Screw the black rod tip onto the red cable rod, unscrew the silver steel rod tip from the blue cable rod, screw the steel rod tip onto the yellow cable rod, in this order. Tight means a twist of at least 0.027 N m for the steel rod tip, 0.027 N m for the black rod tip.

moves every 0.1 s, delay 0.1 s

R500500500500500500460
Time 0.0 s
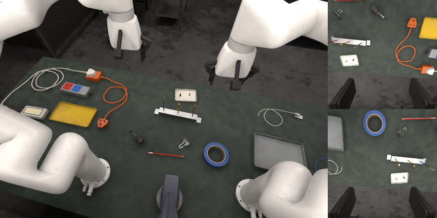C556 R554620356500600500401500514089e608562264 L468612382500600500401500514089e388570316

R498504503500503500460 L493500501
R495510508500507500460 L483500502
R491517514500512500500 L470500504
R488522518500517500460 L462500505
R486525521500519500460 L459500506
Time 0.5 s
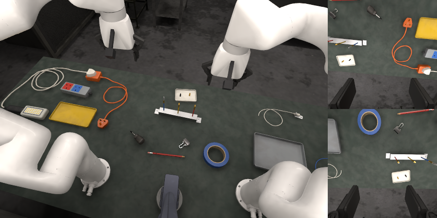C556 R552624360500600500403500526074e605561266 L460612383500600500401500514089e384572314

R486526521500520500460 L461500506
R486525521501519500460 L469500504e486510494
R486525521501519500468 L477500503e490508497
R486526521501519501500 L486500502
R486526521501520501500
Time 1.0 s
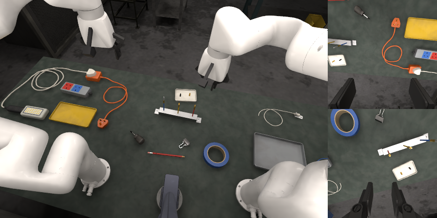C556 R544637371501600499418501557029e594558276 L444612385500600500401500514089e376578310

R486526522501520500500 L499500500
R486526522500520500500
R486527521500519500500
R486526521501519501500
R486527520501519501500
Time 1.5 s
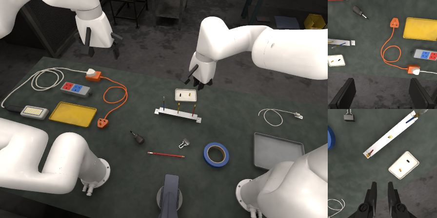C556 R538650382501600499442501581020e582560288 L444612385500600500401500514089e376578310

R487526521501520500500
R487527520500519500500
R486527520501519500500
R487527520501519500500
R486527520501520501500
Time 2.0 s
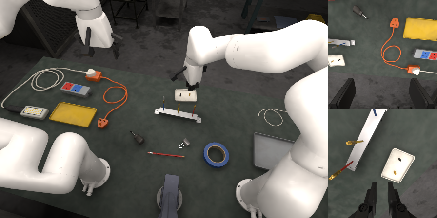C556 R531664392501600500472501596020e571564299 L444612385500600500401500514089e376578310

R487528520500520501500
R488528519500519500500
R489527517501518500500e479518516
R490526514501516500500
R493521510501513500500
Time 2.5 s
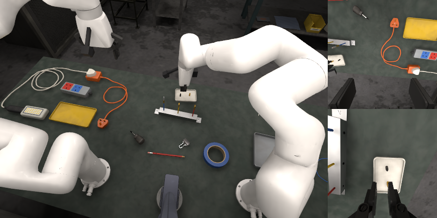C556 R525678401500600499505501600020e560573310 L444612385500600500401500514089e376578310

R496515507501510500500
R498510503500506500500
hold
hold
hold
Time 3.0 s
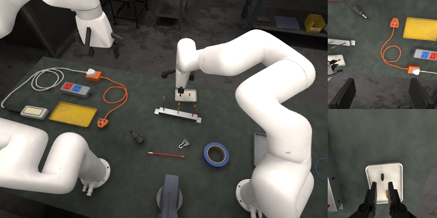C556 R523684403500600499517500598020e556578313 L444612385500600500401500514089e376578310

hold
R500510499
R500519500
R500524499500500500500
R500519500
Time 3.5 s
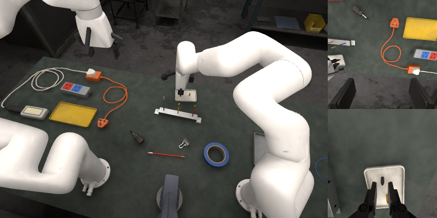C556 R523689403501600499517501599020e555579314 L444612385500600500401500514089e376578310

R499512500
R501510499
R500504501
R500501501
hold
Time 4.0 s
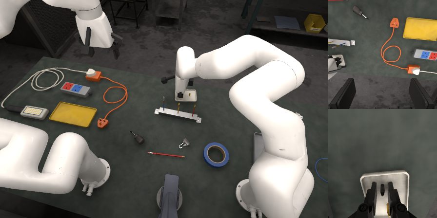C556 R523694403500600500517500599020e554581316 L444612385500600500401500514089e376578310

R500500499500500500480
R500500500
hold
hold
hold
hold
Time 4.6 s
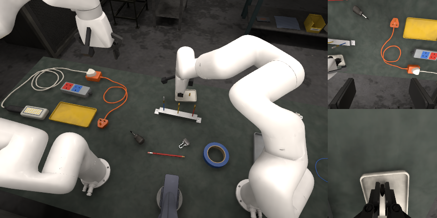C556 R523694403500600500517500599007e554581316 L444612385500600500401500514089e376578310

hold
hold
hold
hold
R501488497
R502476494
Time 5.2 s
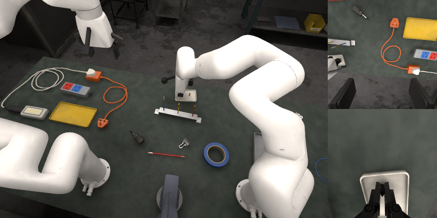C556 R523694403500600500517500599007e554581316 L444612385500600500401500514089e376578310

R504463488
R508461479
R509459473
R510460469
R512464465
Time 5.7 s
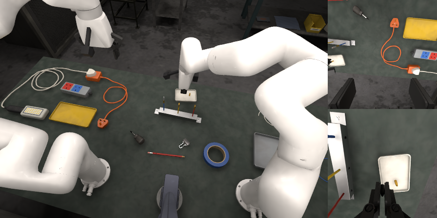C556 R526675394500600501517499599007e562571306 L444612385500600500401500514089e376578310

R514466463
R514468462
R514473460
R513480461
R512487465
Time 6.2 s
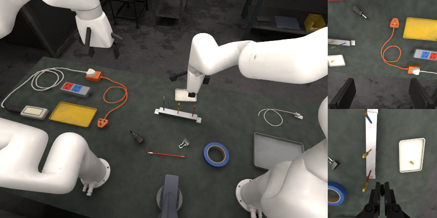C556 R533660375500600501517499598007e578560289 L444612385500600500401500514089e376578310

R509498474
R505506484
R502508493
hold
hold
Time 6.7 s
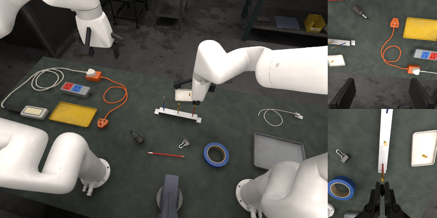C556 R536660366500600500517500599007e587559282 L444612385500600500401500514089e376578310

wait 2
R500502500
R500503500
R500505500
R500505501
R500506500
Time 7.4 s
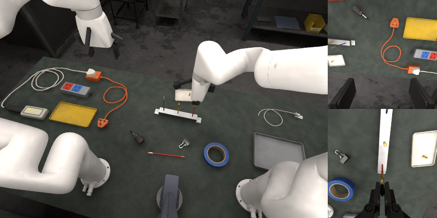C556 R536661366500600500517500599007e587559282 L444612385500600500401500514089e376578310

R500505500
R500504500
R500504500
R500503500
R500500500
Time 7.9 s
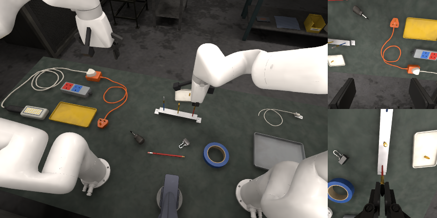C556 R536663366500600500517500599007e586559283 L444612385500600500401500514089e376578310

hold
hold
hold
hold
hold
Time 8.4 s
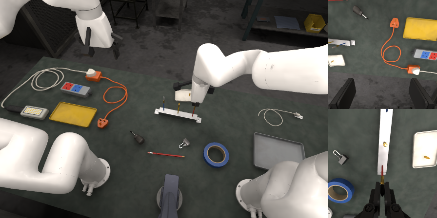C556 R536663366500600500517500599007e586559283 L444612385500600500401500514089e376578310

R500500500500521500500
R500500500500542500500
R500500500500553500500
R500500500500553500500
R500501500500554500500
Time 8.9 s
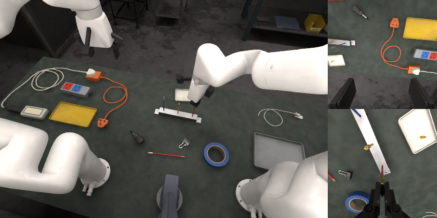C556 R536663366500600500567500575007e586559283 L444612385500600500401500514089e376578310

R500500500500554500500
R500501500500555500500
R500501500500554500500
R500501500500555500500
R500500500500554500500
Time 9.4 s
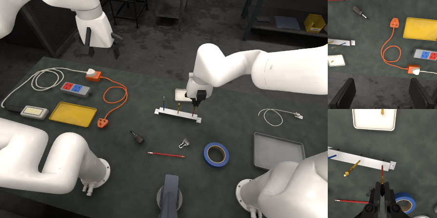C556 R536663366500600500599500490007e585559283 L444612385500600500401500514089e376578310

R500500500500554500500
R500501500500554500500
R500500500500554500500
R500500500500554500500
R500500500500554500500
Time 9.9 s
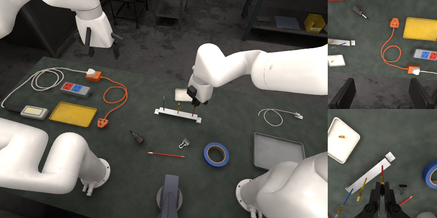C556 R536663366500600500550500414007e585559282 L444612385500600500401500514089e376578310

R500500500500555500500
R500500500500555500500
R500500500500554500500
R500500500500554500500
R500500500500551500500
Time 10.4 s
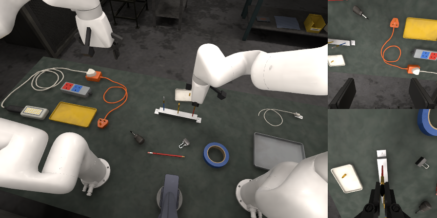C556 R536663366500600500459500409007e585559282 L444612385500600500401500514089e376578310

R500499500500534500500
R500498500
hold
hold
R500500500
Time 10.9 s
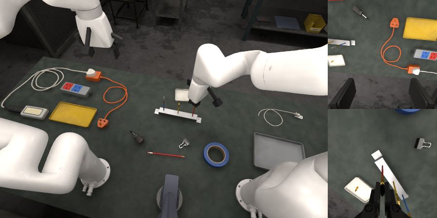C556 R536663366500600500428500431007e585559282 L444612385500600500401500514089e376578310

hold
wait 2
R500499500500478500510
R500499500500455500506
R500499500500441500500
R500500500500440500500
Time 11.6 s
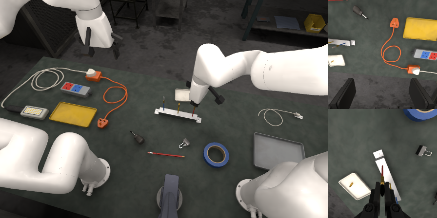C556 R536663366500600500450500413009e585559282 L444612385500600500401500514089e376578310

R500501500500439500500
R500502500500440500500
R500501500500440500500
R500501500500440500500
R500500500500440500500
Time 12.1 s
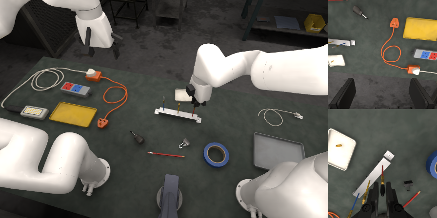C556 R536663366500600500550500414013e585559282 L444612385500600500401500514089e376578310

R500500500500440500500
R500500500500440500500
R500500500500440500500
R500500500500440500500
R500500500500440500500
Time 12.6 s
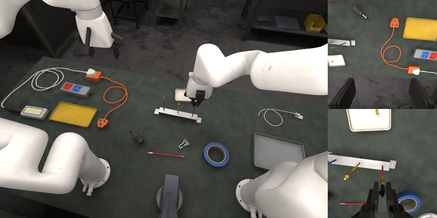C556 R536664366500600500600500500013e585559282 L444612385500600500401500514089e376578310

R500500500500440500500
R500500500500440500500
R500500500500440500500
R500500500500440500500
R500500500500440500500
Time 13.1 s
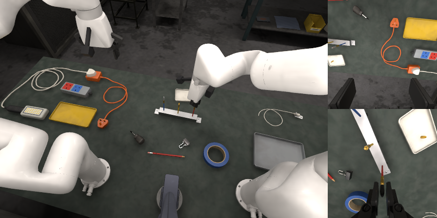C556 R536664366500600500550500586013e585559283 L444612385500600500401500514089e376578310

R500500500500440500500
R500500500500440500500
R500500500500439500500
R501500500500440500500
R500500500500440500500
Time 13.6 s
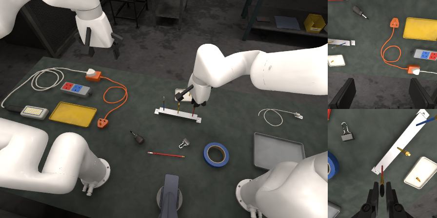C556 R536664366500600500450500587013e585559283 L444612385500600500401500514089e376578310

R500500500500440500500
R500500500500440500487
R500500500500440500500
R500500500500448500500
R500500500500487500500
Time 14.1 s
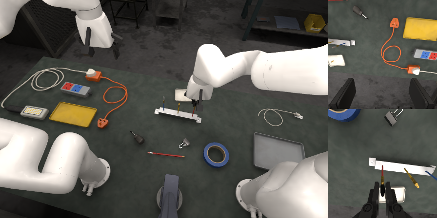C556 R536664366500600500400500501008e585559282 L444612385500600500401500514089e376578310

R500500500500529500500
R500500500500554500500
R500500500500560500500
R500500500500561500500
R500500500500560500500
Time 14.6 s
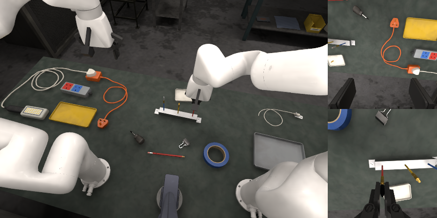C556 R536664366500600500408500539007e585559282 L444612385500600500401500514089e376578310

R500500500500560500500
R500500500500559501500
R500500500500560500500
R500500500500560500500
R500500500500561500500
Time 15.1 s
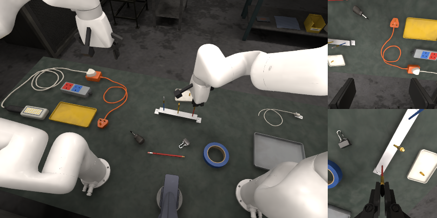C556 R536664366500600500487500599007e585559282 L444612385500600500401500514089e376578310

R500500500500560500500
R500500500500560500500
R500500500500560500500
R500500500500560500500
R500500500500560500500
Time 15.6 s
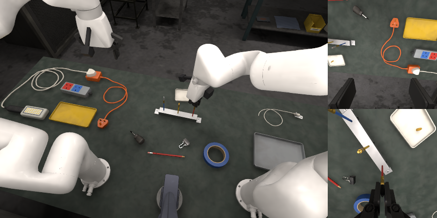C556 R536664366500600500579500561007e584559282 L444612385500600500401500514089e376578310

R500500500500560500500
R500500500500560500500e503500501
R500500500500560500500
R500500500500561500500
R500500500500561500500
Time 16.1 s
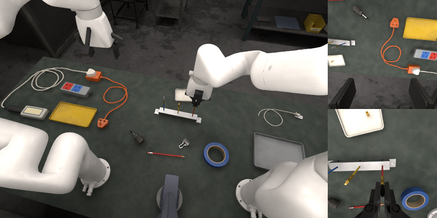C556 R536664366500600500593500463007e585559283 L444612385500600500401500514089e376578310

R500500500500560500500
R500500500500560500500
R500500500500560500500
R500500500500560500500
R500500500500560500500
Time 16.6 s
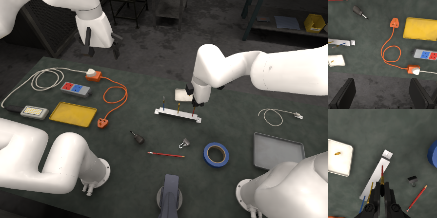C556 R536664366500600500513500401007e585559282 L444612385500600500401500514089e376578310

R500500500500560500500
R500500500500556500500
R500500500499537500500
hold
R500500500500503500500
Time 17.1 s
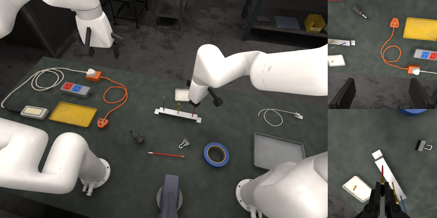C556 R536664366500600500429500430007e584559282 L444612385500600500401500514089e376578310

hold
hold
hold
R500500500500477500510
R500500500500454500506
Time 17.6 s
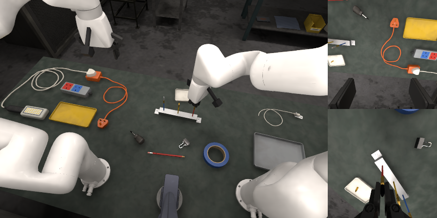C556 R536664366500600500427500432007e584559282 L444612385500600500401500514089e376578310

R500500500500441500500
R500500500500440500500
R500500500500439500500
R500500500500440500500
R500500500500440500500
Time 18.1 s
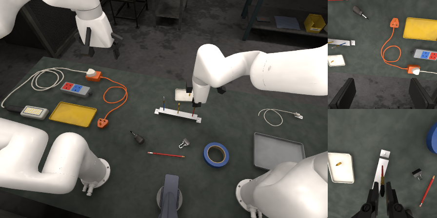C556 R536664366500600500510500401013e584559282 L444612385500600500401500514089e376578310

R500500500500440500500
R500500500500439500500
R500500500500439500500
R500500500500440500500
R500500500500441500500
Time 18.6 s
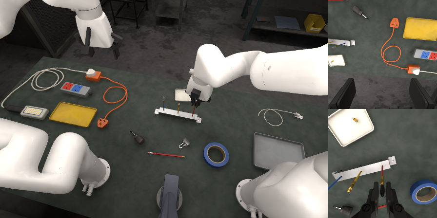C556 R536664366500600500592500460013e584559282 L444612385500600500401500514089e376578310

R500499500500440500500
R500499500500440500500
R500500500500440500500
R500500500500440500500
R500500500500440500500
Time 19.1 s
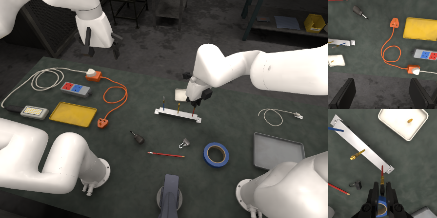C556 R536663366500600500581500559013e585559282 L444612385500600500401500514089e376578310

R500500500500441500500
R500500500500440500500
R500500500500440500500
R500500500500440500500
R500500500500440500500
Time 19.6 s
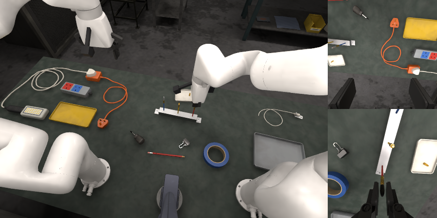C556 R536664366500600500491500600013e585559282 L444612385500600500401500514089e376578310

R501500500500440500500
R500500500500440500500
R500500500500439500500
R500500500500440500487
R500500500500440500500e504500502
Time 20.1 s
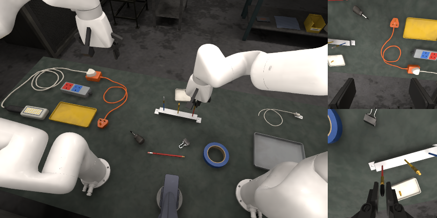C556 R536664366500600500409500541013e585559282 L444612385500600500401500514089e376578310

R500500500500447500500
R500500500500487500500
R500500500500530500500
R500500500500555500500
R500501500500560500500
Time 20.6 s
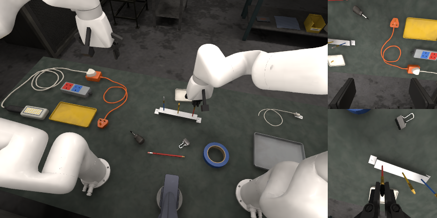C556 R536664366500600500400500498007e586559283 L444612385500600500401500514089e376578310

R500500500500560500500
R500500500500560500500
R500500500500560500500
R500501500500560500500
R500500500500559500500
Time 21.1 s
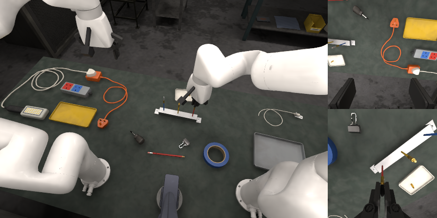C556 R536664366500600500448500586007e585559283 L444612385500600500401500514089e376578310

R500500500500560500500
R500500500500560501500
R500501500500560500500
R500500500500560500500
R500500500500560500500
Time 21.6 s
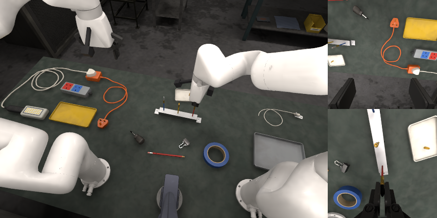C556 R536664366500600500548500588007e585559283 L444612385500600500401500514089e376578310

R500501500500560500500
R500501500500560500500
R500501500500559500500
R500501500500561500500
R500501500500560500500
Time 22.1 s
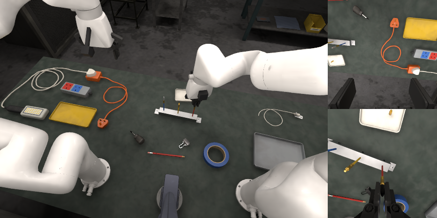C556 R536664366500600500600500503007e585559282 L444612385500600500401500514089e376578310

R500501500500560500500
R500501500500560500500
R500500500500560500500
R500500500500560500500
R500501500500560500500
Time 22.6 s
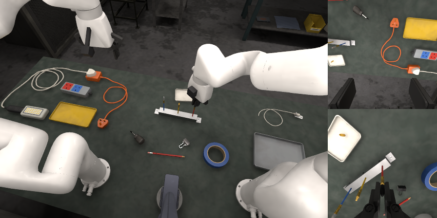C556 R536664366500600500553500415007e584559282 L444612385500600500401500514089e376578310

R500500500500560500500
R500500500500561500500
R500500500500560500500
R500500500500556500500
R500500500500537500500
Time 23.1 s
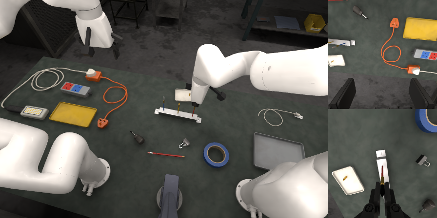C556 R536664366500600500453500412007e584559282 L444612385500600500401500514089e376578310

hold
hold
hold
R500500500500477500510
R500500500500454500506
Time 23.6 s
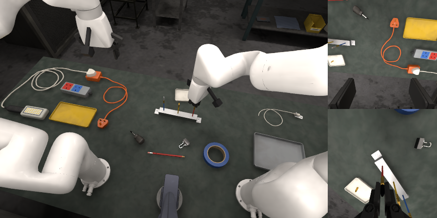C556 R536664366500600500427500432007e584559282 L444612385500600500401500514089e376578310

R500500500500441500500
R500500500500440500500
R500500500500440500500
R500500500500439500500
R500500500500440500500
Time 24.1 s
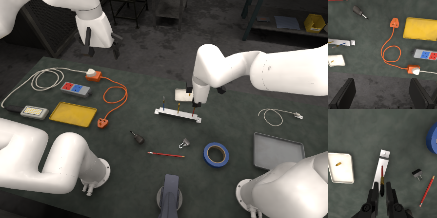C556 R536664366500600500511500401013e584559282 L444612385500600500401500514089e376578310

R500500500500441500500
R500500500500440500500
R500500500500440500500
R500500500500439500500
R500500500500440500500
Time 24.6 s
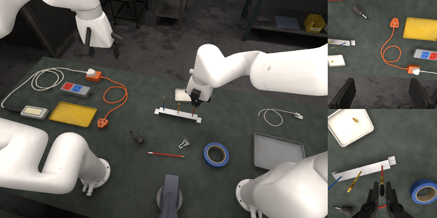C556 R536664366500600500591500459013e584559282 L444612385500600500401500514089e376578310

R500500500500440500500
R500500500500440500500
R500500500500440500500
R500500500500440500500
R500500500500440500500
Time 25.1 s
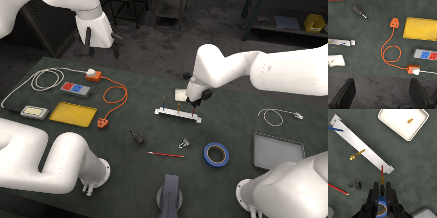C556 R536664366500600500581500559013e584559282 L444612385500600500401500514089e376578310

R500500500500441500500
R500500500500440500500
R500500500500439500500
R500500500500439500500
R500500500500440500500
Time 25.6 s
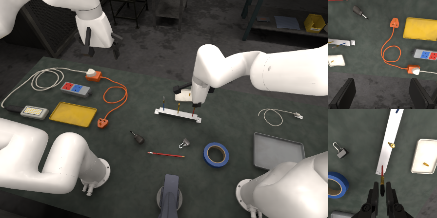C556 R536664366500600500490500600013e584559282 L444612385500600500401500514089e376578310

R500500500500440500500
R500500500500440500500
R500500500500440500500
R500500500500440500487
R500500500500440500500
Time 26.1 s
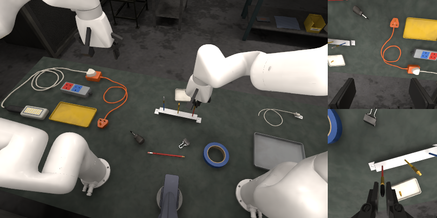C556 R536664366500600500409500541013e585559282 L444612385500600500401500514089e376578310

R500500501500448500500
R500500501500486500500
R500500500500529500500
R500500500500554500500
R500500500500560500500
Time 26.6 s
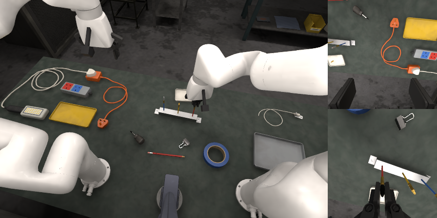C556 R536664366500600500400500498007e585559282 L444612385500600500401500514089e376578310

R500500500500561500500
R500500500500560500500
R500500500500560500500
R500500500500560500500
R500500500500561500500
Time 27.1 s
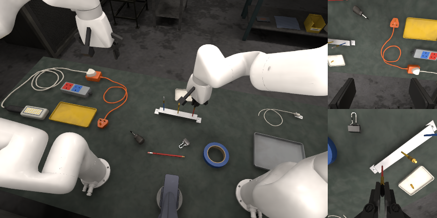C556 R536664366500600500448500585007e584559282 L444612385500600500401500514089e376578310

R500500500500560500500
R500500500500560500500
R500500500500560500500
R500500500500560500500
R500500500500560501500
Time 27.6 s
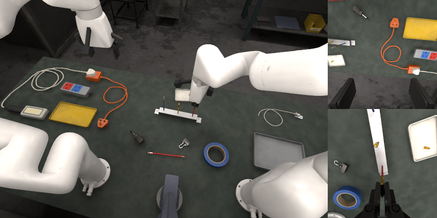C556 R536664366500600500548500588007e584559282 L444612385500600500401500514089e376578310

R500500500500560500500
R500500500500560500500
R500500500500560500500
R500500500500561500500
R500500500500560500500
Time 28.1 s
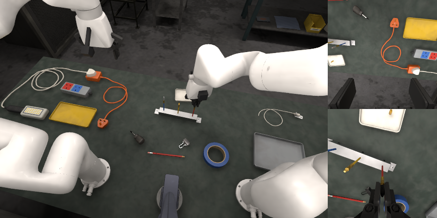C556 R536664366500600500600500503007e584559282 L444612385500600500401500514089e376578310

R500500500500560500500
R500500500500560500500
R500500500500560500500
R500500500500561500500
R500500500500560500500
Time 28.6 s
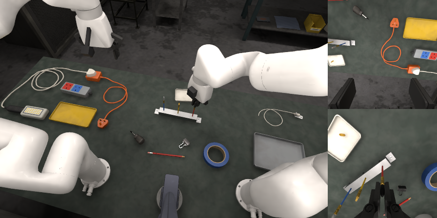C556 R536664366500600500553500415007e584559282 L444612385500600500401500514089e376578310

R500500500500560500500
R500500500500560500500
R500500500499560500500
R500500500499557500500
R500500500500537500500
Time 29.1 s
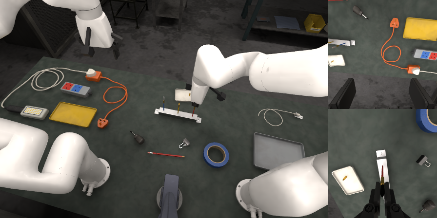C556 R536664366500600500453500412007e583559282 L444612385500600500401500514089e376578310

R500500500500516500500
hold
hold
R500500500500477500510
R500500500500453500506
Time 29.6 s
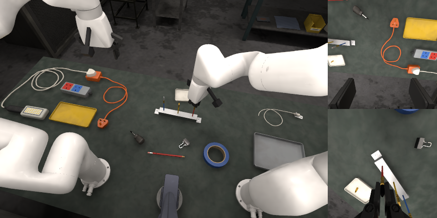C556 R536664366500600500427500432007e583559282 L444612385500600500401500514089e376578310

R500500500500441500500
R500500500500440500500
R500500500500441500500
R500500500500441500500
R500500500500440500500
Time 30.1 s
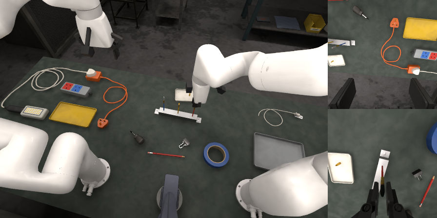C556 R536664366500600500510500401013e583559282 L444612385500600500401500514089e376578310

R500500500500440501500
R500500500500440501500
R500500500500440500500
R500499500501439500500
R500499500501440500500
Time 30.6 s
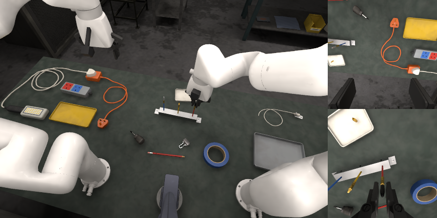C556 R536664366500600500591500459013e583559282 L444612385500600500401500514089e376578310

R501500500500441500500
R500500500500440500500
R500500500500440500500
R499500500500439500500
R500500500500440500500
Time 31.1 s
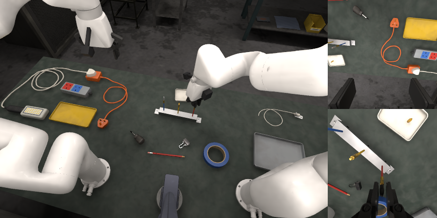C556 R536664366500600500581500558013e584559282 L444612385500600500401500514089e376578310

R501500500500441500500
R500500500500441500500
R500500500500440500500
R500500500500439500500
R500500500500440500500
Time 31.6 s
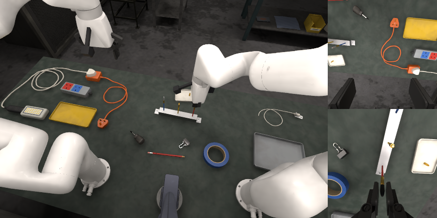C556 R536664366500600500491500600013e584559282 L444612385500600500401500514089e376578310

R500500500500440500500
R500500500500441500500
R500500500500440500500
R500500500500440500487
R500500500500440500500
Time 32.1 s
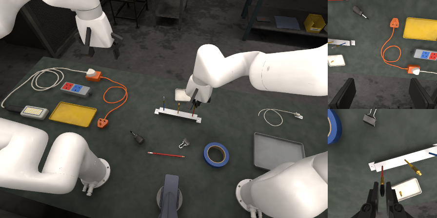C556 R536664366500600500409500542013e584559282 L444612385500600500401500514089e376578310

R499500500500448500500
R500500500500486500500
R500500500500529500500
R500500500500554500500
R500500500500560500500
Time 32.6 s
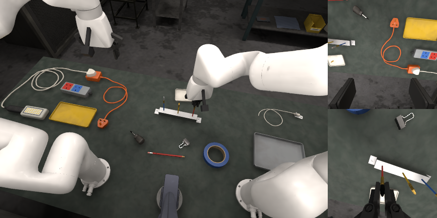C556 R536664366500600500400500498007e584559282 L444612385500600500401500514089e376578310

R500500500500561500500
R500500500500560500500
R500500500500561500500
R500500500500561500500
R500500500500560500500
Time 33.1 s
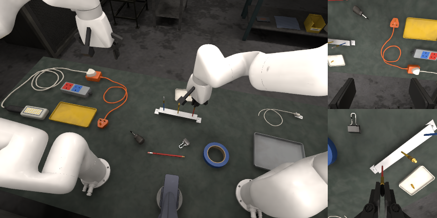C556 R536664366500600500449500586007e584559282 L444612385500600500401500514089e376578310

R500500500500560500500
R500500500500560500500
R500500500500560500500
R500500500500560500500
R500500500500560500500
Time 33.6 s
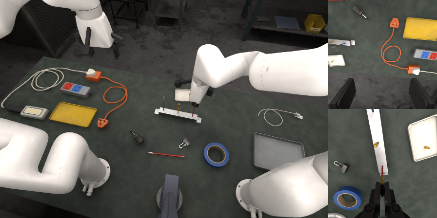C556 R536664366500600500548500588007e583559282 L444612385500600500401500514089e376578310

R500500500500560500500
R500500500500560500500
R500500500500560500500
R500500500500561500500
R500500500500560500500
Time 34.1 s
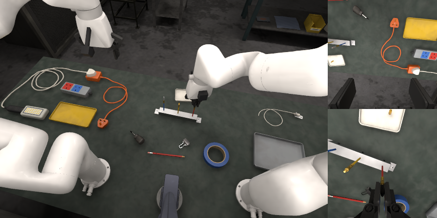C556 R536664366500600500600500502007e583559282 L444612385500600500401500514089e376578310

R500500500500560500500
R500500500500560500500
R500500500500560500500
R500500500500560500500
R500500500500560500500
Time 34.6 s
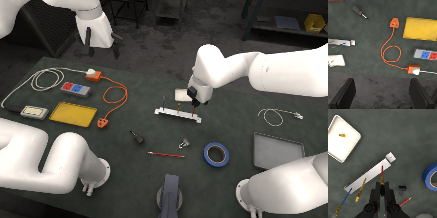C556 R536664366500600500552500415007e583559282 L444612385500600500401500514089e376578310

R500500500500561500500
R500500500500560500500
R500500500500561500500
R500500500500556500500
R500500500500537500500
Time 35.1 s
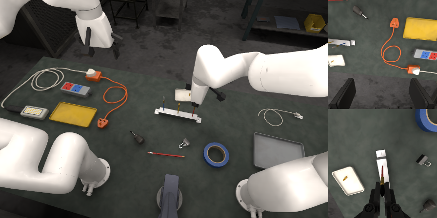C556 R536664366500600500452500412007e583559281 L444612385500600500401500514089e376578310

hold
hold
hold
R500500500500477500510
R500500500500454500506
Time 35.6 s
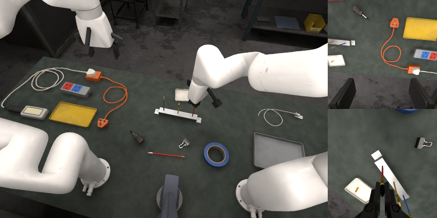C556 R536664366500600500427500432007e583559281 L444612385500600500401500514089e376578310

R500500500500442500500
R500500500500440500500
R500500500500440500500
R500500500500440500500
R500500500500440500500
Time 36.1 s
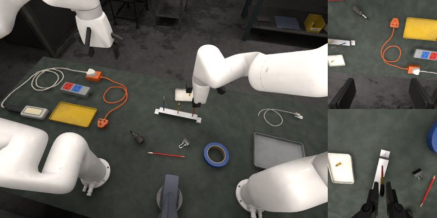C556 R536664366500600500509500400013e583559282 L444612385500600500401500514089e376578310

R500500500500440500500
R500500500500440500500
R500500500500440500500
R500500500500440500500
R500500500500441500500
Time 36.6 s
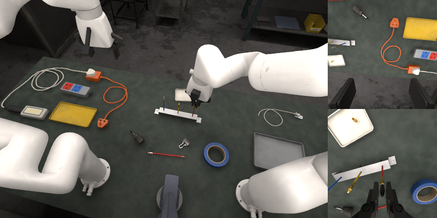C556 R536664366500600500591500459013e583559282 L444612385500600500401500514089e376578310

R500500500500440500500
R500500500500440500500
R500500500500440500500
R500500500500440500500
R500500500500440500500
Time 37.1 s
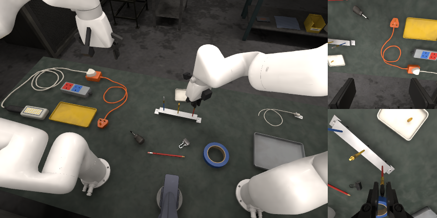C556 R536664366500600500582500557013e583559282 L444612385500600500401500514089e376578310

R500500500500440500500
R500500500500439500500
R500500500500439500500
R500500500500440500500
R500500500500440500500
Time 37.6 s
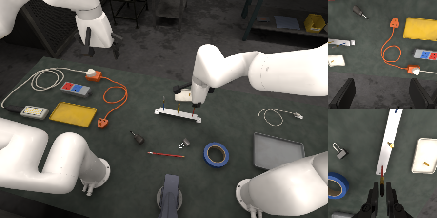C556 R536664366500600500492500600013e583559282 L444612385500600500401500514089e376578310

R501500500500440500500
R500500500500440500500
R500500500500439500500
R500500500500440500487
R500500500500440500500
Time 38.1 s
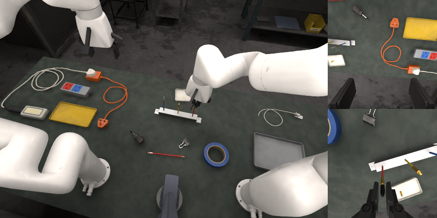C556 R536664366500600500410500543013e583559282 L444612385500600500401500514089e376578310

R500500500500448500500
R500499500500486500500
R500499500500529500500
R500500500500555500500
R500500500500560500500
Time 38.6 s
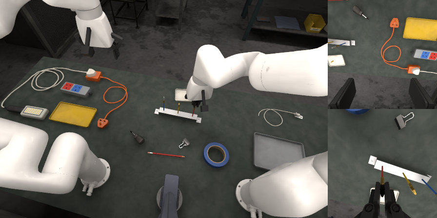C556 R536664366500600500400500499007e583559282 L444612385500600500401500514089e376578310

R500500500500560500500
R500500500500560500500
R500500500500560500500
R500500500500561500500
R500500500500560500500
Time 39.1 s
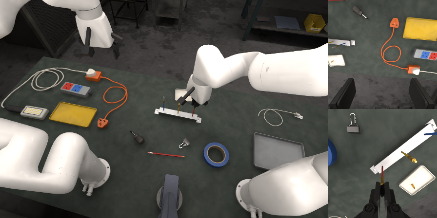C556 R536664366500600500450500586007e583559282 L444612385500600500401500514089e376578310

R500499500500560500500
R500500500500560500500
R500500500500560500500
R500500500500560500500
R500500500500560500500
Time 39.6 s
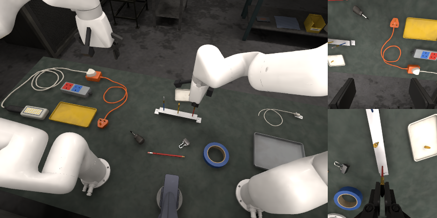C556 R536664366500600500549500587007e583559282 L444612385500600500401500514089e376578310

R500500500500560500500
R500500500500560500500
R500500500500561500500
R500500500500560500500
R500500500500560500500
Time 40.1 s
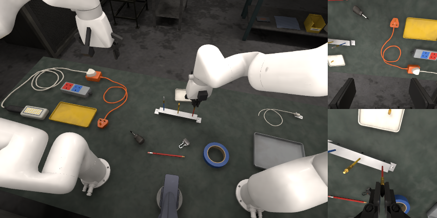C556 R536664366500600500600500501007e583559282 L444612385500600500401500514089e376578310

R500500500500560500500
R500500500500560500500
R500500500500560500500
R500500500500560500500
R500500500500560500500
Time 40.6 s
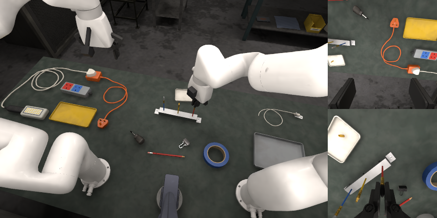C556 R536664366500600500551500414007e583559282 L444612385500600500401500514089e376578310

R500500500500561500500
R500500500500560500500
R500500500500559500500
R500500500500556500500
R500500500500537500500
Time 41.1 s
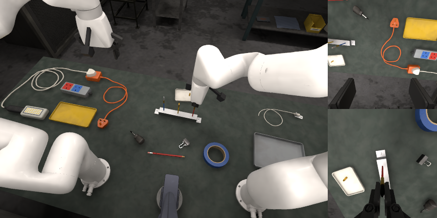C556 R536664366500600500452500413007e583559281 L444612385500600500401500514089e376578310

R500500500500516500500
hold
hold
R500500500500477500510
R500499500500454500506
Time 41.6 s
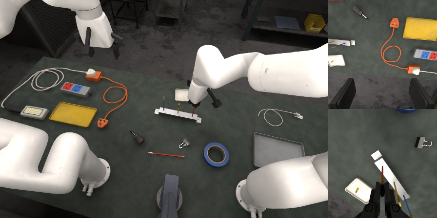C556 R536664366500600500426500433007e583559281 L444612385500600500401500514089e376578310

R500499500500441500500
R500500500500440500500
R500500500500440500500
R500500500500440500500
R500500500500440500500
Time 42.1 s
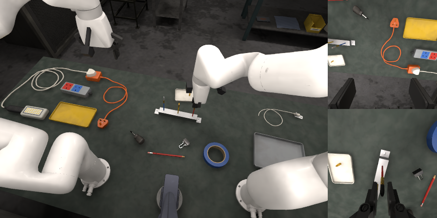C556 R536664366500600500509500400017e583559281 L444612385500600500401500514089e376578310

R500500500500440500500
R500500500500441500500
R500500500500440500500
R500500500500439500500
R500500500500440500500
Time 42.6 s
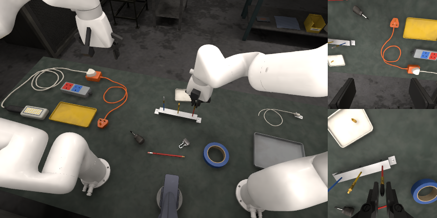C556 R536664366500600500590500457013e583559282 L444612385500600500401500514089e376578310

R500500500500440500500
R500500500500440500500
R500500500500440500500
R500500500500440500500
R500500500500440500500
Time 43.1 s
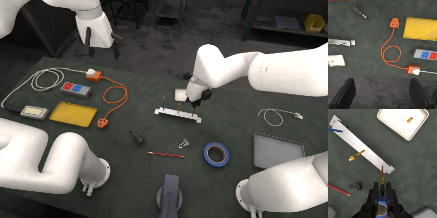C556 R536664366500600500582500557013e583559282 L444612385500600500401500514089e376578310

R500500500500440500500
R500500500500440500500
R500500500500439500500
R500500500500440500500
R500500500500441500500
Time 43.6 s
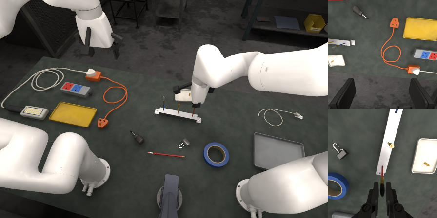C556 R536664366500600500492500600013e583559282 L444612385500600500401500514089e376578310

R500500500500440500500
R500500500500440500500
R500500500500440500500
R500500500500440500487
R500500500500439500500
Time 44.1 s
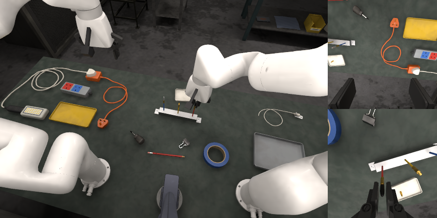C556 R536664366500600500410500544013e583559282 L444612385500600500401500514089e376578310

R500500500500448500500
R500500500500487500500
R500500500500529500500
R500500500500554500500
R500500500500560500500
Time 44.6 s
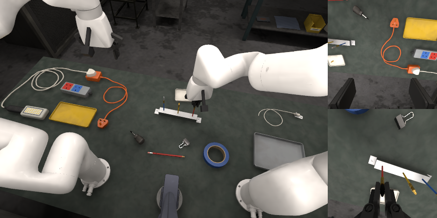C556 R536664366500600500400500500007e583559282 L444612385500600500401500514089e376578310

R500500500500560500500
R500500500500560500500
R500500500500560501500
R500500500500561500500
R500500500500560500500
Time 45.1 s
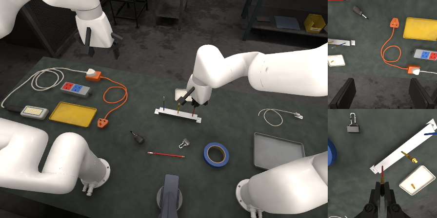C556 R536664366500600500449500586007e583559282 L444612385500600500401500514089e376578310

R500500500500559500500
R500500500500560500500
R500500500500561500500
R500500500500560500500
R500500500500561500500
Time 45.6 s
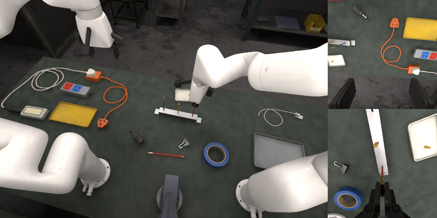C556 R536664366500600500549500587007e583559282 L444612385500600500401500514089e376578310

R500500500500560500500
R500500500500560500500
R500500500500560500500
R500500500500561500500
R500500500500560500500
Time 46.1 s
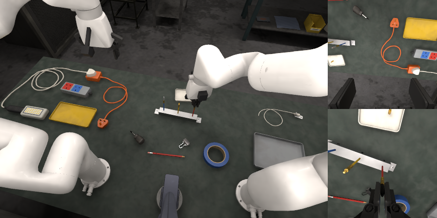C556 R536664366500600500600500501007e583559282 L444612385500600500401500514089e376578310

R500500500500559500500
R500500500500560500500
R500500500500560500500
R500500500500560500500
R500500500500560500500
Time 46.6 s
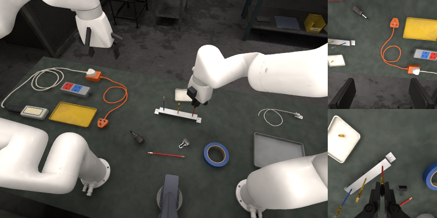C556 R536664366500600500551500414007e583559281 L444612385500600500401500514089e376578310

R500500500500560500500
R500500500499560500500
R500500500499560500500
R500500500500557500500
R500500500500538500500
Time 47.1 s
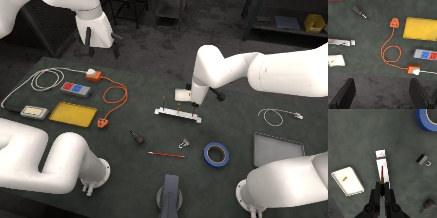C556 R536664366500600500452500412007e582559282 L444612385500600500401500514089e376578310

hold
hold
R500500500500500500500
hold
R500500500500488500510
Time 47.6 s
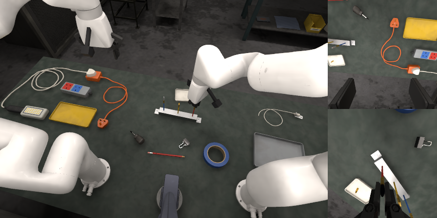C556 R536664366500600500426500433007e582559282 L444612385500600500401500514089e376578310

R500500500500465500506
R500500500500448500500
R500500500500441500500
R500500500500440500500
R500500500500440500500
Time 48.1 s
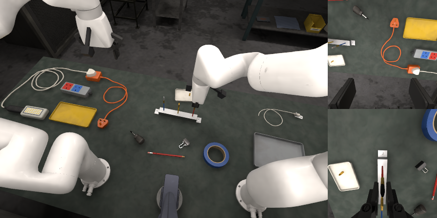C556 R536664366500600500487500401013e582559282 L444612385500600500401500514089e376578310

R500500500500440500500
R500500500500440500500
R500500500500439500500
R500500500500440500500
R500500500500440500500
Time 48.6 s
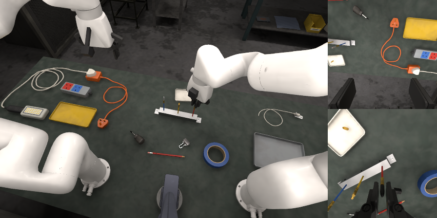C556 R536665366500600500580500440013e583559282 L444612385500600500401500514089e376578310

R500500500500440500500
R500500500500440501500
R500500500500441501500
R500500500500440500500
R500499500501440500500
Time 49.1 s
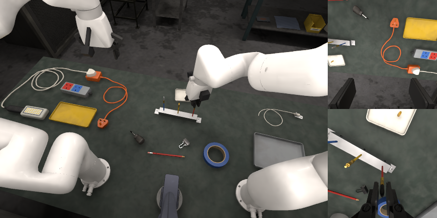C556 R536665366500600500593501538013e583559282 L444612385500600500401500514089e376578310

R500499500501440500500
R501500500500440500500
R500500500500439500500
R500500500500440500500
R499500500500441500500
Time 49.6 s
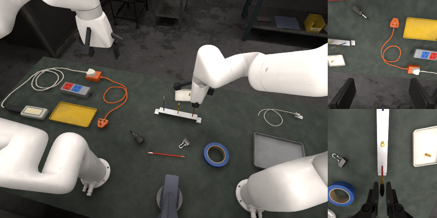C556 R536664366500600500513500599013e583559282 L444612385500600500401500514089e376578310

R500500500500440500500
R500500500500440500500
R500500500500440500500
R500500500500440500500
R501500500500440500500
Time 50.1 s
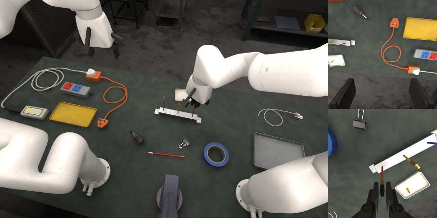C556 R536664366500600500421500562013e583559282 L444612385500600500401500514089e376578310

R500500500500440500487
R500500500500440500500
R500500500500466500500
R499500500500509500500
R500500500500544500500
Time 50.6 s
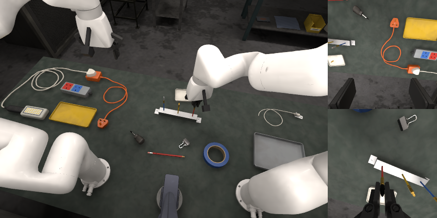C556 R536664366500600500401500485007e583559282 L444612385500600500401500514089e376578310

R500500500500558500500
R500500500500560500500
R500500500500561500500
R500500500500560500500
R500500500500560500500
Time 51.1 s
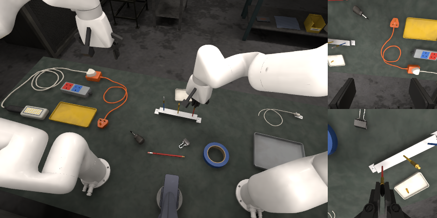C556 R536664366500600500434500575007e583559282 L444612385500600500401500514089e376578310

R500500500500560500500
R500500500500560500500
R500500500500560500500
R500500500500560500500
R500500500500560500500
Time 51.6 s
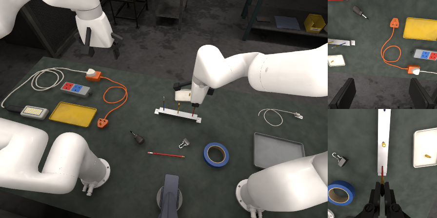C556 R536664366500600500531500595007e583559282 L444612385500600500401500514089e376578310

R500500500500560500500
R500500500500560500500
R500500500500561500500
R500500500500560500500
R500500500500560500500
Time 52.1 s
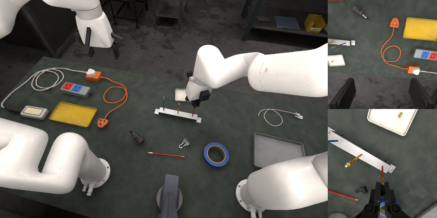C556 R536664366500600500598500520007e583559282 L444612385500600500401500514089e376578310

R500500500500560500500
R500500500500561500500
R500500500500560500500
R500500500500560500500
R500500500500560500500
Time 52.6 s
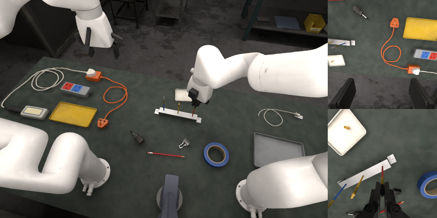C556 R536665366500600500567500426007e583559281 L444612385500600500401500514089e376578310

R500500500499560500500
R500500500499560500500
R500500500500560500500
R500500500500560500500
R500500500500560500500
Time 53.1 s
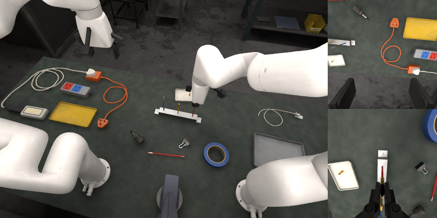C556 R536665366500600500470500405007e582559282 L444612385500600500401500514089e376578310

R500500500500548500500
R500500500500526500500
hold
hold
hold
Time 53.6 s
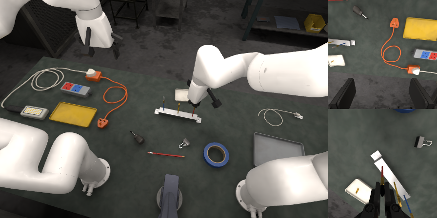C556 R536665366500600500425500434007e582559282 L444612385500600500401500514089e376578310

R500500500500477500510
R500500500500454500506
R500500500500441500500
R500500500500439500500
R500500500500440500500
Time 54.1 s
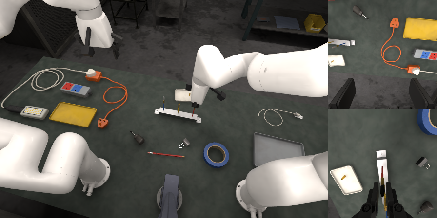C556 R536665366500600500476500403013e582559282 L444612385500600500401500514089e376578310

R500500500500440500500
R500500500500440500500
R499500500500440500500
R500500500500440500500
R500500500500440501500
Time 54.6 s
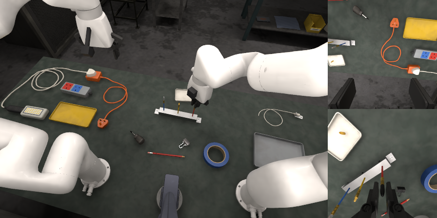C556 R536665366500600500572500431013e582559282 L444612385500600500401500514089e376578310

R501500500500440501500
R500500500500440500500
R499500500501439500500
R500500500500439500500
R501500500500440500500
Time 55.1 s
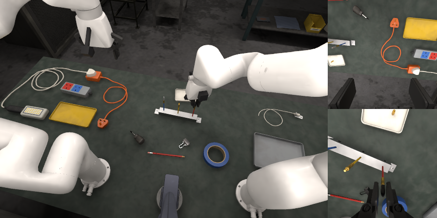C556 R536665366500600500596500528013e583559282 L444612385500600500401500514089e376578310

R500500500500441500500
R500500500500440500500
R500500500500440500500
R500500500500440500500
R500500500500440500500
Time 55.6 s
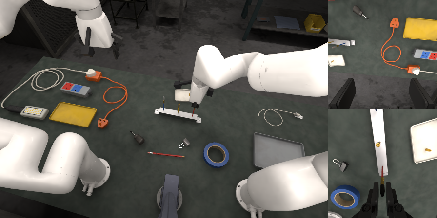C556 R536665366500600500524500597013e583559282 L444612385500600500401500514089e376578310

R500500500500440500500
R500500500500440500500
R500500500500440500500
R500500500500440500500
R500500500500440500500
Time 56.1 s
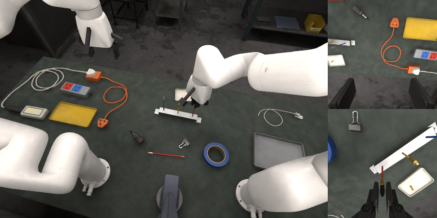C556 R536665366500600500428500570013e583559282 L444612385500600500401500514089e376578310

R500500500500440500487
R500500500500439500500
R500500500500447500500
R500500500500487500500
R500500500500530500500
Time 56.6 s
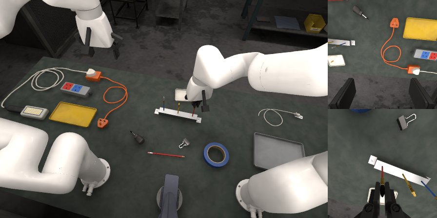C556 R536665366500600500402500482007e583559282 L444612385500600500401500514089e376578310

R500500500500555500500
R500500500500560500500
R500500500500560500500
R500500500500560500500
R500500500500560500500
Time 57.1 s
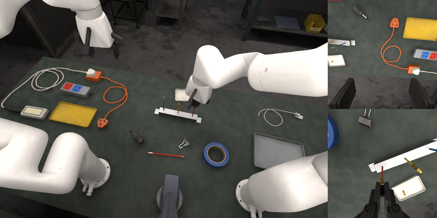C556 R536665366500600500426500567007e583559282 L444612385500600500401500514089e376578310

R500500500500560500500
R500500500500560500500
R500500500500560500500
R500500500500560500500
R500500500500560500500
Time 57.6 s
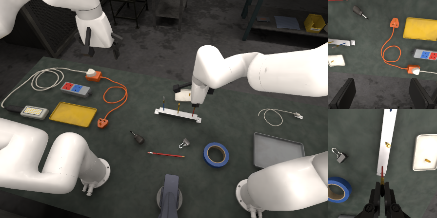C556 R536665366500600500521500598007e583559282 L444612385500600500401500514089e376578310

R500500500500561500500
R500500500500560500500
R500500500500559500500
R500500500500560500500
R500500500500561500500
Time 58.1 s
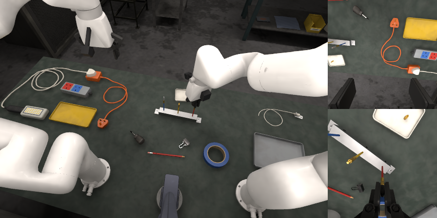C556 R536665366500600500595500531007e583559282 L444612385500600500401500514089e376578310

R500500500500561500500
R500500500500560500500
R500500500500559500500
R500500500500560500500
R500500500500560500500
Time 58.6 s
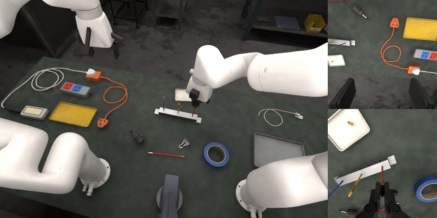C556 R536665366500600500575500433007e582559282 L444612385500600500401500514089e376578310

R500500500500560500500
R500500500500560500500
R500500500500560500500
R500500500500560500500
R500500500500560500500
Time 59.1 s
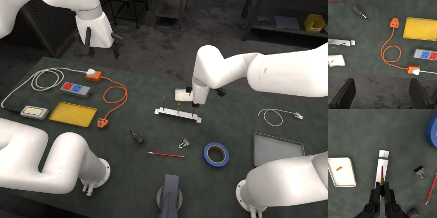C556 R536665366500600500480500402007e582559282 L444612385500600500401500514089e376578310

R500500500500556500500
R500500500500536500500
R500500500500516500500
hold
hold
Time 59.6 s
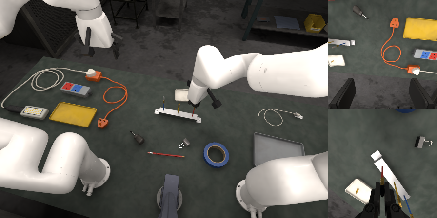C556 R536665366500600500425500434007e582559282 L444612385500600500401500514089e376578310

hold
R500500500500476500510
R500500500500453500506
R500500500500441500500
R500500500500440500500
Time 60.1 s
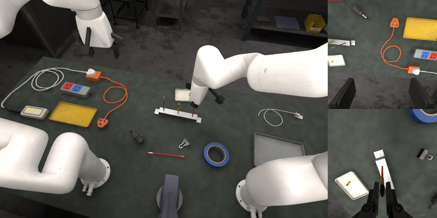C556 R536665366500600500457500410013e582559282 L444612385500600500401500514089e376578310

R500500500500439500500
R500499500500440500500
R500499500500440500500
R500500500500441500500
R500500500500440500500
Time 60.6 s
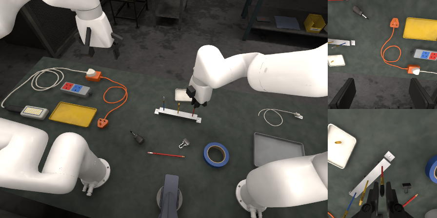C556 R536665366500600500556500417013e582559282 L444612385500600500401500514089e376578310

R500500500500439500500
R500500500500440500500
R500500500500440500500
R500500500500440500500
R500500500500440500500
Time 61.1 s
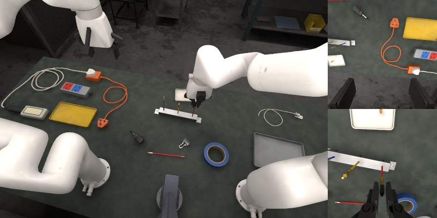C556 R536665366500600500600500507013e583559282 L444612385500600500401500514089e376578310

R500500500500440500500
R500500500500439500500
R500500500500440501500
R500500500500440501500
R500500500500440500500
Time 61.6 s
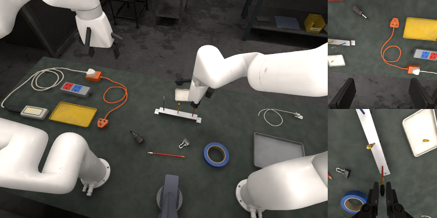C556 R536665366500600500544500590013e583559282 L444612385500600500401500514089e376578310

R499500500500441500500
R500500501500441500500
R501500500500440500500
R500500500501440500500
R500500500500440500500
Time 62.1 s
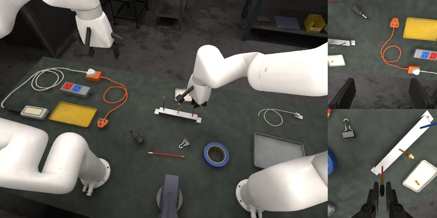C556 R536665366500600500444500583013e583559282 L444612385500600500401500514089e376578310

R500500500500439500500
R500500500500440500487
R500500500500441500500
R500500500500448500500
R500500500500486500500
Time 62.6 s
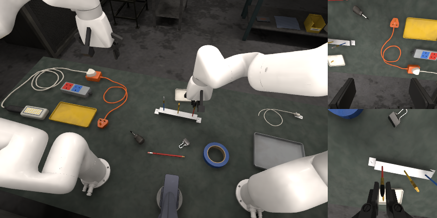C556 R536665366500600500400500494009e583559282 L444612385500600500401500514089e376578310

R500500500500528500500
R500500500500553500500
R500500500500560500500
R500500500500561500500
R500500500500560500500
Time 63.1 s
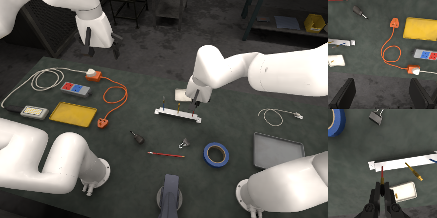C556 R536665366500600500413500550007e583559282 L444612385500600500401500514089e376578310

R500500500500559500500
R500500500500559500500
R500500500500559500500
R500500500500560500500
R500500500500560500500
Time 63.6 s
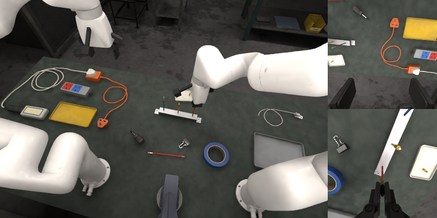C556 R536665366500600500497500600007e583559282 L444612385500600500401500514089e376578310

R500500500500560500500
R500500500500559500500
R500500500500558500500
R500500500500559500500
R500500500500560500500
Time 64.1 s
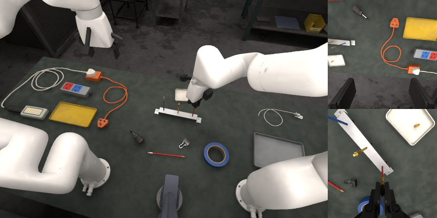C556 R536665366500600500585500553007e583559282 L444612385500600500401500514089e376578310

R500500500500559500500
R500500500500559500500
R500500500500559500500
R500500500500559500500
R500500500500560500500
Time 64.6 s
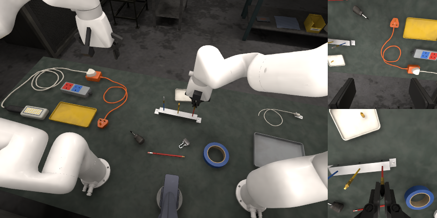C556 R536665366500600500589500455007e582559282 L444612385500600500401500514089e376578310

R500500500500560500500
R500500500500560500500
R500500500500558500500
R500500500500550500500
R500500500500542500500
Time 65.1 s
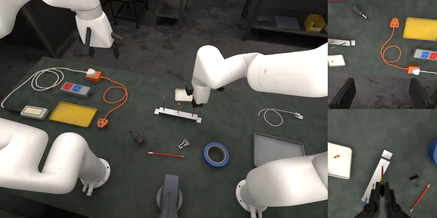C556 R536665366500600500509500400007e582559282 L444612385500600500401500514089e376578310

R500500500500534500500
R500500500500529500500
R500500500500518500500
R500500500500508500500
hold
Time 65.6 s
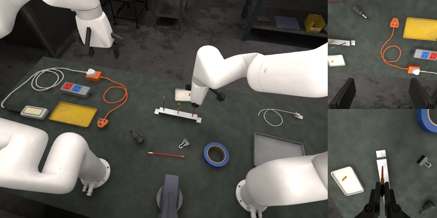C556 R536665366500600500462500407007e582559282 L444612385500600500401500514089e376578310

hold
R500500500500500500523
hold
hold
hold
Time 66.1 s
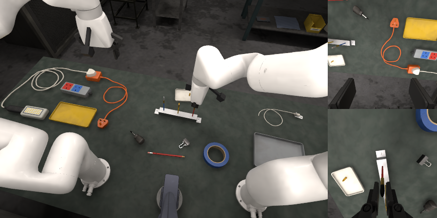C556 R536665366500600500461500408016e582559282 L444612385500600500401500514089e376578310

hold
hold
R500498500
R499490500
R496479501
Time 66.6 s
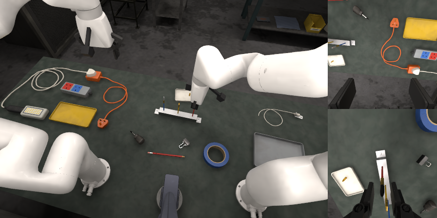C556 R536665366500600500461500408030e582559281 L444612385500600500401500514089e376578310

R490469503500501500500
R484466504
R474467507500502500500
R467474508
R462484508499501500500
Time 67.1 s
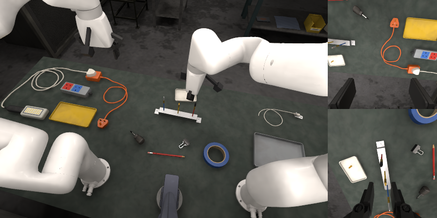C556 R528650368500600501459501409030e582559280 L444612385500600500401500514089e376578310

R459491510499501500500
R459503510499502500500
R459511510500502500500
R464520509e484510529
R469527507500501500500
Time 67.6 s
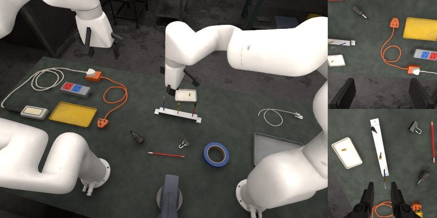C556 R508649373500600500457500410030e578562294 L444612385500600500401500514089e376578310

R479531505
R486531504501502501484
R493526502
R498519500
R500510500
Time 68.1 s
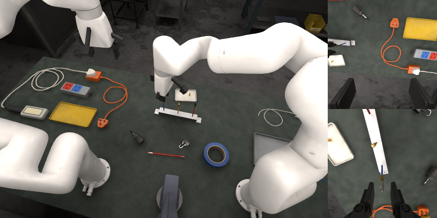C556 R500663375500600500455500410027e572566305 L444612385500600500401500514089e376578310

R500503500500500500500
hold
hold
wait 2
R500500500500477500486
R500500500500454500500
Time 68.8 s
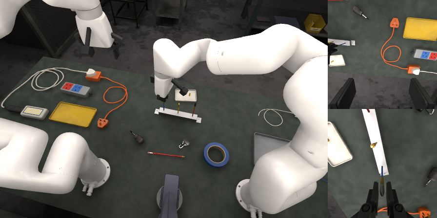C556 R500665375500600500455500411014e571567305 L444612385500600500401500514089e376578310

R500500500500442500500
R500500500500441500500
R500500500500440500500
R500500500500440500500
R500500500500440500500
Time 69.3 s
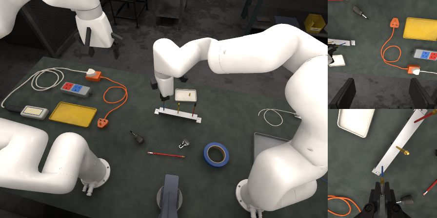C556 R500665375500600500543500410007e573567307 L444612385500600500401500514089e376578310

R500500500500440500500
R500500500500440500500e508502507
R500500500500440500500e509502508
R500500500500441500500
R500500500500440500500
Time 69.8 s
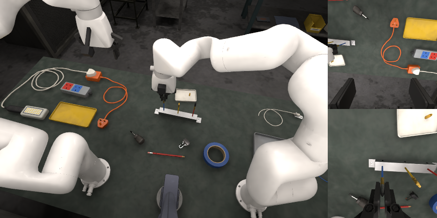C556 R500665376500600500600500491007e576568310 L444612385500600500401500514089e376578310

R500500500500440500500
R500500500500441500500
R501500500500440500500
R501500500500441500500
R501500500500441500500e511506511
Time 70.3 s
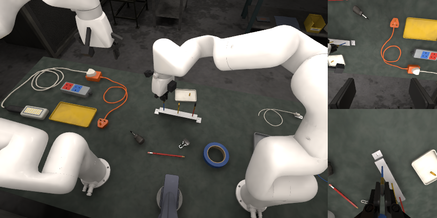C556 R499665375500600500558500581007e579569313 L444612385500600500401500514089e376578310

R501500500500441500500
R501500500499440500500
R501500500500440499500
R501500500500440499500
R501500500500441500500
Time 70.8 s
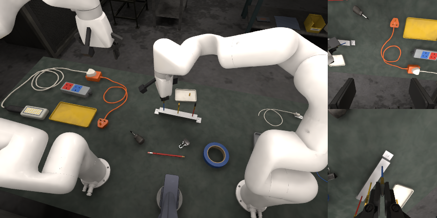C556 R499665375500600500460500592007e584572318 L444612385500600500401500514089e376578310

R501500500499441500500e513512516
R500500500500441500500
R500500500500440500500
R500500500500441500500
R500500500500441499500
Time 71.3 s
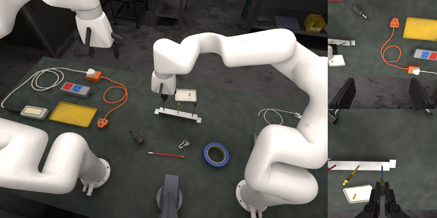C556 R500665375500600501401499512007e590577325 L444612385500600500401500514089e376578310

R500500500500445499500
R500500500500463500500
hold
R500500500500497500500
hold
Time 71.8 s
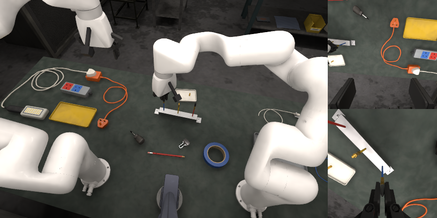C556 R500665375500600500418500442007e594582329 L444612385500600500401500514089e376578310

hold
R500500500500522500510
R500500500500543500506e494492493
R500500500500555500500
R501500500500556500500
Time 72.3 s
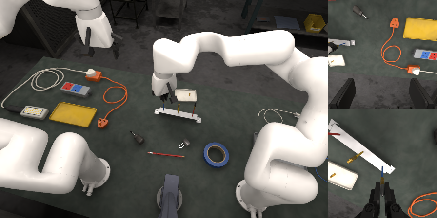C556 R501664371500600500406500465009e595579324 L445611380500600500401500513089e379577304

R499500499500556500500
R500500500500556500500
R500500501500556500500
R500499500500556501500
R500500499500556501500
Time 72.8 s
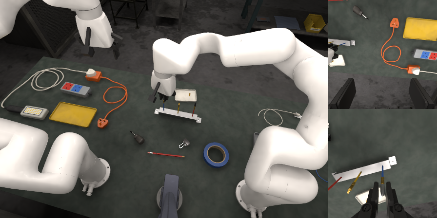C556 R500665376500600500419500559013e587575321 L444612385500600500401500514089e376578310

R501500500500557500500e492493490
R500500500500556500500
R500500501500555500500
R499499500500556500500
R500500500500556500500
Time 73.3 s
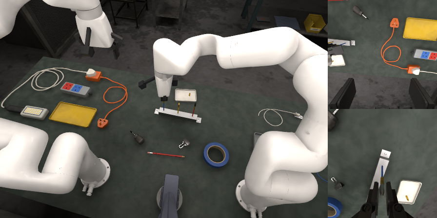C556 R500665376500600500504500600013e582571316 L444612385500600500401500514089e376578310

R500499500501556500500
R500500500500556500500
R500500500500556500500
R501500500500555500500
R500500499501555500500
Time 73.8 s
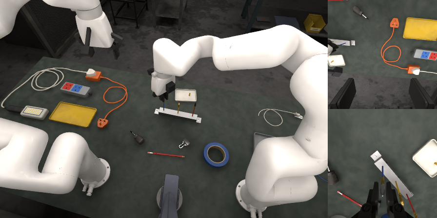C556 R500665376500600499585500553013e578569312 L444612385500600500401500514089e376578310

R500500500500556500500
R500500500500556500500
R500500501500556500500e497499497
R499500499500556500500
R500500500500556500500
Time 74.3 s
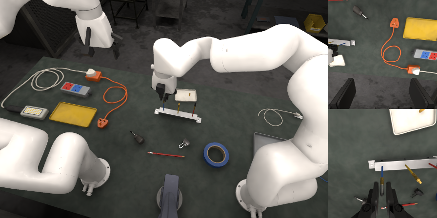C556 R499665375500600500592500460013e575568308 L444612385500600500401500514089e376578310

R500500500500556500500
R500500500500555500487
R501500500500556500500
R500500499500549500500
R500500500500511500500
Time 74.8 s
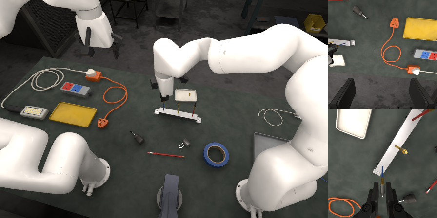C556 R500665376499600500518500402013e573567306 L444612385500600500401500514089e376578310

R500500500500470500500
R500500500500445499500
R500500500500440499500
R500500500500439500500e507502507
R500500500500440500500
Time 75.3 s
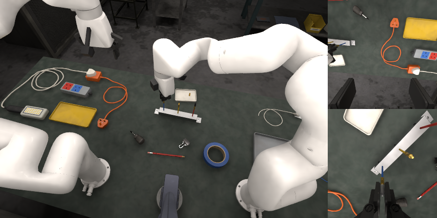C556 R502664371500600500557500418007e576566303 L445611380500600500401500513089e379577304

R500500500500440500500
R500500500500440500500
R500500500500440500500
R500500500500439500500
R500500500500440500500
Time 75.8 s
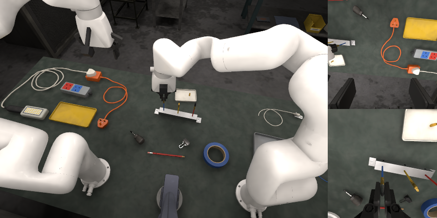C556 R499664376500600500600500507007e576568310 L444612385500600500401500514089e376578310

R500500500500440500500e509504509
R500500500500440500500e510505510
R501500500499440500500e510505511
R501500500500440500500e509505510
R501500500500441500500
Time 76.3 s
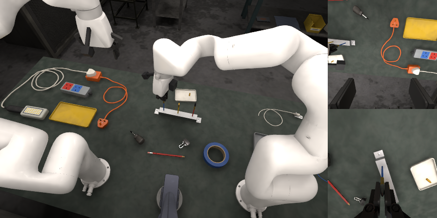C556 R499664375500600500543500590007e580570314 L444612385500600500401500514089e376578310

R501500500500440500500
R501500500500440499500
R501500500500441499500
R501500500500440500500
R501500500499440500500e513512515
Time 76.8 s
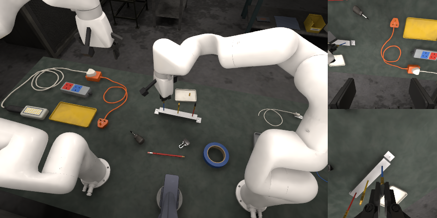C556 R501664371500600501443499582007e588572315 L445611380500600500401500513089e379577304

R500500500500440499500e513513516
R500500500500440499500
R500500500499440500500
R500500500499439500500
R500500500500440500500
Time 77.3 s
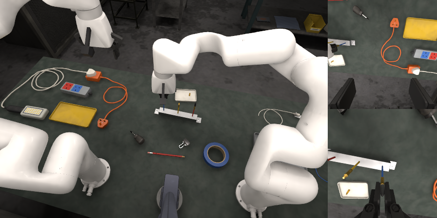C556 R500664375500600500400500493007e591578326 L444612385500600500401500514089e376578310

R500500500500441500500
R500500500500444500500
R500500500500463500500
hold
hold
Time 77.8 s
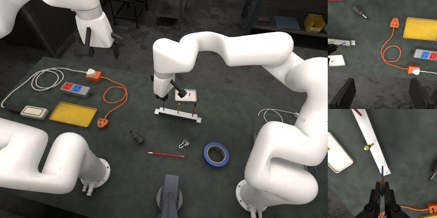C556 R500664375500600500445500416007e595584331 L444612385500600500401500514089e376578310

hold
R500500500500523500510e498497498
R500500500500546500506
R500500500500559500500
R500500500500560500500
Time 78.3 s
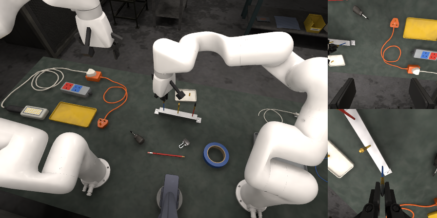C556 R500664375500600500425500434010e594583330 L444612385500600500401500514089e376578310

R500500500500560501500
R500500500500560501500
R500500499500560500500
R500500500500559500500
R500500501500559500500e491491489
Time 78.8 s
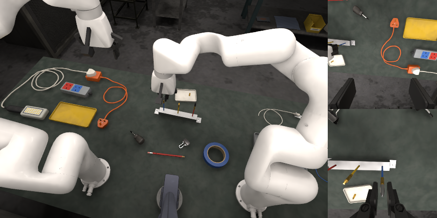C556 R499664375500600500405500532014e589576323 L444612385500600500401500514089e376578310

R500500500500560500500
R500500499500560500500
R500499500500559500500
R501500500500559500500
R500500501501559500500
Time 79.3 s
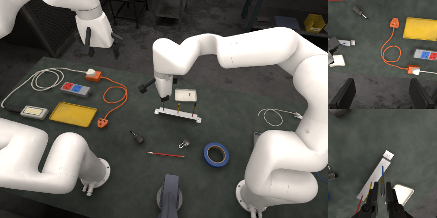C556 R500665375500600499479501598013e583572317 L444612385500600500401500514089e376578310

R499500499501559500500
R500500500500560500500
R500499500500560500500
R500499500500559500500e495497494
R500499500501559500500e496497494
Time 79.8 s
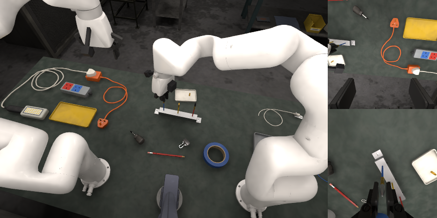C556 R500665375500600499574500568013e578569312 L444612385500600500401500514089e376578310

R500501500501560500500
R499501499500560500500
R500500500500559500500
R501499501500560500500
R500499500500560500500
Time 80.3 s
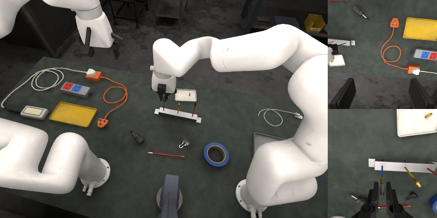C556 R500665375500600500596500471013e575568309 L444612385500600500401500514089e376578310

R500500500500560500500
R500500500500560500487
R500500500500560500500
R500500500500552500500
R500500499500513500500
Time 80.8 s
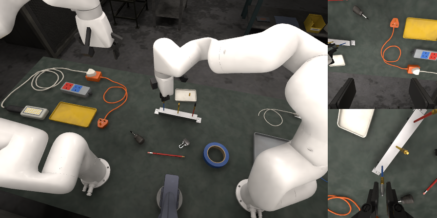C556 R500664376500600500523500403012e572567306 L444612385500600500401500514089e376578310

R500500500501471500500
R500500500500445500500
R500500500500440500500
R500500500500440500500e507502507
R500500500500440500500e508502507
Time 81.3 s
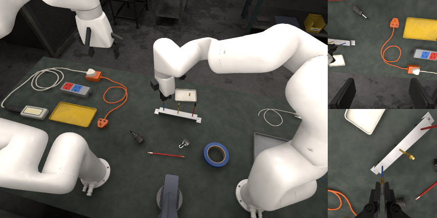C556 R500664376500600500558500419007e573567307 L444612385500600500401500514089e376578310

R500500500500439500500e507502507
R500500499500440500500e506502506
R500500499500440500500
R500500499500440500500
R500500499500440500500
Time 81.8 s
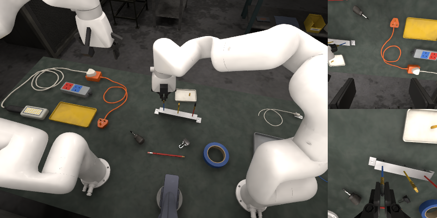C556 R499664376500600500599500510007e577568310 L444612385500600500401500514089e376578310

R500500499500440500500
R501500499500440500500
R501500500500439500500e510505510
R501500500500439499500e511506512
R501500500500440499500
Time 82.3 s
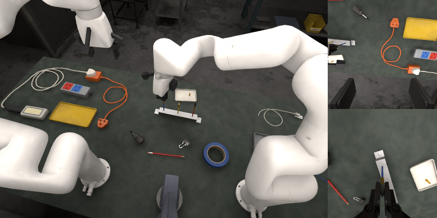C556 R501663371499600501540500592007e583568310 L445611380500600500401500513089e379577304

R501500500500440500500
R501500500499441500500
R501500500499441499500
R501500500500440499500
R501500500500440500500
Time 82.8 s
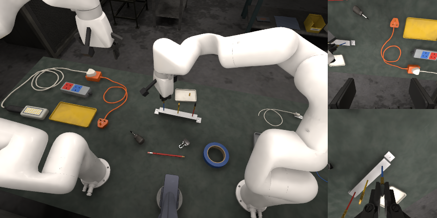C556 R501663371500600500441500580007e588572316 L445611380500600500401500513089e379577304

R501500500500440500500e514512515
R501500500499440500500
R500500500499440500500
R500500500500440500500
R500500500500440500500
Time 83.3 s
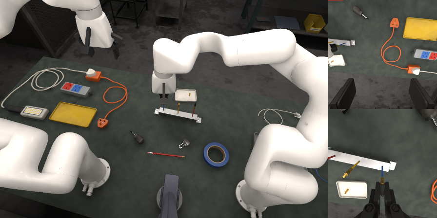C556 R502663371500600500401500489007e594578323 L445611380500600500401500513089e379577304

R500500500500440500500
R500500500500444500500
R500500500500463500500
hold
hold
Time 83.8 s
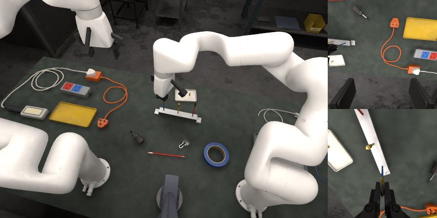C556 R500664375500600500448500414007e595584331 L444612385500600500401500514089e376578310

hold
R500500500500523500510e498497497
R500500500500546500506
R500500500500559500500
R499500500500560500500
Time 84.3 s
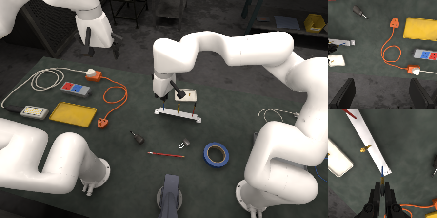C556 R500664375500600500427500432011e594583330 L444612385500600500401500514089e376578310

R500500500500560500500
R500500500500560500500
R500500500500561500500
R500500500500560500500e491490488
R501500500500560500500
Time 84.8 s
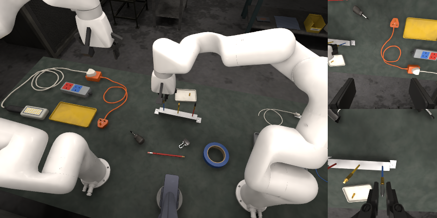C556 R499664375500600500404500529013e588576323 L444612385500600500401500514089e376578310

R500500500500560500500
R499499500501560500500
R500500500501560500500
R501500500500560501500
R500500500500560501500
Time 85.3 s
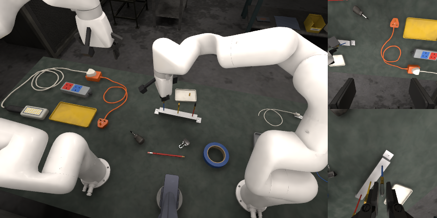C556 R500664376500600500477500597013e583571317 L444612385500600500401500514089e376578310

R500499501500560500500
R499500499500560500500
R500499500501559500500e494497493
R501500500500560500500
R500500500500560500500
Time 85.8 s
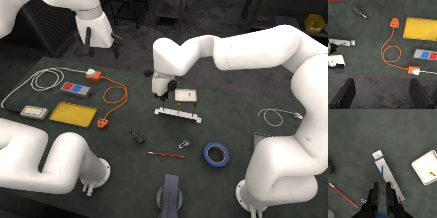C556 R500664375500600500572500569013e579569312 L444612385500600500401500514089e376578310

R500500500500560500500
R500500499500560500500
R500500500500561500500
R499500500500559500500
R500500500500560500500
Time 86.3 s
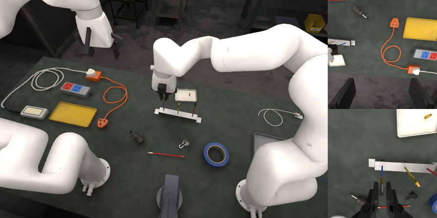C556 R500664375500600500596500471013e575568309 L444612385500600500401500514089e376578310

R500499500500560500500
R500500499500560500487
R500501500500560500500
R500500500500553500500
R500500500500513500500
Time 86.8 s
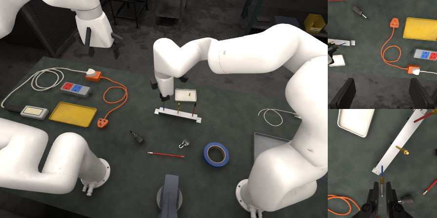C556 R500664375499600500523500403013e572567306 L444612385500600500401500514089e376578310

R500500500500471500500
R500499500500446500500e506502506
R500499500500440500500e507502507
R500499500500440500500
R500499500500439500500
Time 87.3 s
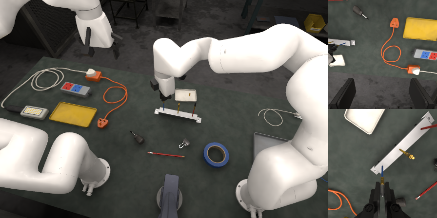C556 R500664375500600500558500419007e574567307 L444612385500600500401500514089e376578310

R500499500501439500500
R500499500501440500500
R500499500500440500500
R500500500500440500500
R500500500500440500500e509503508
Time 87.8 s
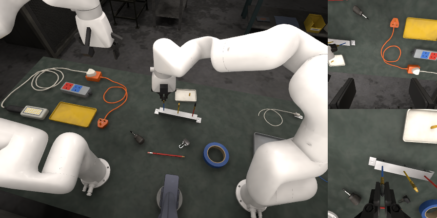C556 R499664375500600500599500510007e576568310 L444612385500600500401500514089e376578310

R500500500500440500500e509504509
R500500500500440500500e509504509
R500500500500441500500e509504509
R500500500500440500500
R500500500500440500500
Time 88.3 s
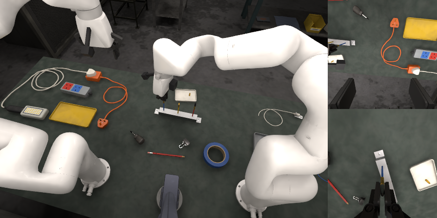C556 R499664375500600501541500591007e580570314 L444612385500600500401500514089e376578310

R500500500500440500500
R500500500500440500500
R500500500500440500500
R500500500500440500500e512510514
R500500500500440499500e513512516
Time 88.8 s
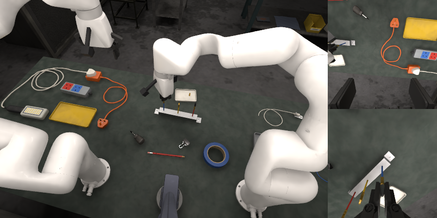C556 R499664375500600500442499582007e585572318 L444612385500600500401500514089e376578310

R500500500500440500500
R500500500499440500500
R500500500499440500500
R500500500500440500500
R500500500500440500500
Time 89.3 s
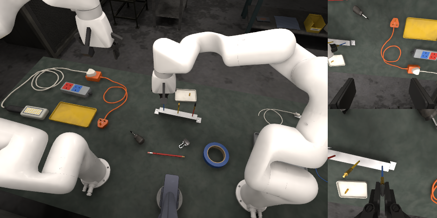C556 R502663371500600500401500489007e594577322 L445611380500600500401500513089e379577304

R500500500500440500500
R500500500500445500500
R500500500500463500500
hold
hold
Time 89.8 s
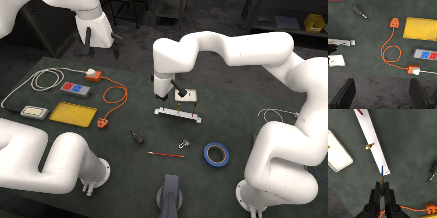C556 R500664375500600500448500415007e595584331 L444612385500600500401500514089e376578310

hold
R500500500500523500510
R500500500500546500506e494491492
R500500500500559500500
R500500500500560500500
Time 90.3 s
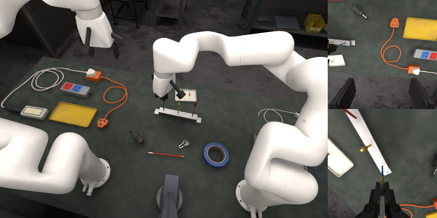C556 R501663371500600500428500431008e597582326 L445611380500600500401500513089e379577304

R500499499500560500500
R501500500500560500500
R500500500500560500500
R500500500500560500500
R500500500500560500500e491491488
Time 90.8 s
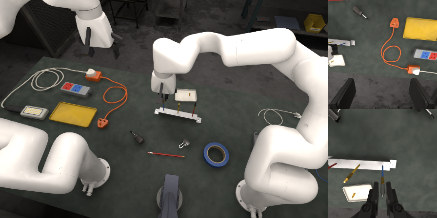C556 R500664375500600500404500529013e588576323 L444612385500600500401500514089e376578310

R500500500500560501500e492492489
R500500500500560500500e491492488
R500499500500560500500e490492487
R500500500500559500500e491493488
R501500500501561500500e491494489
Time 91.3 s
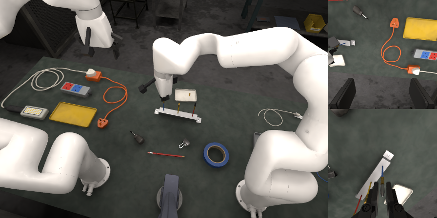C556 R501663371500600500475501597013e586571314 L445611380500600500401500513089e379577304

R500500500501560500500
R500499500500560500500
R500500500500560500500
R499500500500560500500
R499500500500560500500
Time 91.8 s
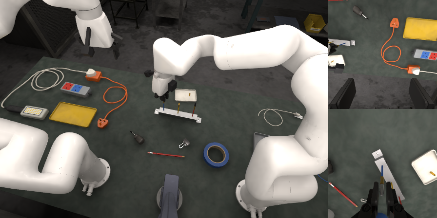C556 R500664375500600500573500569013e579569312 L444612385500600500401500514089e376578310

R501500501500560500500
R500499500501560500500
R500499499501560500500
R500500499500560500500
R501501500500561500500
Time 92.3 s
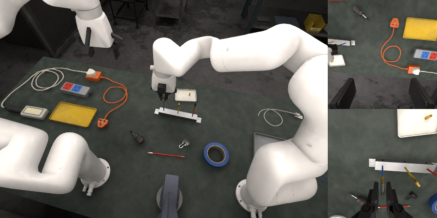C556 R499664375500600500596500472013e575567308 L444612385500600500401500514089e376578310

R499500500500561500500
R500500500500560500487
R501500500500560500500
R500500500500552500500
R499500499500514500500
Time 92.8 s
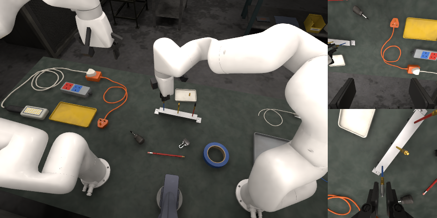C556 R500664376500600500524500403011e572567306 L444612385500600500401500514089e376578310

R500500500500471500500e504501505
R500500500500446500500e507502507
R500500500500440500500
R500500500500440500500
R500500500500439500500
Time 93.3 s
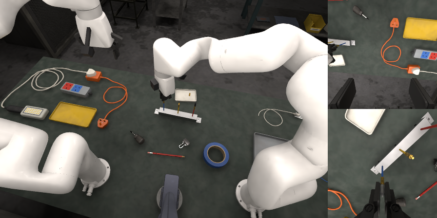C556 R500664376500600500558500419007e574567307 L444612385500600500401500514089e376578310

R500500500500439500500
R500500499500440500500
R500500499500440500500
R500500499500440500500
R500500499500440500500
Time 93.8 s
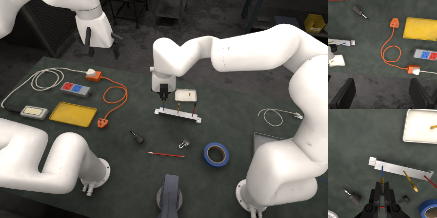C556 R499664376500600500599500510007e576568309 L444612385500600500401500514089e376578310

R500500500500440500500e509504509
R501500500500440500500e510504510
R501500500500441500500e510505510
R501500500500440500500
R501500500500440499500
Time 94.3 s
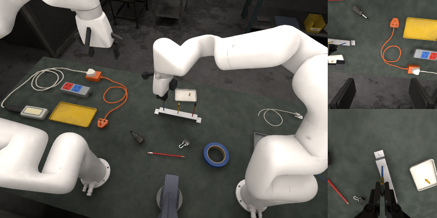C556 R499664375500600501541500591007e580569313 L444612385500600500401500514089e376578310

R501500500500440499500
R501500500499440500500
R501500500499440500500
R501500500500441500500
R501500500500440499500e512511515
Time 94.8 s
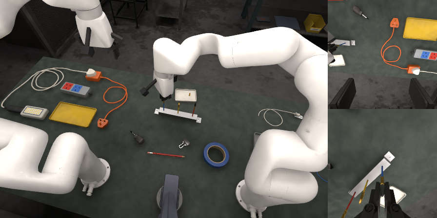C556 R499664375499600500442500581007e585572318 L444612385500600500401500514089e376578310

R501500500500440499500
R500500500500440500500
R500500500499440500500
R500500500499440500500
R500500500500441500500
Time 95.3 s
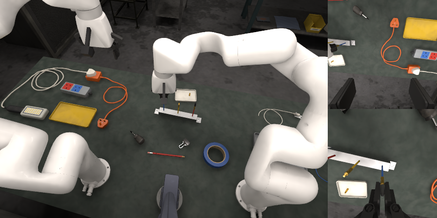C556 R500664375500600500401500490007e591578325 L444612385500600500401500514089e376578310

R500500500500440500500
R500500500500444500500e509516514
R500500500500463500500
R500500500500485500500
hold
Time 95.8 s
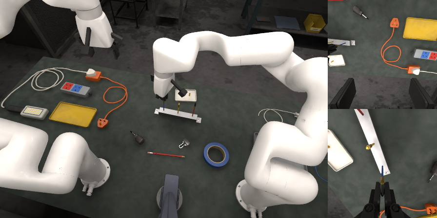C556 R500664375500600500448500414007e595584331 L444612385500600500401500514089e376578310

hold
R500500500500523500510
R500500500500546500506
R500500500500559500500
R500500500500561500500
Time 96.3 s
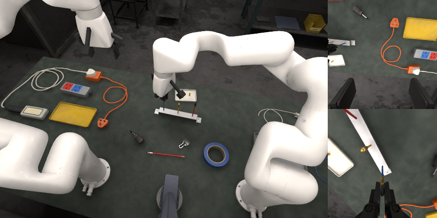C556 R502663371500600500428500430007e597581326 L445611380500600500401500513089e379577304

R500500500500560500500
R500500500500560500500
R500500500500560500500e491489488
R499499500500560501500e492490488
R501500500500560500500e491490488
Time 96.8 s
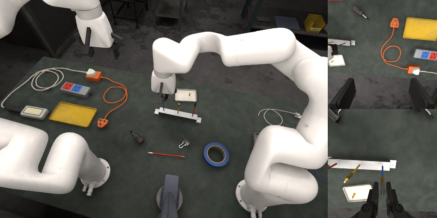C556 R499664375500600500404500529013e588576323 L444612385500600500401500514089e376578310

R500500500500560500500e490490487
R500500499500560500500e489491487
R501500501501560500500e490492488
R500500500500559500500
R499500500500559500500
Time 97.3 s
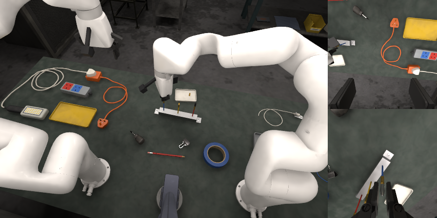C556 R500664376500600500478500597013e583571317 L444612385500600500401500514089e376578310

R500500501500560500500
R499499499501560500500
R501499500501560500500
R500500500500560500500
R500500500500561500500
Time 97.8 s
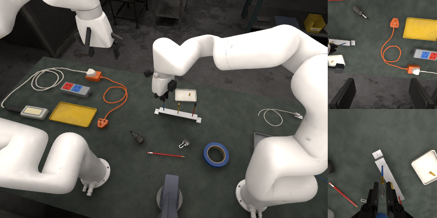C556 R500664375500600500572500569013e578569312 L444612385500600500401500514089e376578310

R500500499500560500500
R500499500501559500500
R500500500500559500500
R500501500500560500500
R500499500500560500500
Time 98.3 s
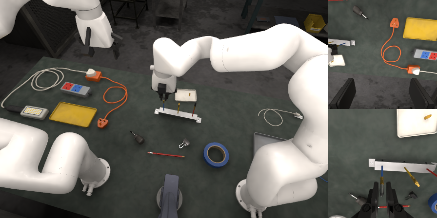C556 R500664375500600500596500472013e575567308 L444612385500600500401500514089e376578310

R500499500500561500500
R500500500500560500487e498499498
R500501500500561500500
R500501500500552500500
R500500500500513500500
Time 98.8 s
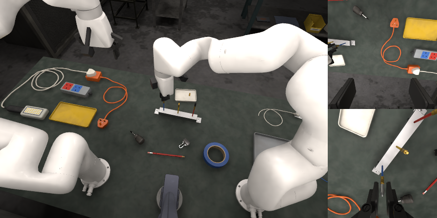C556 R500664376500600500524500403012e573567306 L444612385500600500401500514089e376578310

R500499500500471500500
R500499500500446500500
R500499500500440500500
R500499500501440500500
R500499500500440500500
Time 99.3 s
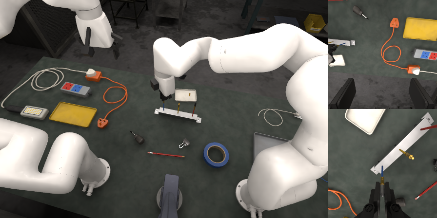C556 R502663371500600500560500420007e576566303 L445611380500600500401500513089e379577304

R500499499500439500500
R500499499500440500500
R500499499500441500500e508502507
R500499499500440500500
R500499499500439500500
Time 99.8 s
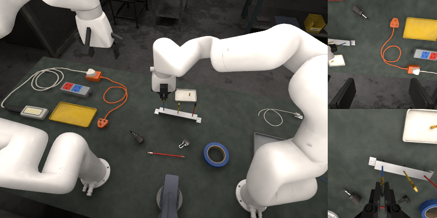C556 R501663371500600500599500511007e579567306 L445611380500600500401500513089e379577304

R500499499500440500500
R501500499500440500500
R501500500500439499500
R501500500500440499500
R501500500499441499500e511506512
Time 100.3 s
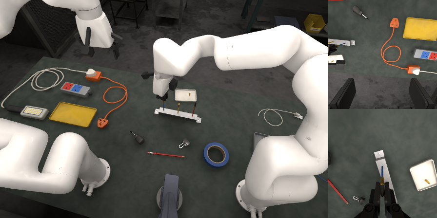C556 R499664375500600501541499591007e580569313 L444612385500600500401500514089e376578310

R501500500499441500500e512507513
R501500500499440500500e512508513
R501500500500440500500e512508512
R501500500500440500500
R501500500500441500500
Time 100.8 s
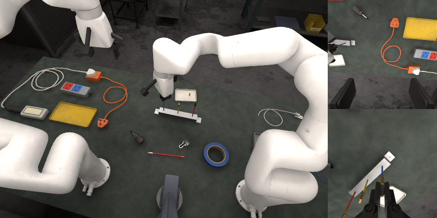C556 R501663371500600500440500580007e588571315 L445611380500600500401500513089e379577304

R501500500500441500500
R500500500500440499500
R500500500500440499500
R500500500500440500500
R500500500499440500500e512516516
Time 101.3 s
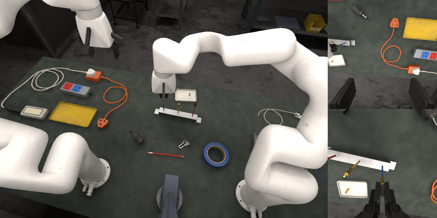C556 R502663371500600501401500489007e593576321 L445611380500600500401500513089e379577304

R500500500499440500500e511517516
R500500500500443500500e510516514
R500500500500463500500
R500500500500484500500
hold
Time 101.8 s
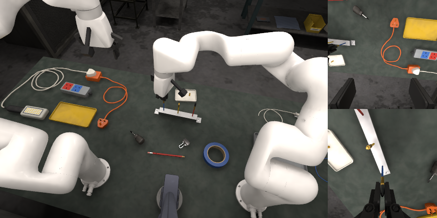C556 R500664375500600500448500415007e595584331 L444612385500600500401500514089e376578310

hold
hold
R500500500500524500510
R500500500500547500506
R500500500500558500500
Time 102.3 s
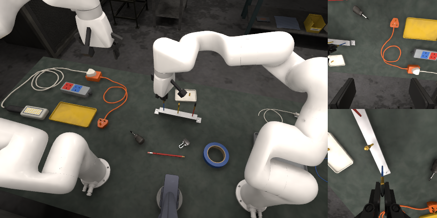C556 R500664375500600500434500425007e595584331 L444612385500600500401500514089e376578310

R500500500500560500500
R499499500500560500500
R500500500500560500500
R500500500500560500500
R500500500500560500500e491490488
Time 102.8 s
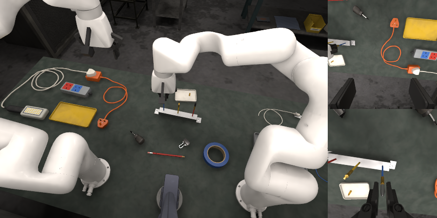C556 R499664375500600500402500519013e589576324 L444612385500600500401500514089e376578310

R500499500500560500500e492491488
R500500500500560501500e491491488
R500500500500560500500e490491487
R500500500500560500500e490492488
R500499500501560500500e491493489
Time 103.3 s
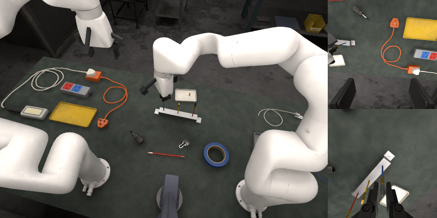C556 R500664375500600499467501594013e584572318 L444612385500600500401500514089e376578310

R500500500501560500500
R500500500500561500500
R500500500500560500500
R500499500500559500500
R500500500500560500500
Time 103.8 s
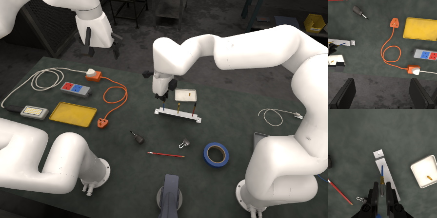C556 R500664375500600500565500576013e579569313 L444612385500600500401500514089e376578310

R500500500500560500500
R500500500500559500500
R500500500501560500500
R500499500501560500500
R500500499500560500500
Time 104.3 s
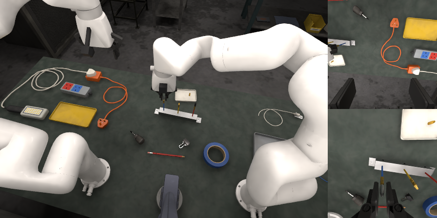C556 R500664375500600500598500482013e575568309 L444612385500600500401500514089e376578310

R500500500500560500500
R499500500500560500500
R500500500500559500487
R501500500500561500500
R500500500500552500500
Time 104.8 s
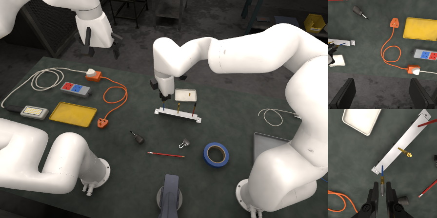C556 R500664376500600500533500406013e573567306 L444612385500600500401500514089e376578310

R499500499500513500500
R500500500500470500500e505501505
R500500500500445500500
R500500500500440500500
R500500500500440500500
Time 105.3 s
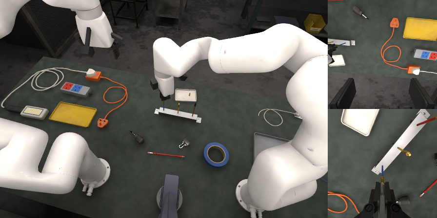C556 R500664375500600500550500413007e573567306 L444612385500600500401500514089e376578310

R500500500500440500500
R500500500500439500500
R500500500500440500500
R500500500500440500500
R500500500500441500500
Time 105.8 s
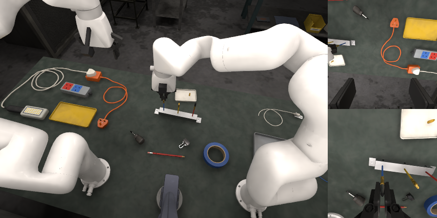C556 R499664375500600500600500500007e575568309 L444612385500600500401500514089e376578310

R500500500500440500500e508503508
R500500500500440500500e509503509
R500500500500440500500e509503508
R500500500500441500500e509504508
R500500500500441500500
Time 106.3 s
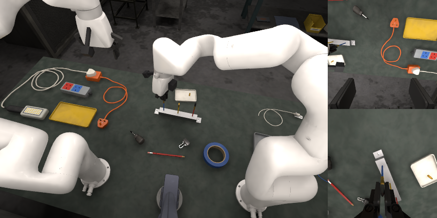C556 R499664375500600500550500586007e579569312 L444612385500600500401500514089e376578310

R500500500500440500500
R500500500500440500500
R500500500500440500500
R500500500499439500500
R500500500499439500500e512510514
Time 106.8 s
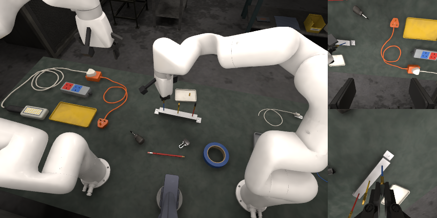C556 R499664375500600501451499587007e583571317 L444612385500600500401500514089e376578310

R500500500500440500500e513511515
R500500500500441500500
R500500500500441500500
R500500500500440500500
R500500500500440500500
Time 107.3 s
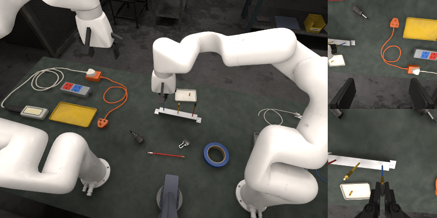C556 R500664375500600501400500501007e589576323 L444612385500600500401500514089e376578310

R500500500499440500500
R500500500499440500500
R500500500500444500500
R500500500500463500500
hold
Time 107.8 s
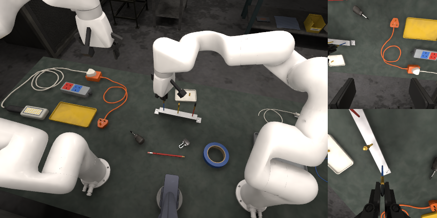C556 R500664375500600500445500417007e594583330 L444612385500600500401500514089e376578310

R500500500500497500500
hold
hold
R500500500500524500510e498497497
R500500500500547500506
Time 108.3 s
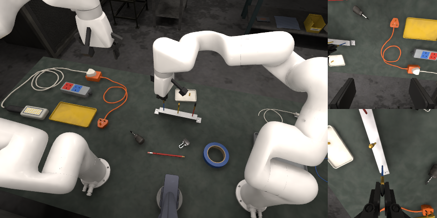C556 R500664375500600500448500414007e595583330 L444612385500600500401500514089e376578310

R500500500500559500500
R500500499500560500500
R500500500500560500500
R500500500500560500500
R500500500500560500500
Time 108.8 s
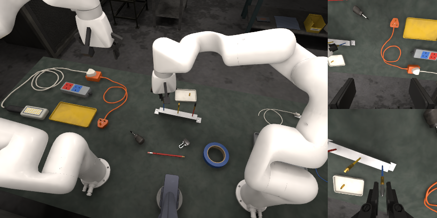C556 R499664375500600500400500498013e590577325 L444612385500600500401500514089e376578310

R500499500500560501500
R500500500500560501500e492491488
R500500500500559500500e492492489
R501501500500560500500e490493489
R500499500501560500500e490493488
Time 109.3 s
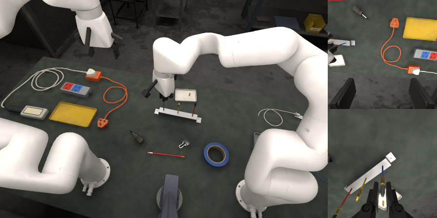C556 R500664375500600500448500585013e585572319 L444612385500600500401500514089e376578310

R501500500500560500500
R499500500500560500500
R500499500500560500500
R500499500500560500500
R500499500500560500500
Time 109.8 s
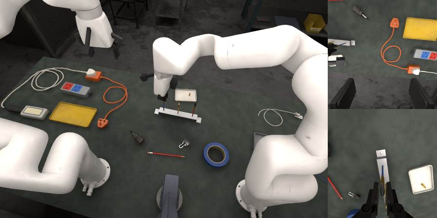C556 R500664375500600500548500588013e580569313 L444612385500600500401500514089e376578310

R500500500500560500500
R499500500501560500500
R500501500501560500500
R500500500500560500500
R500499500500561500500
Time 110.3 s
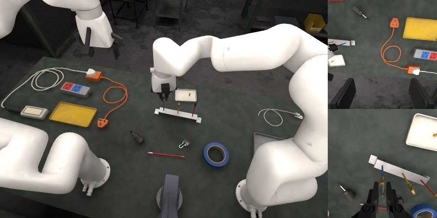C556 R500664375500600500600500503013e576568309 L444612385500600500401500514089e376578310

R500500500500561500500
R500500500500560500500
R500500500500560500500
R500500500500559500487
R499500499500560500500
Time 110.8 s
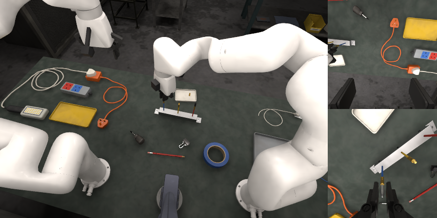C556 R500664376500600500552500415013e573567306 L444612385500600500401500514089e376578310

R501500500500552500500
R501500500500513500500e502500501
R500499500500471500500
R500499500500446500500
R500499500500440500500
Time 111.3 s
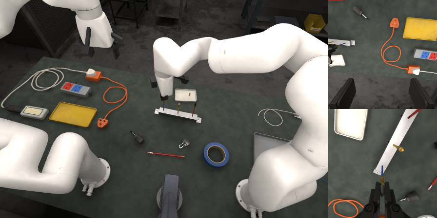C556 R500664375500600500531500405007e573567306 L444612385500600500401500514089e376578310

R500499500501440500500
R500499500500440500500
R500499500500440500500
R500499500500440500500
R500499499500440500500
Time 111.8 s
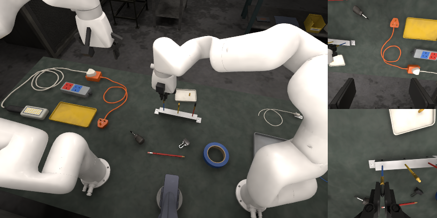C556 R500664376500600500598500478007e575567308 L444612385500600500401500514089e376578310

R500499499500439500500e508502508
R500499500500440500500
R500499500500440500500
R500499500500440500500
R501499500500440500500
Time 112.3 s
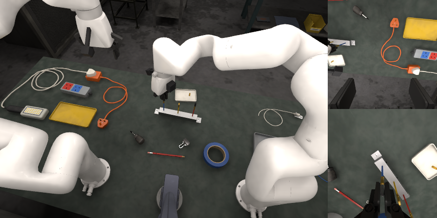C556 R499664375500600500567500574007e578569311 L444612385500600500401500514089e376578310

R501499500500440500500
R501499500500439500500e510506511
R501499500500440499500e511507513
R501499500500440499500
R501499500499440500500
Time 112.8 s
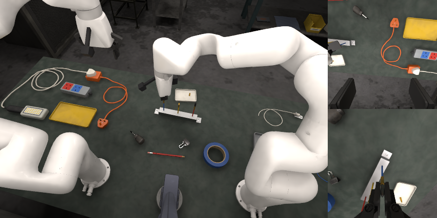C556 R501663371500600501468499595007e585570312 L445611380500600500401500513089e379577304

R501499500499440500500
R501499500500441500500
R500499500500440500500
R500499500500440499500
R500499500500440499500
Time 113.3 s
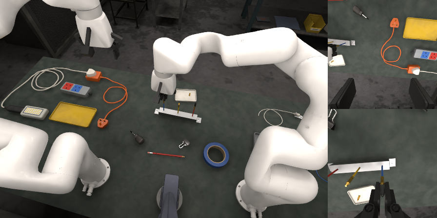C556 R501663371500600500402500520007e591574318 L445611380500600500401500513089e379577304

R500499500500441500500e513515516
R500499500499440500500e513516516
R500499500499440500500e511516515
R500499500500444500500
R500499500500464500500
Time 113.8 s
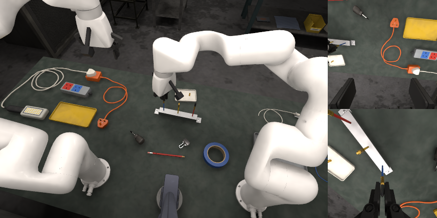C556 R502663371500600500433500426007e596581325 L445611380500600500401500513089e379577304

R500499500500485500500
hold
hold
hold
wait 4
R500499500500523500510
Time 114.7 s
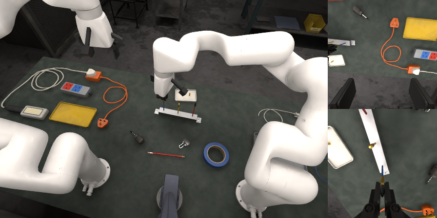C556 R500663375500600500450500413007e595584331 L444612385500600500401500514089e376578310

R500499500500546500506
R500499500500559500500
R500500500500560500500
R501501500500560500500
R500500500500559500500
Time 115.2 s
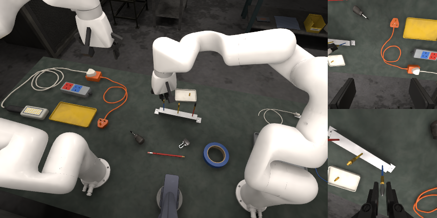C556 R499663375500600500403500478013e591578326 L444612385500600500401500514089e376578310

R500500500500560500500e491490488
R500499500500560501500
R501500500500560500500
R500500499500559500500
R500500499500559500500
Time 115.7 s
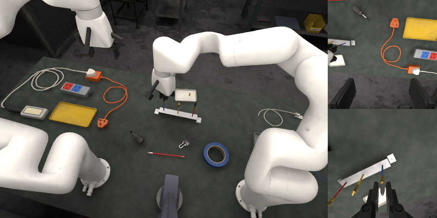C556 R500663375500600500432500573013e586573319 L444612385500600500401500514089e376578310

R500499501501560500500
R500500500500560500500
R500500500500559500500
R501500501500560500500
R500500500501560500500
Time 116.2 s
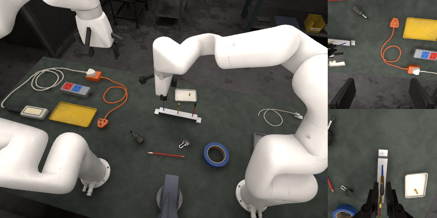C556 R500663376500600500529500596013e580570314 L444612385500600500401500514089e376578310

R500500499501560500500e495497493
R500500500500560500500
R500500500500560500500
R499500500500560500500
R499499500501560500500
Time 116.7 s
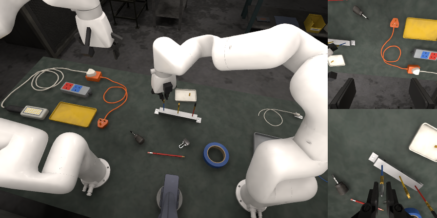C556 R500663375500600500597500524013e577568310 L444612385500600500401500514089e376578310

R500500500500560500500
R501500500500561500500
R500500500500561500500
R500499500501560500500
R500500500500560500487
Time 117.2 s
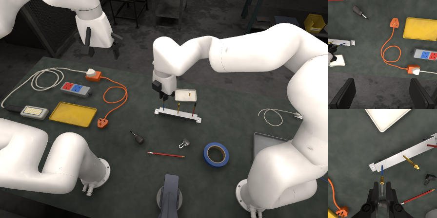C556 R500663375500600500569500428013e574567307 L444612385500600500401500514089e376578310

R500500500500560500500
R500500500500552500500
R499499500500514500500
R499499500500471500500
R499499500500445500500
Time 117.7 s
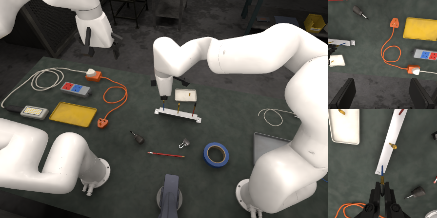C556 R500663375500600500512500401007e572567305 L444612385500600500401500514089e376578310

R499499500500440500500e507501506
R500499499500439500500
R500499499500440500500
R500499499500440500500
R500499499500441500500
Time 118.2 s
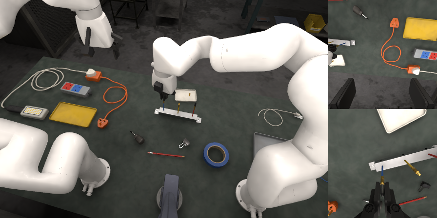C556 R502662371500600500592500461007e577566304 L445611380500600500401500513089e379577304

R500499499500441500500
R500499499499440500500
R500499499499439500500
R501499499499439500500e509503509
R501499499500439500500e510503509
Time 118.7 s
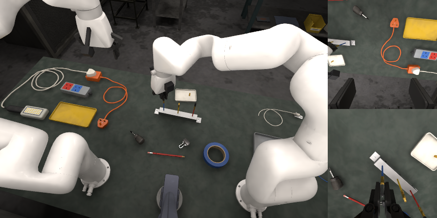C556 R499663376500600500581500558007e577568310 L444612385500600500401500514089e376578310

R501499499500440500500
R501499499500440500500
R501499500500440499500
R501499500500440499500
R501499500499440499500
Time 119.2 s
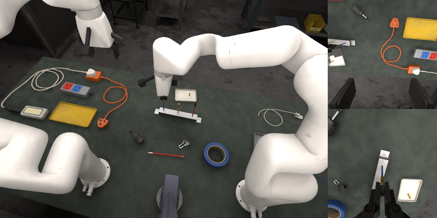C556 R499663375500600501490499600007e581570314 L444612385500600500401500514089e376578310

R501499500499440500500e512508514
R501499500500440500500e513509514
R501499500500441500500
R501499500500441500500
R501499501499441500500
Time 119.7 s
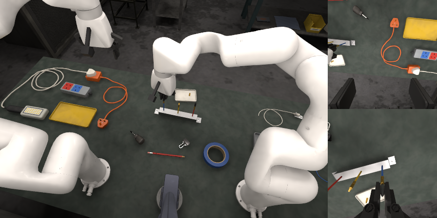C556 R501662371500600500408500540007e590573317 L445611380500600500401500513089e379577304

R500499501500440500500
R500499501500440500500
R500499501500440500500
R500499501500440500500e511516515
R500499500500444500500e510516514
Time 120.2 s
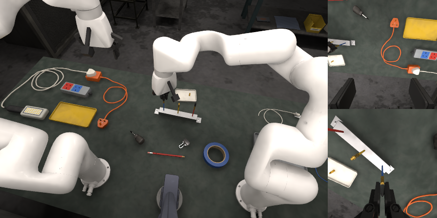C556 R500663375500600500418500442007e592579327 L444612385500600500401500514089e376578310

R500499500500464500500
R500499500500484500500
hold
hold
R499500500500523500510
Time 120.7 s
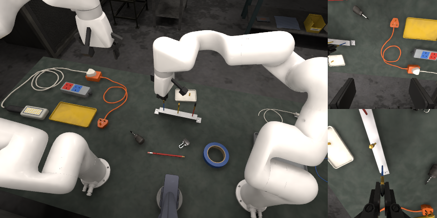C556 R500663375500600500450500413007e595584330 L444612385500600500401500514089e376578310

R499500500500545500506
R500500500500557500500
R500499500500559500500
R500500499500559500500
R500501499500558500500
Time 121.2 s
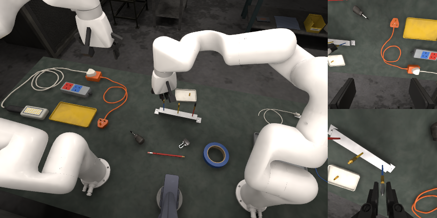C556 R500663375500600500403500475013e591578326 L444612385500600500401500514089e376578310

R500500500500558500500
R500500500500558500500e491491488
R500500500500558500500e492492489
R501501500500559500500
R500500500501558500500
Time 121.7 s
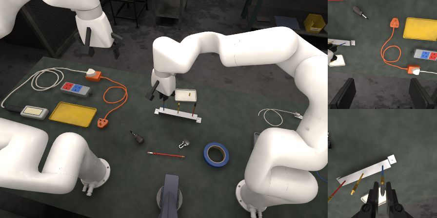C556 R500663375500600500428500569013e586573320 L444612385500600500401500514089e376578310

R500500500501557500500
R500500500500558500500
R500500501500559500500
R500499500500559500500
R500499499500558500500
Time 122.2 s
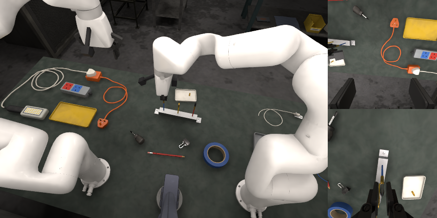C556 R499663375500600500520500598013e581570314 L444612385500600500401500514089e376578310

R501500500500559500500
R500500500500558500487
R499499500501558500500
R500500500501551500500
R500500499500514500500e501500500
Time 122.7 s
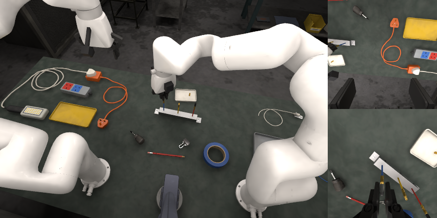C556 R499663375500600500594500535008e577568310 L444612385500600500401500514089e376578310

R500500500500471500500e506502506
R500500500500447500500
R500500500500442500500
R500500500500441500500
R500500500500441500500
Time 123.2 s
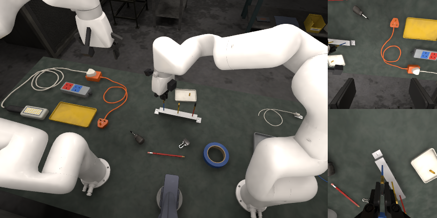C556 R500663375500600500559500580007e578568311 L444612385500600500401500514089e376578310

R500500500500442500500
R500500500500442500500
R500500500500442500500e511506512
R500500500500442500500
R500500500499441500500
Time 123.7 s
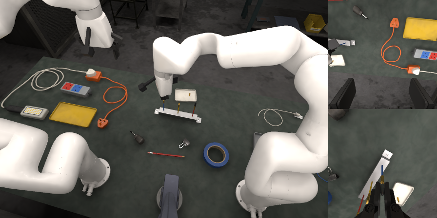C556 R500663375500600501463499593007e582570315 L444612385500600500401500514089e376578310

R500500500499441500500
R500500500500442500500
R500501500500442500500
R500501499500442500500
R500500500500441500500e512514516
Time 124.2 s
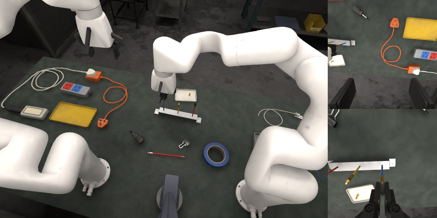C556 R500663375500600500402500518007e588574321 L444612385500600500401500514089e376578310

R500500500500441500500
R500500500500442499500
R500500500500441499500
R500500500500446500500
R500499500500465500500
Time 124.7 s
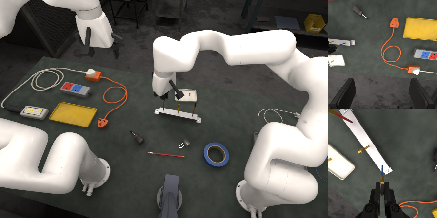C556 R500663375500600500434500425007e593581328 L444612385500600500401500514089e376578310

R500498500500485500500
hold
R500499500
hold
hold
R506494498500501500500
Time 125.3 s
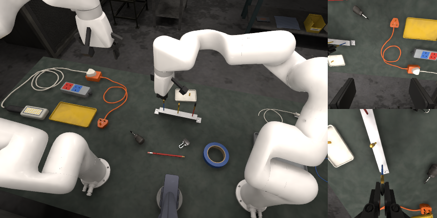C556 R500662375500600500451500413007e595583330 L444612385500600500401500514089e376578310

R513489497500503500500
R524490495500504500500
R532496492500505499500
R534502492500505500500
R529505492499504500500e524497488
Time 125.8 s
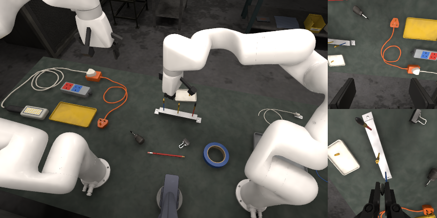C556 R510659373500600501446501416008e602579324 L444612385500600500401500514089e376578310

R521508494499503500500
R513508497499502500500
R506505498
hold
R500500500
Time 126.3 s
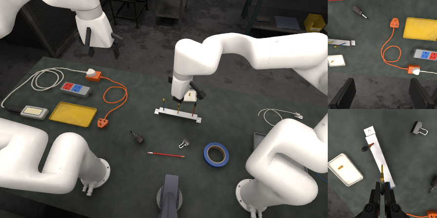C556 R518662371499600500443500418007e610578321 L444612385500600500401500514089e376578310

hold
hold
hold
hold
R500501501
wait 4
R500501500
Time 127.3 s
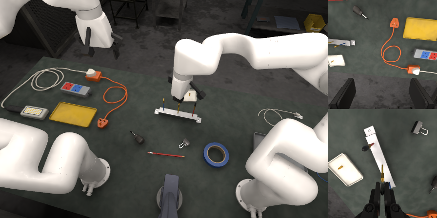C556 R518662371500600500443500418006e609578321 L444612385500600500401500514089e376578310

R500503500
R499505500
R499506500
R499505500
R500505500
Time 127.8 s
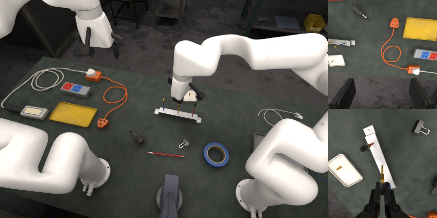C556 R517664371500600500443500418006e609578321 L444612385500600500401500514089e376578310

R500504500
R500503500
R500500500
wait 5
R501500499
hold
hold
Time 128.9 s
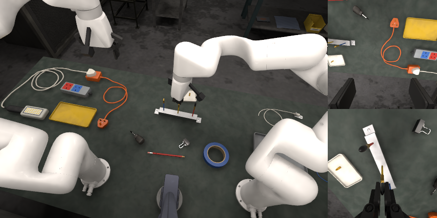C556 R517665371499600500443500418007e609579322 L444612385500600500401500514089e376578310

hold
R501500500500524499500
R501500500500547499500
R501501500500558499500
R501501500500560500500
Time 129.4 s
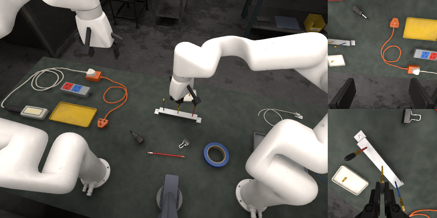C556 R518665371500600500415500447006e607576319 L444612385500600500401500514089e376578310

R501501500500560500500
R501501500500561500500
R501501499500560500500
R501501499500560499500
R501501499500560499500
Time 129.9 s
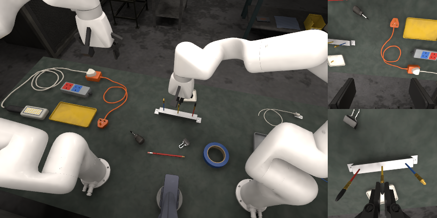C556 R518665371499600500411499546006e598568310 L444612385500600500401500514089e376578310

R501501499500560499500
R501501499500560500500
R501501499500560500500
R500501499500560499500
R500501499500559499500
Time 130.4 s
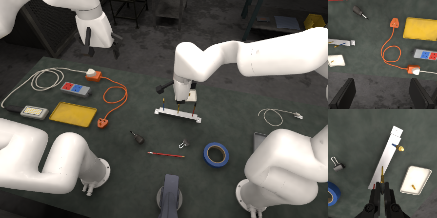C556 R518665371499600500496500600006e589563302 L444612385500600500401500514089e376578310

R500501500500560500500
R500501500500560500500
R500501500500560499500
R500501500500559499500
R500501500501559500500
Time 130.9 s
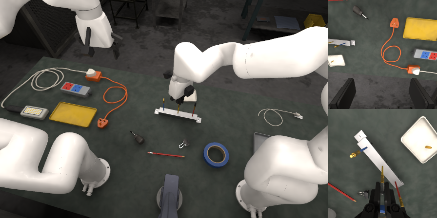C556 R518665371500600500584500554006e584562299 L444612385500600500401500514089e376578310

R500501500501560500500
R500501500500560500500
R500501500500560500500
R500501500500560500500
R500501500500561500500
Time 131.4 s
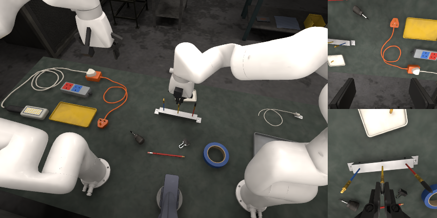C556 R518665371500600500590500456006e582562297 L444612385500600500401500514089e376578310

R500501501500561500500
R500501501500560500500
R500501501500559500500
R500500501500557500500
R500499501500537500500
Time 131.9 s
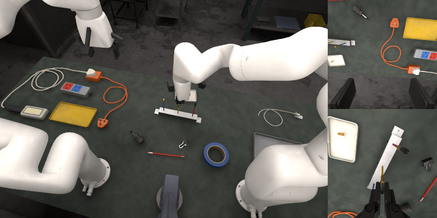C556 R517665371500600500507500400006e580562296 L444612385500600500401500514089e376578310

R500498500500516500500
R500498500500503500500
hold
hold
R500500500500500500500
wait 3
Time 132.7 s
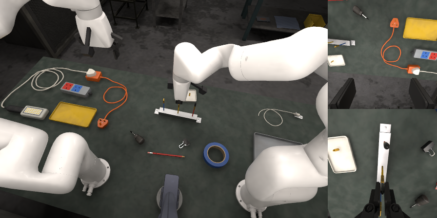C556 R517665371500600500483500401006e580562296 L444612385500600500401500514089e376578310

R500499500500476500510
R500499500500453500506
R500499500500441500500
R500500500500440500500
R500501500500440500500
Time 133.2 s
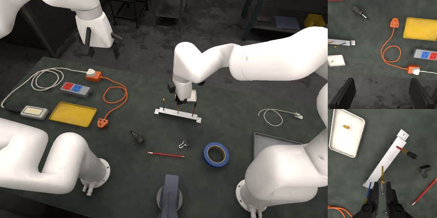C556 R518665371500600500543500410013e580562296 L444612385500600500401500514089e376578310

R500501500500440500500
R500501500500440500500
R500501500500441500500
R501501500500441500500
R500501500500440500500
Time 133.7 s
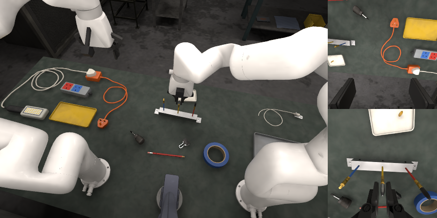C556 R518665371500600500600500491013e581562297 L444612385500600500401500514089e376578310

R500501500500440500500
R500501500500441500500e506501505
R500501500500441500500
R500501500500441500500
R500500500500441500500
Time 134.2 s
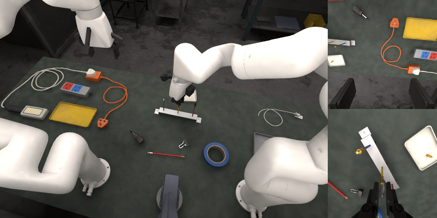C556 R518666371500600500558500581013e583562299 L444612385500600500401500514089e376578310

R500500500500441500500
R500500500500441500500
R500500500500440500500
R500500500500440500500e510503509
R500500500500440500500
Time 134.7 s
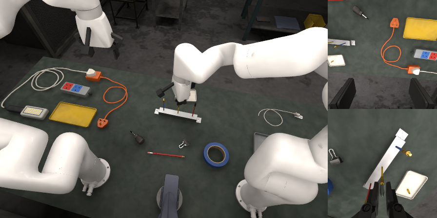C556 R518666371500600501460499591013e586563300 L444612385500600500401500514089e376578310

R501500500500440500500
R500500500500440499500
R500501500500441499500
R499500500500440500487
R500499500499440500500
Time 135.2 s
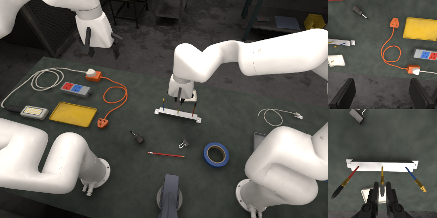C556 R518666371500600501401500512013e592565305 L444612385500600500401500514089e376578310

R501500500500448500500
R500500501500487500500
R500500501500529500500
R500500500500555499500
R500500501500561500500
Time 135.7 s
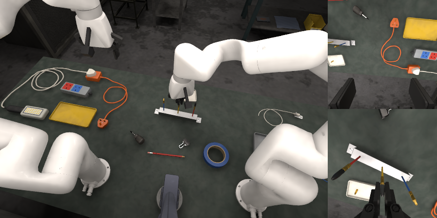C556 R520665366500600500401500486007e599566305 L445611380500600500401500513089e379577304

R500500501500561500500
R500500501500561500500
R500500501501561500500
R500500500501560500500
R500500500501560500500
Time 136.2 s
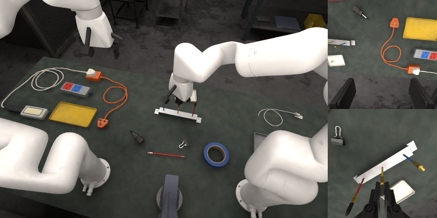C556 R518666371500600500440500580007e588563302 L444612385500600500401500514089e376578310

R500500500500560500500
R501500500500560500500
R501500500500559500500
R500500500500560500500
R500500500500561500500
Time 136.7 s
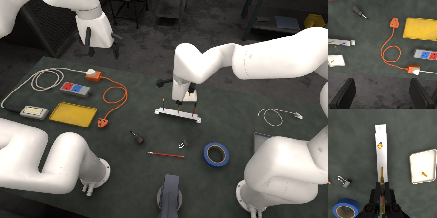C556 R518666371499600500539500592007e584562299 L444612385500600500401500514089e376578310

R500500500500560500500
R500500500500560500500
R500500500500560500500
R500500500500560500500
R500500500500560500500
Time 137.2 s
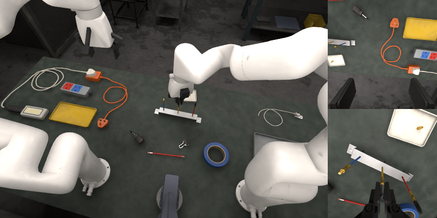C556 R518666371500600500599500513007e582562297 L444612385500600500401500514089e376578310

R500500500500560500500
R500500500500560500500
R500500500500561500500
R500500500500561500500
R500500500500561501500
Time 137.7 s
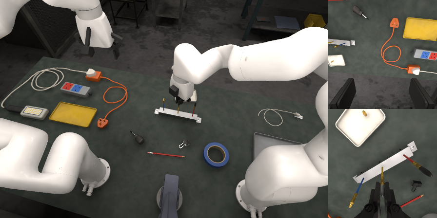C556 R518666371500600500561500421007e580562296 L444612385500600500401500514089e376578310

R500500500500560501500
R500500500500560500500
R500500500500560500500
R500500500500556500500
R500500500500537500500
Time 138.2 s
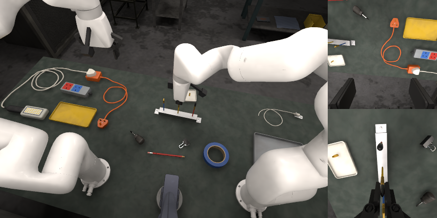C556 R518666371500600500462500407007e579562295 L444612385500600500401500514089e376578310

hold
R500500501500503500500
hold
hold
R500500500500477500510
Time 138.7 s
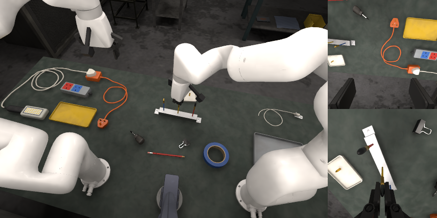C556 R518666371500600500442500418007e579562295 L444612385500600500401500514089e376578310

R500500500500454500506
R500500500500441500500
R500500500500440500500e505501504
R499500500500440500500
R500500500500440500500
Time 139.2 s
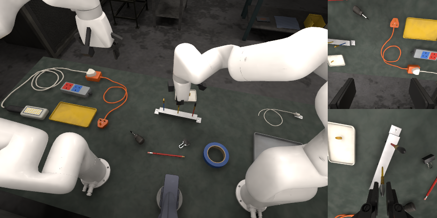C556 R518666371500600500520500402013e580562296 L444612385500600500401500514089e376578310

R499500500500440500500
R501500500500440500500
R500500500500440500500
R500500500500440500500
R500500500500441500500
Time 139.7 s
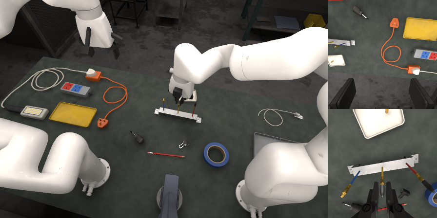C556 R518666371500600500595500468013e581562297 L444612385500600500401500514089e376578310

R501500500500441500500
R500500500500440500500
R500501500500440500500
R500500500500440500500
R500500500500440500500
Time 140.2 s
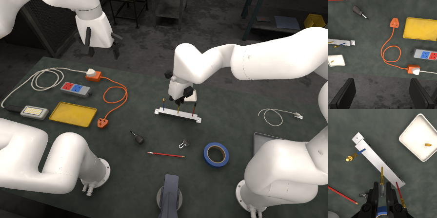C556 R518666371500600500576500565013e582562298 L444612385500600500401500514089e376578310

R500500500500440500500e507502506
R500500500500441500500
R500499500500440500500
R499500500500440500500
R501500501500441500500
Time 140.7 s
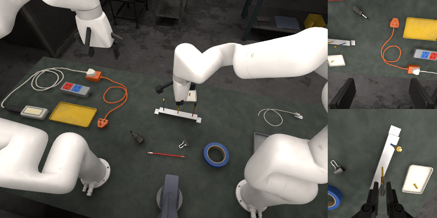C556 R518666371500600500482500598013e585563300 L444612385500600500401500514089e376578310

R500500500500440500500
R500500499500440500500
R500501500500440499500e514505513
R500500500500440499500
R500500500500440500487
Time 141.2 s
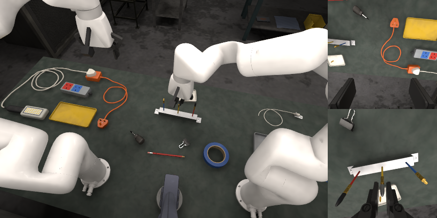C556 R518666371500600500406500534013e589564303 L444612385500600500401500514089e376578310

R500499500500441500500
R500501500500448500500
R500500501500486500500
R500500500499530500500
R500500500500555499500
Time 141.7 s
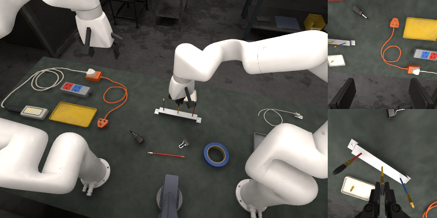C556 R518666371500600500404500471007e597567309 L444612385500600500401500514089e376578310

R500500500500560500500
R500500500500560500500
R500500500500560500500
R500500500500560500500
R500500500500560500500
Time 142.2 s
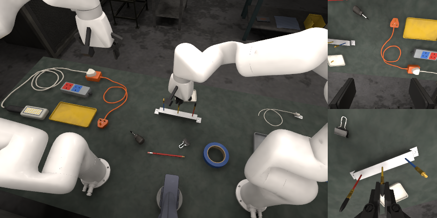C556 R518666371500600500426500568007e588564303 L444612385500600500401500514089e376578310

R500500500500560500500
R500500500500560499500
R500500500500560500500
R500500500501560500500
R500500500501561500500
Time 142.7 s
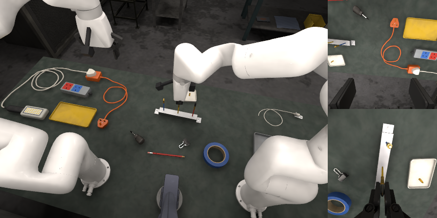C556 R518666371500600500521500598007e584563299 L444612385500600500401500514089e376578310

R500500500500560500500
R500500500500560500500
R500500500500560500500
R500500500500560500500
R500500501500560500500
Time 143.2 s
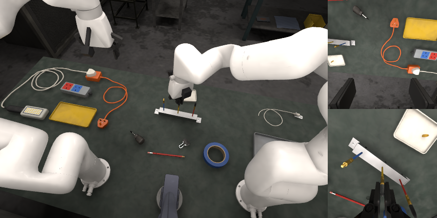C556 R518666371500600500595500531007e582562297 L444612385500600500401500514089e376578310

R500500501500560500500
R500500501500560500500
R500500500500560500500
R500500500500560500500
R500500500500560500500
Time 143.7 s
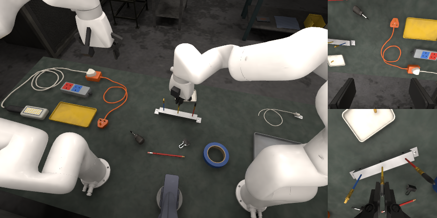C556 R518666371500600500574500433007e580562297 L444612385500600500401500514089e376578310

R500500500500560500500
R500500500500561500500
R500500500500561500500
R500500500500560500500
R500500500500556500500
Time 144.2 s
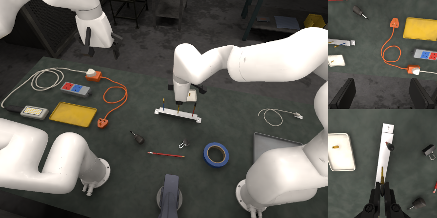C556 R518666371500600500479500402007e579562296 L444612385500600500401500514089e376578310

R500500500500536500500
R500500500500515500500
R500500500500503500500
hold
hold
R500500500500477500510
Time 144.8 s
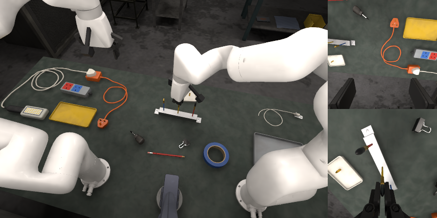C556 R518666371500600500440500420007e579562295 L444612385500600500401500514089e376578310

R500500500500454500506
R500500500500441500500
R500500500500440500500e505500503
R500500500500439500500
R500500500500439500500
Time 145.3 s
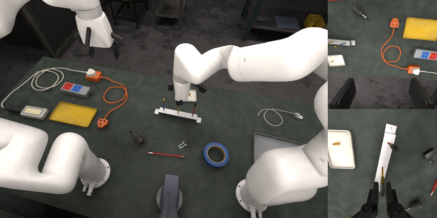C556 R518666371500600500507500400013e580562296 L444612385500600500401500514089e376578310

R500499500500440500500
R501500500500441500500
R500500500500440500500
R500500500500440500500
R500500500500440500500
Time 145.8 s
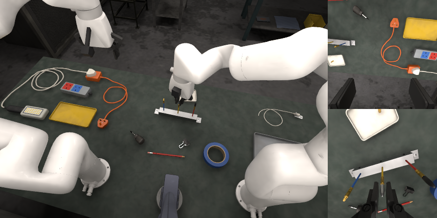C556 R518666371500600500590500457013e581562297 L444612385500600500401500514089e376578310

R500500500500439500500
R500500500500440500500
R500500500500440500500
R500500500500440500500e506501504
R500500500500439500500
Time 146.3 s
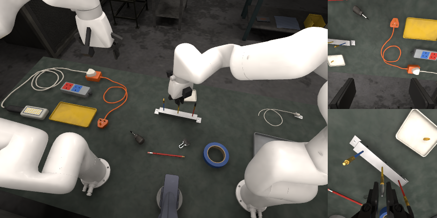C556 R518666371500600500583500556013e582562298 L444612385500600500401500514089e376578310

R500500500500439500500
R500500500500440500500
R500500500500441500500
R500500500500441500500
R500500500500440500500
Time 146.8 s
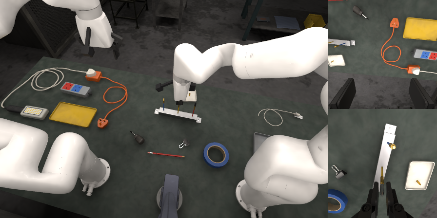C556 R518666371500600500493500600013e585562299 L444612385500600500401500514089e376578310

R500500500500440500500e510503509
R500501500500440500500
R500500500500439500500
R500500500500440499500
R500500500500440499487
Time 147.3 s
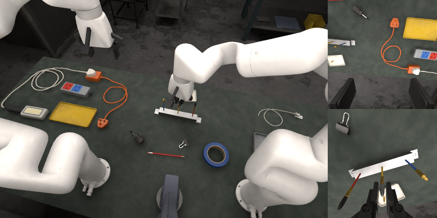C556 R518666371499600500410499544013e589564303 L444612385500600500401500514089e376578310

R500500500500440500500
R500500501500447500500
R500500500499486500500
R500501500499529500500
R500501500500555500500
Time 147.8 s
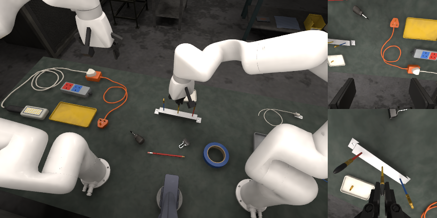C556 R518666371500600500406500465007e595567308 L444612385500600500401500514089e376578310

R500501500500561500500
R500501500500561500500
R500501500500560500500
R500501500500560500500
R500501500500560500500
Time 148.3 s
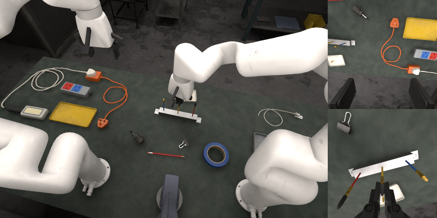C556 R518666371500600500420500559007e588563302 L444612385500600500401500514089e376578310

R500500500500561500500
R500500500500559500500
R500500500500559500500
R500500500500559500500
R500500500500561499500
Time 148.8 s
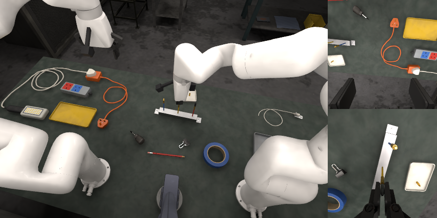C556 R518666371500600500510500599007e584562299 L444612385500600500401500514089e376578310

R500500500500560499500
R500500500500560500500
R500500500500560500500
R500500500500560500500
R500500501500560500500
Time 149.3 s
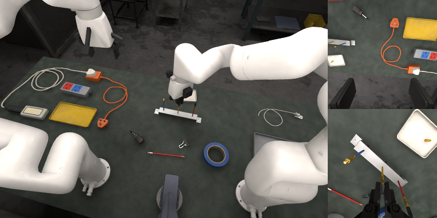C556 R518666371500600500591500541007e582562297 L444612385500600500401500514089e376578310

R500500501501560500500
R500500501500560500500
R500500501500560500500
R500500501500560500500
R500500500500560499500
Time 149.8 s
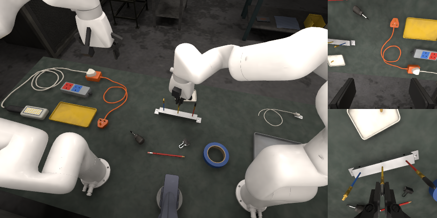C556 R518666371500600500581500441007e580562296 L444612385500600500401500514089e376578310

R500500500500561500500
R500500500500560500500
R500500500500560500500
R500500500500560500500
R500500500500557500500
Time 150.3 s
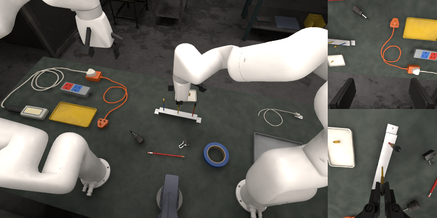C556 R518666371500600500490500400007e579562296 L444612385500600500401500514089e376578310

R500500500500537500500
R500500500500515500500
hold
hold
R500500500500477500510
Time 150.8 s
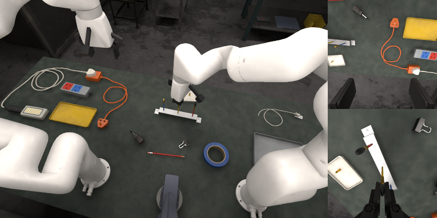C556 R518666371500600500440500420007e579562295 L444612385500600500401500514089e376578310

R500500500500454500506
R500500500500441500500
R500500500500440500500e504501504
R500500500500439500500
R500500500500440500500
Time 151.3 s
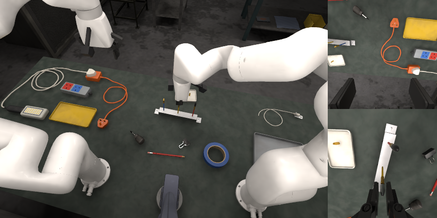C556 R518666371500600500508500400013e580562296 L444612385500600500401500514089e376578310

R500500500500440500500
R500500500500440500500
R501500500500440500500
R499500499500440500500
R500500500500440500500
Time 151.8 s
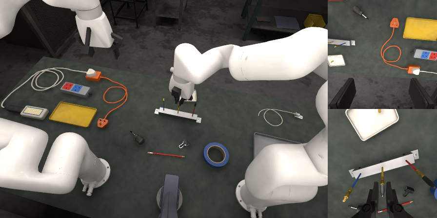C556 R518666371500600500590500457013e581562297 L444612385500600500401500514089e376578310

R500500500500440500500
R500500501500440500500
R500501500500440500500
R500500500500440500500e506501504
R500500500500441500500
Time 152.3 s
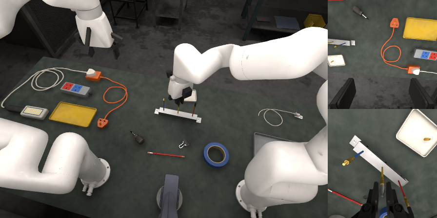C556 R518666371500600500583500556013e582562298 L444612385500600500401500514089e376578310

R501500500500440500500
R500500500500440500500
R500500500500440500500
R500501500500439500500
R500500500500440500500
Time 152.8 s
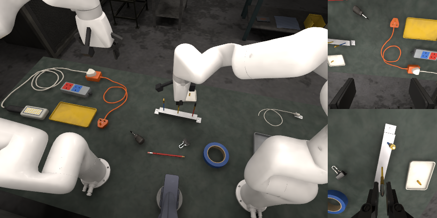C556 R518666371500600500494500600013e584563300 L444612385500600500401500514089e376578310

R500500500500440500500e510503508
R500500500500440500500
R500500500500441500500
R500500500500441500500
R500500500500440499487
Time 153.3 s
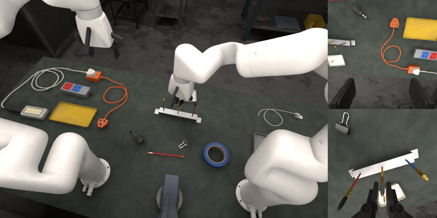C556 R518666371500600501411499545013e589564303 L444612385500600500401500514089e376578310

R501500500500440499500
R499500500500447500500
R500500501499487500500
R500500500499530500500
R500500500500554500500
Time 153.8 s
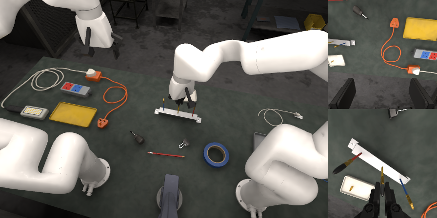C556 R518666371500600500406500465007e595566308 L444612385500600500401500514089e376578310

R500500500500559500500
R500500500500560500500
R500500500500561500500
R500500500500560499500
R500500500500559499500
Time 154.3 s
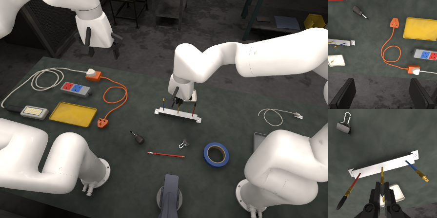C556 R518666371500600500420500560007e587563302 L444612385500600500401500514089e376578310

R500500500500560500500
R500500500501560500500
R500500500501560500500
R500500500500560500500
R500500500500560500500
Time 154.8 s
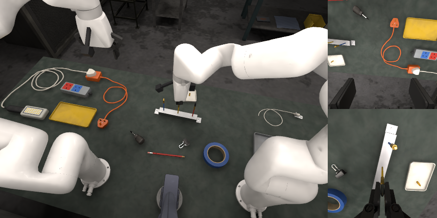C556 R518667371500600500511500599007e584562299 L444612385500600500401500514089e376578310

R500500500500560500500
R500500500500559500500
R500500500500560500500
R500500500500561500500
R500500500500561500500
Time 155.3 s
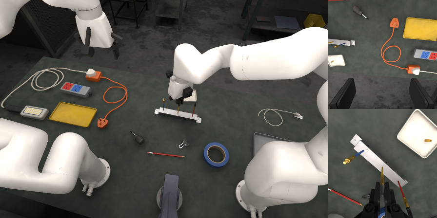C556 R518667371500600500591500541007e582562297 L444612385500600500401500514089e376578310

R500500500500560500500
R500500500500560500500
R500500500500560500500
R500500500500559500500
R500500500500560500500
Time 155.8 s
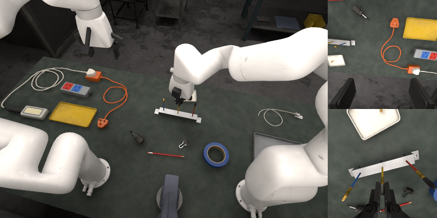C556 R518667371500600500581500441007e580562296 L444612385500600500401500514089e376578310

R500500500500560500500
R500500500500561500500
R500500500500561500500
R500500500500559500500
R500500500499556500500
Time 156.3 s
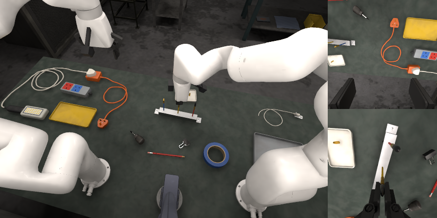C556 R518667371500600500489500401007e579562295 L444612385500600500401500514089e376578310

R500500500499537500500
R500500500500515500500
hold
hold
R500500500500477500510
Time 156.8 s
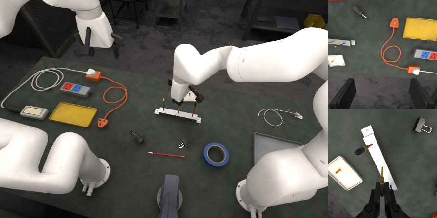C556 R518667371500600500440500420007e579562295 L444612385500600500401500514089e376578310

R500500500500454500506
R500500500500442500500
R500500500500441500500e504500503
R500500500500439500500e505500504
R500500500500439500500
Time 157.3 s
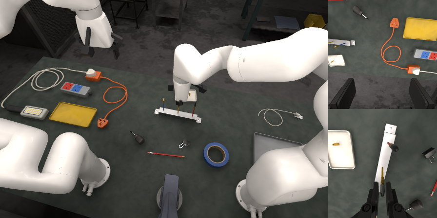C556 R518667371500600500506500400013e579562296 L444612385500600500401500514089e376578310

R500500500500439500500
R500500500500440500500
R501500501500440500500
R500500500500440500500
R500500500500440500500
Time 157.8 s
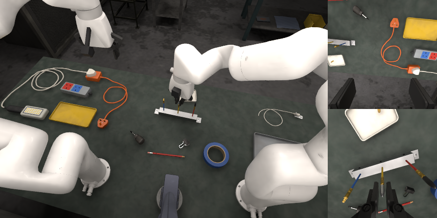C556 R518667371500600500590500456013e581562297 L444612385500600500401500514089e376578310

R500500500500440500500
R500500500500439500500
R500500500500440500500
R500500500500440500500
R500500500500441500500
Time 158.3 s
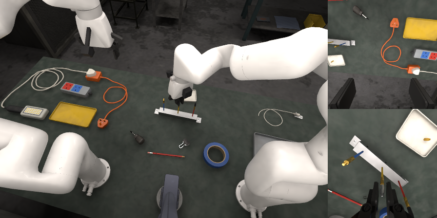C556 R518667371500600500583500556013e582562298 L444612385500600500401500514089e376578310

R500500500500440500500e506501505
R500500500500440500500
R500500500500440500500
R499500499500440500500
R500500500500440500500
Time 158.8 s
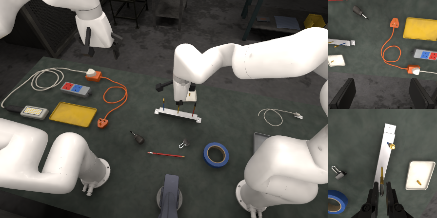C556 R518667371500600500493500600013e584563300 L444612385500600500401500514089e376578310

R501500500500440500500
R500500500500440500500e510503509
R500500500500440500500
R501500501500440500500
R500500500500440500487
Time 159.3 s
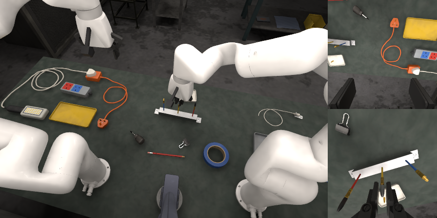C556 R518667371500600500411500545013e588564303 L444612385500600500401500514089e376578310

R500500500500440499500
R500500500500448499500
R499500500500487500500
R500501500499530500500
R500501500500555500500
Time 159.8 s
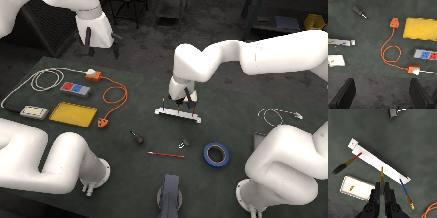C556 R518666371500600500406500465007e594566307 L444612385500600500401500514089e376578310

R500501500500560500500
R500501500500560500500
R500500500500560500500
R500500500500561500500
R500500500500560500500
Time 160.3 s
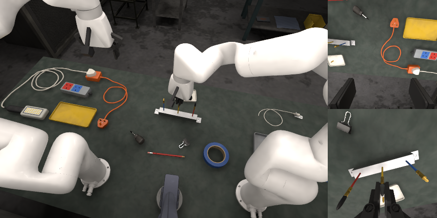C556 R518667371500600500420500560007e587563302 L444612385500600500401500514089e376578310

R500500500500560500500
R500500500500561500500
R500500500500560500500
R500500500500560500500
R500500500500560500500
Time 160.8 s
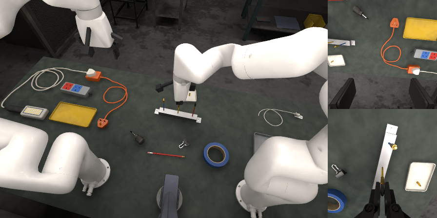C556 R518667371500600500511500599007e583562299 L444612385500600500401500514089e376578310

R500500500500560500500
R500500500500559500500
R500500500500560500500
R500500501500560499500
R500500501500560499500
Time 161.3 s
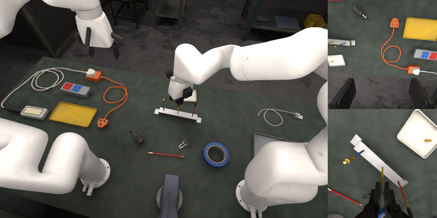C556 R518667371499600500591501540007e581562297 L444612385500600500401500514089e376578310

R500500501500560500500
R500500501501560500500
R500500501500560500500
R500500501500560500500
R500500501500560500500
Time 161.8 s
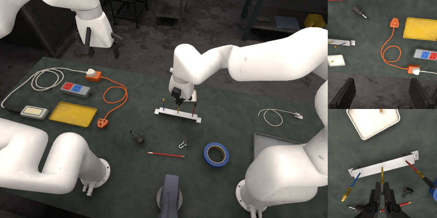C556 R518667371500600500581500441007e580562297 L444612385500600500401500514089e376578310

R500500500501560500500
R500500500501560500500
R500500500500560500500
R500500500500560500500
R500500500500556500500
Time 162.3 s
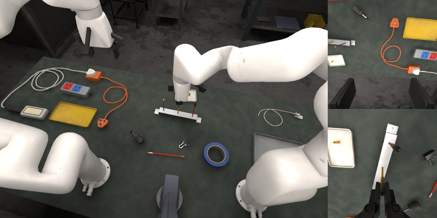C556 R518667371500600500489500401007e579562296 L444612385500600500401500514089e376578310

R500500500500537500500
R500500500500515500500
R500500500500503500500
hold
hold
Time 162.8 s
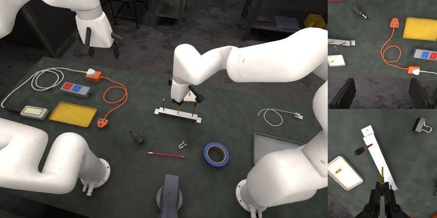C556 R518667371500600500440500420007e579562295 L444612385500600500401500514089e376578310

R500500500500477500510
R500500500500453500506
R500500500500441500500
R500500500500440500500e504501504
R500500500500440500500
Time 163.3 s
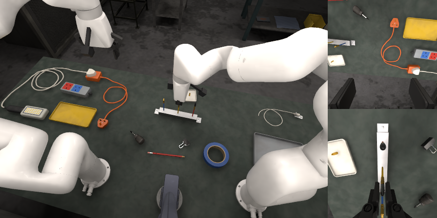C556 R518667371500600500486500401013e579562296 L444612385500600500401500514089e376578310

R500500500500439500500
R500500500500440500500
R500500500500440500500
R500500500500440500500
R500500500500440500500
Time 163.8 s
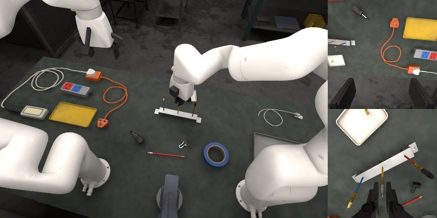C556 R518667371500600500579500439013e580562297 L444612385500600500401500514089e376578310

R500500500500440500500
R501500500500440500500
R500500500500441500500
R500501500500441500500
R500500500500440500500
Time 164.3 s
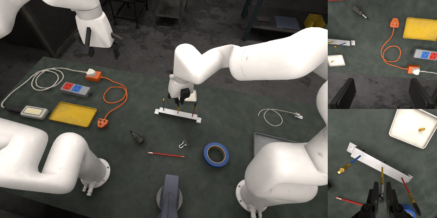C556 R518667371500600500593500537013e581562297 L444612385500600500401500514089e376578310

R500500500500440500500e506501504
R500500500500440500500e507501505
R500500500500440500500
R500500500500440500500
R500500500500440500500
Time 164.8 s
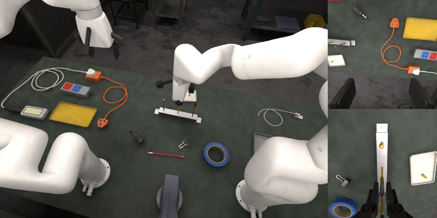C556 R518667371500600500515500599013e584562299 L444612385500600500401500514089e376578310

R501500500500440500500
R500500500500440500500
R500500500500440500500
R500500500500440500500e512504511
R500500500500440500500
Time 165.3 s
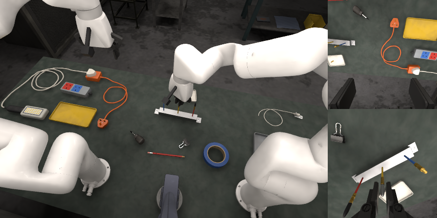C556 R518667371500600500422500562013e587563301 L444612385500600500401500514089e376578310

R500500500500441500487
R500500500500440500500
R500500500500448499500
R500501500500486499500
R499500500500529500500
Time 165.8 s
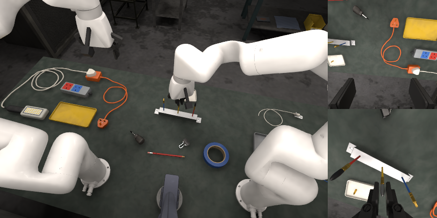C556 R518667371500600500406500466009e594566307 L444612385500600500401500514089e376578310

R500500500500554500500
R500500500500560500500
R500500500500561500500
R500500500500561500500
R500500500500560500500
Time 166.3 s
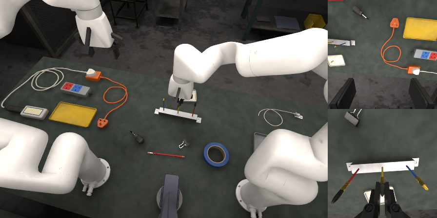C556 R518667371500600500409500541007e588564303 L444612385500600500401500514089e376578310

R500500500500560500500
R500500500500560500500
R500500500500560500500
R500500500500560500500
R500500500500560500500
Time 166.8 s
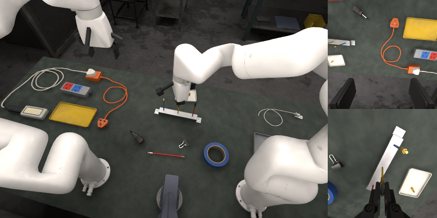C556 R518667371500600500491500600007e584563300 L444612385500600500401500514089e376578310

R500500500500560500500
R500500500500560500500
R500500500500560500500
R500500500500560500500
R500500500500560500500
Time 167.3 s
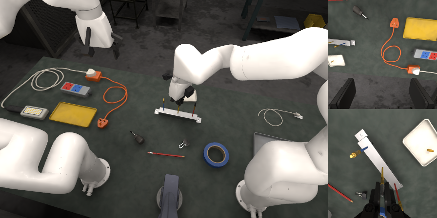C556 R518667371500600500581500558007e582562298 L444612385500600500401500514089e376578310

R500500500500561500500
R500500500500560500500
R500500500500559500500
R500500500500560500500
R500500500500560500500
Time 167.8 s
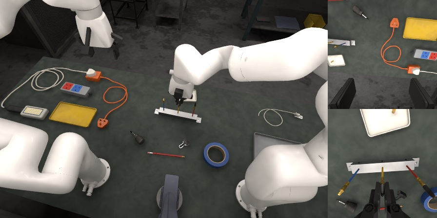C556 R518667371500600500591501459007e580562296 L444612385500600500401500514089e376578310

R500500500500560500500
R500500500499560500500
R500500500499560500500
R500500500500560500500
R500500500500561500500
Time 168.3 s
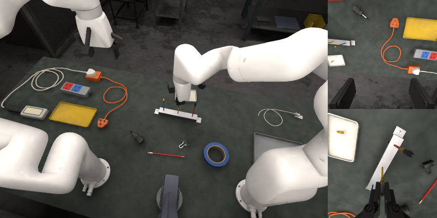C556 R518667371500600500511500401007e579562296 L444612385500600500401500514089e376578310

R500500500500556500500
R500500500500537500500
hold
hold
hold
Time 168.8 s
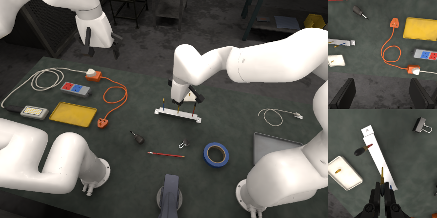C556 R518667371500600500440500420007e579562295 L444612385500600500401500514089e376578310

R500500500500477500510
R500500500500454500506
R500500500500441500500
R500500500500440500500
R500500500500440500500e504501504
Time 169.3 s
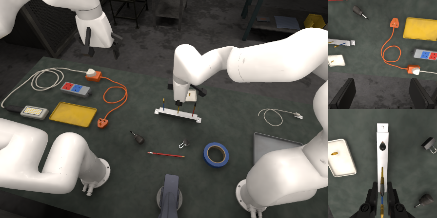C556 R518667371500600500486500401017e579562295 L444612385500600500401500514089e376578310

R500500500500440500500
R500500501500440500500
R500500500500440500500
R500500500500440500500
R501500500500441500500
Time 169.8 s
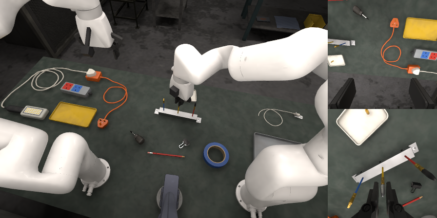C556 R518667371500600500579500439013e580562297 L444612385500600500401500514089e376578310

R500500500500441500500
R500500500500439500500
R500500500500440500500
R500500500500440500500
R500500500500440500500
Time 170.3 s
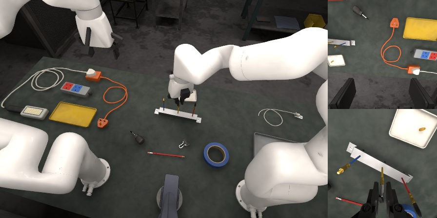C556 R518667371500600500593500537013e581562298 L444612385500600500401500514089e376578310

R500500500500440500500
R500500500500440500500e506501504
R500500500500440500500e507501505
R501500500500441500500e507501505
R500500500500440500500
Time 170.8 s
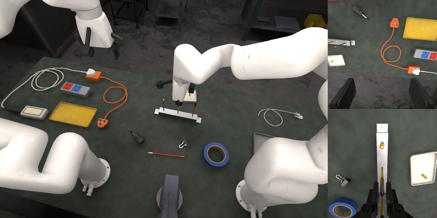C556 R518667371500600500514500599013e583562299 L444612385500600500401500514089e376578310

R500500500500440500500
R500500500500440500500
R499500500500440500500
R500501500500439500500
R500500500500440500500
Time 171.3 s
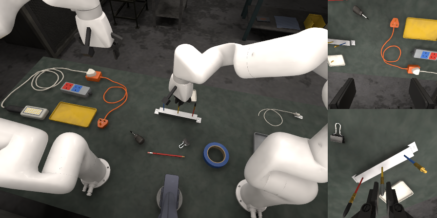C556 R518667371500600500422500562013e587563302 L444612385500600500401500514089e376578310

R500500500500440500487e514505512
R500500500500440500500
R501500500500448500500
R500500500500486499500
R500500500499529499500
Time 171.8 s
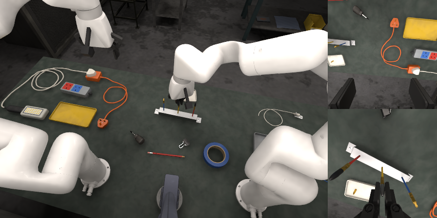C556 R518667371499600500406500466007e593566307 L444612385500600500401500514089e376578310

R500500500499555500500
R500500500500561500500
R500500500501560500500
R500500500501560500500
R500500500500560500500
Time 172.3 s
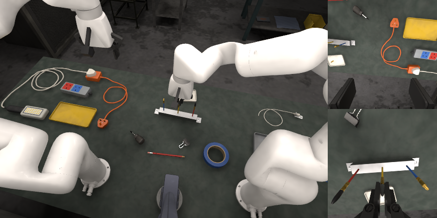C556 R518667371500600500409500542007e588564303 L444612385500600500401500514089e376578310

R500500500500560500500
R500500500500560500500
R500500500500559500500
R500500500500560500500
R500500500500560500500
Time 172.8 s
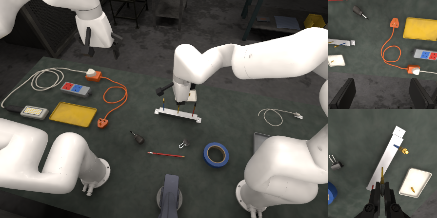C556 R518667371500600500491500600007e584563299 L444612385500600500401500514089e376578310

R500500500500560500500
R500500500500560500500
R500500500500559500500
R500500500500560500500
R500500501500560500500
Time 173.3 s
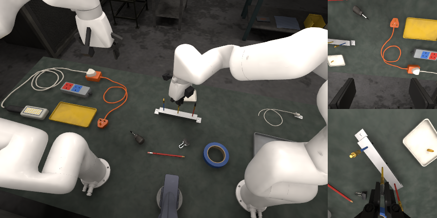C556 R518667371500600500581500558007e582562298 L444612385500600500401500514089e376578310

R500500501500560500500
R500500501500560500500
R500500501500561500500
R500500501500560500500
R500500501500560500500
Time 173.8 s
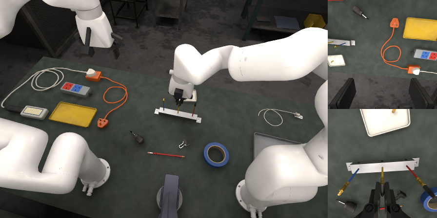C556 R518667371500600500591500459007e580562297 L444612385500600500401500514089e376578310

R500500500500561500500
R500500500500560500500
R500500500500559500500
R500500500500560500500
R500500500500560500500
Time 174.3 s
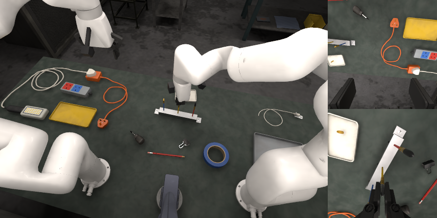C556 R518667371500600500511500401007e579562296 L444612385500600500401500514089e376578310

R500500500500557500500
R500500500500537500500
R500500500500516500500
hold
hold
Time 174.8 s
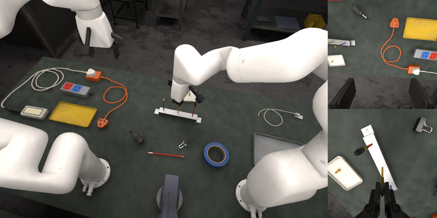C556 R518667371500600500440500420007e579562295 L444612385500600500401500514089e376578310

R500500500500476500510
R500500500500453500506
R500500500500441500500
R500500500500440499500
R500500500500440499500e504501504
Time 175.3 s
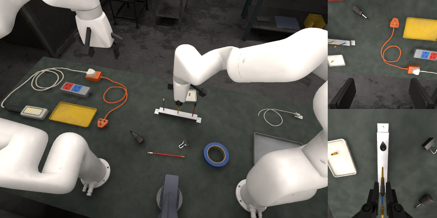C556 R518667371500600500487500401013e579562295 L444612385500600500401500514089e376578310

R500500500500440500500
R500500500500440500500
R500500500500439500500
R500500500500440500500
R500500500500441500500
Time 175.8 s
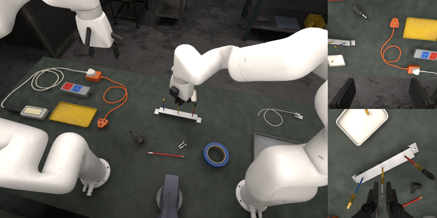C556 R518667371500600500579500439013e580562297 L444612385500600500401500514089e376578310

R500500500500440500500
R500500499500440500500
R501500500500440500500
R500500500500439500500
R500500500500440500500
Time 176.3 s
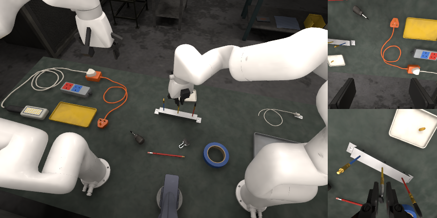C556 R518667371500600500593500537013e581562297 L444612385500600500401500514089e376578310

R500500500500440500500e506501505
R500500500500440500500
R500500500500440500500
R499500500500440500500
R500501500500441499500
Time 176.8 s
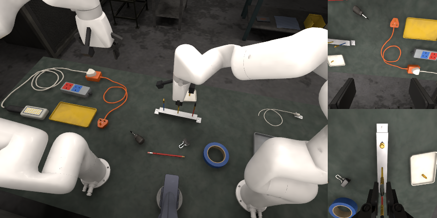C556 R518667371500600500514500599013e583562299 L444612385500600500401500514089e376578310

R501500501500441500500
R500500500500440500500
R500500500500439500500
R500500499500440500500e510503509
R500500500500440500500
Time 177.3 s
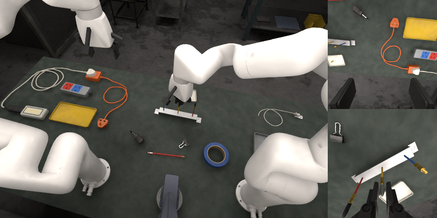C556 R518667371500600500421500562013e586563301 L444612385500600500401500514089e376578310

R500500501500441500487
R499500500500439500500
R501500501500448500500
R500500499500487499500
R500500499500529499500
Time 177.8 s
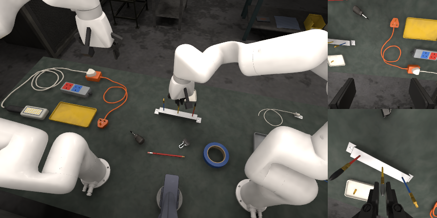C556 R518667371499600500406500466009e593565306 L444612385500600500401500514089e376578310

R500500500500554500500
R500500500500560500500
R500500500500561500500
R500500500500561500500
R500500500500560500500
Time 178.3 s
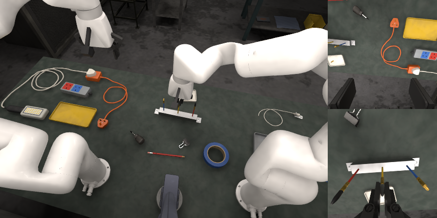C556 R518667371500600500409500542007e587564303 L444612385500600500401500514089e376578310

R500500500500559500500
R500500500500560500500
R500500500501560500500
R500500500501560500500
R500500500500559500500
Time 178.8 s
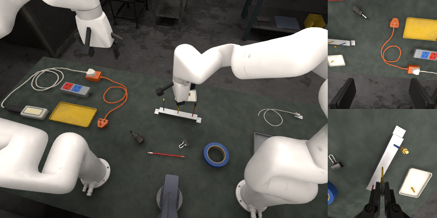C556 R518667371500600500491500600007e583563299 L444612385500600500401500514089e376578310

R500500500500560500500
R500500500500561500500
R500500500501560500500
R500500501500560500500
R500500501500560500500
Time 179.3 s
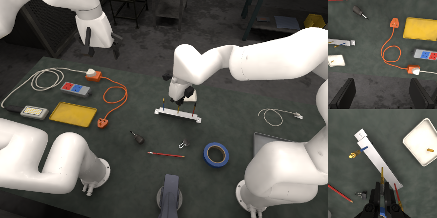C556 R518667371500600500581500558007e581562298 L444612385500600500401500514089e376578310

R500500501500560500500
R500500501501560500500
R500500501501560500500
R500500501500560500500
R500500501500560500500
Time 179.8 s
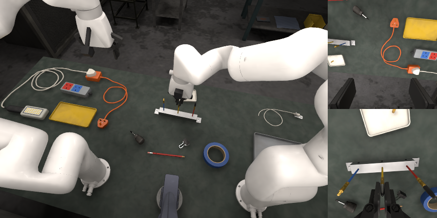C556 R518667371500600500591500459007e580562297 L444612385500600500401500514089e376578310

R500500501500560500500
R500500500500560500500
R500500500500560500500
R500500500500560500500
R500500500500560500500
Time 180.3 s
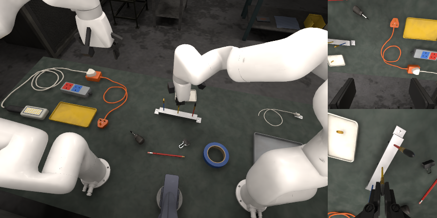C556 R518667371500600500510500401007e579562296 L444612385500600500401500514089e376578310

R500500500500557500500
R500500500500537500500
R500500500500516500500
hold
hold
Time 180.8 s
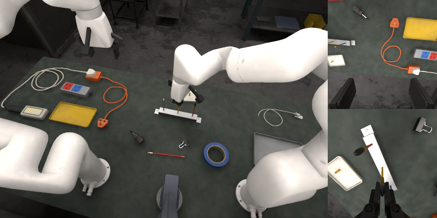C556 R518667371500600500440500420007e578562295 L444612385500600500401500514089e376578310

R500500500500479500510
R500500500500458500506
R500500500500447500500
R500500500500446500500
R500500500500446500500e504501504
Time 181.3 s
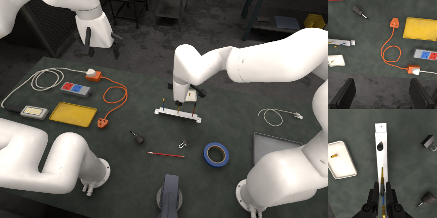C556 R518667371500600500481500402013e579562296 L444612385500600500401500514089e376578310

R500500500500446500500
R501500500500446500500
R499500500500445500500
R500500500500446500500
R500500500500447500500
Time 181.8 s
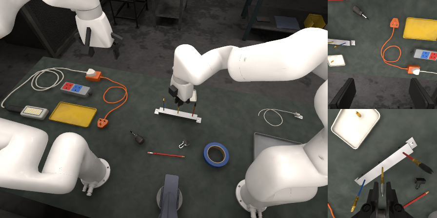C556 R518667371500600500569500427013e580562297 L444612385500600500401500514089e376578310

R500500499500446500500
R501500500500447500500
R501500500500447500500
R499500500500446500500
R500500500500446500500
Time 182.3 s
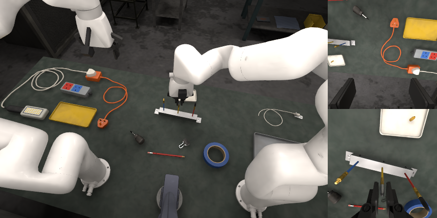C556 R518667371500600500599500511013e581562297 L444612385500600500401500514089e376578310

R500500500500446500487
R500500500500446500500
R500501500500453500500
R500500500500489500500
R500500500500529500500
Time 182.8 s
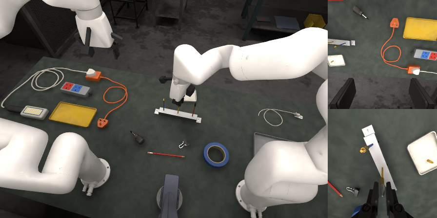C556 R518667371500600500552500586013e582562298 L444612385500600500401500514089e376578310

R500500500500552500500
R500500500500557500500
R500500500500558500500
R500500500500558500500
R500500500500558500500
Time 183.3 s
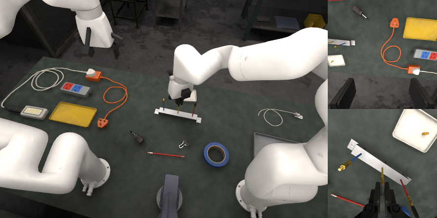C556 R518667371500600500596500527007e581562297 L444612385500600500401500514089e376578310

R500500500500557500500
R500500500500558500500
R500500500500558500500
R500500500500558500500
R500500500500556500500
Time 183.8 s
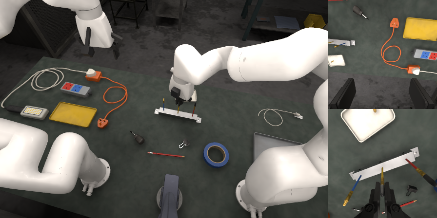C556 R518667371500600500574500433007e580562296 L444612385500600500401500514089e376578310

R500500500500549500500
R500500500500541500500
R500500500500534500500
R500500500500529500500
R500500500500518500500
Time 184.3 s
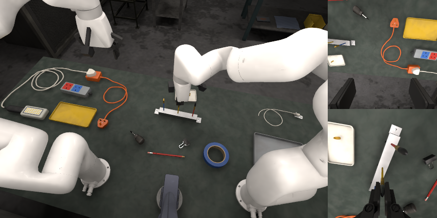C556 R518667371500600500503500400007e579562296 L444612385500600500401500514089e376578310

hold
hold
hold
R500499500500511500500
R500499500500520500500
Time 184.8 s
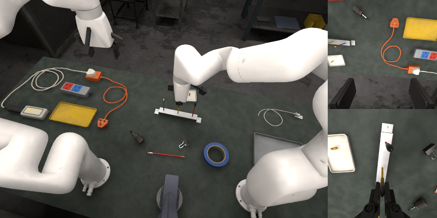C556 R518667371500600500488500401007e579562296 L444612385500600500401500514089e376578310

R500499500500517500500
hold
hold
hold
hold
hold
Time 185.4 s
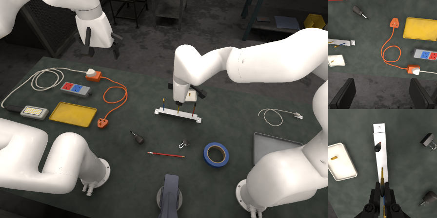C556 R518667371500600500468500405007e579562295 L444612385500600500401500514089e376578310

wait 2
R499499500500511500500
R499499500500521500500
R499499500500518500500
hold
R500499500
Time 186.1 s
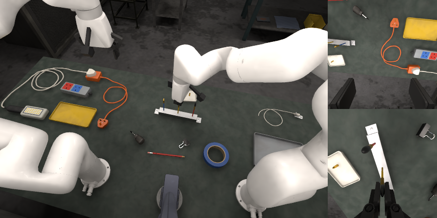C556 R518667371500600500450500413007e578562295 L444612385500600500401500514089e376578310

hold
hold
R500499500500511500500
R500499500500520500500
R500499500500517500500
hold
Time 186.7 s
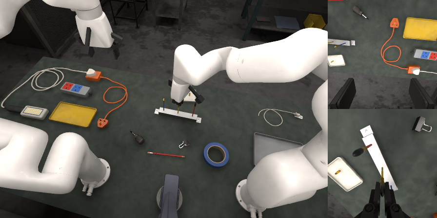C556 R518667371500600500436500423007e578562295 L444612385500600500401500514089e376578310

hold
hold
R500499500500500500510
R500499500500500500506
hold
hold
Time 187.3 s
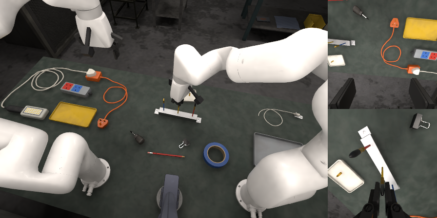C556 R518667371500600500434500425012e578562295 L444612385500600500401500514089e376578310

R501501500500488500500
R500501500500466500500
R500501500500449500500
R499501499500442500500e504501505
R500502500500442499500
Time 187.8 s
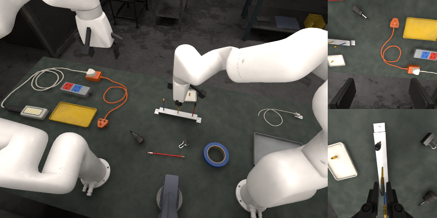C556 R517667371500600500478500403013e578562295 L444612385500600500401500514089e376578310

R501502500500441499500
R500501500500454500500
R501500500500475500500
hold
hold
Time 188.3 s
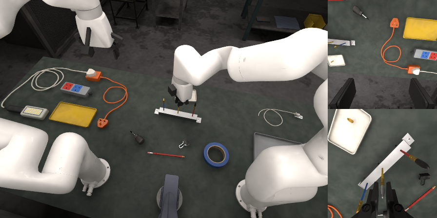C556 R518668371500600500549500413013e580562297 L444612385500600500401500514089e376578310

R500500501500501500487
hold
hold
hold
hold
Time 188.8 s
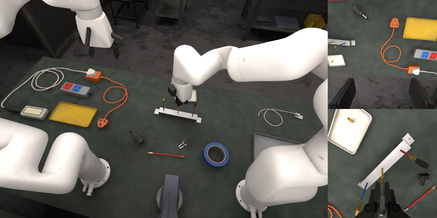C556 R518668371500600500548500412007e580562297 L444612385500600500401500514089e376578310

hold
R500500500500510500500
R500500500500529501500
R500500500500543501500
R500500500500546500500
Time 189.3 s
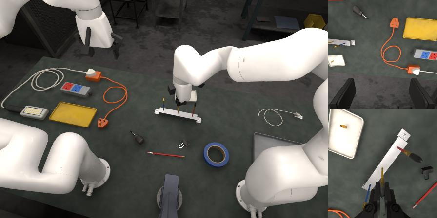C556 R518668371500600500525500403007e580562297 L444612385500600500401500514089e376578310

R500499500500541500500
R500499500500535500500
R500500500500525500500
hold
R500500500500503500500
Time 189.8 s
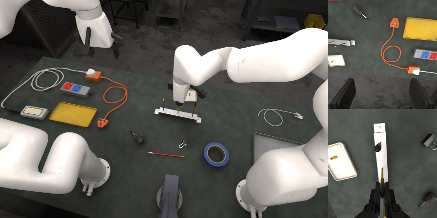C556 R518668371500600500467500406007e579562296 L444612385500600500401500514089e376578310

hold
hold
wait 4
R500500500500504500500
R500500500500507500500
R500500500500508500500
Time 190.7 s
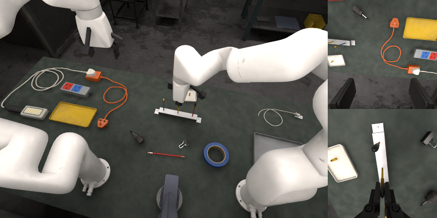C556 R518668371500600500463500407007e579562296 L444612385500600500401500514089e376578310

R500500500500507500500
R500500500500506500500
R500500500500505500500
R500500500500504500500
hold
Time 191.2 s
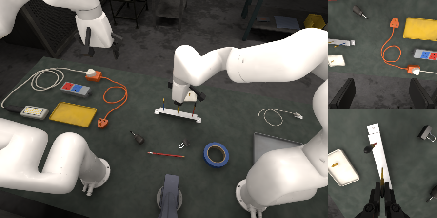C556 R518668371500600500454500411007e579562296 L444612385500600500401500514089e376578310

hold
R500500500500500500523
hold
hold
hold
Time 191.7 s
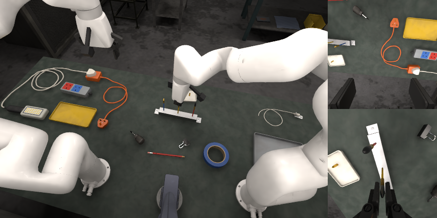C556 R518668371500600500453500412013e579562296 L444612385500600500401500514089e376578310

hold
hold
R500499500
R500491500
R500480500
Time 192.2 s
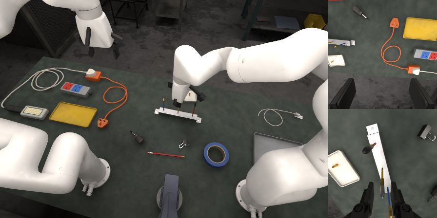C556 R518668371500600500453500412030e579562296 L444612385500600500401500514089e376578310

R499465501
R500457500
R500455500
R501461499
R501472500
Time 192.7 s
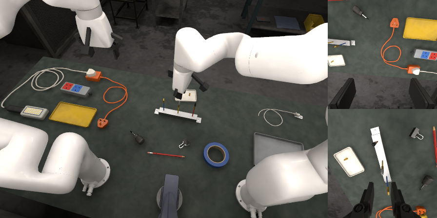C556 R518650371500600501453500412030e580560289 L444612385500600500401500514089e376578310

R500481501
R500492500
R500497500
hold
hold
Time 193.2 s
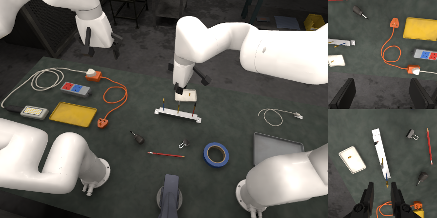C556 R518643371500600500453500412030e580560286 L444612385500600500401500514089e376578310

hold
hold
hold
hold
hold
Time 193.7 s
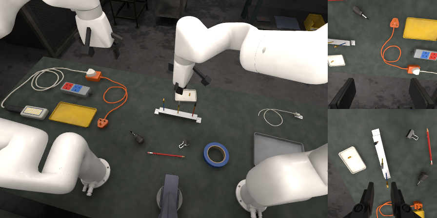C556 R518643371500600500453500412030e580560286 L444612385500600500401500514089e376578310

hold
hold
hold
hold
hold
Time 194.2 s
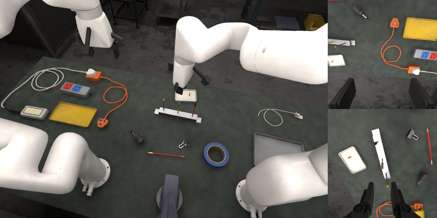C556 R518643371500600500453500412030e580560286 L444612385500600500401500514089e376578310

done
